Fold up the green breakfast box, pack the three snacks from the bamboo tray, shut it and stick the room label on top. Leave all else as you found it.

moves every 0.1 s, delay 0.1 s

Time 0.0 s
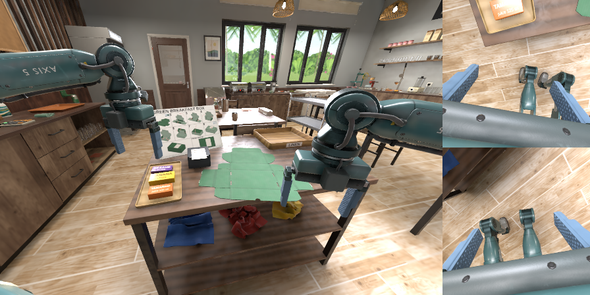C526 R551568311500600500597500477110e613524269 L445549341500600501597500477110e393509288

hold
B501499501
B502496504
B505491509
B507487513
B510483518
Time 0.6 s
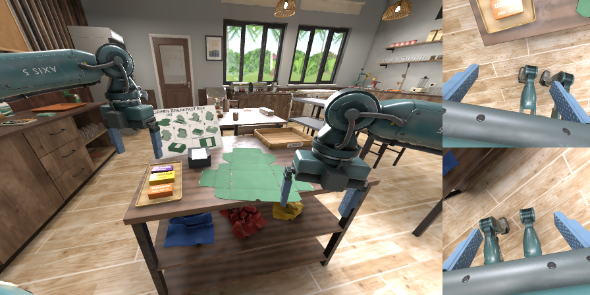C526 R551568311500600500597500477110e613524269 L445549341500600501597500477110e393509288

B512479522
B514475525
B516472528
B517469531
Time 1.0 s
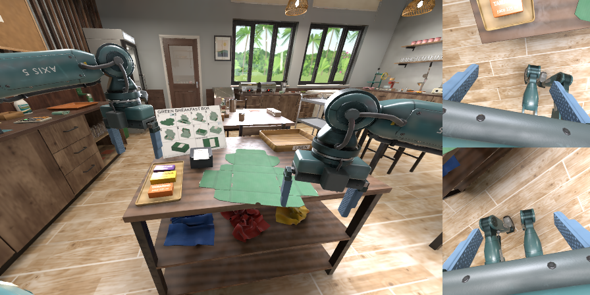C526 R551568311500600500597500477110e613524269 L445549341500600501597500477110e393509288

B519467534
B520465536
B521464538
B522462539
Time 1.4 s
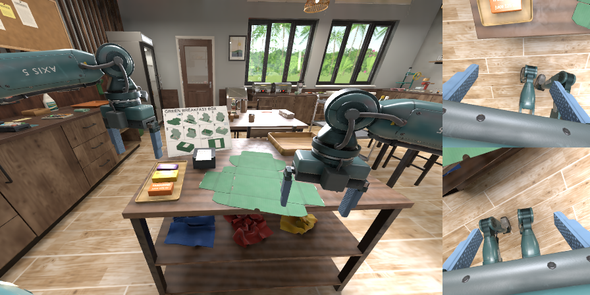C526 R551568311500600500597500477110e613524269 L445548341500600501597500477110e393509288

B523462540
B523462540
B522462539
B522463539
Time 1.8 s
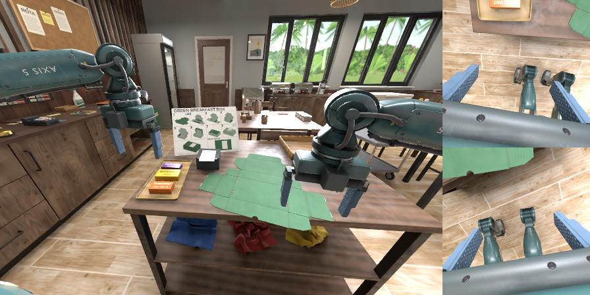C526 R551568311500600500597500477110e613524269 L445548341500600501597500477110e393509288

B521464537
B519467535
B518469532
B516471529
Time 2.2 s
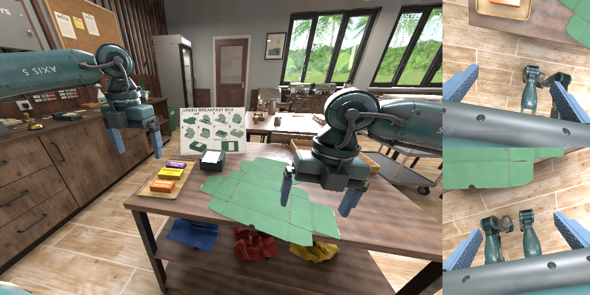C526 R551568311500600500597500477110e613524269 L445549341500600501597500477110e393509288

B515474526
B513478523
B511482519
B508485515
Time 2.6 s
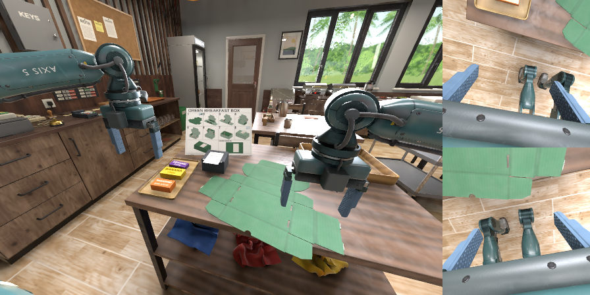C526 R551568311500600500597500477110e613524269 L445548341500600501597500477110e393509288

B505489511
B503494506
hold
hold
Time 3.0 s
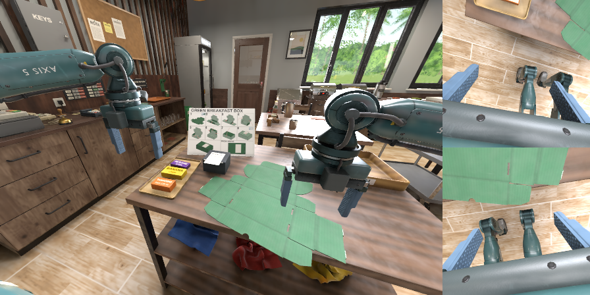C526 R551568311500600500597500477110e613524269 L445548341500600501597500477110e393509288

hold
hold
hold
R512510509504510500460 L516514514504503501460e509503513
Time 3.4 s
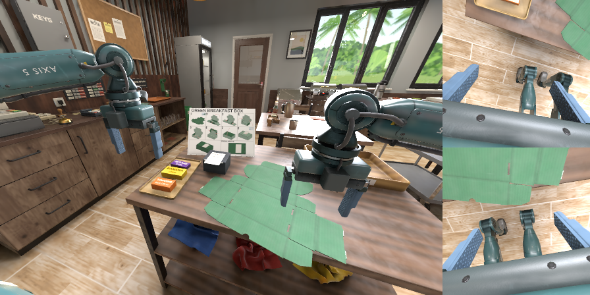C526 R551568311500600500597500477110e613524269 L445549341500600501597500477110e393509288

R524520518508520500460 L533527528508506501460e519504525
R530526523510525500460 L542535536509508501460
R529525522510525500460 L541533535509508501460
R529524522510525500460 L540534535510507501460
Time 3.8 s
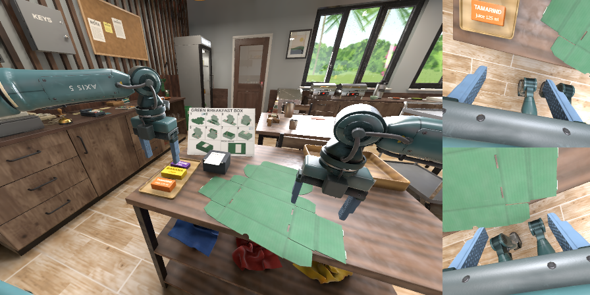C526 R560576318502599511587504451088e617527265 L458559352499599511595504469082e399510296

R530525522510525501460 L541534535510507501460
R530524522510525501460 L541533535510508501460e536504525
R529524521510525500460 L541533535510508501460e538506523
R529524522510525500460 L541533536510508501460e539510522
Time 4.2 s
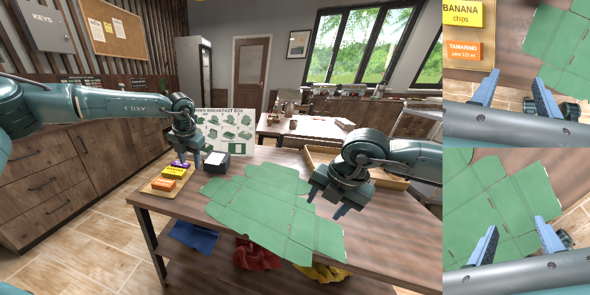C526 R573586327507597523564514424052e622533261 L476573366499597524591511459046e414512308

R528526522510525500460 L541533536510508501460
R526526522510525500462 L541532535510507501467
R525527523509524500500 L541533535510507500500
R524533527506517500500 L539535536510507500500
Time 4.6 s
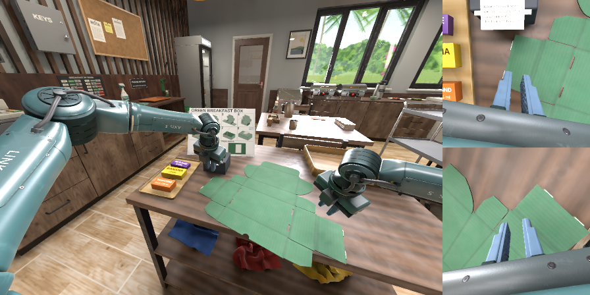C526 R585597337517593532532526409016e623538261 L493587381500593537586519452010e431518317

R521535528504509499500 L536538537509506501500
R513524518e495508508 L531541537506504501500
R505509506501501500500 L525540534
L514526521
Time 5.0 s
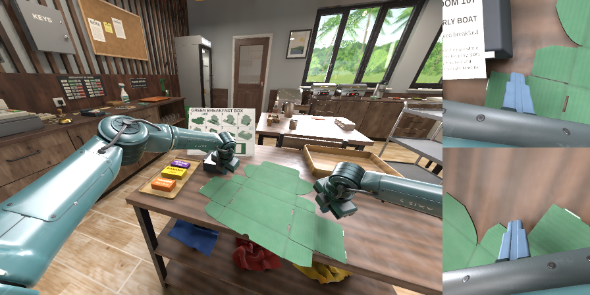C526 R592608346522591534521530407000e621544265 L507603396502589545582524448000e450531323

L505510508
hold
hold
hold
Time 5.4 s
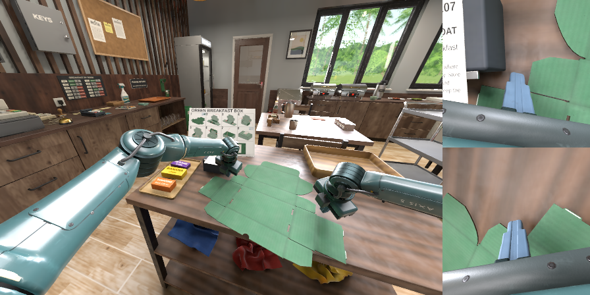C526 R592608346522591535520530407000e621544265 L510608399502589546582525448000e457539323

hold
L500499501
hold
L500500501
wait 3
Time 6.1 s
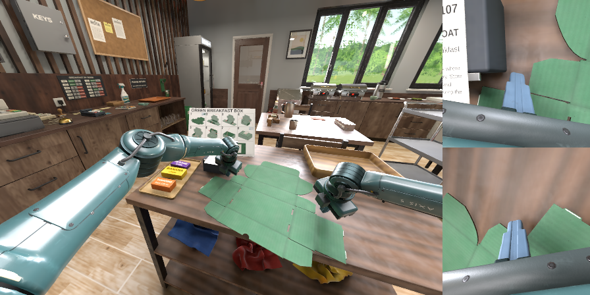C526 R592608346522591535520530407000e621543265 L510608400502589546582525448000e457539323

R500502500 L500502500
R499506500 L500506499
R499509499 L499509499
R500510499 L499510499
R500509499 L499508499
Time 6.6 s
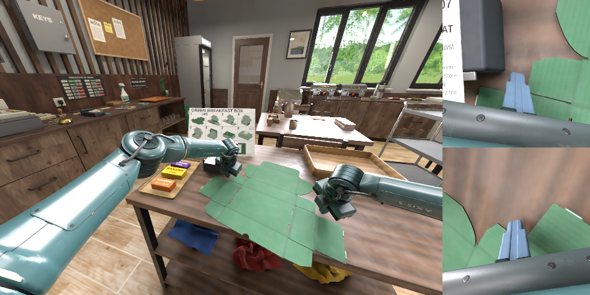C526 R592610346522591535520530407000e621544265 L510610399503589546582525448000e457540323

R500506500 L500507499499501500500
R499506498 L498506497
R496506493 L495506492
R493505489499498500500 L490505483498498499500
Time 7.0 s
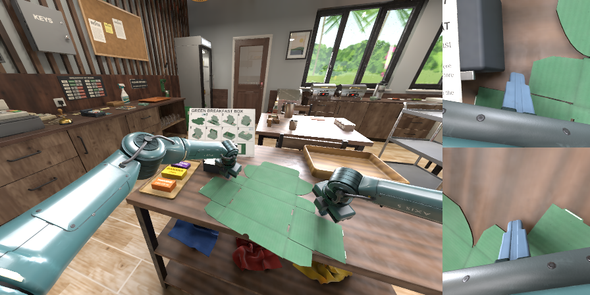C526 R592611346522591535521531407000e621545265 L510611400504588546582524448000e457541324

R492505487498495500500 L483505472497495497500
R492504488498493500500 L480505468495493495500
R493504489498492501500 L482504473494494493500
R493504490498492501500 L485504477494494492500
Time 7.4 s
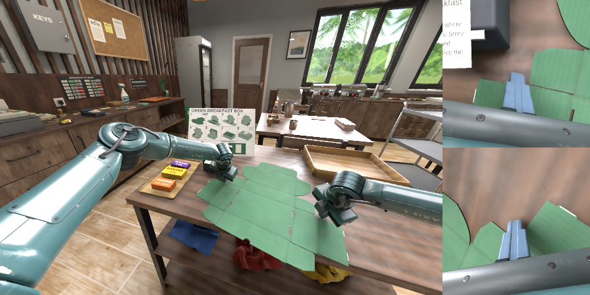C526 R590611342521590537526531409000e622545263 L504611391506589545586519452000e446534324

R493503490499493501500 L486504478494495491500
R492503490499493500500 L485503475494494492500
R492503490499492500500 L482503470495493494500
R492503491498492500500 L480503464497492496500
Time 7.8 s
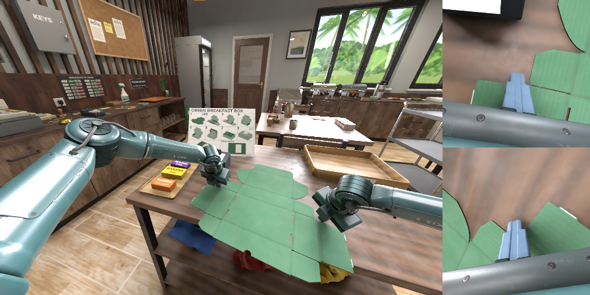C526 R587611339517591539535531412000e624545260 L498611382514591540591504458000e433532322

R492504491498492501500 L477503457498490498500
R492504492499494501500 L481503462498491500500
L489503478
hold
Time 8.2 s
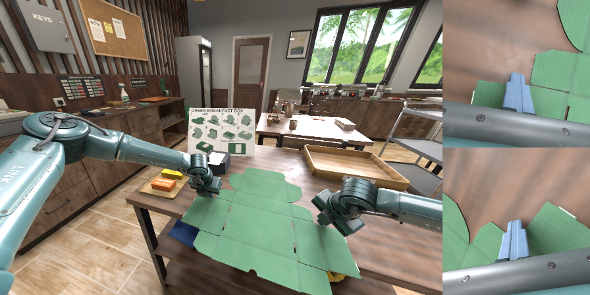C526 R585611336513591540544531416000e625545258 L490611367513590541595500470000e421528318

hold
hold
R500504497 L502503500 B499501501
R505504497 L507503502499501500500 B497501505
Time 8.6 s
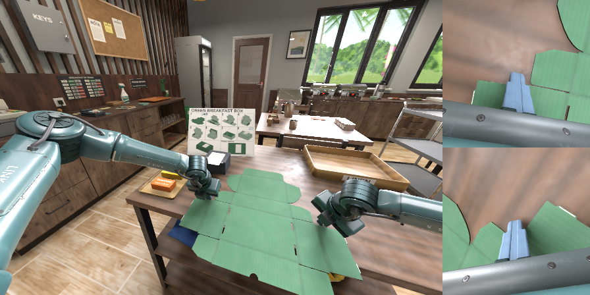C526 R584611336512591540545531416000e625545258 L490611365513591540596500470000e421528317

R511504496498502500500 L514503505499502500500 B495502510
R516504495498503500500 L520503507499503500500 B493503515
R519504494499504500500 L524503508500504500500 B491504518
R520504494499504501500 L525503508500504500500 B490504518
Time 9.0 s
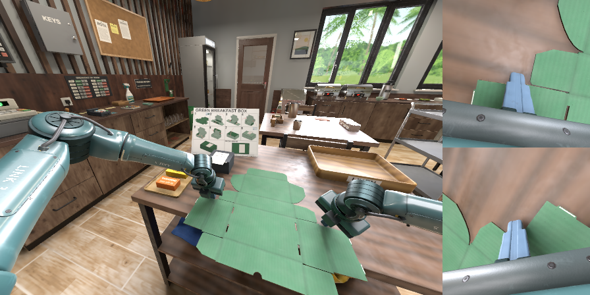C526 R588611335514591540543531415000e627545255 L495611367514591539595499468000e425529319

R518504494499503501500 L523503507499503501500 B491504517
R514504494498502501500 L519503505499503501500 B493504514
R509504495498502500500 L512503503 B495503510
R503504497 L505503501
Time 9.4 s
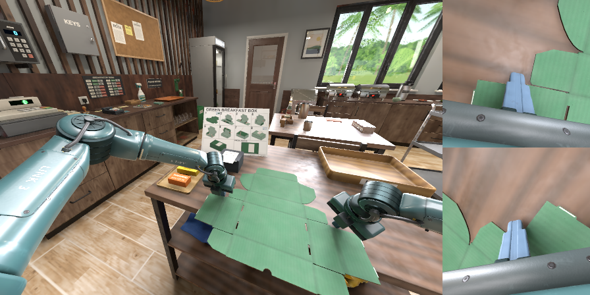C526 R596611334515591539539531413000e629545251 L505611370515591539593500463000e433530322

R499504498499500501500
hold
hold
R501492502499500500500 L500491503
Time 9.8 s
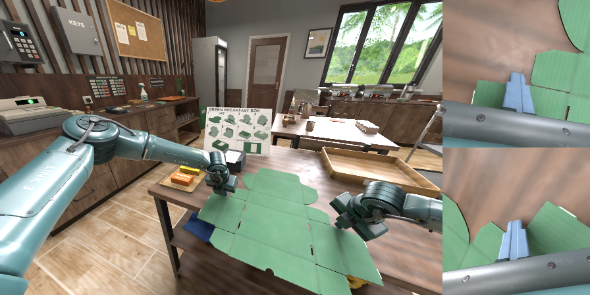C526 R598611333516591539538531413000e629545250 L506611371516591538593500463000e435531322

R499483503499503502500 L501482502
R487480503500513509500 L502476486498500501500
R473486500499523516500 L502480464496500501500
R469493500498528518500 L504487453498499498500
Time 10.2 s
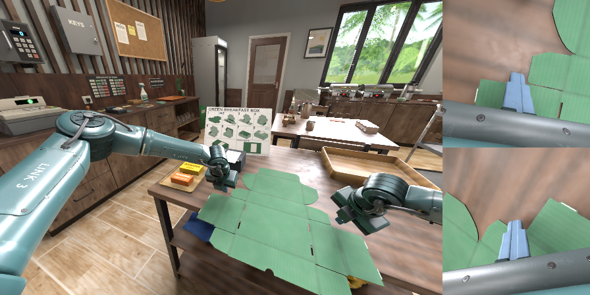C526 R596606334514592537529532410000e629544251 L506605369515592537593500463000e434527321

R471498501498530518500 L506494451500498495500
R473501502497531518500 L509498449501496493500e494489495
R475501502496531517500 L510499450502495491500e497491496
R477501502495531516500 L511499450502495490500
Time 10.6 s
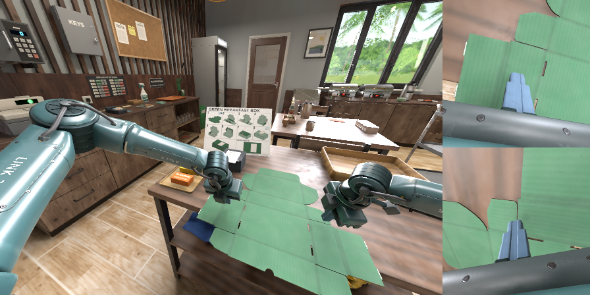C526 R583604334503595530481530407000e626545257 L509602348519591537594494466000e430522318

R477501502494531516500e493500512 L511500450502494489500
R477501502494531515500 L512499450502493488500
R477501503493531514500 L512500451502492488500
R478501503492531514500 L513501452502492488500
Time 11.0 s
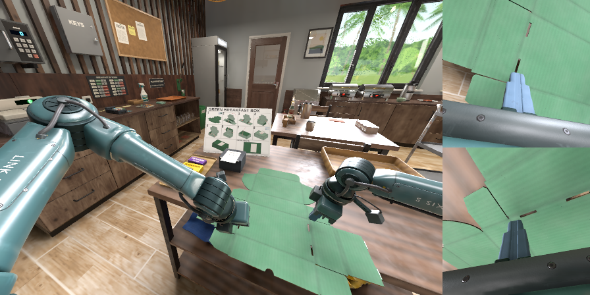C526 R573605335493597523436514424000e623546262 L513601327530586542594481473000e431522318

R478501503491532514500 L513504452502491488500
R476501503490531514500 L512513456502490487500
R474504503489529513500 L511523463503490487500
R471509505488523514500 L508531479502493491500
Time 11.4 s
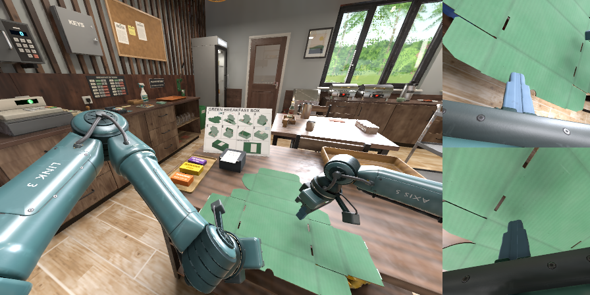C526 R564605336482597516409490460000e619548267 L518604307539578549592465484000e443530323

R471515506489516514500 L505533496501497495500e518529502
R481518504494508509500 L505527511e503515501
R493518501498503503500 L506517516
R500511500 L504506513
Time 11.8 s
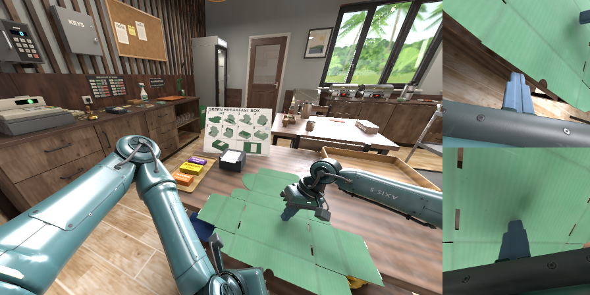C526 R553610338468594508406469486000e614553272 L521616303542573554589457489000e453543324

R501508500 L502497507
L503484506
L503473507
L505469511
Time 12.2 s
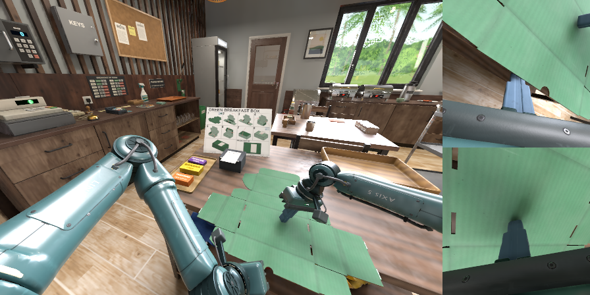C526 R553612339468594509406469487000e614554273 L522616307542574553590457489000e451542324

L507469516500500501500
L510473522499501501500
L511478526497501501500
L511485529496502502500
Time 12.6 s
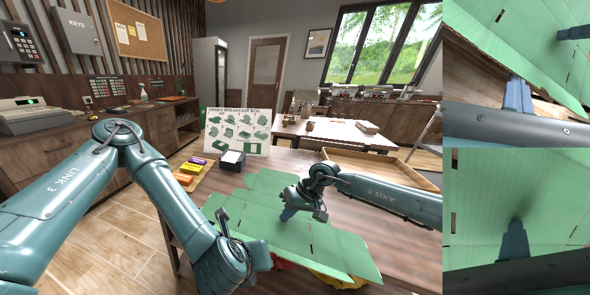C526 R553611339468594509406469487000e614554273 L524604312541575552590458489000e446532323

L511490531495503503500
L511497531493504504500
R500508497 L511502528491504504500
L507503518
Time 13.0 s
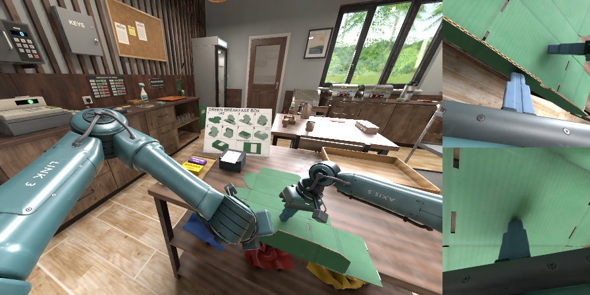C526 R553611339468594509406469487000e614554273 L528601323539581544592462489000e441527322

L504500509497501501500
L502490507496502502500
L503479509493504504500
L504473510492506505500
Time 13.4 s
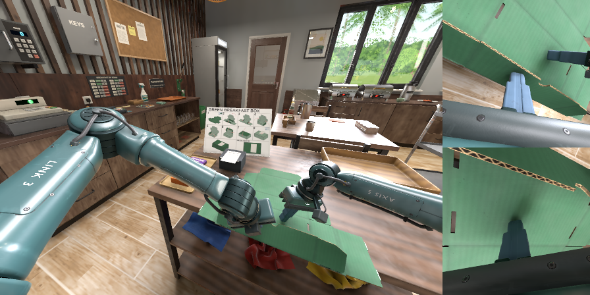C526 R553611339468594509406469487000e614554273 L530600328538585536593464489000e441526321

L505474508494507505500e499485495
L503484505496505503500e501489496
Le501495498
hold
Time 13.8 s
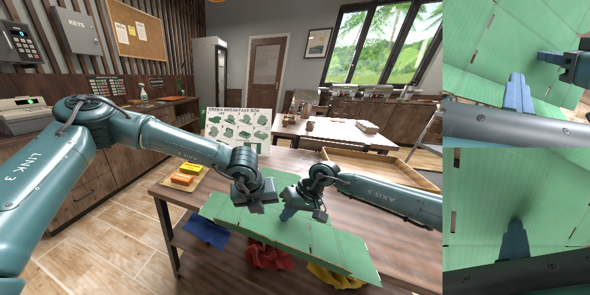C526 R553611339468594509406469487000e614554273 L531590331534590525594469484000e440520319

hold
hold
R513489493502501505540 L501506501497506504500
R526471491506502512540 L502513501495510508500
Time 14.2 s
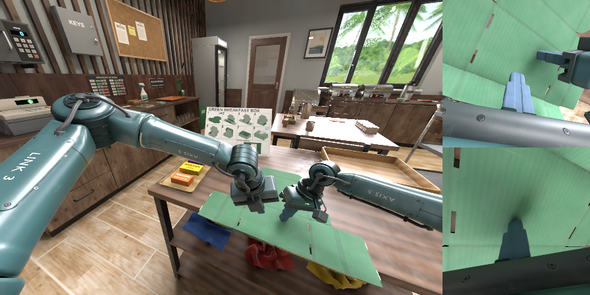C526 R553611339468594509406469487000e614554273 L531590331534591525594469484000e440520319

R538462495511504519540 L502517497493511512500
R542466498513505523538 L501519493493510514500
R547474501513506526500 L501523490494510516500
R550479504514506526500 L501526489496510515500
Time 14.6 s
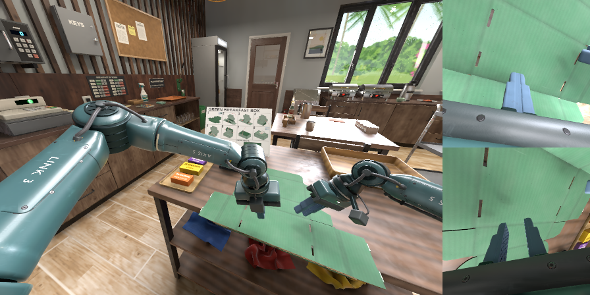C526 R566598337447581523415448487030e627555255 L532597330522597512594482472000e447524321

R551481506514506526500 L500529490499509512500
R551481508514506526500 L500528493503508509500
R548483517515506526500 L500521496508505503500
R544487528514506525500 L500512498512502497500
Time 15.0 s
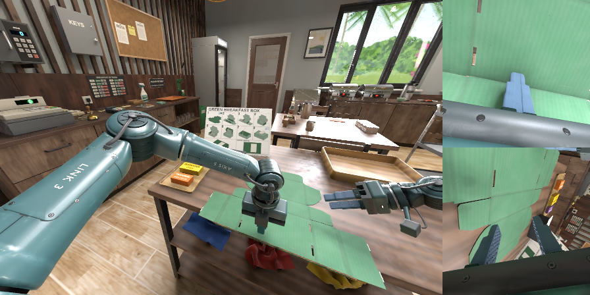C526 R587590339424550542439423480050e631561240 L532608326506599509592498460000e458529321

R533493537512505521500e483520533 L499506500514500494500
R522498541510504517500 L500503500513500494500
R513500533507503511500 L500504500512500495500
R504501518503502506500 L500504500513500494500
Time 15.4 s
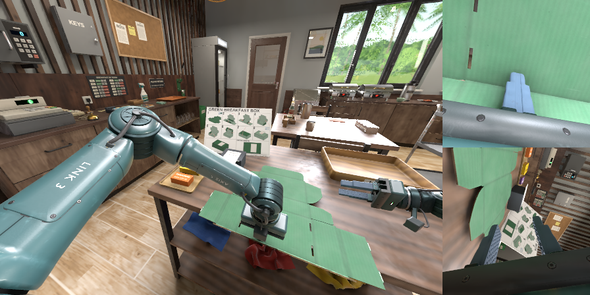C526 R603586353417515554463412469050e625569252 L532612325512596527591501459000e459526320

L500504500514500494500e507494497
L500504500515500494500e510496497
L500504500511500495500
hold
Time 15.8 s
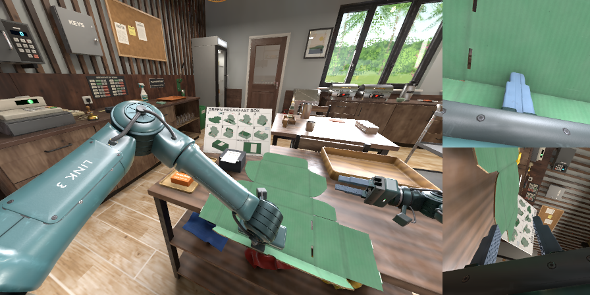C526 R604586357417509556468411467050e621571257 L532613325520587546591501458000e462524319

hold
R500500500
hold
R498505502498499501500
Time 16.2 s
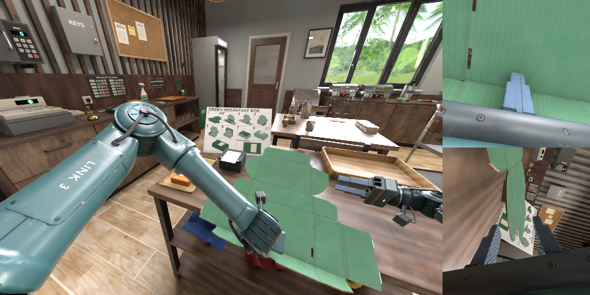C526 R604586357417510556468411467050e621571257 L532613325522584550591501458000e462524319

R494513504494499503500
R487515508493499504500
R479509511495499503500
R473502513
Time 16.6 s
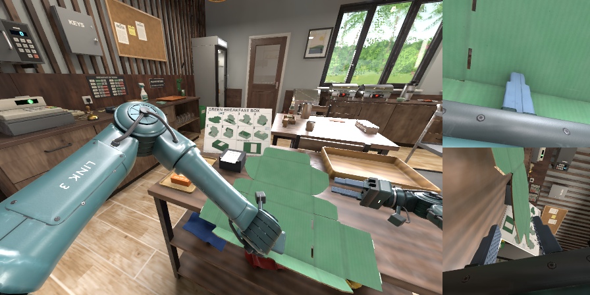C526 R601590359417510554471408473050e619572260 L532613325522584550591501458000e462524319

R471500513
R472500512
R472500513
R478500510500500500460
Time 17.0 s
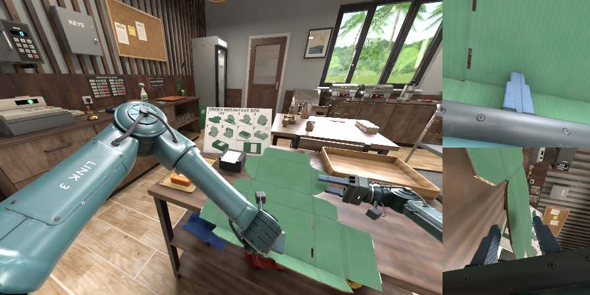C526 R590591364416510553472407474050e617573263 L532613325522584550591501458000e462524319

R489500505500501500460
R497500501500501500460
R501500500501500500462
hold
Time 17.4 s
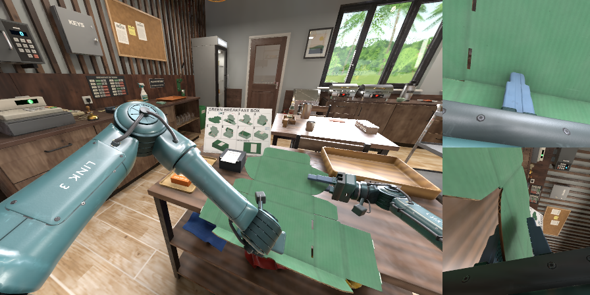C526 R584591367416510554472407474029e616574264 L532613325522584550591501458000e462524319

hold
hold
hold
hold
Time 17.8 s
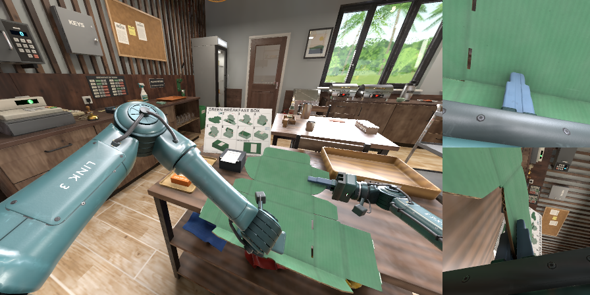C526 R584590367416509554473408473004e615574264 L532613325522584549591501458000e462524319

hold
L501497500498499501500
L503491498493499504500
R500501501499500498500 L505485500489499505500
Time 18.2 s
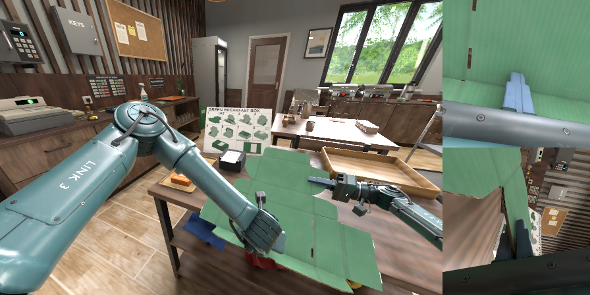C526 R584590367416509553473407473003e615575264 L532613325521585549591501459000e462524319

R499500502 L506481505488499504500
R498500502500499498500 L507481514488498504500
R498500503500499499500 L510485523487499505500
R498500502500499499500 L512495527487500505500
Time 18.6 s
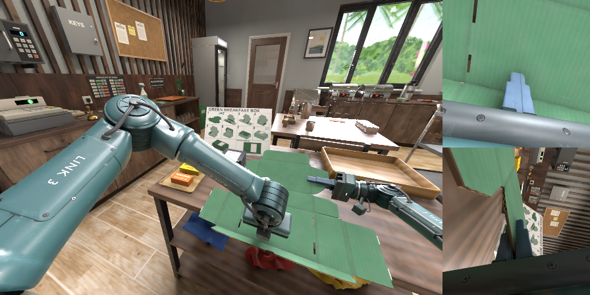C526 R584590367416510553472408474003e615574265 L535606327514593534592501461000e461521319

L512506527488500504500
R499499499505499498500 L509512521492500503500
R499496497513498497500 L505512512
R497494494519496497500 L502510506
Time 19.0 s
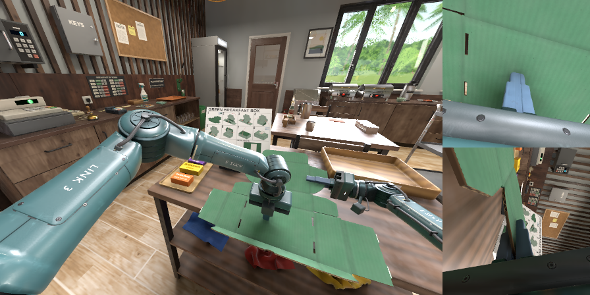C526 R583590368415509552472408471003e614574266 L539607338508598518592499461000e464529320

R495494492521495497500 L501510504501500500500
R494496489521495497500 L501511504
R492497486521494496500 L501512503
R491495484520495495500 L500511503
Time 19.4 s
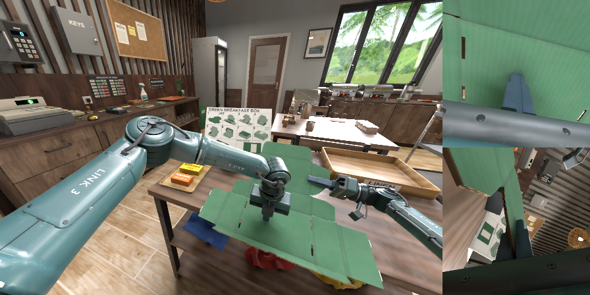C526 R582588365413497550471422444003e613578265 L540610339508598517592500461000e465531320

R490491483519496493500
R490487482518497492500
R490487481518498492500
R490489480517498492500e512500482
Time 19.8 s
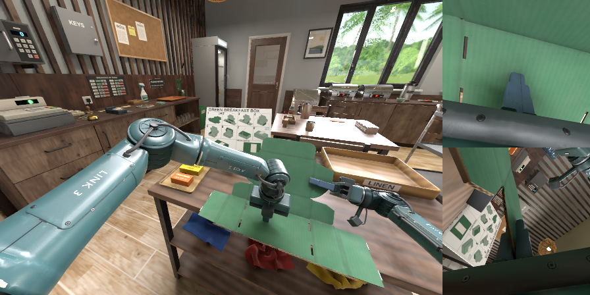C526 R580584358411491545467445424002e615581260 L540611339508598517592500461000e466532321

R489490480517498492500e511499482
R489491479517498492500
R489493479517498491500
R489495477518499491500
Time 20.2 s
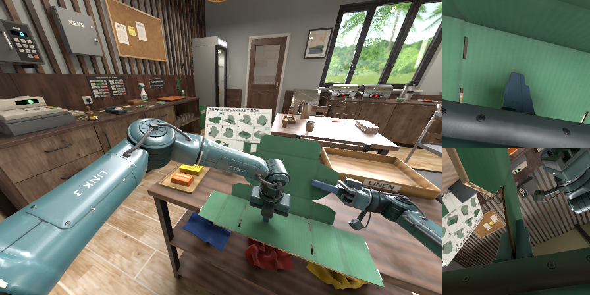C526 R576580350410490542462471412002e619582252 L540611339508598517592500461000e466532321

R489497476517499492500
R491499481513498494500
R494501490
R497502497
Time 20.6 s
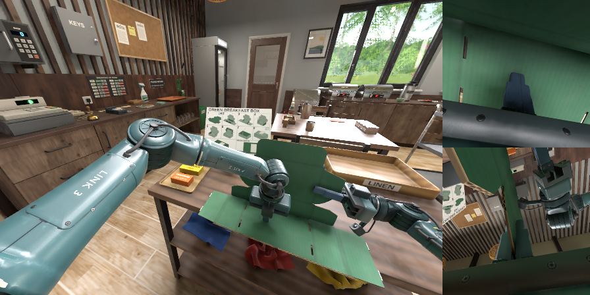C526 R572579341409489540460497408002e622584244 L540611339508598517592500461000e466532321

R498501500499499499500
R498501500
hold
hold
R498504500
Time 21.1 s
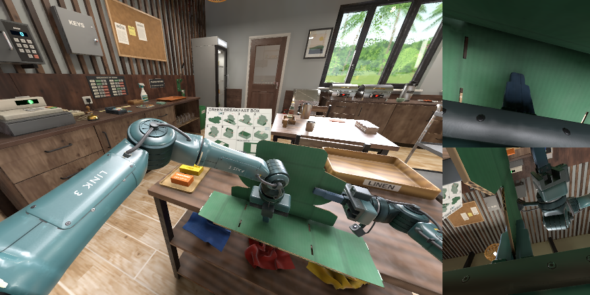C526 R572579341409489539461500408002e622584244 L540611339508598517592500461000e466532321

R498507500 L499502502500500499500
R498508500 L494489506498501494500
L487475511496501489500
L477473516494501485500
L469481520492501484500
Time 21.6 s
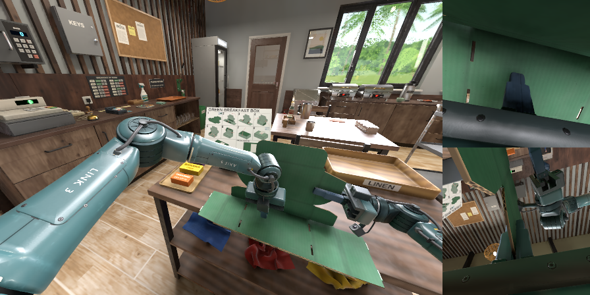C526 R572579341409489539461500408002e622584244 L537606342515598514591491460000e458531322

L463489523490501486500
L462493524490501490500e455514498
L462496526491501492500e463514496
L462497527492502493500e471513496
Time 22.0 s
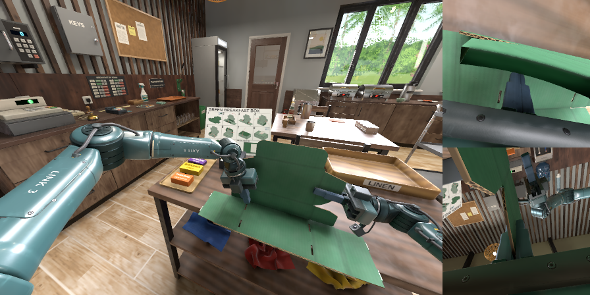C526 R572579341409489539461500408002e622584244 L523600351535594501587468462000e435536323

L465499531494502494500e480515497
L472499536496501495500e492513499
L488501540497500495500
L505502542498499494500
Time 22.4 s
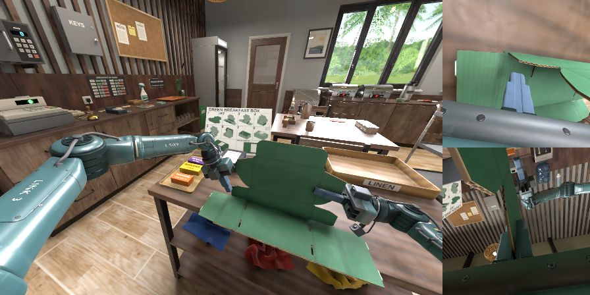C526 R572579341409489539461500408002e622584244 L508599364544590492582457463000e426541322

L520504530496499489500
L528506512493500483500
L527508494491500479500
L519508483492500480500
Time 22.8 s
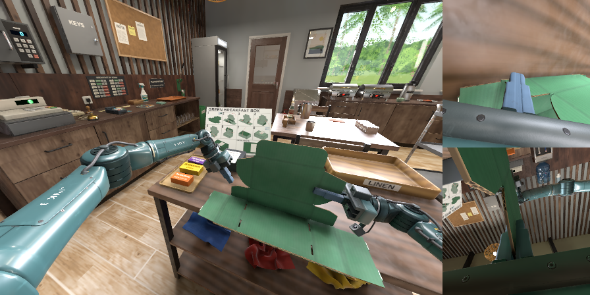C526 R572579341409489539461500408002e622584244 L514600376557581486574442467000e437550324

L504505477497498488500
L493503475504496498500
L492503473510492504500
L498505473515490507500
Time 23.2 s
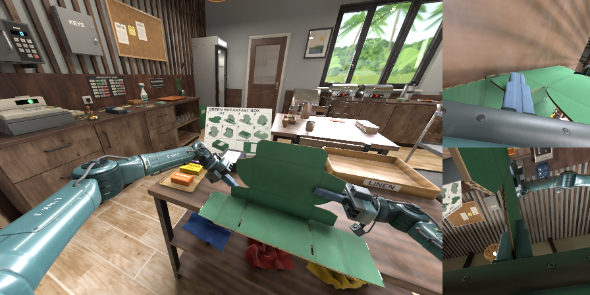C526 R572579341408489539461500408002e622584244 L517602367571569485563428472000e427556321

L505505473517490510500
L512505474519491511500
L518504478519492512500
L522503483518494514500
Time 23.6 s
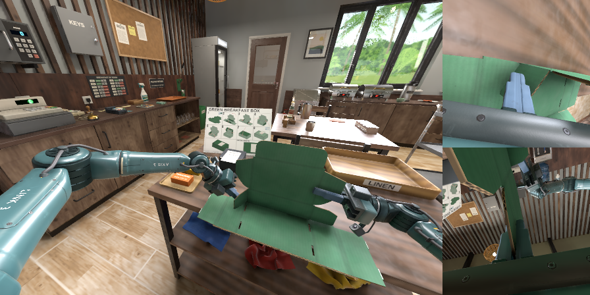C526 R572579341408489538462500408002e622584244 L518604357562577513576445466000e418544319

L525501490518495516500
L526500496517496516500
L528499503516498516500
L527499509513499515500
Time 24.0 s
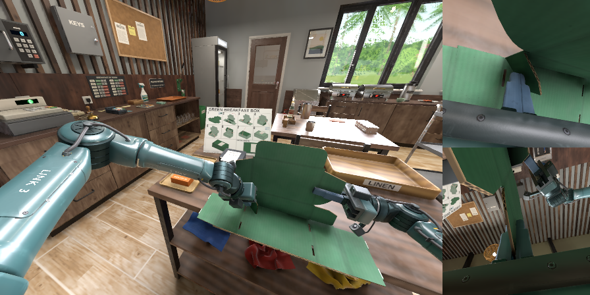C526 R572579341408489538462500408002e622584244 L528605351543582538588472461000e435533322

L517499508508499509500
L506500504
R499508499498500500500 L500500502
hold
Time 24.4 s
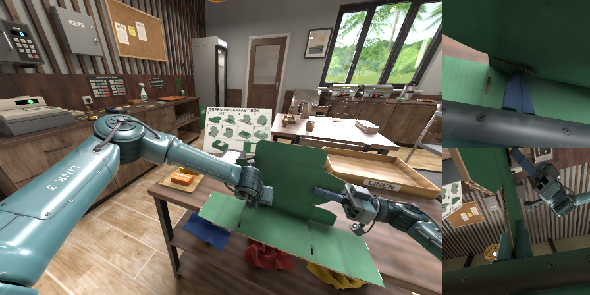C526 R572579341408489539461500408002e622584244 L535604353531581549591490460000e449531323

hold
hold
L500502501
hold
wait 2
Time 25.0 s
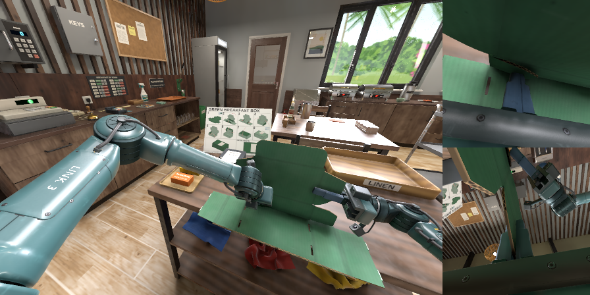C526 R572579341409489539461500408002e622584244 L535604353531581549591490460000e449531323

L495501479490499502500
L487501461479497503500
L478500464475497500500
L470501478475497495500
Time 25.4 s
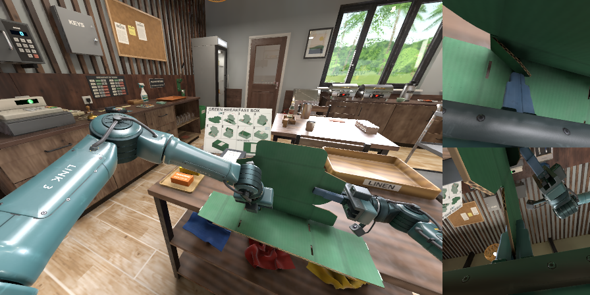C526 R572579341409489539461500408002e622584244 L533605345528588538592486463000e447530323

L462503491475497491500
L457502500476498489500
L454502507478499489500
L453502510482499488500
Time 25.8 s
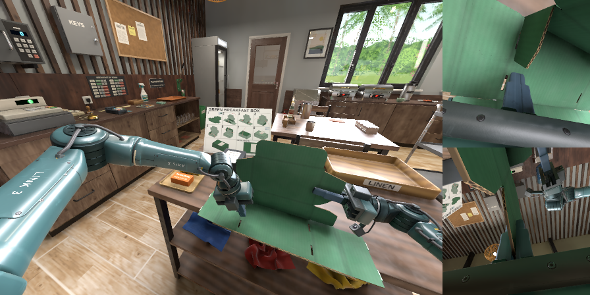C526 R572579341409489539461500408002e622584244 L518605340537592507590465475000e426536321

L455503505489497487500
L456503498496493486500
L464504489505489486500
L473505481510486486500e451505459
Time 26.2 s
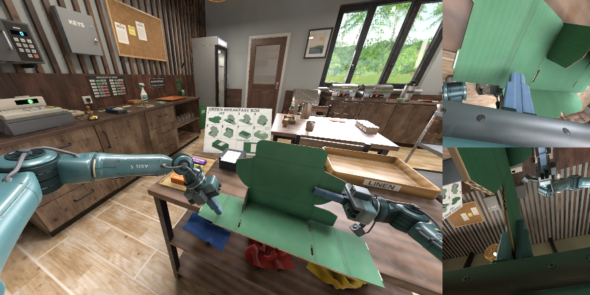C526 R572579341409489539461500408002e622584244 L498606342555583494583445487000e403546311

L484512469506490488500e463505464
L495516463501497490500
L517512467497502494500
L535502478495504497500
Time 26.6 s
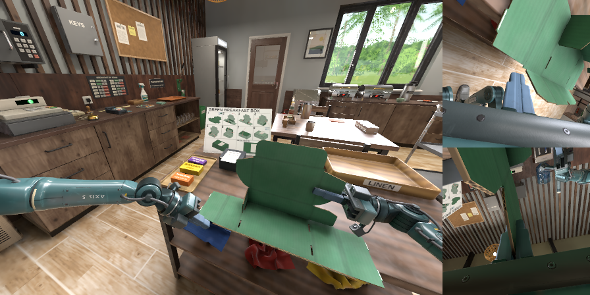C526 R572579341409489539461500408002e622584244 L490610331569572509573432492000e387549297

L530493500
L513488521500500502500
L509486529504497506500e516487515
L515486527506496510500e525480521
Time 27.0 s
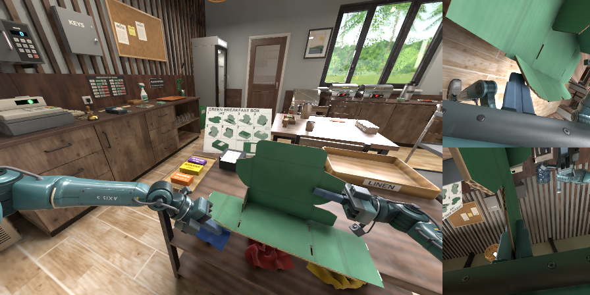C526 R572579341409489539461500408002e622584244 L501609329570571504571430493000e393549304

L522487518509495514500
R499508500 L525489511511494518500
L528491502510495520500
L528493496508496521500
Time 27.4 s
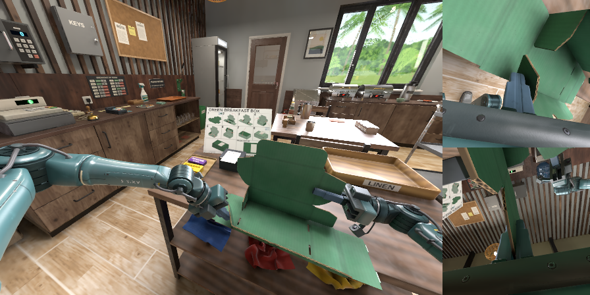C526 R572579341409489539460500408002e622584244 L509604337554582517584447491000e407541314

L527497489506498519500
L525502483504499516500
L519508477502500512500
L514508475500500508500e534493503
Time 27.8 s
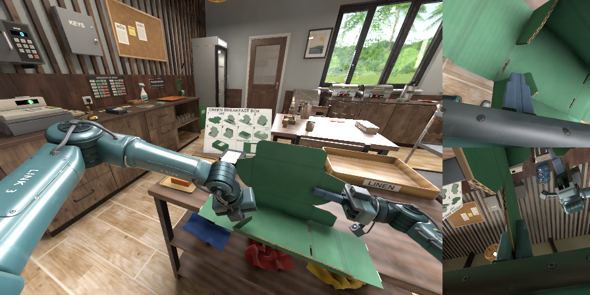C526 R572579341409489539461500408002e622584244 L520602332529592527596473490000e431532322

L506490485
L498467497499500500500
L488457500499497493500
L481461497497492487540
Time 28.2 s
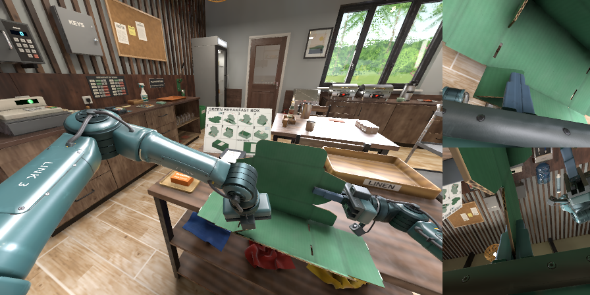C526 R572579341408489539461500408002e622584244 L523597326523593528597479490000e438526321

L474477500492487483540
L470493507486484482540
L467503514481485483540
L467505519479487484540e448525477
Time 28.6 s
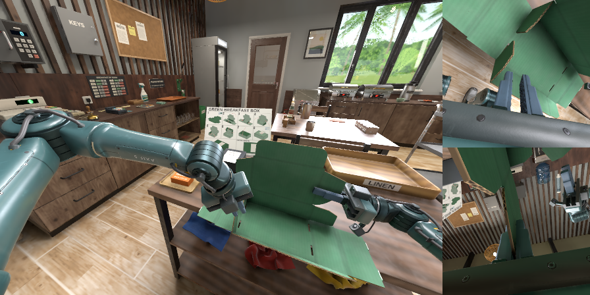C526 R572579341408489539461500408002e622584244 L513586326539589523590458510017e416528316

L466509522477490486540
L464514523474492487540
L461519519474492488540
L458522514475490489540
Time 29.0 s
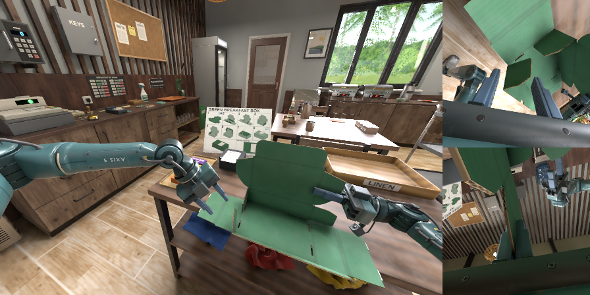C526 R572579341408489539461500408002e622584244 L498590335556583501576448539053e397540307

L457525508476488491540
L459528503477486493539
L463534498476485495500
L470540495476484497500
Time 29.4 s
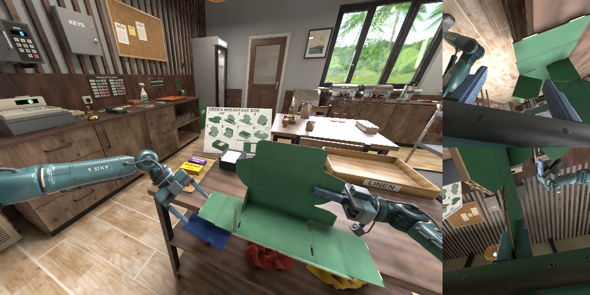C526 R572579341408489539461500408002e622584244 L480600339568571484560458568089e387549297

L484546493481487499500e498512496
L496548492486491501500e505511505
L502532495493495501500
L502512498
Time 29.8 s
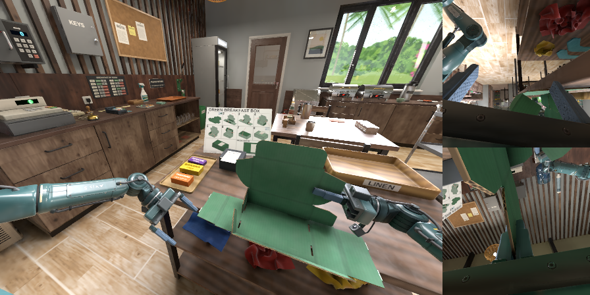C526 R572579341408489539461500408002e622584244 L472618336574564478544479587110e386555295

hold
hold
hold
hold
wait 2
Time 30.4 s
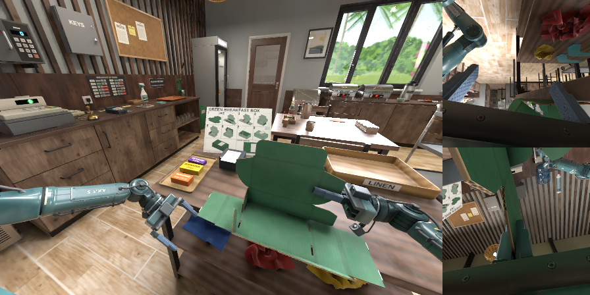C526 R572579341408489539461500408002e622584244 L472621336574564479542480588110e386555295

L500500501499500500500
hold
hold
hold
L510501493
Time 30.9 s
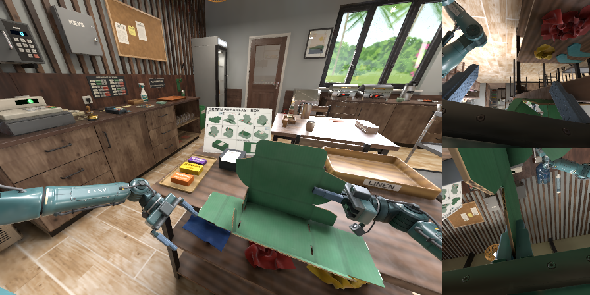C526 R572579341408489539461500408002e622584244 L472621336574564478542481589110e387555296

L519499486500499500500
R500508499 L518487488499497501500
R499508498 L512474494498494502500
L510467497498492503500
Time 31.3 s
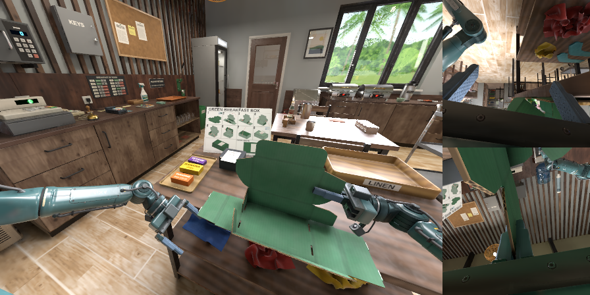C526 R572579341408489539461500408002e622584244 L478617332574564480540482590110e386555295

R499508498 L512466497499492503500
L514467497501490504500
L518470498504488506500
R499508499 L523477497508488508500
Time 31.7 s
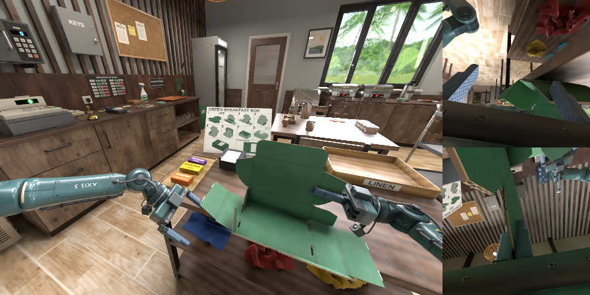C526 R572579340409489539461500408002e622584243 L483603330572568491528484595110e384549293

L527483497512488509500e511480513
L529490497514488510500
L529495497515488511500
L530500498517487511500
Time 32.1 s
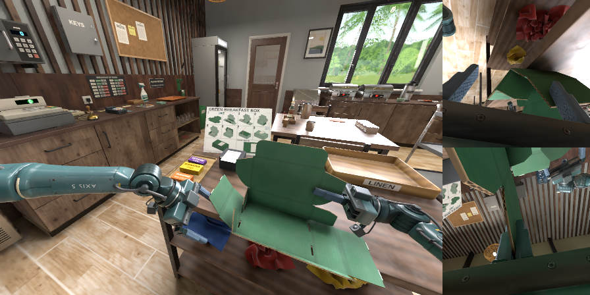C526 R572579340408489539461500408002e622584243 L494597329562577516514470594110e388541297

L531503501518485511500
L533500507514486508500
L533496512508488506500
L531494517503491505500
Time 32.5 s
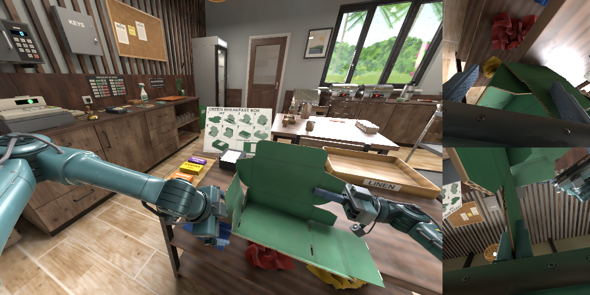C526 R572579340409489539461500408002e622584243 L507597329545578543502451587110e407537313

L529492520500494504500
L530494513499496503500e538489511
L533497500
L534503491496499504500
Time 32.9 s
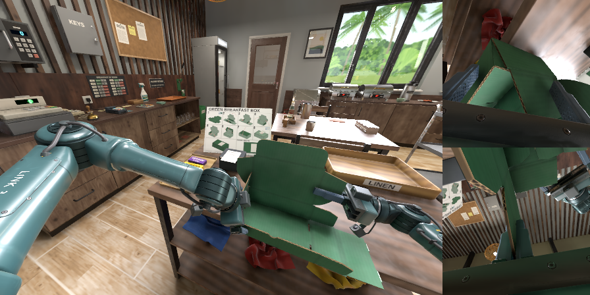C526 R572579340409489539460500408002e622584243 L520594335536580547497451587110e425533320

L533507490490499508500
L523512493485503514500
L509515497482510519500
L496515500485518519500
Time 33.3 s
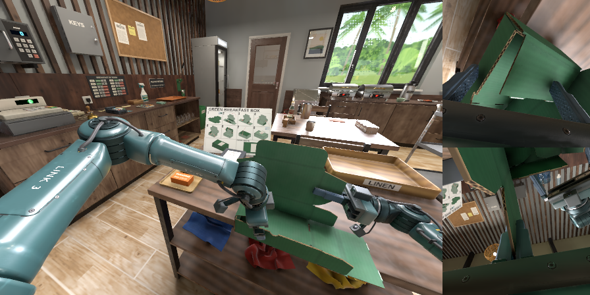C526 R572579340409489539461500408002e622584243 L530597331524591534506464593110e443531323

L489514502489525516500
L484512504494530514500
L483509506498532511500
L483507508500533509500
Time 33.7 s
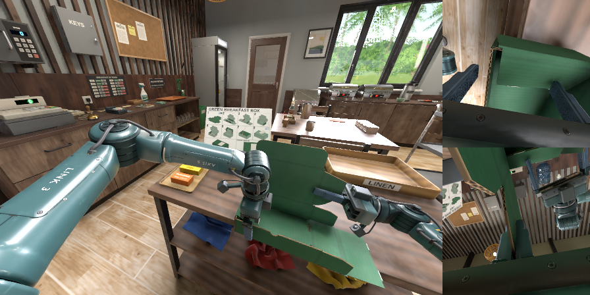C526 R572579340409489539461500408002e622584243 L526601332510598516546481587110e447533323

L483506510500533508500
L484505511501534507500
L485503512501534506460
L490505517505534506460
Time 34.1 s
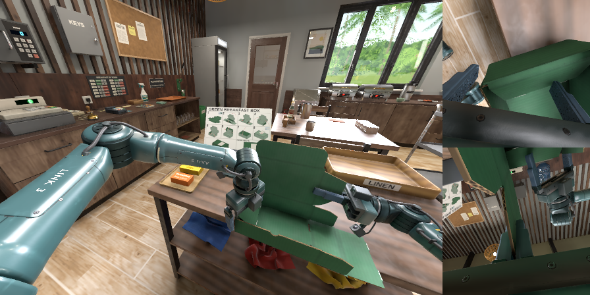C526 R572579340409489539461500408002e622584243 L520602336507599515583486555109e443534323

L496508523509536505460e496500500
L503510527512537504460
L507509529514536504460
L511510528515536506460
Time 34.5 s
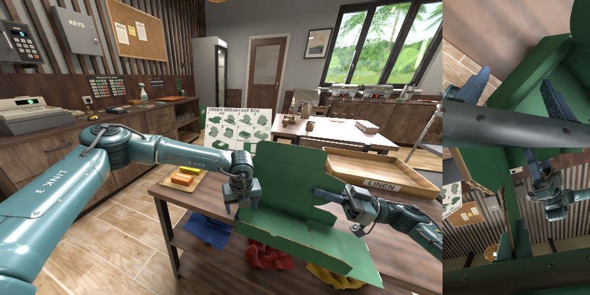C526 R572579340409489539461500408002e622584243 L520605345510597524599488503073e441535324

L513510528515536507460
L510507520513525505460
L504501510510511501460
L501497503508502498466
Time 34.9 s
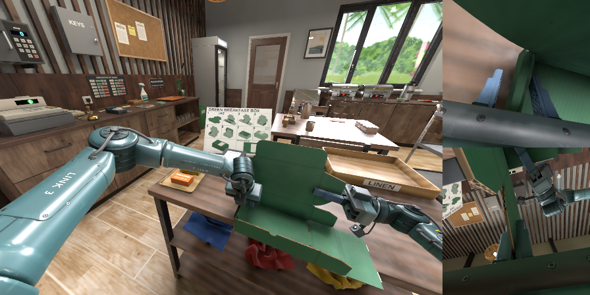C526 R572579340409489539461500408002e622584243 L524608354516591537592500461038e444537324

L499496502507500497500
L499496502506500497500
L499496502506499497500
L500496503507499497500
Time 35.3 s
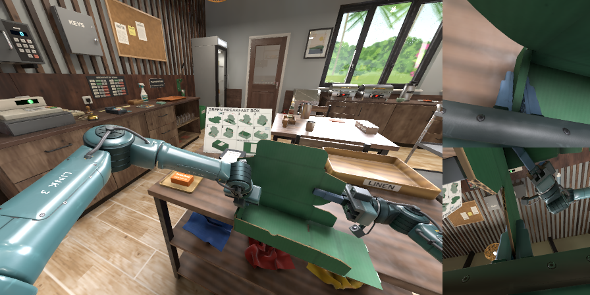C526 R572579340409488539461500408002e622584243 L524607355520587545591500460010e442536324

L500495502508499497500
L500495502505499498497
L500497501
Le500495499
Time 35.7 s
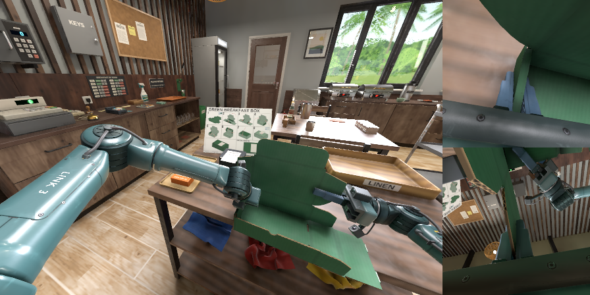C526 R572579340409487539461500408002e622585243 L524606355522583552592501460009e440536323

L501499501501499498500
hold
hold
hold
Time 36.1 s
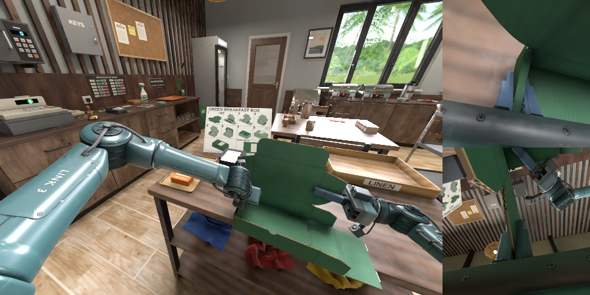C526 R572578340409487539461500408002e622584243 L524605355522582552592500460009e441534323

hold
L500504500
L500510500
L500515499
L500517499
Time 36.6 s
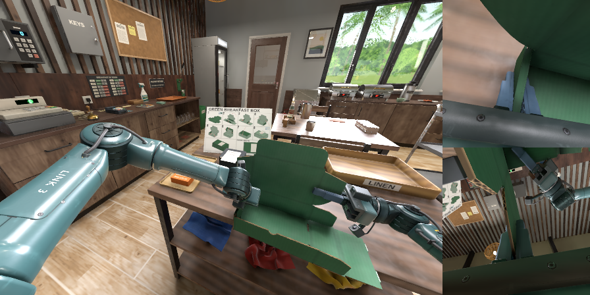C526 R571579340409489539461500408002e622584243 L524606356523582553592500460009e441535323

L500521499
L500525499
L500524498498499502500
hold
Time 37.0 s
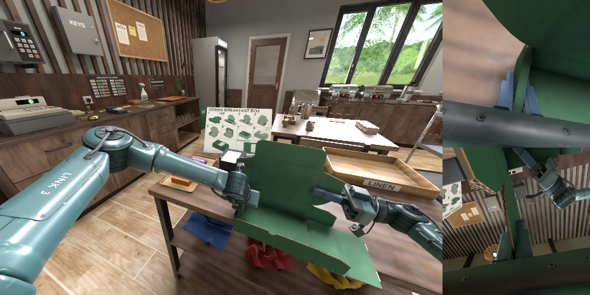C525 R571579341409490539460500408003e622584244 L524608356524581554592499460010e441537324

L500521499
hold
hold
hold
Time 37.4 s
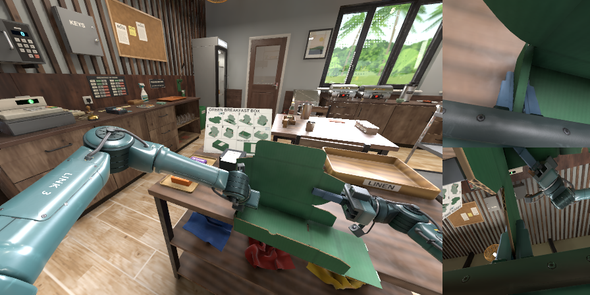C525 R571579341409490539460501408002e622584244 L524609356523582553592500460009e441537324

L500522499
L500523499
L500525499
L500526499
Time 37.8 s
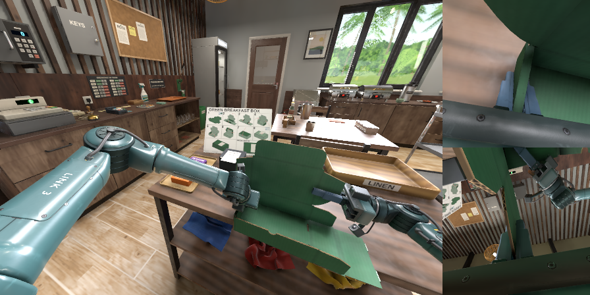C525 R571579341409490539460501408002e622584244 L524609356523582553592500460010e441537324

hold
L500526499
hold
hold
R501502502500500500500
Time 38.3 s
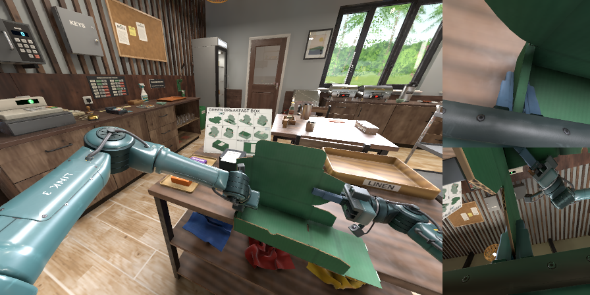C525 R571579341409490539460501408002e622584244 L524609356523582552592500460009e441537324

hold
hold
hold
R501502502499500501523 L500518500
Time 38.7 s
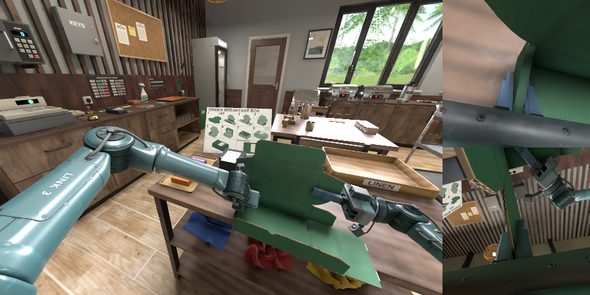C525 R571579341409490540460501408002e622584244 L524609356523582552592500460009e441537324

R504501500 L500511500
R518496492499501500500 L500509500
R534489482501503499500
R543486478501503499500
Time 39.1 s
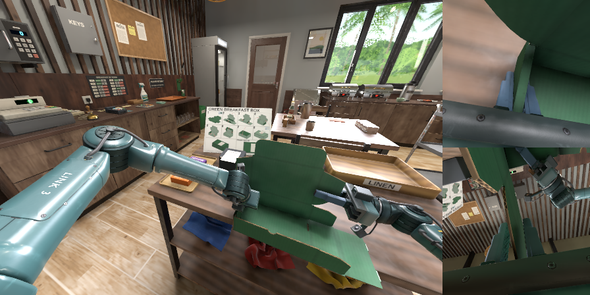C526 R574578339409490540459500409025e623583241 L523609355523583551592500460009e441537324

R541488480502501498474
R529497489507496489500
R515507498513491480500
R508513503516489475500
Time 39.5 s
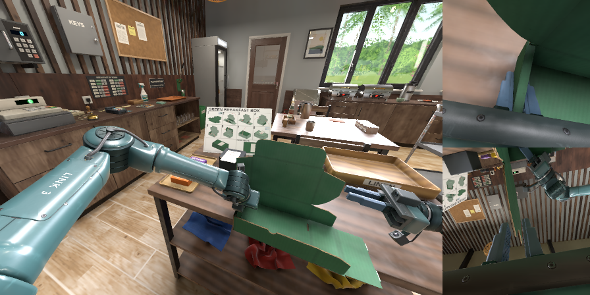C526 R590574331409494541459508409015e628577234 L523609355523583551592500460009e441537324

R507515504517490475500
R507516504517490474500
R506517504517490474500
R506517504517489474500
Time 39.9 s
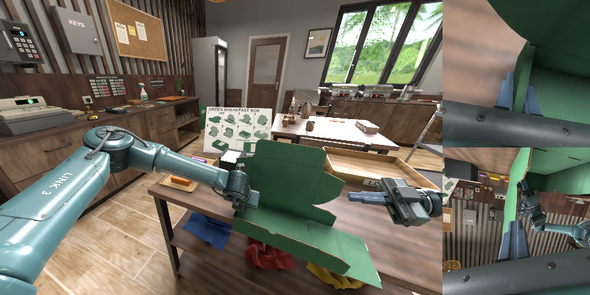C526 R593579332406520528482542411000e627574243 L523609355523583551592500460009e441537324

R505518504517489474500
R504518505517490474500
R504517505517490474500
R504517505517490474500e504490498
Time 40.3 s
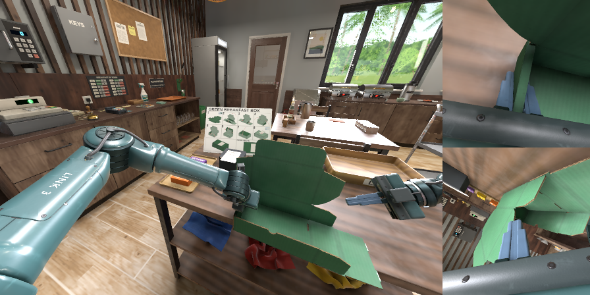C526 R595586334415548523515564425000e626571248 L523609355523583551592500460009e441537324

R502517505517490474500
R501516506517490474500
R501516506516490475500
R499517506515491477500
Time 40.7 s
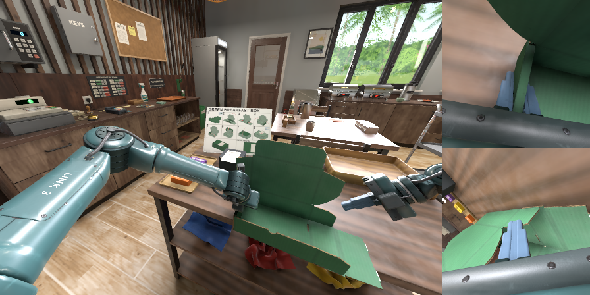C526 R596593336435571528551568447000e628568246 L523609355523583551592500460009e441537324

R495519506514492482500
R486517506512495498500
R479513504510498512500
R481508494506501513500
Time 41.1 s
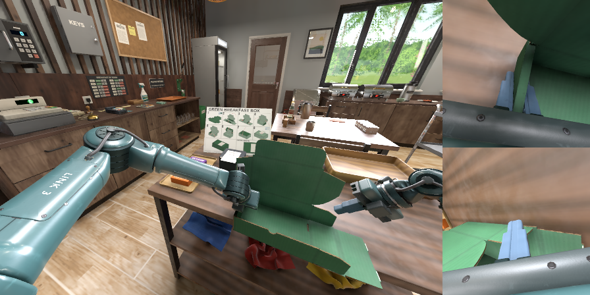C526 R593600338448577537570563467000e628569243 L524609355523583551592500460009e441537324

R486505483504503505500
R487504479503505497500
R485505480503507491500
R482505483503508486500 L500509500
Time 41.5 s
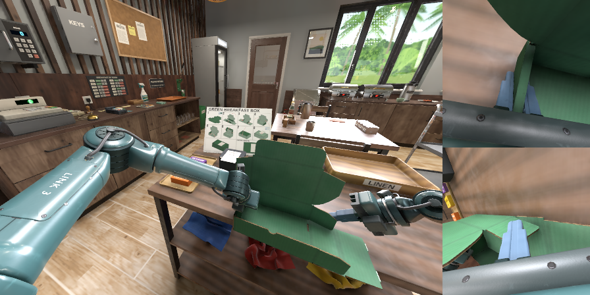C526 R586602333443569545563572470000e630571234 L523609355523583551592500460009e441537324

R479505487504508483500
R477505492504508480500
R477504497504508479500
R477502504503507479500
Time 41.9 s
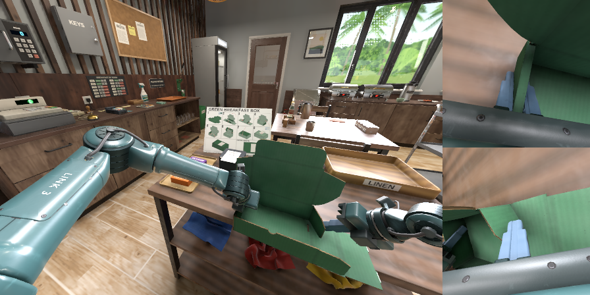C526 R577604327467577555575557466000e632568231 L524609355523583551591500460009e441537324

R478501510501506480500
R480500515500504479500
R483500518499503479500
R487500522498502480500
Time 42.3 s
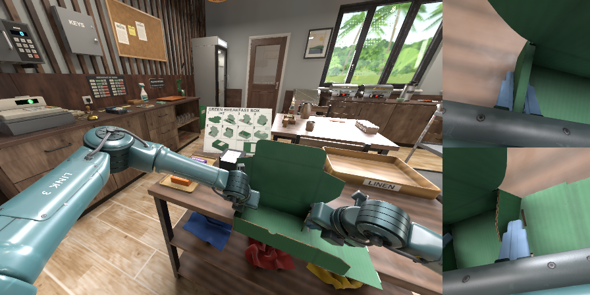C526 R568605330496581558585533460000e625575247 L524609355523583551592500460009e441537324

R491501524497501483500
R495501516497500489500
R499500506
hold
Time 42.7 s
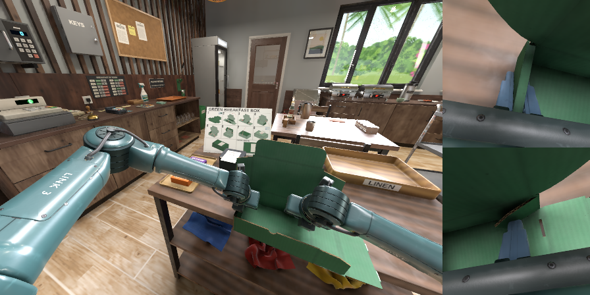C526 R564604338517581556590510457000e615575264 L524609355523583551592500460009e441537324

R501501501
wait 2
R501502501
hold
R501502501
hold
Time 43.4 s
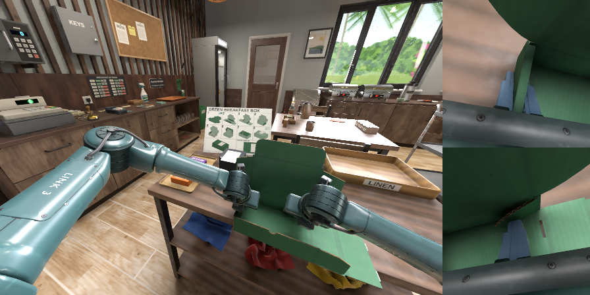C526 R564605338517581555590510458000e615575264 L524609355523583551592500460009e441537324

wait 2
R488501482492502507500
R478501464484503514500
R487502458483503520500
R506503462487503524500
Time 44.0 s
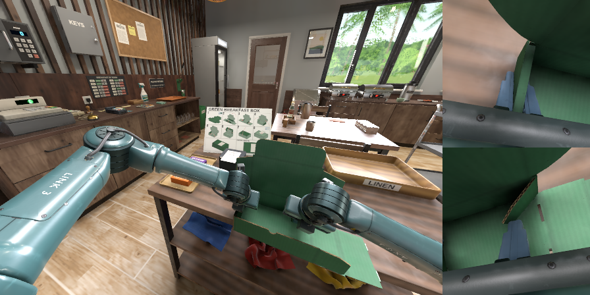C526 R559605331510588546588514454000e615576264 L524609355523583551592500460009e441537324

R523503465490503526500
R533502466493502526500
R538501468495501524500
R540501468497501522500
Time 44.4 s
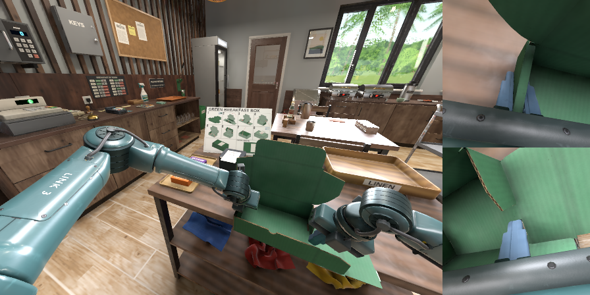C526 R567606315479592532577536448000e627574243 L524609355523583551592500460009e441537324

R534501464501503519500
R524502459504504516500
R502503457505503513500
R482505462505502510500
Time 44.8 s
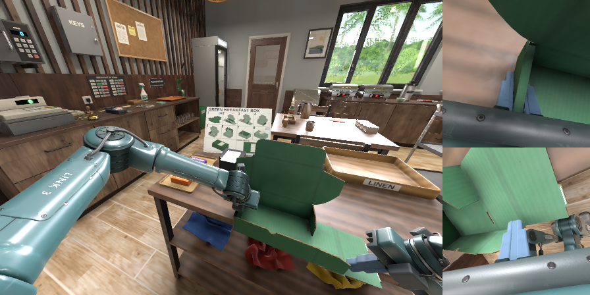C526 R581606300454582534562557446000e634556212 L523609355523583551592500460009e441537324

R464504484504500507500
R459502508503499505500
R480499523
R507498527499501499500
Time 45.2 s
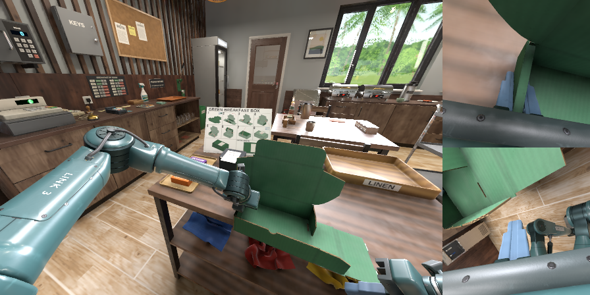C526 R568608292446574539555567449000e634549207 L524609355523583551592500460009e441537324

R517498530497502494500
R511499531494502490500
R502499532491503485500
R493499531489503481500
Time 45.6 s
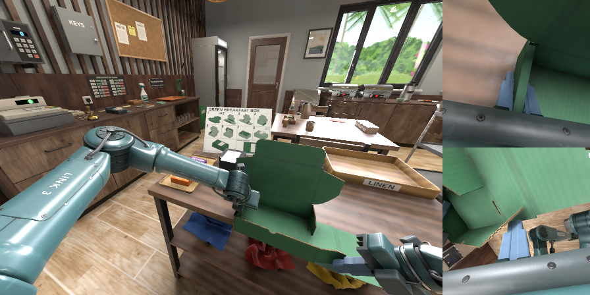C526 R572607304452580537558560446000e634563217 L523609355522583551592500461009e441537324

R485499527486502480500
R479499521484501482500
R474499515484500485500
R471500510485500488500
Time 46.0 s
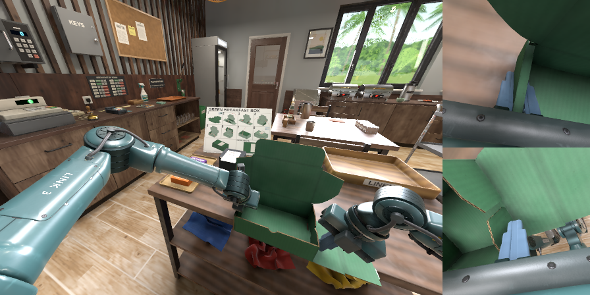C526 R566606314476595520569531435000e625576247 L523609355522583552592500461009e441537324

R469502501488499492500e476491543
R470500494492499495500e487482529
R487484499499500497500e498473517
R504467508505501498500e508465506
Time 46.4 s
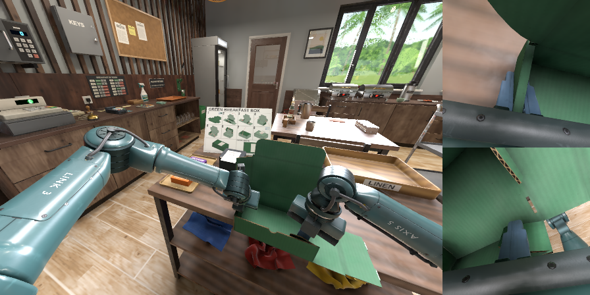C526 R554606315490599503573510432000e615573266 L523609355522583551592500460009e441537324

R515458507508505503500e516469492 L500509500
R519460500508509508540e523480477
R527476490505513514540e529496458
R534494482501517519540e532503441
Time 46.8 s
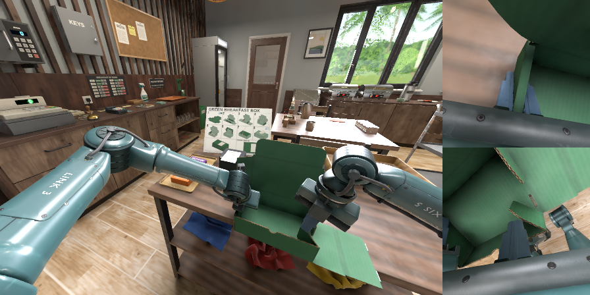C526 R558590317487598513567518428003e620561264 L524609355522583551592500460009e441537324

R535505474501517520540
R532508470504514519539
R531511466505512518500
R531513466505512517500
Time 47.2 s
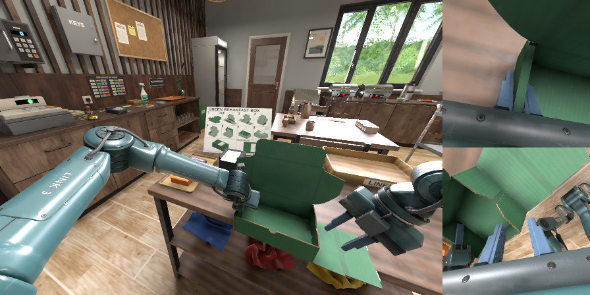C526 R572590307465591523542537417039e633560235 L524609355523583551592500460009e441537324

R531515468504513517500
R533517471503514516500
R535522475500515515500
R535527479499515514500
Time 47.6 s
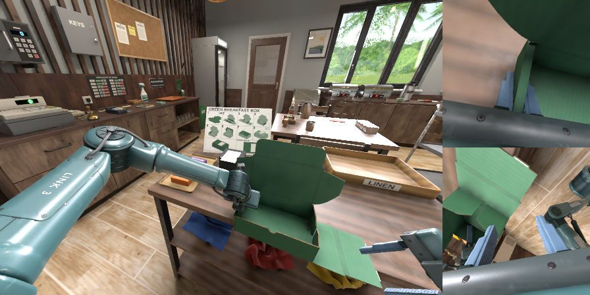C526 R585596293449578536515549414060e633542201 L524609355522583551592500460009e441537324

R529534482498513513500
R521541486498511511500
R510546493499507507500
R501546499499503504500
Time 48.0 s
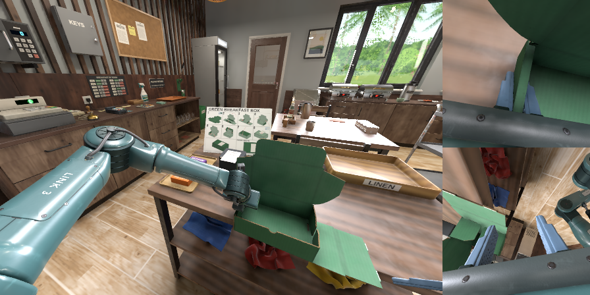C526 R597610285443568545489548413060e630536194 L524609355522583551592500460009e441537324

R498531501
R499512500500501500500
hold
hold
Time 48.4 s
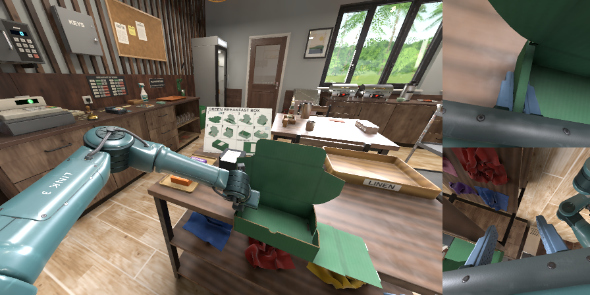C526 R597623285441566547484547413060e632541198 L524609355522583551592500460009e441537324

hold
hold
R500499501
hold
R500499501
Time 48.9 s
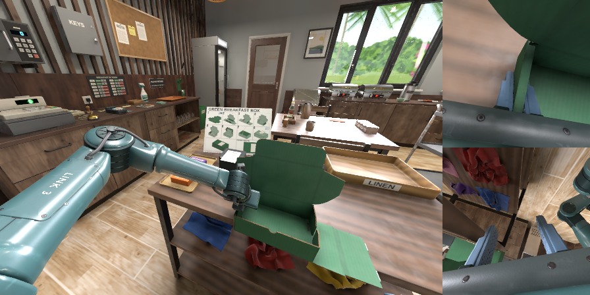C526 R597623285442567547484547413060e632541198 L524609355522583551592500460009e441537324

hold
hold
hold
R490502508500499501500 L500508500502499499495
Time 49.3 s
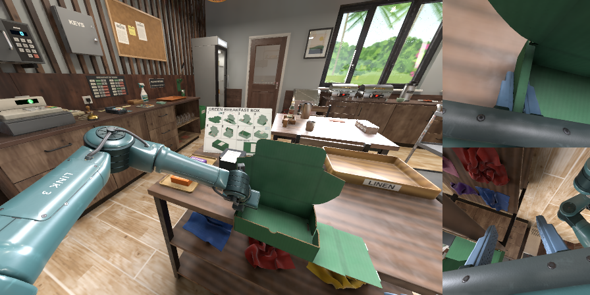C526 R597622285442567547484547413060e632541198 L524609355522583551592500460009e441537324

R482500514500498501500 L500507500
R484488512500497500500 L500507500
R493473507502496498500
R495465505505494495500
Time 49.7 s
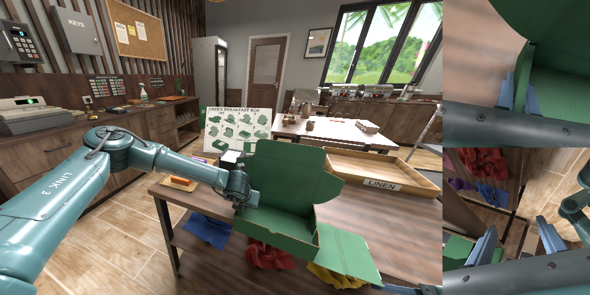C526 R591619289440566545487547413060e633543200 L523609355523583552592500460009e441537324

R495465507506492493500
R494467510507489490500
R494468514508487487500
R492470518508486485500
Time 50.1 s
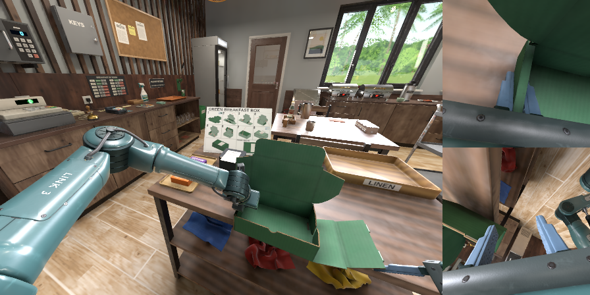C526 R589604292443569544504556417060e632540198 L523609355523583552592499461009e441537324

R490473522507486484500
R489478525505485482500
R489481527504484480500
R490484528502484478500e505530552
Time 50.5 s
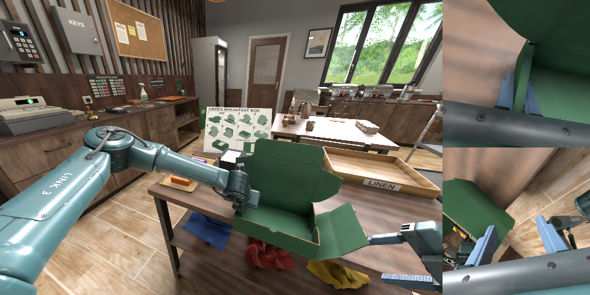C526 R585593301453579539536558427060e634546205 L523609356522583552592500462009e441537324

R490486527500483477500
R488488528498482477500
R485492528497482478500
R483494527496483479500
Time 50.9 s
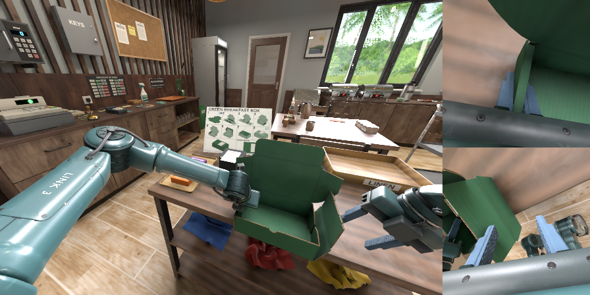C526 R580587312473592529570540441060e634557230 L523609356522583552592500461009e441537324

R480496526495484480500
R478502525494487482500
R478509523494491483500
R482519518496495486500
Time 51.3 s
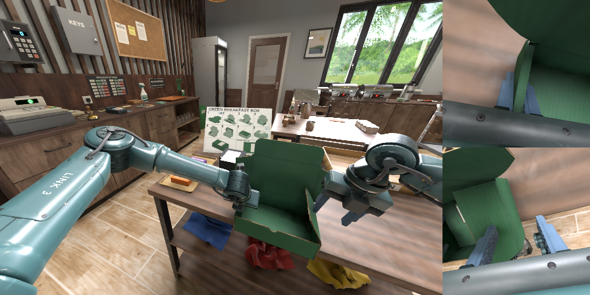C526 R572586322495598518589513456059e625559257 L523609356521583552593500462009e441537324

R488529514499499488500
R498535513505500491500
R505537514510500493500
R511536514513500494500
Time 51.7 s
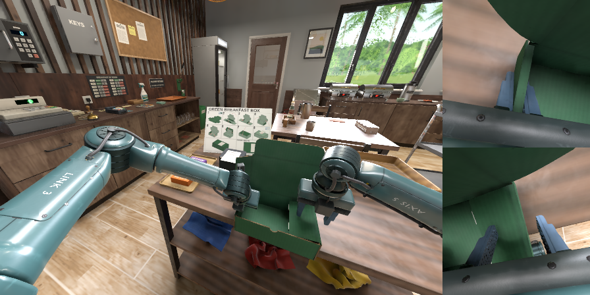C526 R568597329510597521591499458060e617561268 L523609356521583552593500462009e441537324

R512533512513501494460
R510521507511501495460
R505506503509500496460
R503498501507500497460
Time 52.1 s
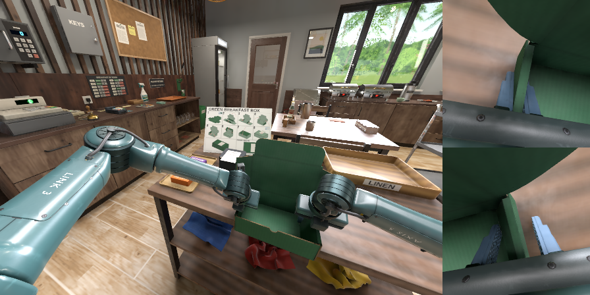C526 R572608333518591537590500457044e619566264 L524609356522583552592500461009e441537324

R504497500506500497500
R506497500506501496500
R507497500506501496500 L497508500501500501500
R504497501506501496500
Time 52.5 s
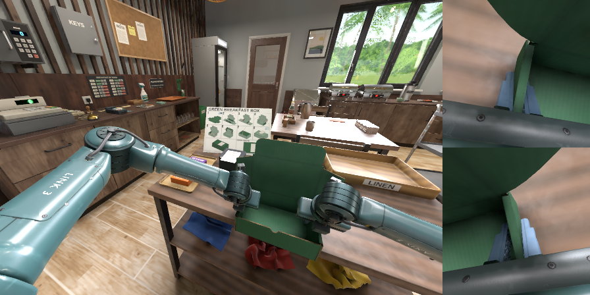C526 R573606333521586546591500458011e620566262 L524609356523582552592499461009e441537324

R502496501506501496500
R502497501504501497500
R501499501502501499497
hold
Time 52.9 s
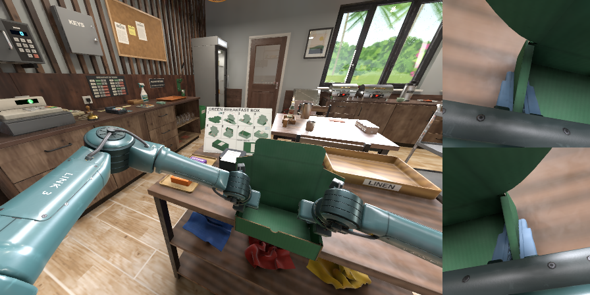C526 R573605333524583551591500458010e621566260 L524609355523582552592499461009e441537324

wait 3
R501505501
R501512500501501499500
R501516500
R501519499
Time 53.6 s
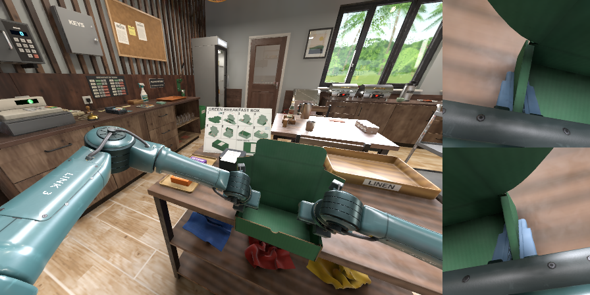C526 R573607333523582552591500459010e621567260 L524609356522582552592500461009e441537324

R500524499
R500526498
R501524498
hold
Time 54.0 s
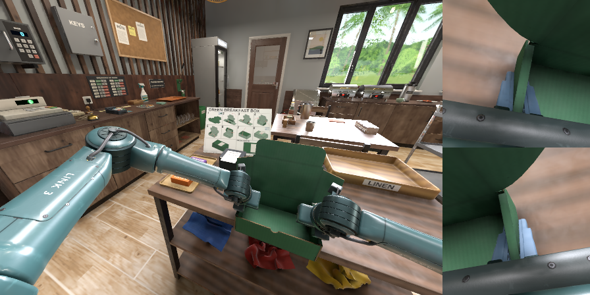C525 R573609334523582553591501459010e621568260 L524609356522583551592500461009e442537324

R501522499
hold
hold
R501512499500501499500 L499500500
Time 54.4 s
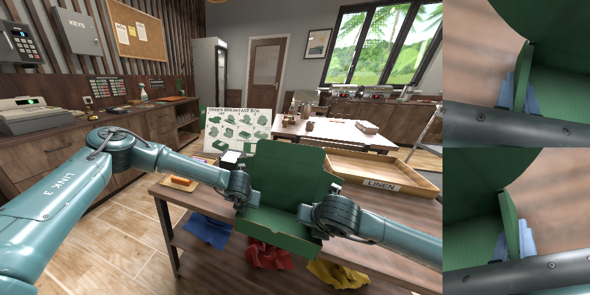C525 R573609334523582552591501459010e621568260 L524609356522583551592500461009e442537324

R500502500 L500494500501500500500
R500491500500501499500 L500487501
R500483501 L501484500500500499500
R501487500 L501489498
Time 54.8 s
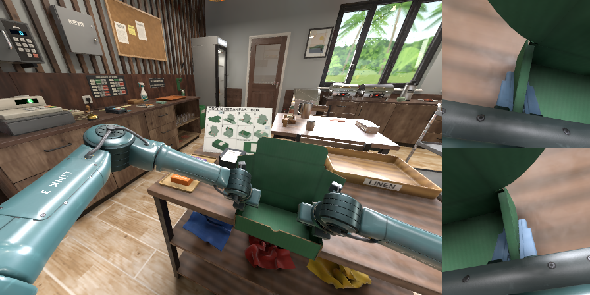C526 R573607333522583551591501459010e621567259 L524606355522583552592501461009e441535323

R500495501
L500501499499500500500
hold
hold
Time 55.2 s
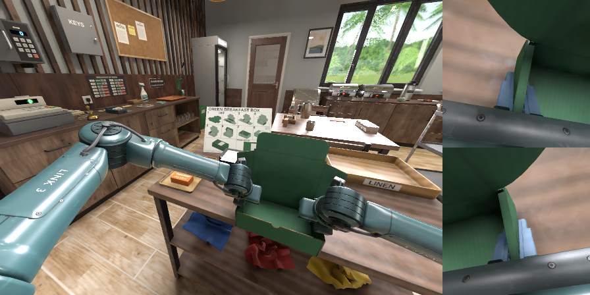C526 R573604333523583551591500459009e622565260 L524604355522583552592500461009e441534323

B501500499
B509500493
B523499483
B539498471
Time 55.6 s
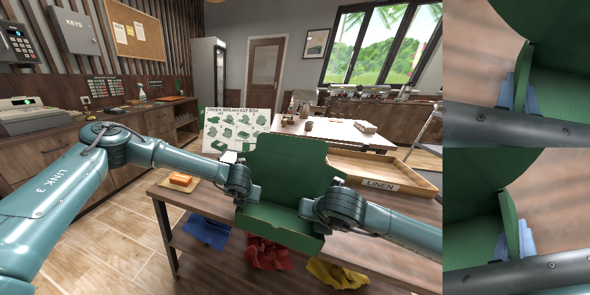C525 R573604333523583551591500459009e621566260 L524604356522582552592500461009e440534322

B551498462
B556497457
B555497458
B547497464
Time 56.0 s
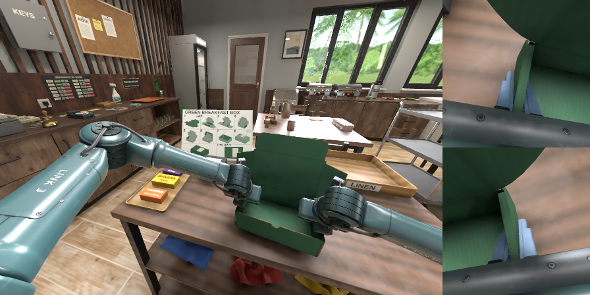C526 R573604333523583551591500459009e620565259 L524604355522583552592500461009e438534319

B534499474
B518499485
hold
R500499499501501500500
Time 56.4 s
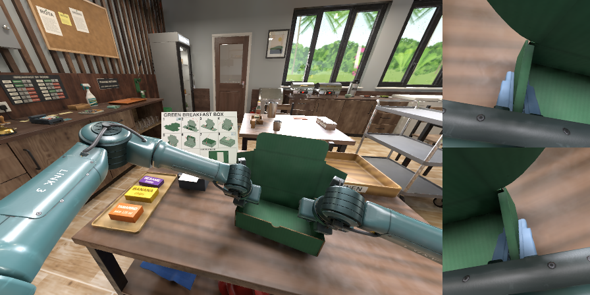C526 R573604333523583551591500459009e621565260 L524604355522583551592500461009e440534322

hold
hold
hold
R501500501500499500500 L501500500500499500500
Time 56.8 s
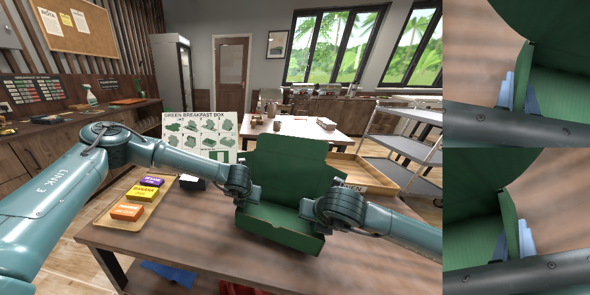C526 R573604333522583551591501459009e622565260 L524604355522583552592500461009e441534323

R509501505500497500500 L507502500500497500500
R517503510501494500500 L512505500500494500500
R517510510501495500500 L511511499499493500500
R511516507501496500500 L506515500499495501500
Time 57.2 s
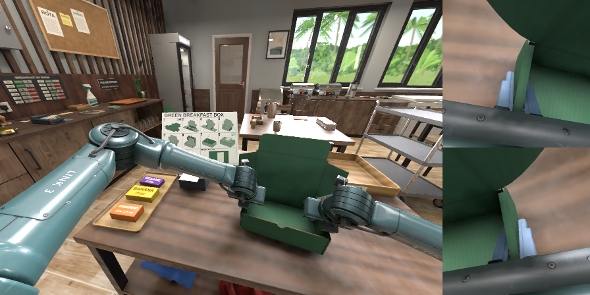C526 R578605336519583553594501465009e623565257 L527605355520582553594499466009e444535323

R506512503 L502512500
R503505500501500499519 L500505500499499500519
L499502500500499500500
R501502500
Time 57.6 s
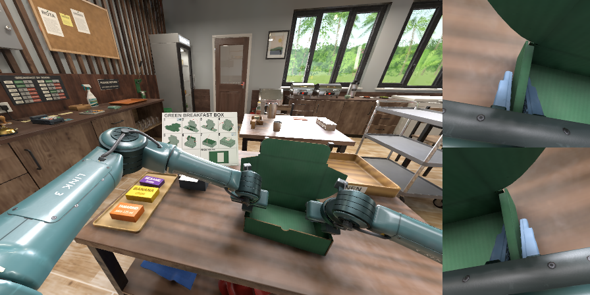C526 R580609337518583553595501468018e624566255 L529609355518583553595499469018e448538324

hold
R500499500 L500499500
R500481500 L500481500
R500460500 L499460499501500500540
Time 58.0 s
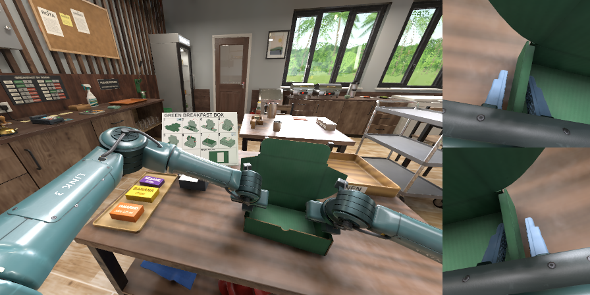C526 R580608337518583553595500467028e624566255 L528608355517583552595500469028e448537324

R500447500 L496449498501500500540
R502448499499500501500 L491453496500499500540
R507458494495499506500 L473467493499497500537
R513468488491499511500 L454481490498493499500
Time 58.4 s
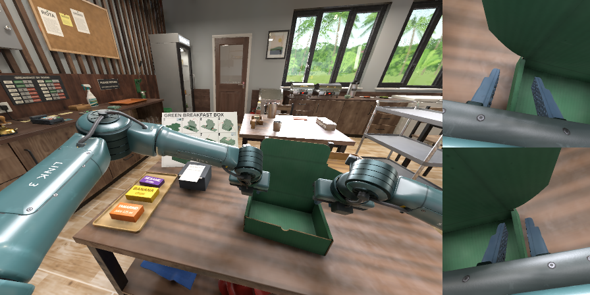C526 R580587336517583553595502468028e625558256 L525589353517583553596500470055e444528322

R521481481489498514500 L444490491496484498500
R526490478488497514500 L444493493494475497500
R529496476488497514500 L445496498493471496500e466496489
R529496475488497514500 L443500503493470496500
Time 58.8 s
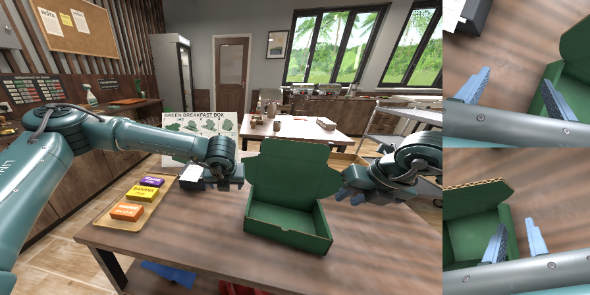C526 R590580328498592539594515470028e630553248 L503584350507586551600495496078e427524318

R528497475488497514500 L442503509493469496500
R527497477489498513500 L444505512493469496500
R517498486493499508500 L446506513493470497500
R506499494 L446506513492471497500
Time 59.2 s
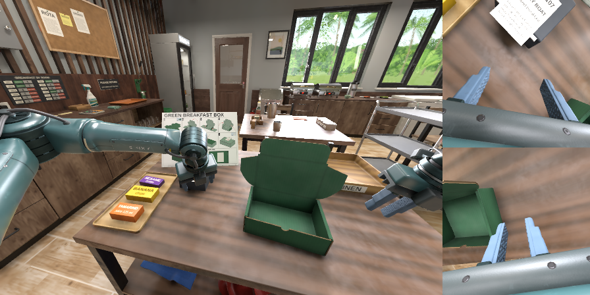C526 R601578319478595524591528470028e633552238 L479585354492591541591490540078e412526313

L446506513493471496500e477506487
R500500500500500500500 L446505514493470496500
L448504513493471496500
L448505513493471497500
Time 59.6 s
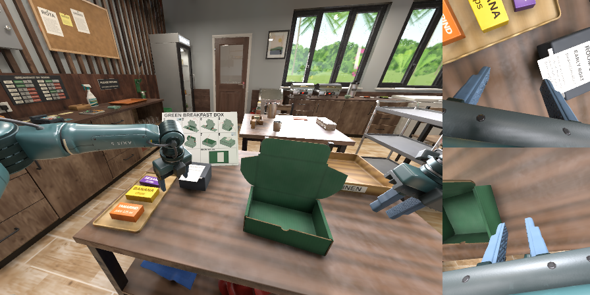C526 R602578318477595523591529470028e633552237 L456587360483595525565491576078e402529308

L448506513494471497500
L449508512494471497500
L456519511494476497500
L465528509495482497500
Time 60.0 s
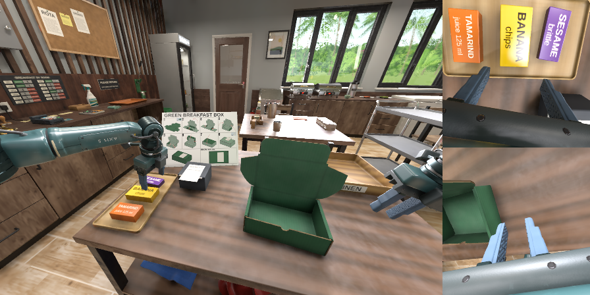C526 R602578318477595523591529470028e633552237 L434591365481598508528497596078e396533304

L480521505498490499500e498504499
Le499499499
hold
R500501500 L500500500
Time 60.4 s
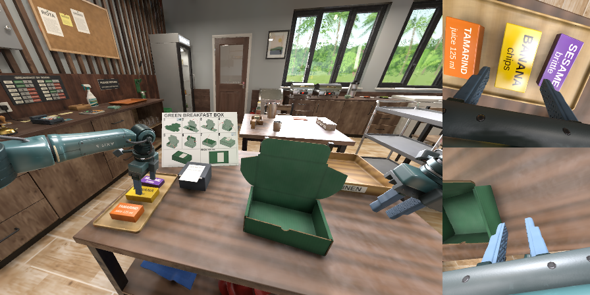C526 R602578318477595523591529470028e633552237 L427598367483598503515500599078e395536304

hold
hold
R500500499
R500501499 L500500499
hold
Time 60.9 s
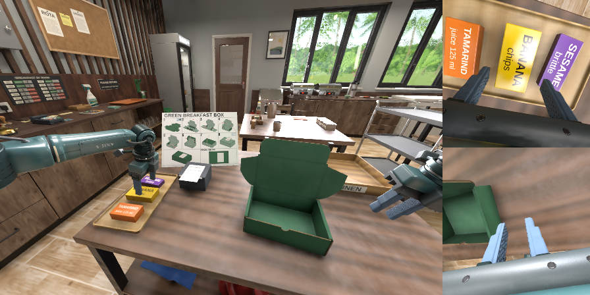C526 R602579318477595522591529470028e633552237 L427598367482598503516500599078e394536303

hold
hold
L490507501500500500497
L481516501
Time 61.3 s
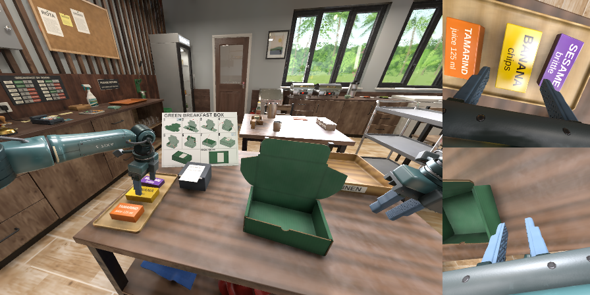C526 R602579318477595522591529470028e633552236 L427598367482598503516500599078e394536303

L483526500500500499497
L493528500
L499520500500501500497
hold
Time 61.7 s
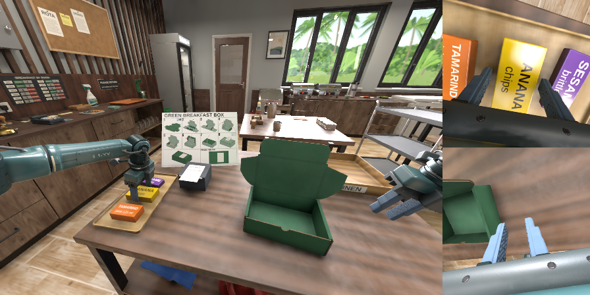C526 R602579318477595523591529470028e633552236 L421608367483598503516500599069e392539302

L500501500500500500497
hold
L500500500500500500497
hold
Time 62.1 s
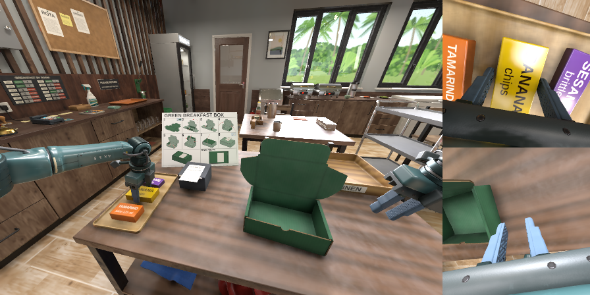C526 R602579318477595523591529470028e633552236 L421609367483598503516500599063e392540302

L500500500500500500497
hold
L500500500500500500497
hold
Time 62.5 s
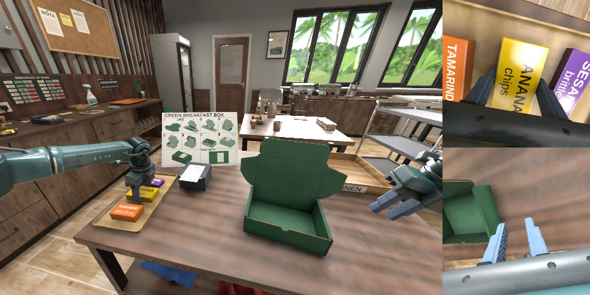C526 R602579318477595523591529470028e633552236 L421609367483598503516500599058e392540302

L500500500500500500497
hold
L500496500
L500476500
L503455500500501500500
L512449497500507500500
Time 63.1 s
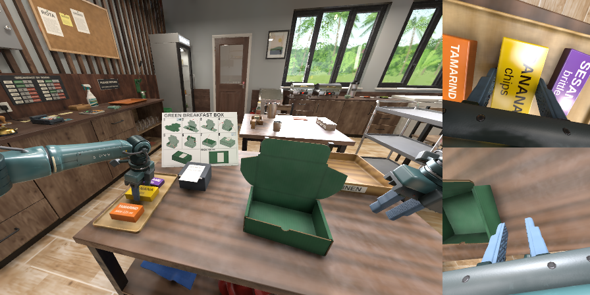C526 R602579318477595522591529470028e633552236 L421605367483598503516500599057e392539302

L523457494500514500500
L536473490500521500500e506485502
L545487487500526500500
L550495486500529500500
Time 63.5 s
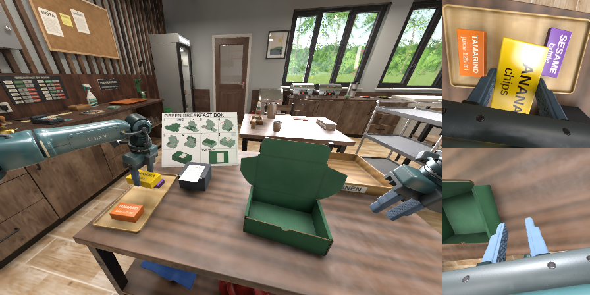C526 R602579318477595522591529470028e633552237 L430588364484598506534500594057e393533301

L551497486500529500500
L551498485500529500500
L551498485499529500500
L552497485499529500500
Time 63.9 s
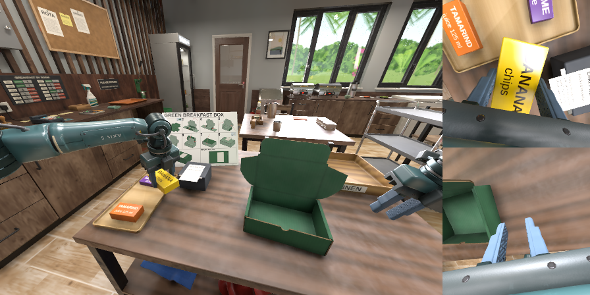C526 R602579318477595523591529470028e633552237 L452586358487598513570500572057e399530306

L551497486500528499500e524492514
L551497486500528499500e524492513
L551497485500528499500e527495514
L551498485500529500500e529496514
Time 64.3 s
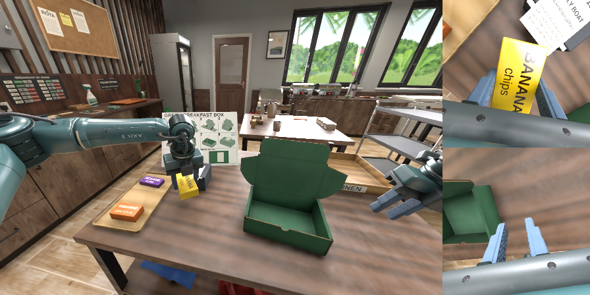C526 R602579318477595523591529470028e633552237 L474585352493598517593500536057e409527312

L551498485500529500500e531496513
L551498486499529499500e534497512
L552498487499527499500
L554499488500524500500
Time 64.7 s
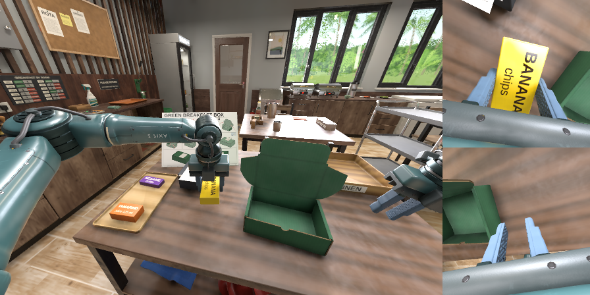C526 R602579318477595522591529470028e633552237 L495584345501598518600500494057e422526317

L555500489501519500500
L556501489500510500500
L557501490500503499500
L556501490
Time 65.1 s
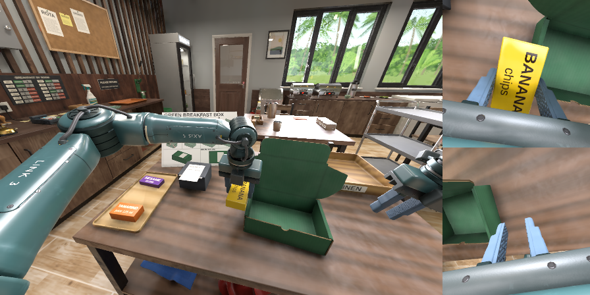C526 R602578318477595523591529470028e633552237 L519584340505598517595501468057e442526321

L556501489
L556501489e556502491
L556504491e555503486
L550516495
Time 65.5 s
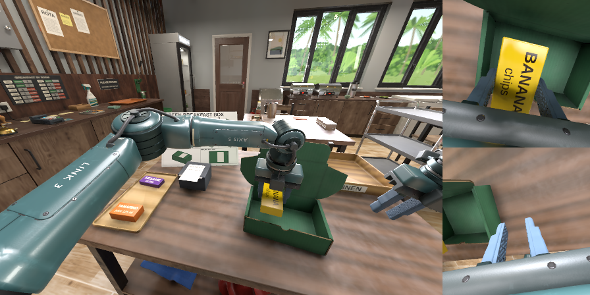C526 R602579318477595523591529470028e633552237 L543584336505598516595500467057e465527319

L541531498
L524545501
L510551501
L502542501
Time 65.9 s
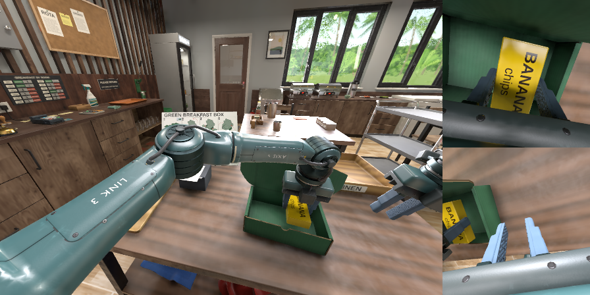C526 R602578318477595523591529470028e633552237 L560596334505599516595500467057e483535314

L500526501
L500512501
L499504501500500500513
hold
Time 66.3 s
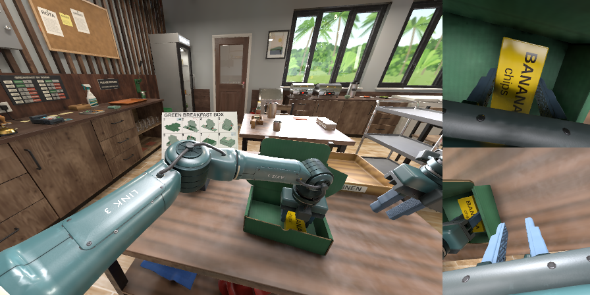C526 R602578318477595523591529470028e633552237 L561608334506598517595500468057e484542314

hold
L500500500
hold
hold
L500479499
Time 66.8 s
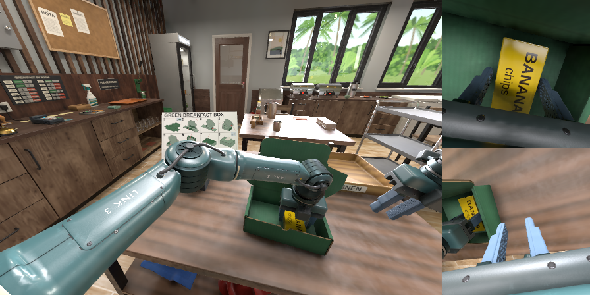C526 R602578318477595523591529470028e633552237 L561609334506598517595500468070e484542314

L498458498
L493452499
L484460501
R500500500 L467474505500499500500
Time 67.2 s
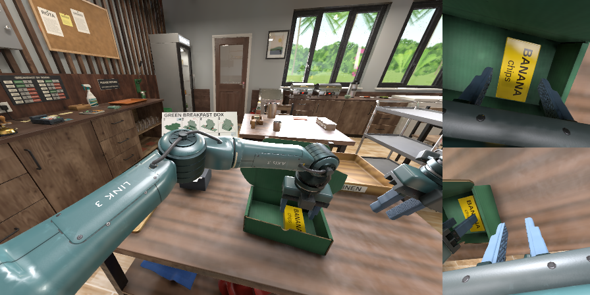C526 R602578318477595523591529470028e633552237 L560595334506598517595500468070e482534315

L451488509500496500500
L442495512500488500500
L441496511500480501500
L440495511499475501500
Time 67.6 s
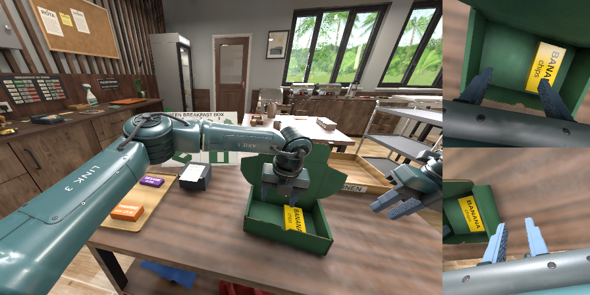C526 R602578318477595523591529470028e633552236 L542588337505598518597499475070e464528320

L440495511499474501500e452489501
L441495511500475501500
L441496510500475501500
L441498508500475500500
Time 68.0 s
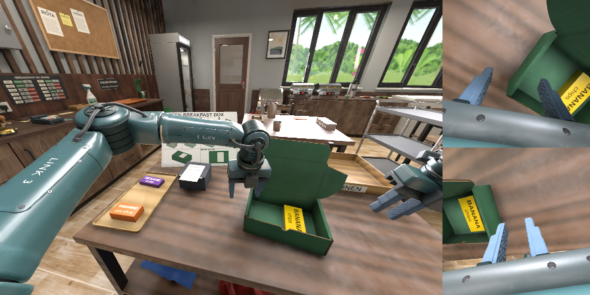C526 R602579318477595523591529470028e633552236 L517585342498598518599500511070e443524321

L440499507500475500500
L440501504500475501500
L440503502499475501500e456500485
L440504500499475501500
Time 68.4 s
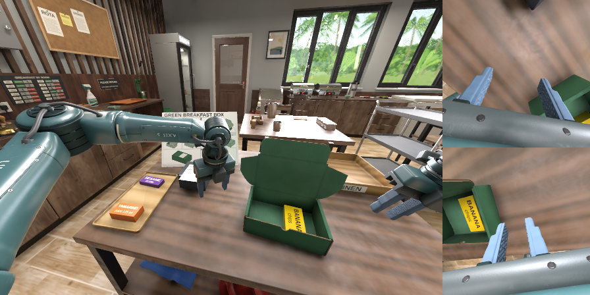C526 R602579318477595523591529470028e633552237 L492585345492598516589499546070e423524317

L441504499500475501500
L442505499500475501500
L441504499500475500500
L441504499500476500500
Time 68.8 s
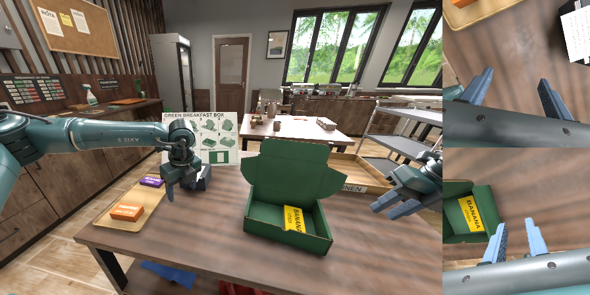C526 R602579318477595523591529470028e633552236 L466587345487598512566500575070e404527309

L441505499500476501500e466510472
L442506499500475501500e469511471
L444508499500476501500e473512472
L450519499500481501500
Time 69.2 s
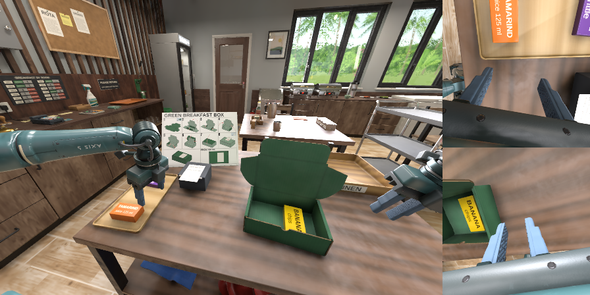C526 R602579318477595523591529470028e633552236 L441589344484598506535500594070e389532297

L460527499500487501500
L477521499500493500500
L492508500500498500500
hold
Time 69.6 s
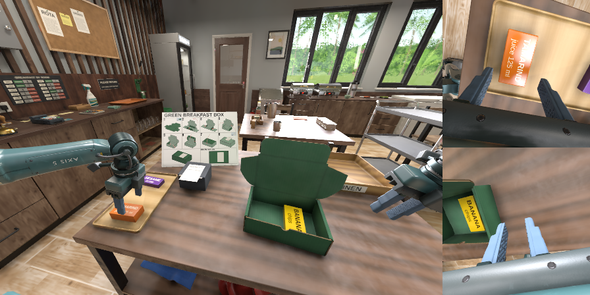C526 R602578318477595523591529470028e633552236 L424597344483598503515500599070e382538288

hold
L491508501500500500497
L483516501500501500500
L485525501
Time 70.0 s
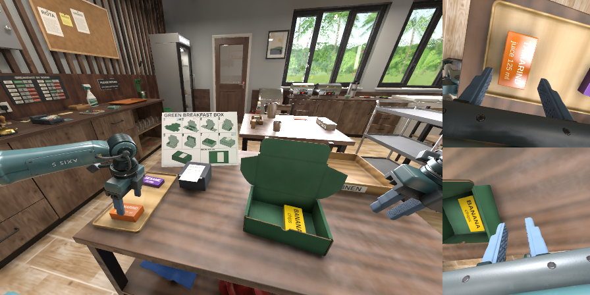C526 R602579318477595523591529470028e633552237 L423599344482598503515500599070e381538288

L494527500500500500497
L499519500
L501507500501500500497
hold
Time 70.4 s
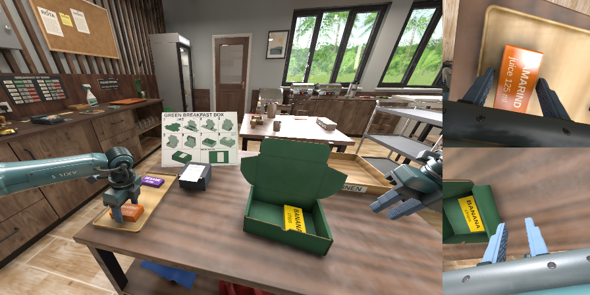C526 R602579318477595523591529470028e633552236 L419608344482598502515501599064e380541287

L500500500500500500497
hold
L500500500500500500497
hold
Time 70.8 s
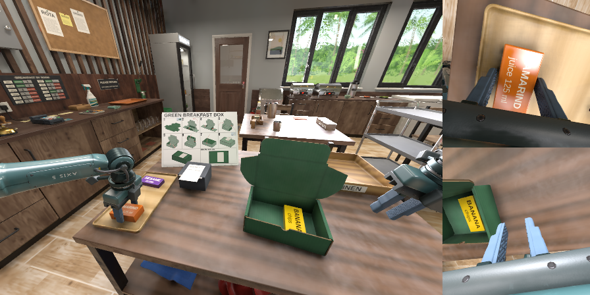C526 R602579318477595523591529470028e633552237 L419609344482598503516500599058e380541287

L500500500500500500497
hold
L500500500500500500497
hold
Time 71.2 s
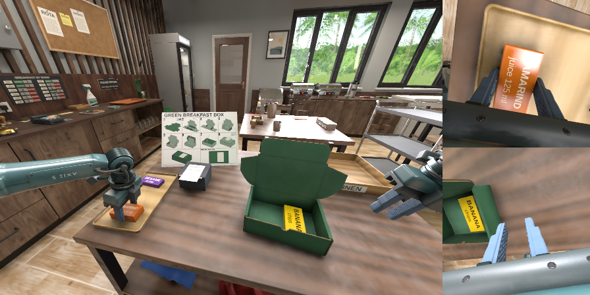C526 R602579318477595523591529470028e633552237 L419609344482598503516500599052e380541287

L500500500500500500497
L500496500
L500476500
L502455501500502500500
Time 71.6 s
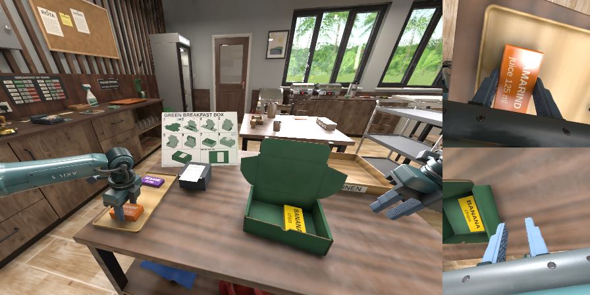C526 R602579318477595522591529470028e633552236 L419607344482598503516500599049e380541287

L510449501500509500500
L520457501500518500500e505484505
L532474501500524500500
L541487501500528500500
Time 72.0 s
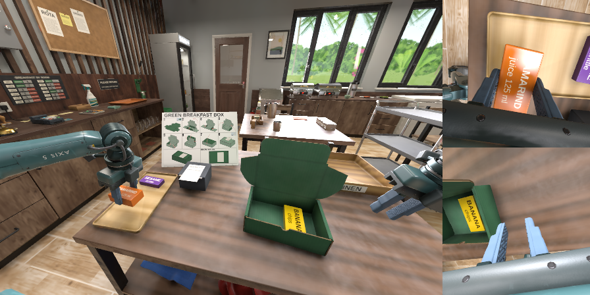C526 R602579318477595523591529470028e633552236 L425588344483598506533500595049e381537287

L546496501499529500500
L547497501500529500500
L547498500500529500500
L547497500500529499500
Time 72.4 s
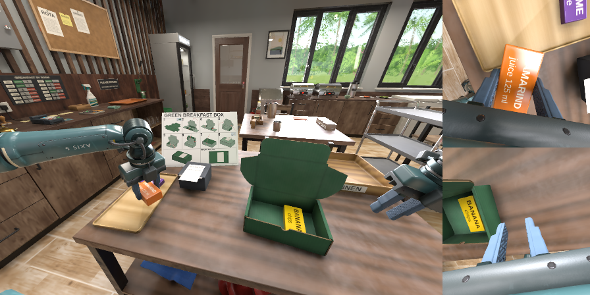C526 R602579318477595522591529470028e633552236 L444586345487598512569500573049e388532295

L548498501499529499500e524489521
L547497501500529500500e525489520
L547497500500529500500e527491520
L547497500500529499500e529493519
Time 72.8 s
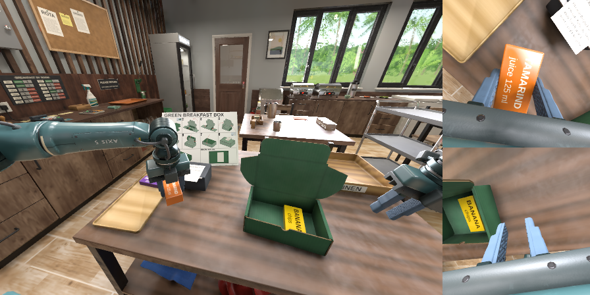C526 R602579318477595522591529470028e633552236 L464585345493598517593501537049e398527304

L547498500500529499500
L547498500500529499500
L547497500500529500500
L548497499500528500500
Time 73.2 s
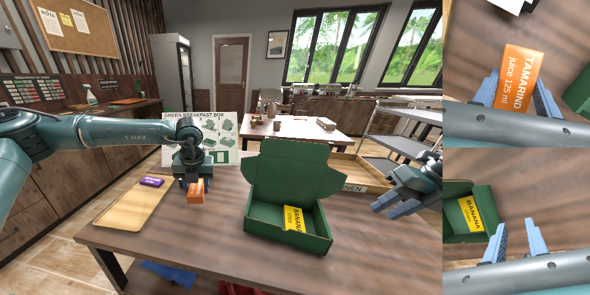C526 R602579318477595522591529470028e633552236 L484584345501598518600500495049e410525312

L552498498500522499500
L555499497500514499500e546496514
L558500495e551494511
L558501494500502500500
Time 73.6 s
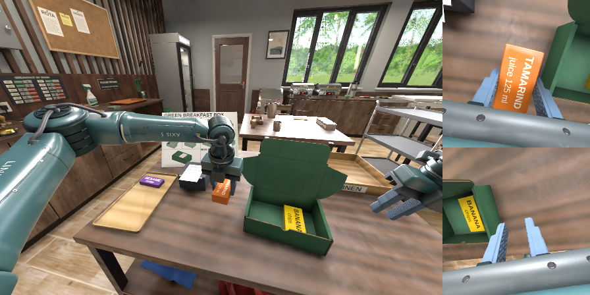C526 R602579318477595523591529470028e633552236 L507584344505598516595500468049e427525319

L558502494
L556505495
L551516497
L542530500
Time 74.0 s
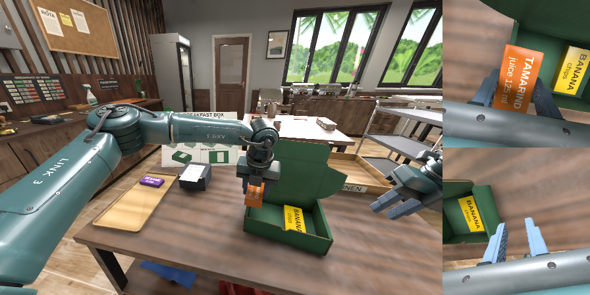C526 R602579318477595523591529470028e633552237 L531586341505599516594500467049e451525321

L525544501
L510551501
L501542501
L500527501
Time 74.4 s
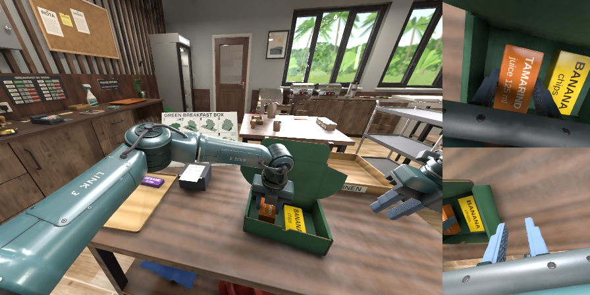C526 R602579318477595523591529470028e633552236 L540604341505599516594500467049e464535321

L500512500
L499504500500500500513
hold
hold
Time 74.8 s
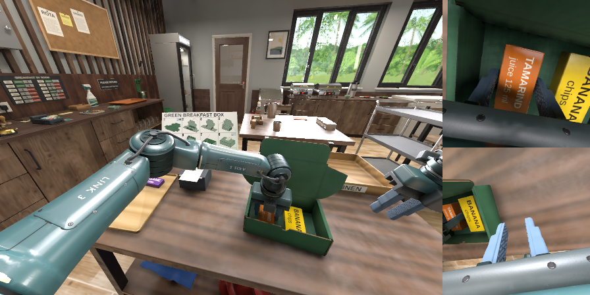C526 R602579318477595523591529470028e633552237 L540609341506598516594500467059e465538322

hold
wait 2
L500479499e498484498
L498458498500500500503e495474497
L494450499
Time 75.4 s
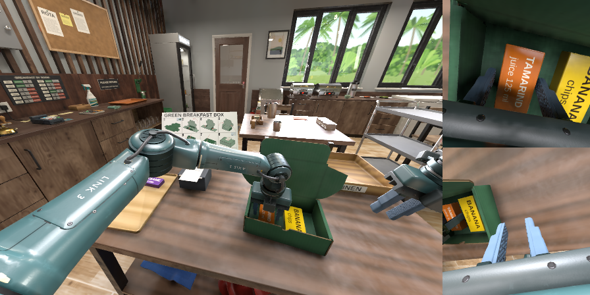C526 R602579318477595522591529470028e633552236 L540606341506599516594500467062e464536321

L485460500500499500500
L468473503500497500500
L451485505500494500500
L443492507500487500500
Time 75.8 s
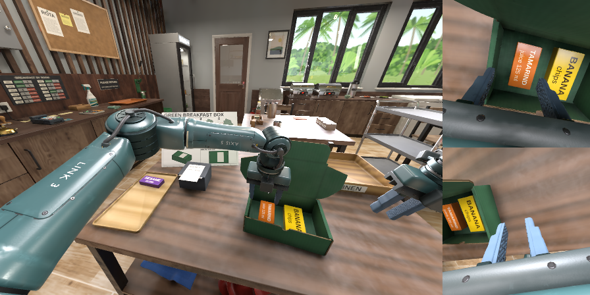C526 R602579318477595523591529470028e633552237 L533589341506598517595500469065e456527321

L442493507500479501500
L442493509500475501500
L443495512500474500500e457494491
L444498517499474500500e460497490
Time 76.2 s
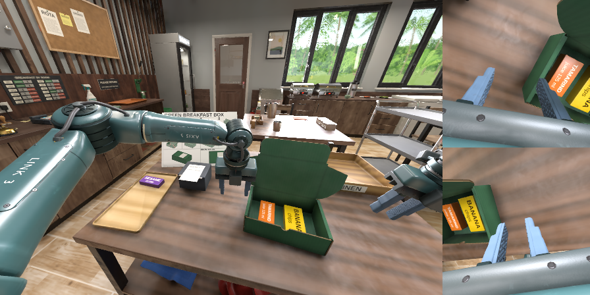C526 R602579318477595523591529470028e633552237 L509585344501598518600500494065e435524320

L444500522499474501500e464501490
L447503525500475501500e470504491
L449504528500475501500e474505491
L449505529500474501500e478506492
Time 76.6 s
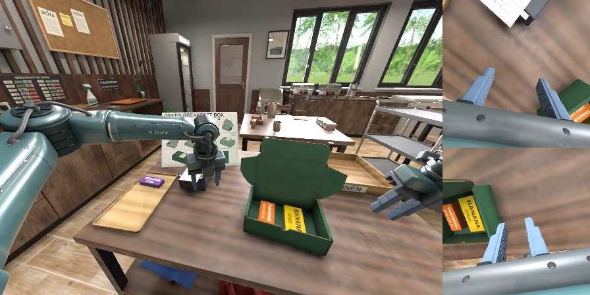C526 R602579318477595523591529470028e633552236 L486585353495598517595500531065e419524316

L449504529500475501500e481506493
L449504529501475501500e483506493
L449505529501475500500e486506494
L450505528500475500500
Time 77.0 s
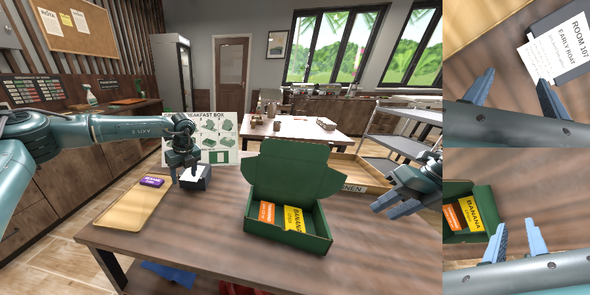C526 R602579318477595523591529470028e633552236 L464587365488598513577500564065e411526313

L449504528500474500500
L450505529500474501500
L451507528500476501500
L458518524501481501500
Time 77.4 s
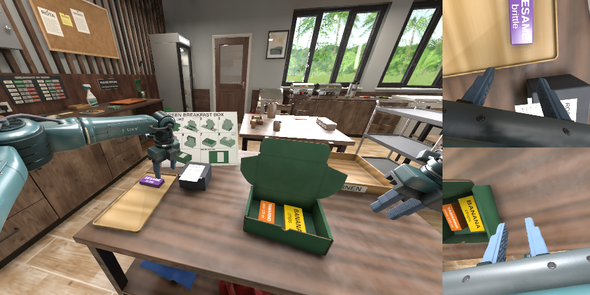C526 R602578318477595523591529470028e633552237 L442589378485599508547500588065e408529312

L465528520501486501500
L480522511501492501500
L494508504
hold
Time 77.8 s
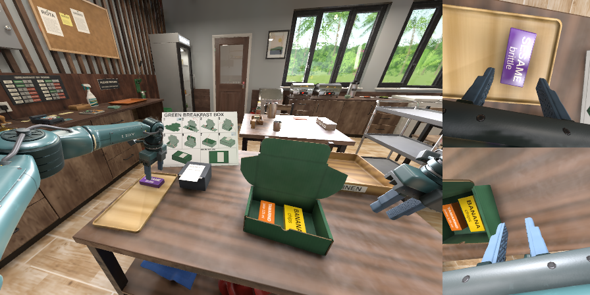C526 R602578318477595522591529470028e633552236 L428597385483598504527500596065e409535314

hold
hold
L500500500
L495504501499500499497
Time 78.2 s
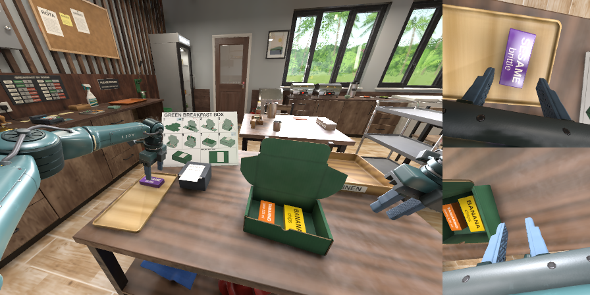C526 R602578318477595523591529470028e633552237 L428597386482598505527500596065e409535314

L485512502
L483521502500501499497
L489528501
L496524501500500500497
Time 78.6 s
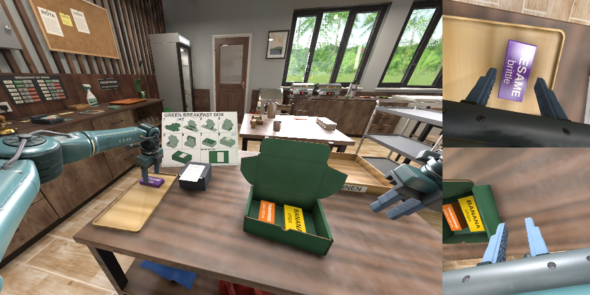C526 R602578318477595523591529470028e633552237 L423604386484599505528500596059e408537313

L500513500
L501504500500500500497
hold
L500500500500500500497
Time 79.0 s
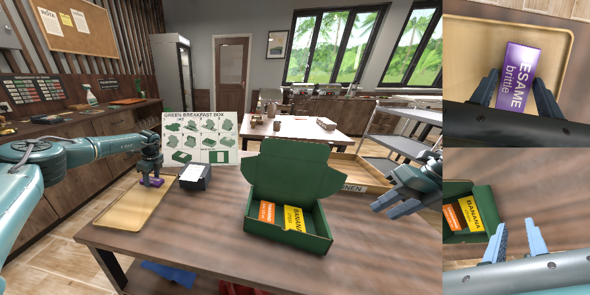C526 R602578318477595523591529470028e633552237 L422609387483599504527500596053e408540314

hold
L500500500500500500497
hold
L500500500500500500497
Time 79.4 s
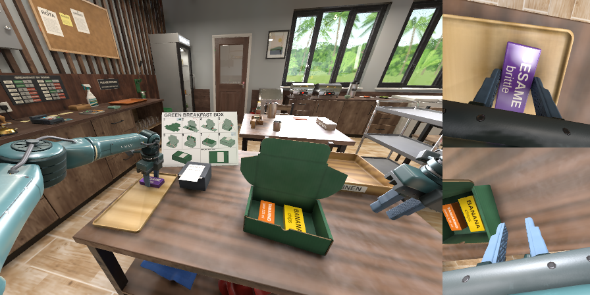C526 R602578318477595523591529470028e633552237 L422609387483599504527500596047e408540314

hold
L500500500500500500497
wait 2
L500476500e499488498
L501453500500501500500e499476496
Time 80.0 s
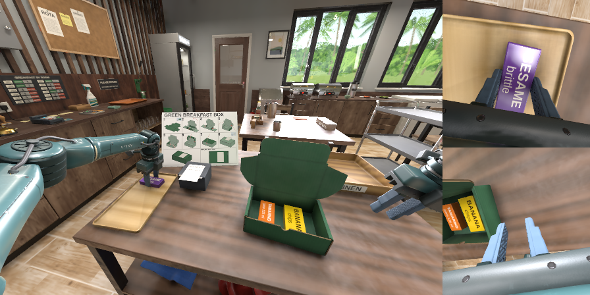C526 R602578318477595523591529470028e633552237 L422608386483599504527500596044e408540314

L506442498500506500500e498474494
L513449494500512500500e496479493
L527464486500519500500e492483490
L540481477500525500500
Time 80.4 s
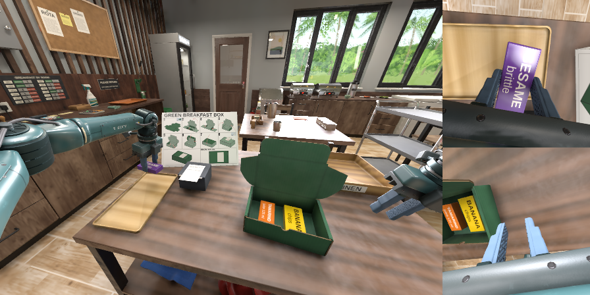C526 R602579318477595522591529470028e633552236 L426586385484599507539500592044e407531312

L548493473500528500500
L550498473500528500500
L551499472499528500500
L551499472499529499500
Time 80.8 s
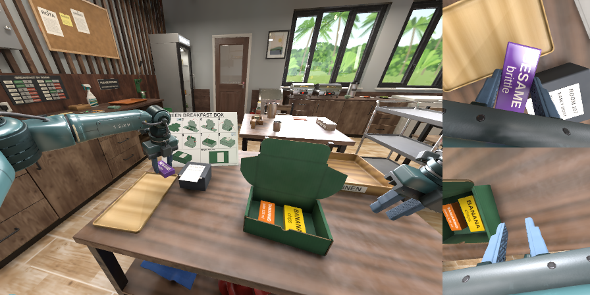C526 R602579318477595522591529470028e633552236 L446583373487598513572500570044e404528309

L551499472500529499500e508493503
L551500472500528499500
L551499471500528500500
L551499471499528500500
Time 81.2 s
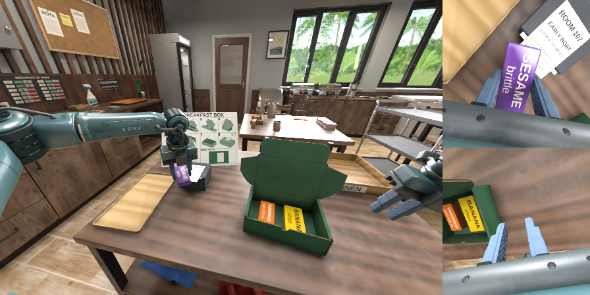C526 R602579318477595523591529470028e633552237 L468583362494598517594500534044e407525310

L550499472499528500500
L551499472500528499500e524493509
L552499474500528499500
L553499476500527499500
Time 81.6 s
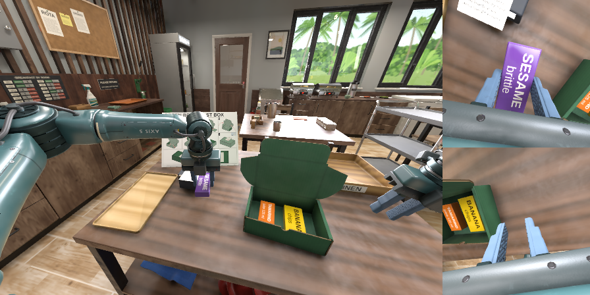C526 R602579318477595522591529470028e633552236 L490583349501598518600500493044e417524314

L553501481500520500500
L555502486500512500500
L556502489500506500500
L556501489e552498504
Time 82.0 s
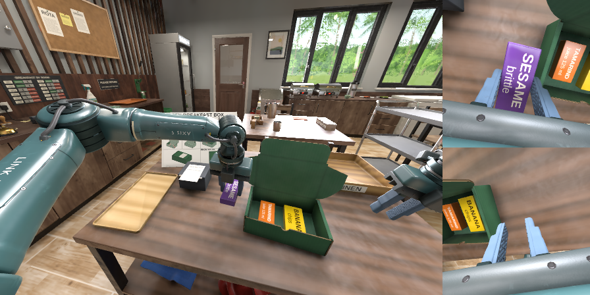C526 R602579318477595523591529470028e633552236 L513583342505598517595501468044e433523319

L556502489e553498500
L557501489
L556502490
L556502491
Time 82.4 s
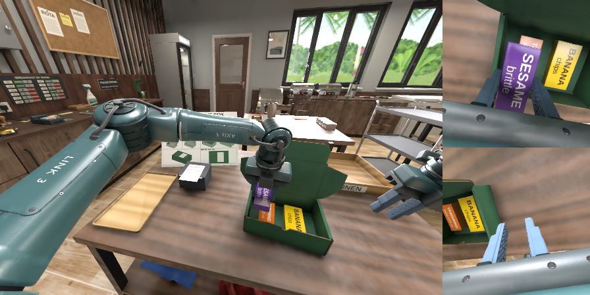C526 R602578318477595523591529470028e633552237 L536584337505598517594501467044e456523320

L555504493
L550509496
L533527499
L516543502
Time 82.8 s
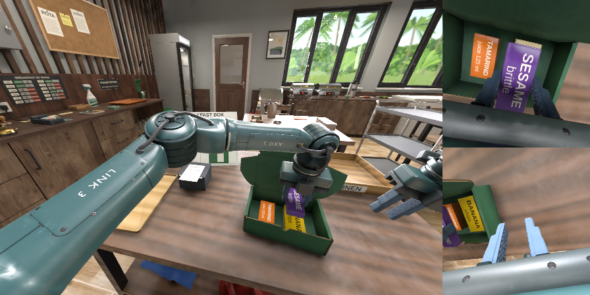C526 R602579318477595523591529470028e633552237 L558587334505598517594500467044e479527314

L504541503
L500526501
L499512500
L499504500500500499513
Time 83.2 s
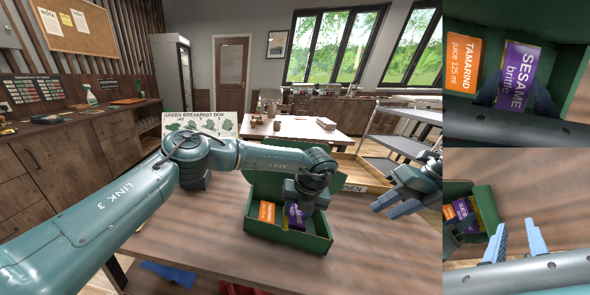C526 R602578318477595523591529470028e633552237 L561601334506598517594500467044e484536314

hold
hold
hold
hold
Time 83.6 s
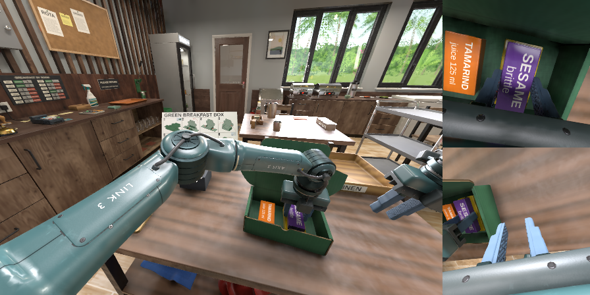C526 R602579318477595523591529470028e633552237 L561602334506598517594500467046e483536314

hold
hold
hold
R497488504496506505504 L500479499
R494477508492511510500 L497460499500500501485
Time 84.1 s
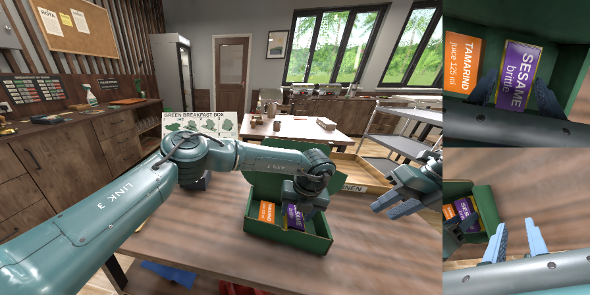C526 R602579318477595523591529470028e633552237 L560602334506598517594500467057e483536314

R493476508489516514500 L482462504
R493481506487518516500 L467477509498499499500
R493483506486520517500 L462487511492492495500e456492516
R493483506486520517500 L466493509485484491500e455501515
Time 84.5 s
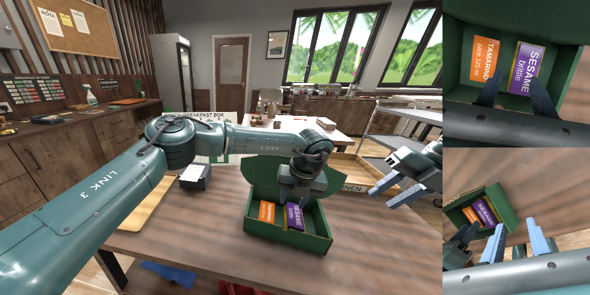C526 R599570320464592515576538447032e631551245 L553588336506598516595499468042e476528316

R494484507487520517500 L470496507481481489500e456510514
R493484508487520517500 L470496507479480488500e454514512
R492485510486520517500 L470494507480480488500
R492486512486520518500 L470494507480480489500
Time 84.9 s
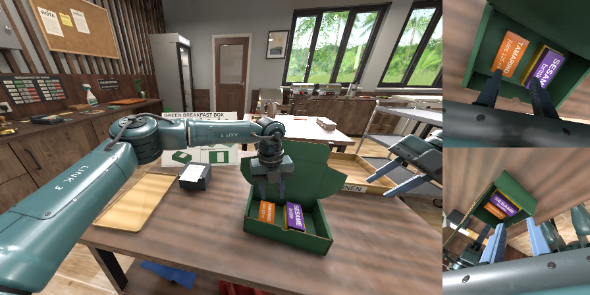C526 R596563323445583510546540421032e629550249 L540585340520598495598480495042e456531322

R493488514486520518500 L471493508480480489500
R493489515486520517500 L472493510480480488500
R492491516487520517500 L472492511481480488500
R491492517487520517500 L472491512480481489500
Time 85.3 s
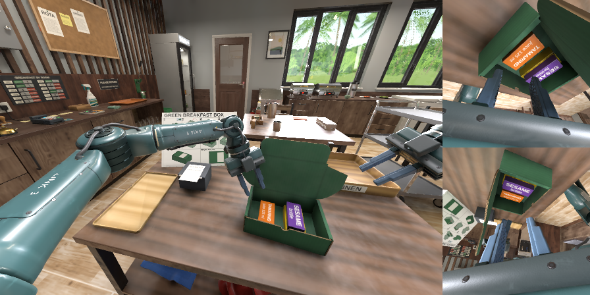C526 R593557329429569513511529405032e628550253 L527582343541588476589467531042e437538323

R492494517486520517500 L473490513480481489500
R491494519487519517500 L473490514480480488500
R487495523489516514500 L473490515481480488500
R483495525492512510500 L473489516481480489500
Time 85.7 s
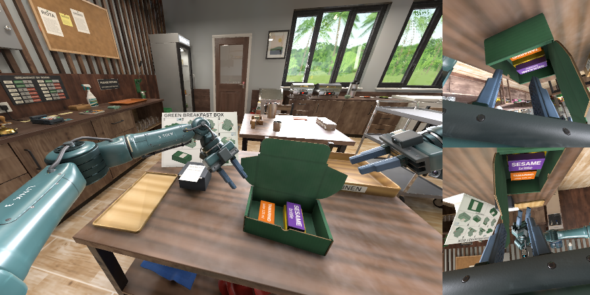C526 R590554336418553523478508403032e627553254 L515578349563571468569467564042e421545320

R487498517496506505500 L476489521480480489500e476511489
R495499506 L481490525480481488500e484510492
Re501497499 L493492530481481488500
L503494534481481489500
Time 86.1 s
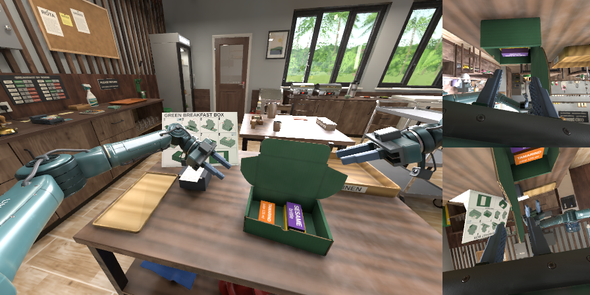C526 R585553343416547528468498405032e625554257 L506574357582549472542480588042e411550316

L512496537482482489500
L518498538485484491500
L526500540491490494500
L530501538497496498500
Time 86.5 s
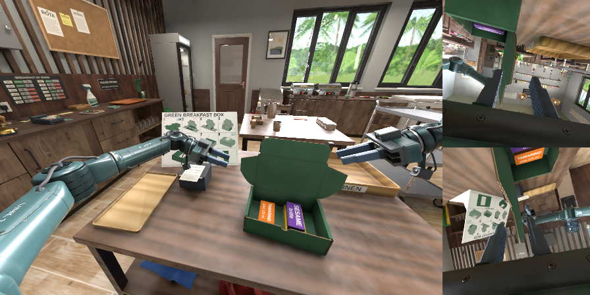C526 R585553343416547528468499405032e626553257 L509572373594530485516500599042e416556318

L523501524
hold
R499499500
hold
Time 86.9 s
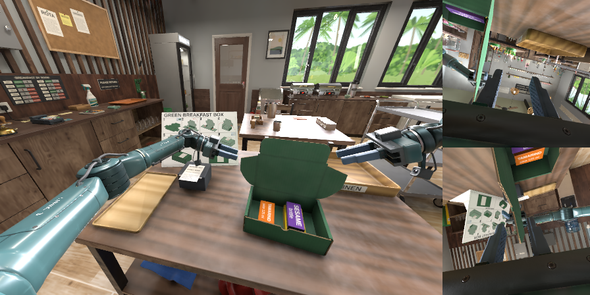C526 R585553343416547528468499405032e625553257 L518572383595527487513503599042e432556322

R499501501
R490506504500501501500 L500500500
R478512508
R472515509
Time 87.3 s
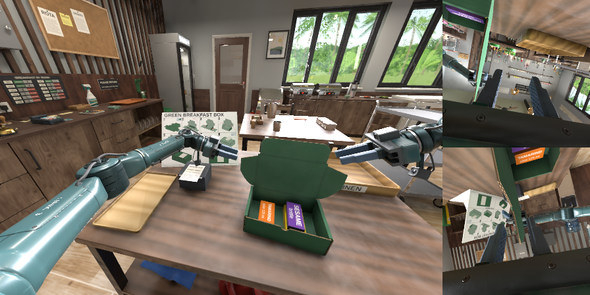C526 R583554344416547528467499406032e625554257 L517572383595528487513502599042e432556322

R472516509
R472516510
R473516509500500500468 L501500500
R482511506 L505500497500499500500
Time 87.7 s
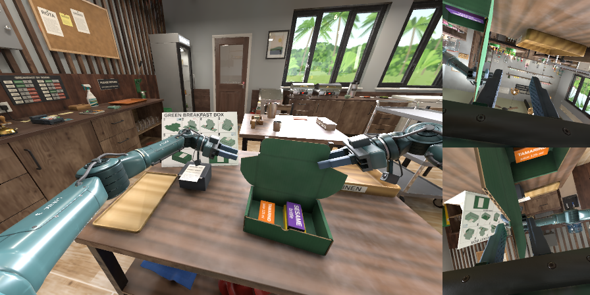C526 R571560348416546528467498406032e623557260 L517572383595528487513502599042e432556322

R492504503 L510500493500497500500
R498501501 L513501491501496500500
R500500500 L513501490501496500500
L507501486
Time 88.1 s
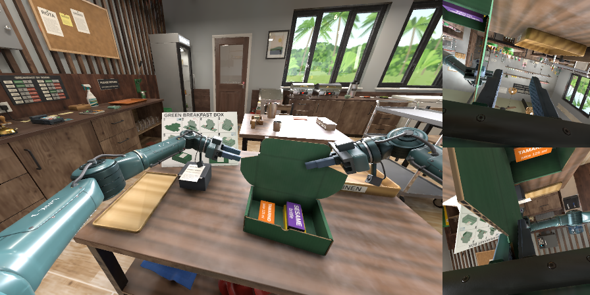C526 R566563350416547529467498406004e622559262 L521572381596528490510502600042e429557322

L501500480
L500500476e479497494
L503499475
L508499476500502500500
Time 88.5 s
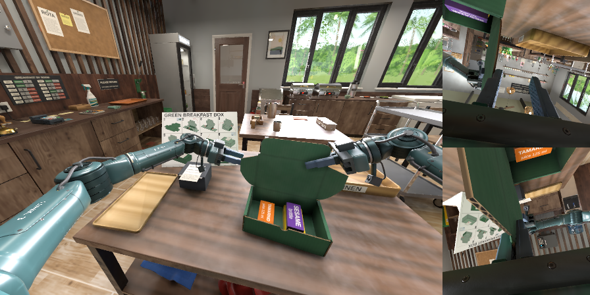C526 R566563350416547529467499406003e622559262 L523572373596528493507501600042e421557320

L513500478500505500500
L520500481499508500500
L524500484499509500500
L525500490500510500500
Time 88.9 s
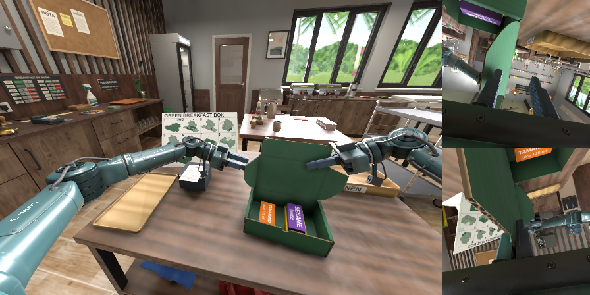C526 R567563349416547528468498405003e622559262 L527572364595528487513501599042e420557319

L525500494500510500500
L526500496500510500500
L525500497500510500460
L518500497500507499460
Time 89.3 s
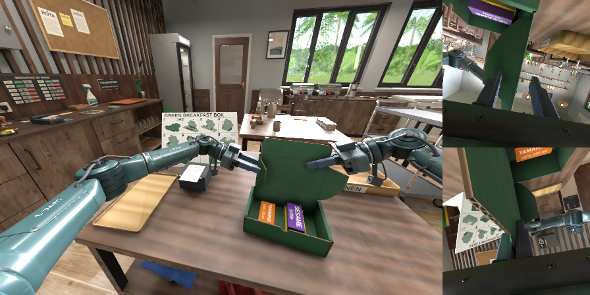C526 R567563350416547529467498406002e622559262 L537572361592528473527502596042e432557322

L510500499500502499461
L504500500
L502500500
hold
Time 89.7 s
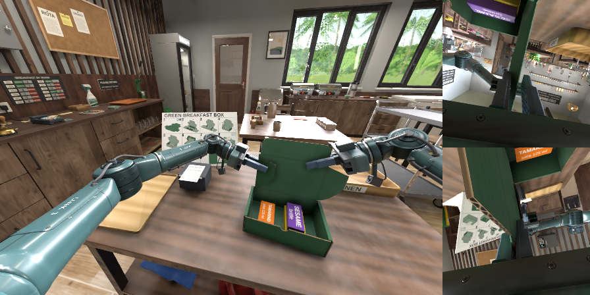C526 R567563350416546529466498406003e622559262 L542572360591527468533501594012e439557323

hold
hold
R498500499499499500539
R500498498
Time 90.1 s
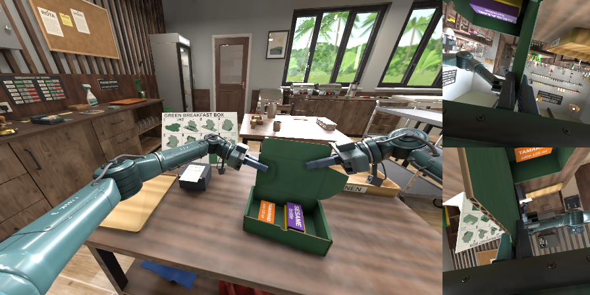C526 R567563350416546529466499406002e622559262 L541572359590527467534501594007e440557323

R513491494500500500500
R528484489
R535481487
R535482489
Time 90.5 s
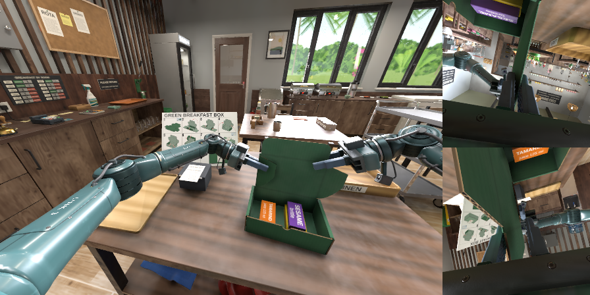C526 R572560347416546529467498406033e624557259 L542572360591527468533501594006e439558323

R535484501500503500500
R533489513500507501500
R529500520500510501500
R525513520501511501500
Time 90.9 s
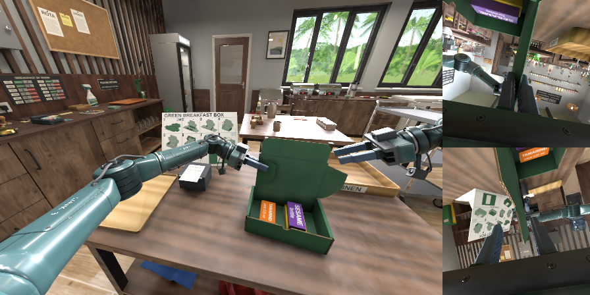C526 R587553347417546533462498407041e625554258 L542572360591527468533501594006e439558323

R519526511501511501500
R513536499501510502500
R511539493501510502500
R509536491500510501500
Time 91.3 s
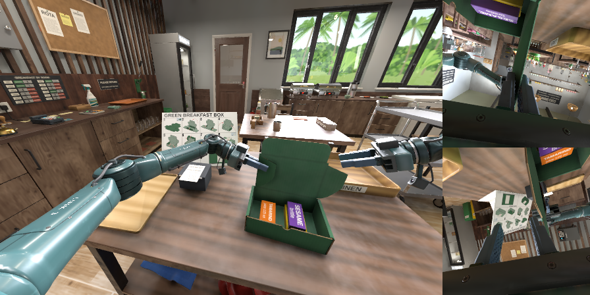C526 R595563352422544546449498414041e626558254 L542572360591527468533501594006e439558323

R501523487
R491508482500502500500
R484500482e508495478
R481500484500499500500e506495483
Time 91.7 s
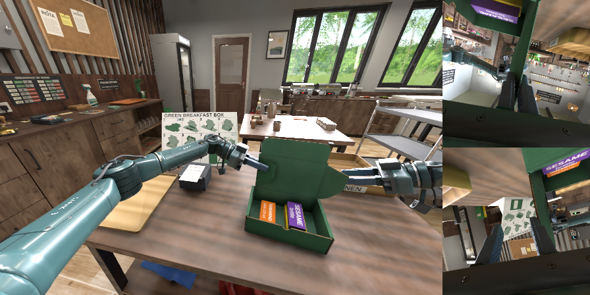C526 R596573346427543553441498420041e630562243 L542572360591527468533501594006e439558323

R477500488500497500500 L502500501500499501500
R474500492500495501500
R473500498500493501500
R474500503500491500500
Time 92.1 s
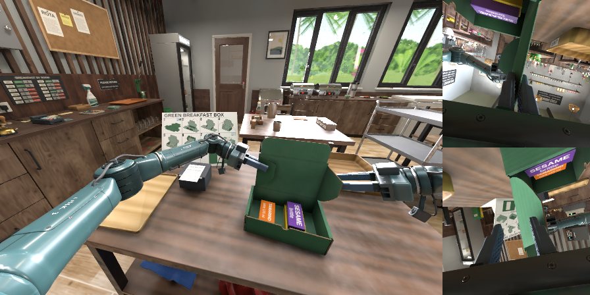C526 R587572341425542551443498418041e632561238 L542572360590527467534501594006e440557323

R476500508500489500500
R477500511500488500500
R478500513500489500500
R479499512500490500460
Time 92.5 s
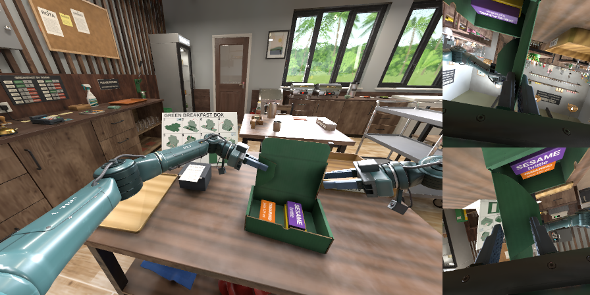C526 R578573344418542539455497411042e628563248 L542572360591528468533501594006e440557323

R487500508500494500460
R494500504500498500460
R498500501500500500466
R497500500
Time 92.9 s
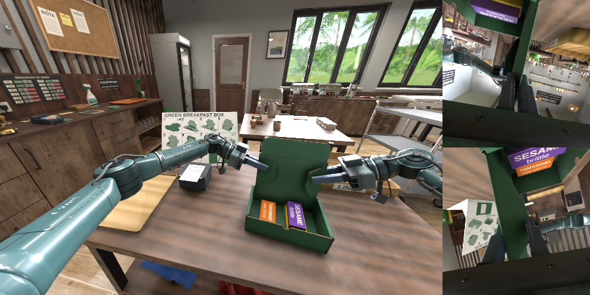C526 R572573347415542532464497407025e625564255 L542572360590528467534501594006e440557323

hold
hold
hold
R499499501500501500540
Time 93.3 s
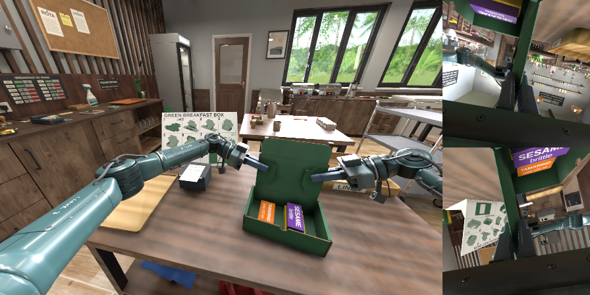C526 R572573347415542531465498406008e624564256 L542572359590528466536501593007e441557323

R501498499500502500540
R514494491500502496540 L501500502
R530489482500503491540
R539486478500503485534
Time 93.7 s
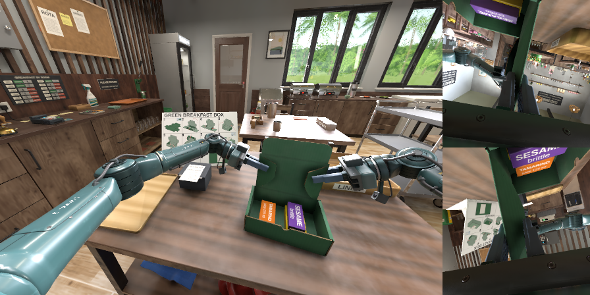C526 R573572345416544531464498407026e625563254 L542572359590528467534501594006e440557323

R538486476500503482500 L499500500501499499500
R528484473500503480500 L497501494508501497500
R516480469499503480500 L495502487515503495500
R500477469499503480500 L493504484519502493500
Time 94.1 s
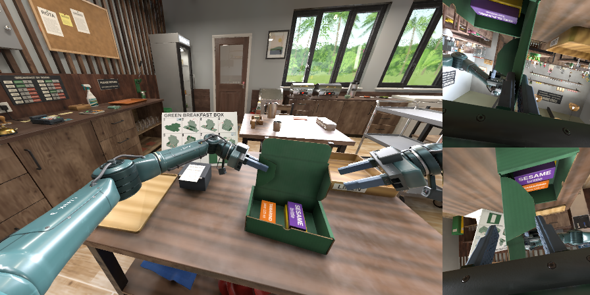C526 R588566335430563535461508408060e631555244 L541572359591528469534497594006e438558323

R487477472500503480500 L493505484520501493500e474507494
R478477474500503480500 L493507485520501493500e477507494
R475478477499503480500 L494508486519501493500
R470481485499503480500 L494510487519501493500
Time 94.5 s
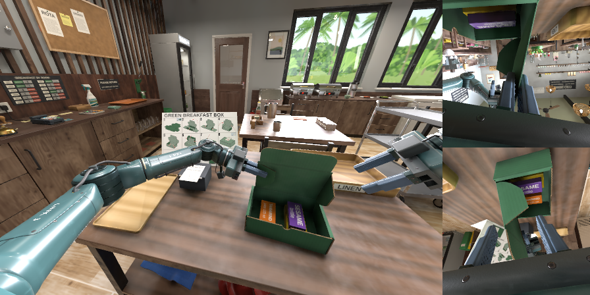C526 R584556323454580538460519410060e633547239 L539573352593526475533467588006e428561321

R465486495499503480500e487477534 L494511487519501493500
R463491507499502481500e480475543 L494513489519501493500
R462495514499502482500 L494514490519501493500
R461497518500502487500 L494515491520500493500
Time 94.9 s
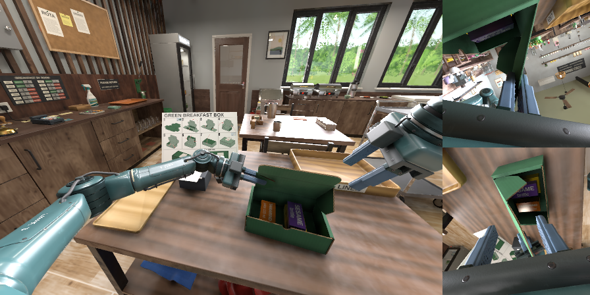C526 R571550320481590539464530412060e628537252 L537577347596522482528440575006e420567317

R460497519500501493500 L495515492518500494500
R459497519 L497511495511500497500
R461501517
R475518511 L500503501500500500500
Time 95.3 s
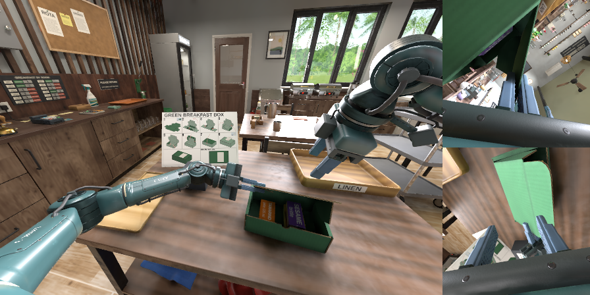C526 R554548327494592538466534412060e615530270 L536581343598517487522421558006e417574313

R491533504 L500503501
R500527500
R501510500
hold
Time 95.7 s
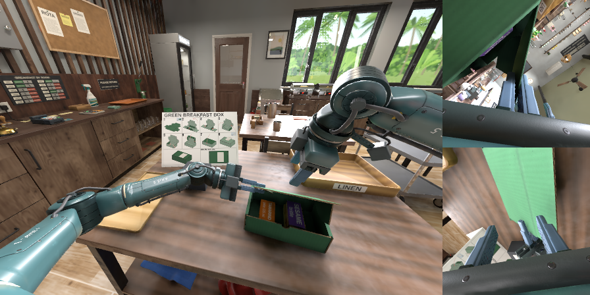C526 R547557330493592539466534412060e612534274 L535581343598517487522421557006e416574313

hold
hold
R502509496500497499500 L500502502498500501500
R504517492500495499500 L500501502496500502500
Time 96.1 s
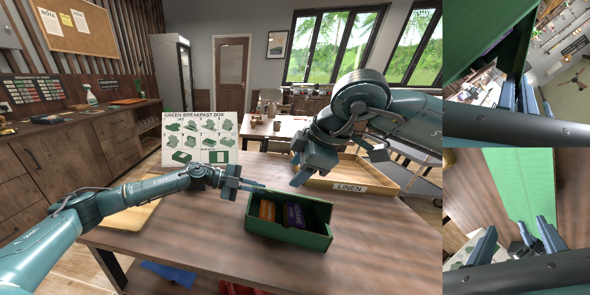C526 R547558330493592539467534412060e612534273 L536581343598517487522421557006e416574313

R502522490501496499500 L501500503495500502500
R498523490502498499500 L501500503495500502500
R498526494502499499500
R501528499
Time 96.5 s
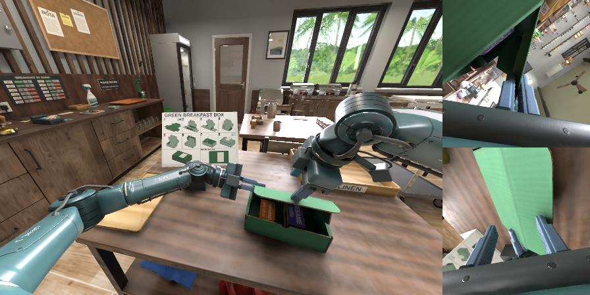C526 R548566326493591541471537412059e616538271 L536581344597519485524424560006e417573314

R503527505
R504526509498500500500
R505524514495500501500
R506521516492500502500 L500500501
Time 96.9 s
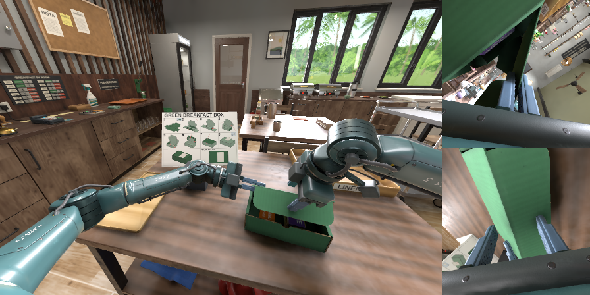C526 R549576328492591540471536411060e617543270 L536581344597519485524424560007e417573314

R504519512491500502500 L499503499503500499500
R502517506493500501500e498504503 L498506496508500497500
R501515502499500500500e501503500 L498509495510500496500
R500513500503500499500 L498509495510500497500
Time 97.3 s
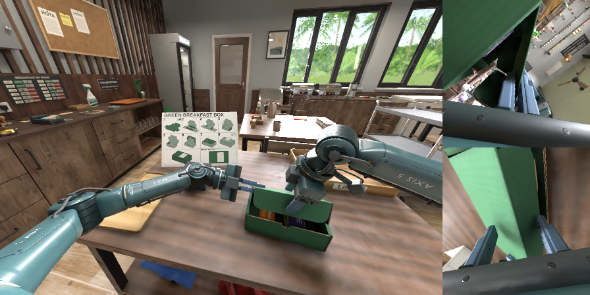C526 R550583332489595529471525408061e615546272 L536582343598517488521419554006e416575313

R499513498504500499500 L498510495510501497500
R499513497504501499500 L499510495510501497500
R499511496506501498500 L499510495510501497500
R499509496506500498500 L499510496510501497516
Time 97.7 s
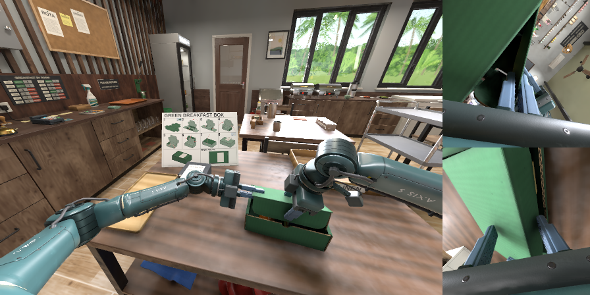C526 R549588331491593535470531410062e617548270 L535586342599513490516410540006e415580310

R499506497
hold
L500499500500500500500
L498500500
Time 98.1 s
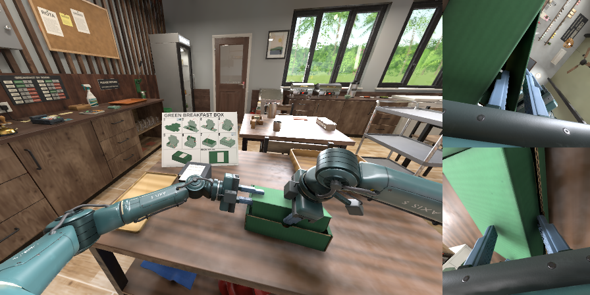C526 R549589330492592539471536411062e618550269 L535588341599512490514407534022e415583308

L486500504
R500501498 L472499509e482495493
R499502495494500502500 L464499512
R498503493488500503500 L465497509500500500518
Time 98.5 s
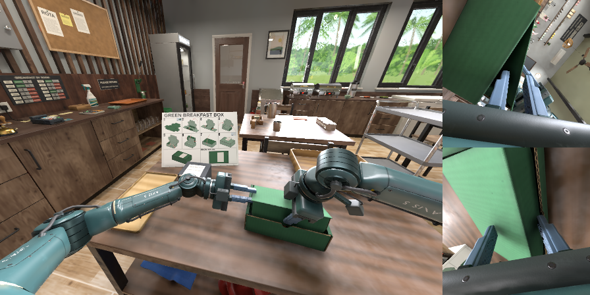C526 R549589329492592539471535411062e618550269 L527588343599512491514407534022e411583306

R497504494485500504500 L469485499501496501500
R497504495485500505500 L472472489502492502500
R498504496486500505500 L468470491503490502500
R499504497486500505500 L460478501503489501500
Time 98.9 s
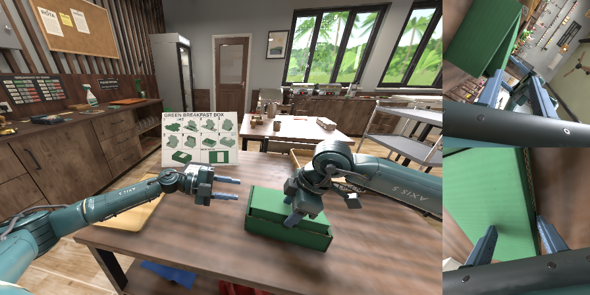C526 R548591327486597520470515406061e616550271 L514580342599514499513406533040e399577301

R499504498486500505500 L455489511503489501500
R499504499486500504500 L453497516503490501500
R500507499486500504500 L452500520503490501500e477483475
R500509500488500504500 L452501520502490502500e480483476
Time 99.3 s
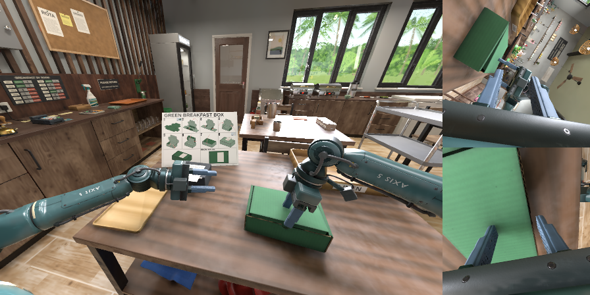C526 R548592326480598500469494405060e613551274 L494576347598515515510405530040e385569290

R500507500 L452501521502489502500e482484476
L452502520503489501500e485484478
R500504499499500500500 L452504521503489501500
L455509522503489502500
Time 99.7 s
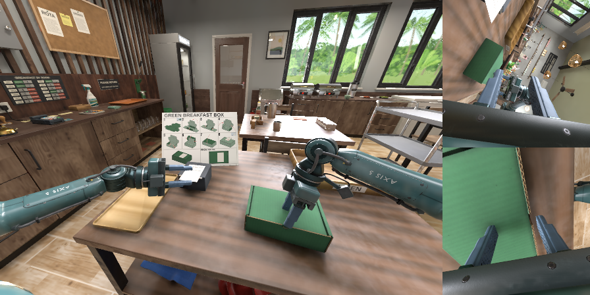C526 R548593327477597492470485406060e611553276 L473576355594516531507404528040e378562280

L465521521503489502500
L477531519503490502500e500513494
L488524512501494501500e502515498
L496510505e501507499
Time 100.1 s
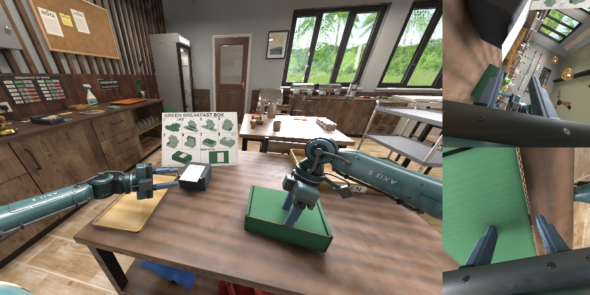C526 R548593326477597492470485406060e611553276 L460585363588517545506403525040e375561275

hold
L501500500500500500500
hold
L501501500
L505506502
L510511505e506517505
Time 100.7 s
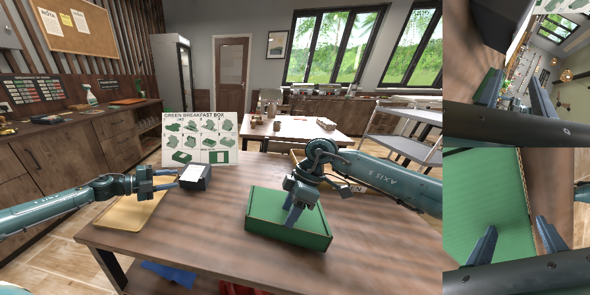C526 R548594326477597492470485406060e611553276 L460586364587517546505403525040e376563275

L512511509e509522507
L511509511e511522509
L510504514e511518510
L509502515500500500460e511516511
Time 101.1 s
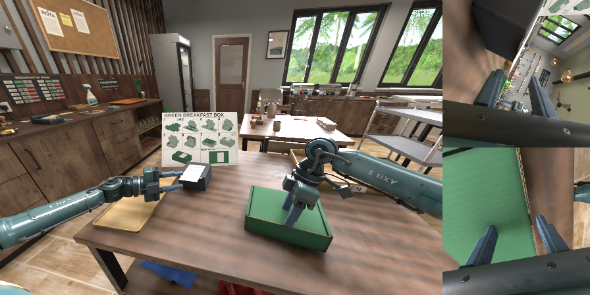C526 R548594326477597492470485406060e611553276 L464590367587517545505403525040e379571277

L505499511
hold
hold
hold
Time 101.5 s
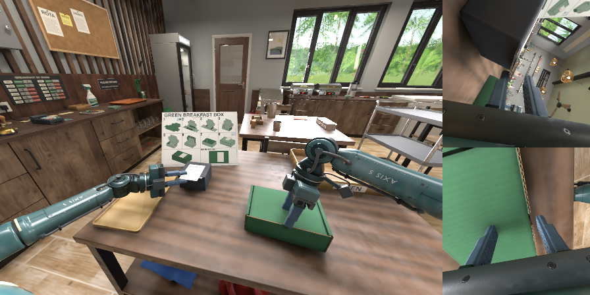C526 R548593326477597492470485406060e611552276 L467590372588517545505403525018e382574281

L500500500
hold
hold
R504494502502494500460 L501479499
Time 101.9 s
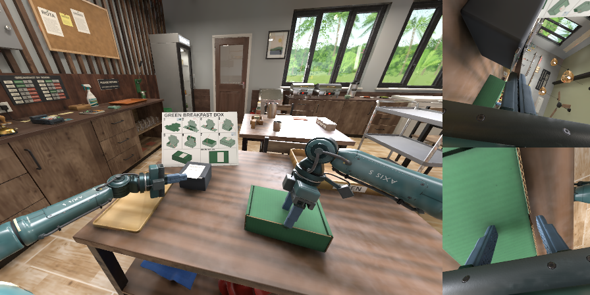C526 R548593327477597492470485406060e611552276 L466590371588517545505403525000e382574281

R510485505504488499460 L503460497
R518482508506485499460 L513456490
R522487511507484499460 L526467484
R526493513507484499462 L537481480
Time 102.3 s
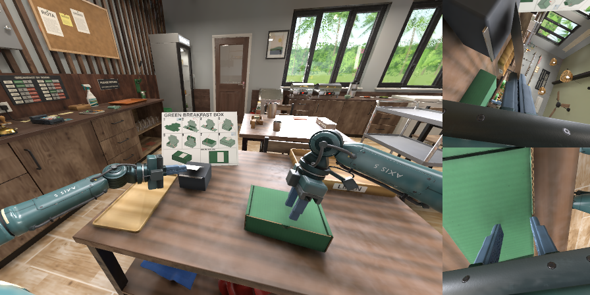C526 R552589328479598494483491402038e612550275 L469578370587517545505403525000e380567281

R527498513506484499500 L542492478
R525500512506485499500 L542499478
R523501511506487499500 L540500479499500500500
R520500509505489499500 L534500482e507480518
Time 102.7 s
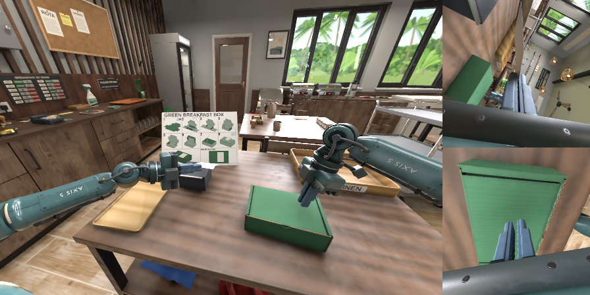C526 R563587333481598499506500400002e614549273 L485573361587517546506403525000e381563285

R515500507504491500500 L525499486499501500500e507484515
R511500506503493500500 L520500489499502500500e506496511
R511501506503494499500 L519501489498502500500e508508509
R511501506503494499500 L519501489e508515507
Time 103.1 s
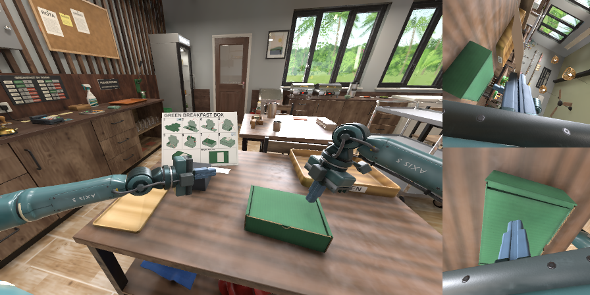C526 R569587337481598502520506402000e616549271 L497572354588517544506404526000e384558291

R515500507504491499500 L526501486499501500500
R521500510505487499500 L537500481499502501500
R519501509504489500500 L544500478498502501500
L545499477498502500500
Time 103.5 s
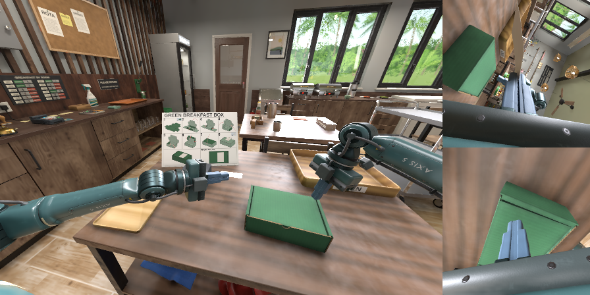C526 R576587340482598505533511406000e617549270 L509573348589519541507404528000e390568296

L545499476498502500500
L545500476498502500500
L545501476498502500500e544523516
L545502476499503501500
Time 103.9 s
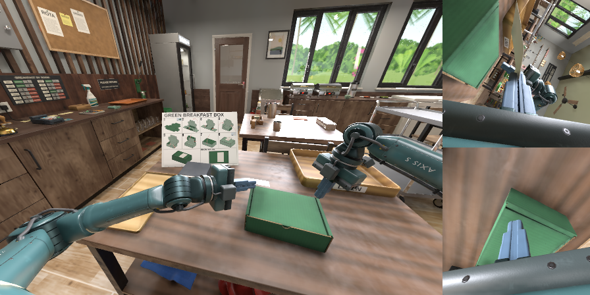C526 R578587341481598506537513408000e617550270 L528572338590520538508405531000e407582304

L545504476499502501500
L544509476499502500500
L531508483499501500500
L513503493
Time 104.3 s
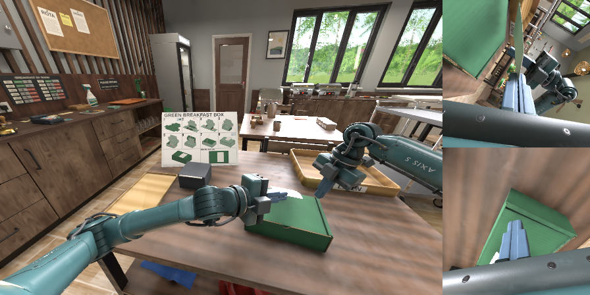C526 R578587341481598506537513408000e617550270 L547574328591522535510406532000e427591308

hold
hold
L500509499
R499500501 L500518499500501500500
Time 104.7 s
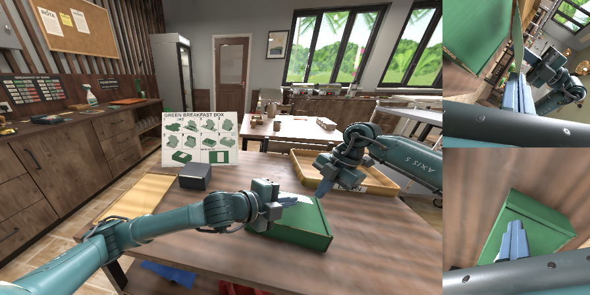C526 R578587341481598506537513408000e617550270 L550575326591522535510406532000e431592308

R489500504 L500522500
R478501507 L500521500
R472502509 L500521500
R472502510 L500519499
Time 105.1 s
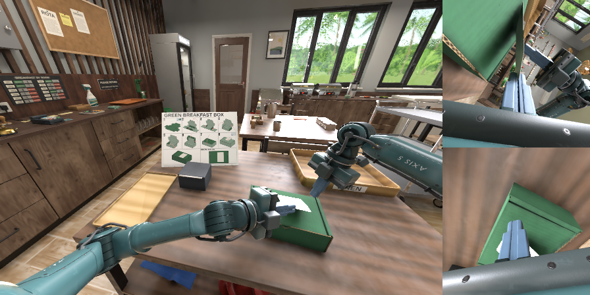C526 R574587343481598506537513408000e615550272 L551583326591522534511406532000e429596304

R473503510 L500512500500501500500
R474506509
R482514506 L500500500
R490521503
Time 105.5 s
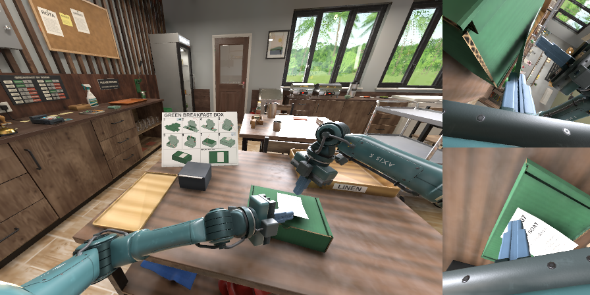C526 R562589347481598506537513408000e609550278 L551589326592522533511406532000e428598302

R497516501
L500500500500500500514
L500499499
hold
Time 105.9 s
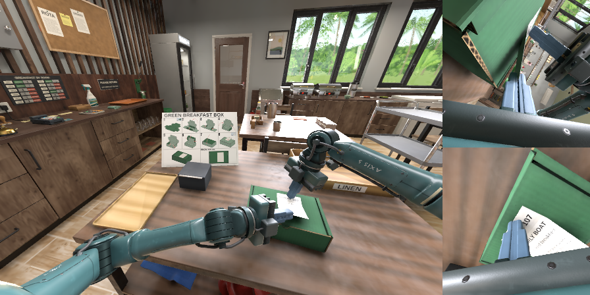C526 R560594347482598506537513408000e607552279 L551589326592522533511406532001e428598302

L500498499
L499498499499501500500
L492498500498502504500
L484498500496505509500
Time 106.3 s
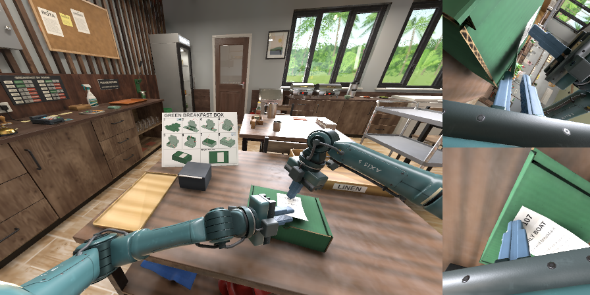C526 R560594347482598506537513408000e607552279 L551588326592522533511406533014e428598303

L481498502496508510500
L483499504497509510500
L488500507498510509500
L492502509498510508500
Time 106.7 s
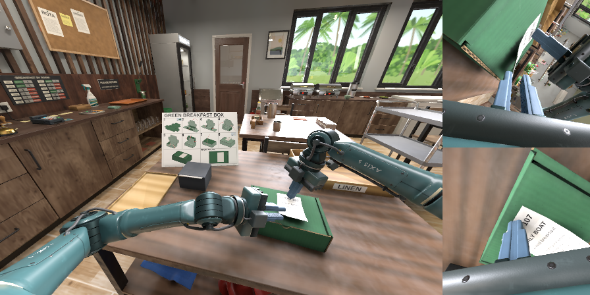C526 R560594347482598506537513408000e607552279 L544587326591535523526410535014e420584310

L496510507
L498518503499502502500
L500515500
L500506500
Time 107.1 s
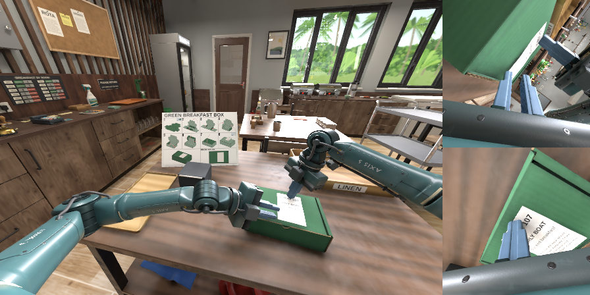C526 R560594347482598506537513408000e607552279 L541591329590542514536413534014e418576313

hold
hold
L500509500
R499504498 L500513500
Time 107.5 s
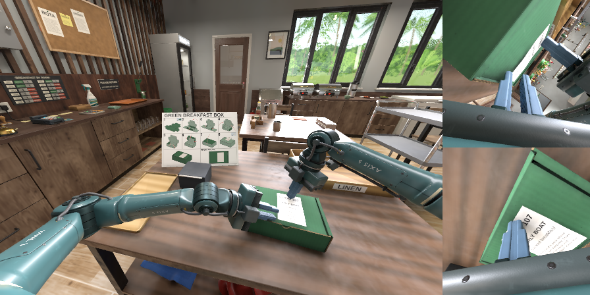C526 R560594348482598506537513408000e607552280 L541592329590542514535412533013e417577313

R496504489 L501513500
R493504478
R491505472
R490505471
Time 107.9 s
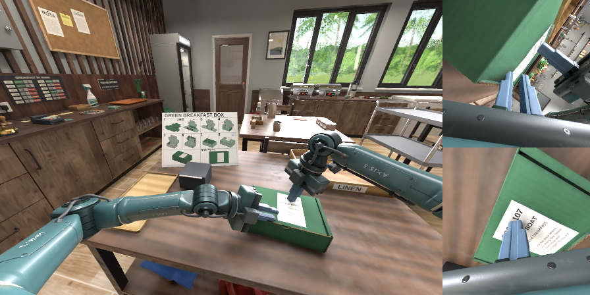C526 R558594342482598507537514408000e610553278 L541592329590540514534412533012e417578312

R490504471
R490504471e511498489
R491504471e510500489
R491504472e509501490
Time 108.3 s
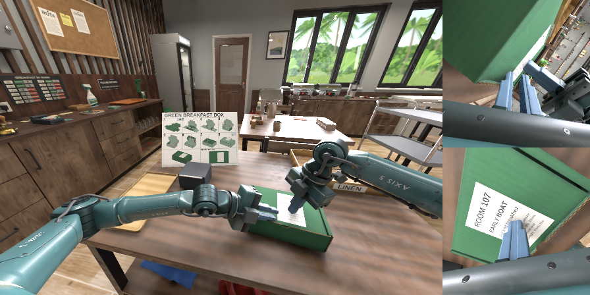C526 R554594331482598508537514408000e615553273 L541592329590540514534412532012e417577312

R495503482e505502494
R498503493
hold
hold
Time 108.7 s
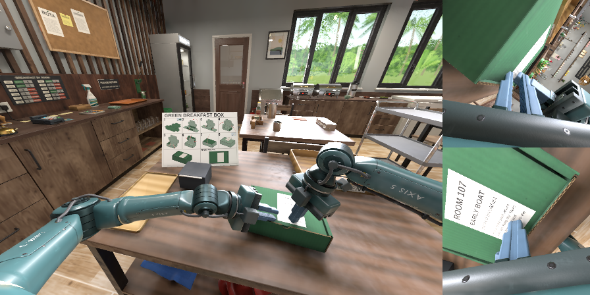C526 R552595325482598507537513408000e617553270 L541592329590540514534412532012e417578312

R500492500 L500497500
R502481499499500500540 L498484501499500502540
R511470498500500500540 L488472504499500501540
R522467494502499500540 L477466507500501501540
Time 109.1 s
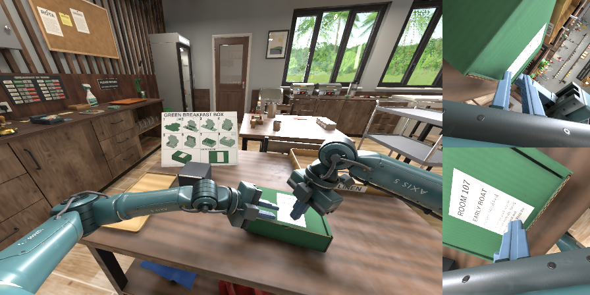C526 R553590324482598506537512408002e616552270 L540588329590542514536413533021e417576312

R533474492506494500540 L466474510502505504540
R539482491511488500540 L459485513505509507540
R542487491513485499540 L455491514506510508540
R543489491514485499540 L455491513505511508540
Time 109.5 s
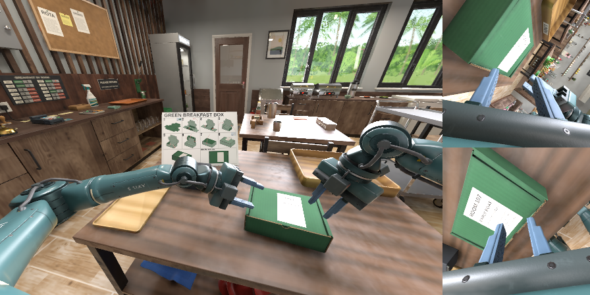C526 R567580321481597515548523415038e624548260 L525578334588548509544414526057e406564311

R543490490514485499540 L454491513505512509540
R542490490514485499540 L454492514506512509539
R541489490514485499540 L454492514506512509500
R538490491513486499540 L457493513505511508500
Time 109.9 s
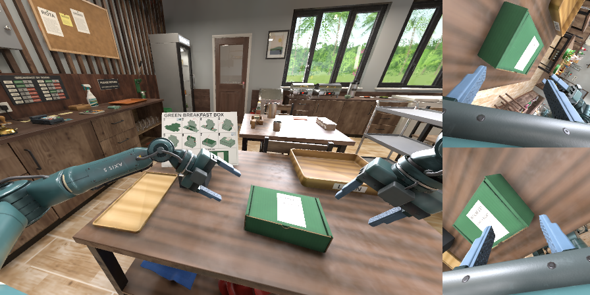C526 R585575317477592530565538434074e632549241 L505575339582558499558419511093e397560305

R525494494508491499500 L473496508503507505500
L490499503
R501500501
hold
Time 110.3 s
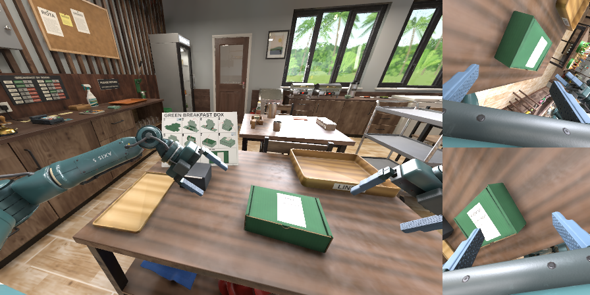C526 R594573315474589537572543445109e635549228 L496573342578563495563422503109e393557303

R500500500 L501501500
hold
L501501500
L501502500
hold
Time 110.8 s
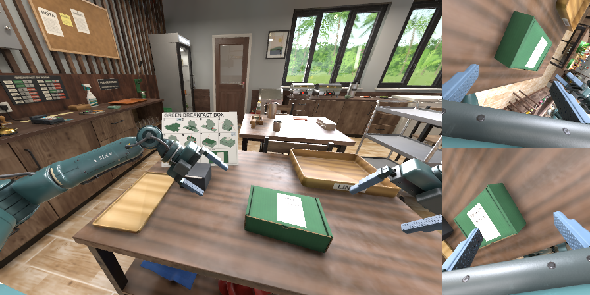C526 R594573315474589536572543445109e635549229 L496573342578563495563422503109e394558303

hold
hold
hold
hold
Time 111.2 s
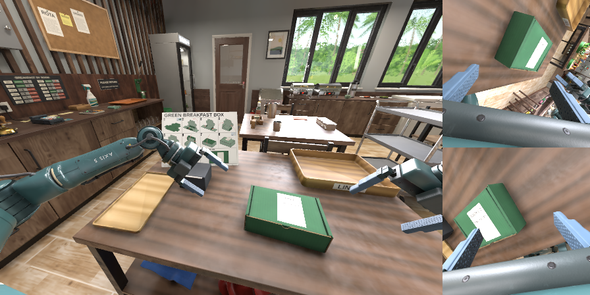C526 R594573315474589536572543445109e635549229 L496573342578563495563422503109e394558303

hold
hold
hold
hold
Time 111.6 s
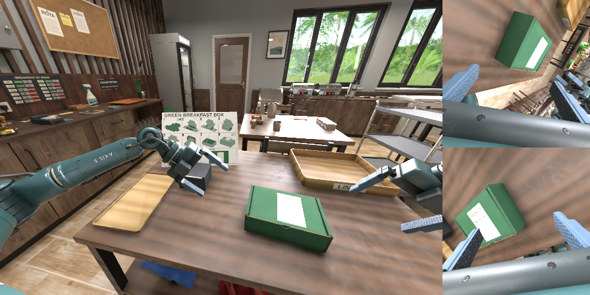C526 R594573315474589536572543445109e635549229 L496573342578563495563422503109e394558303

done
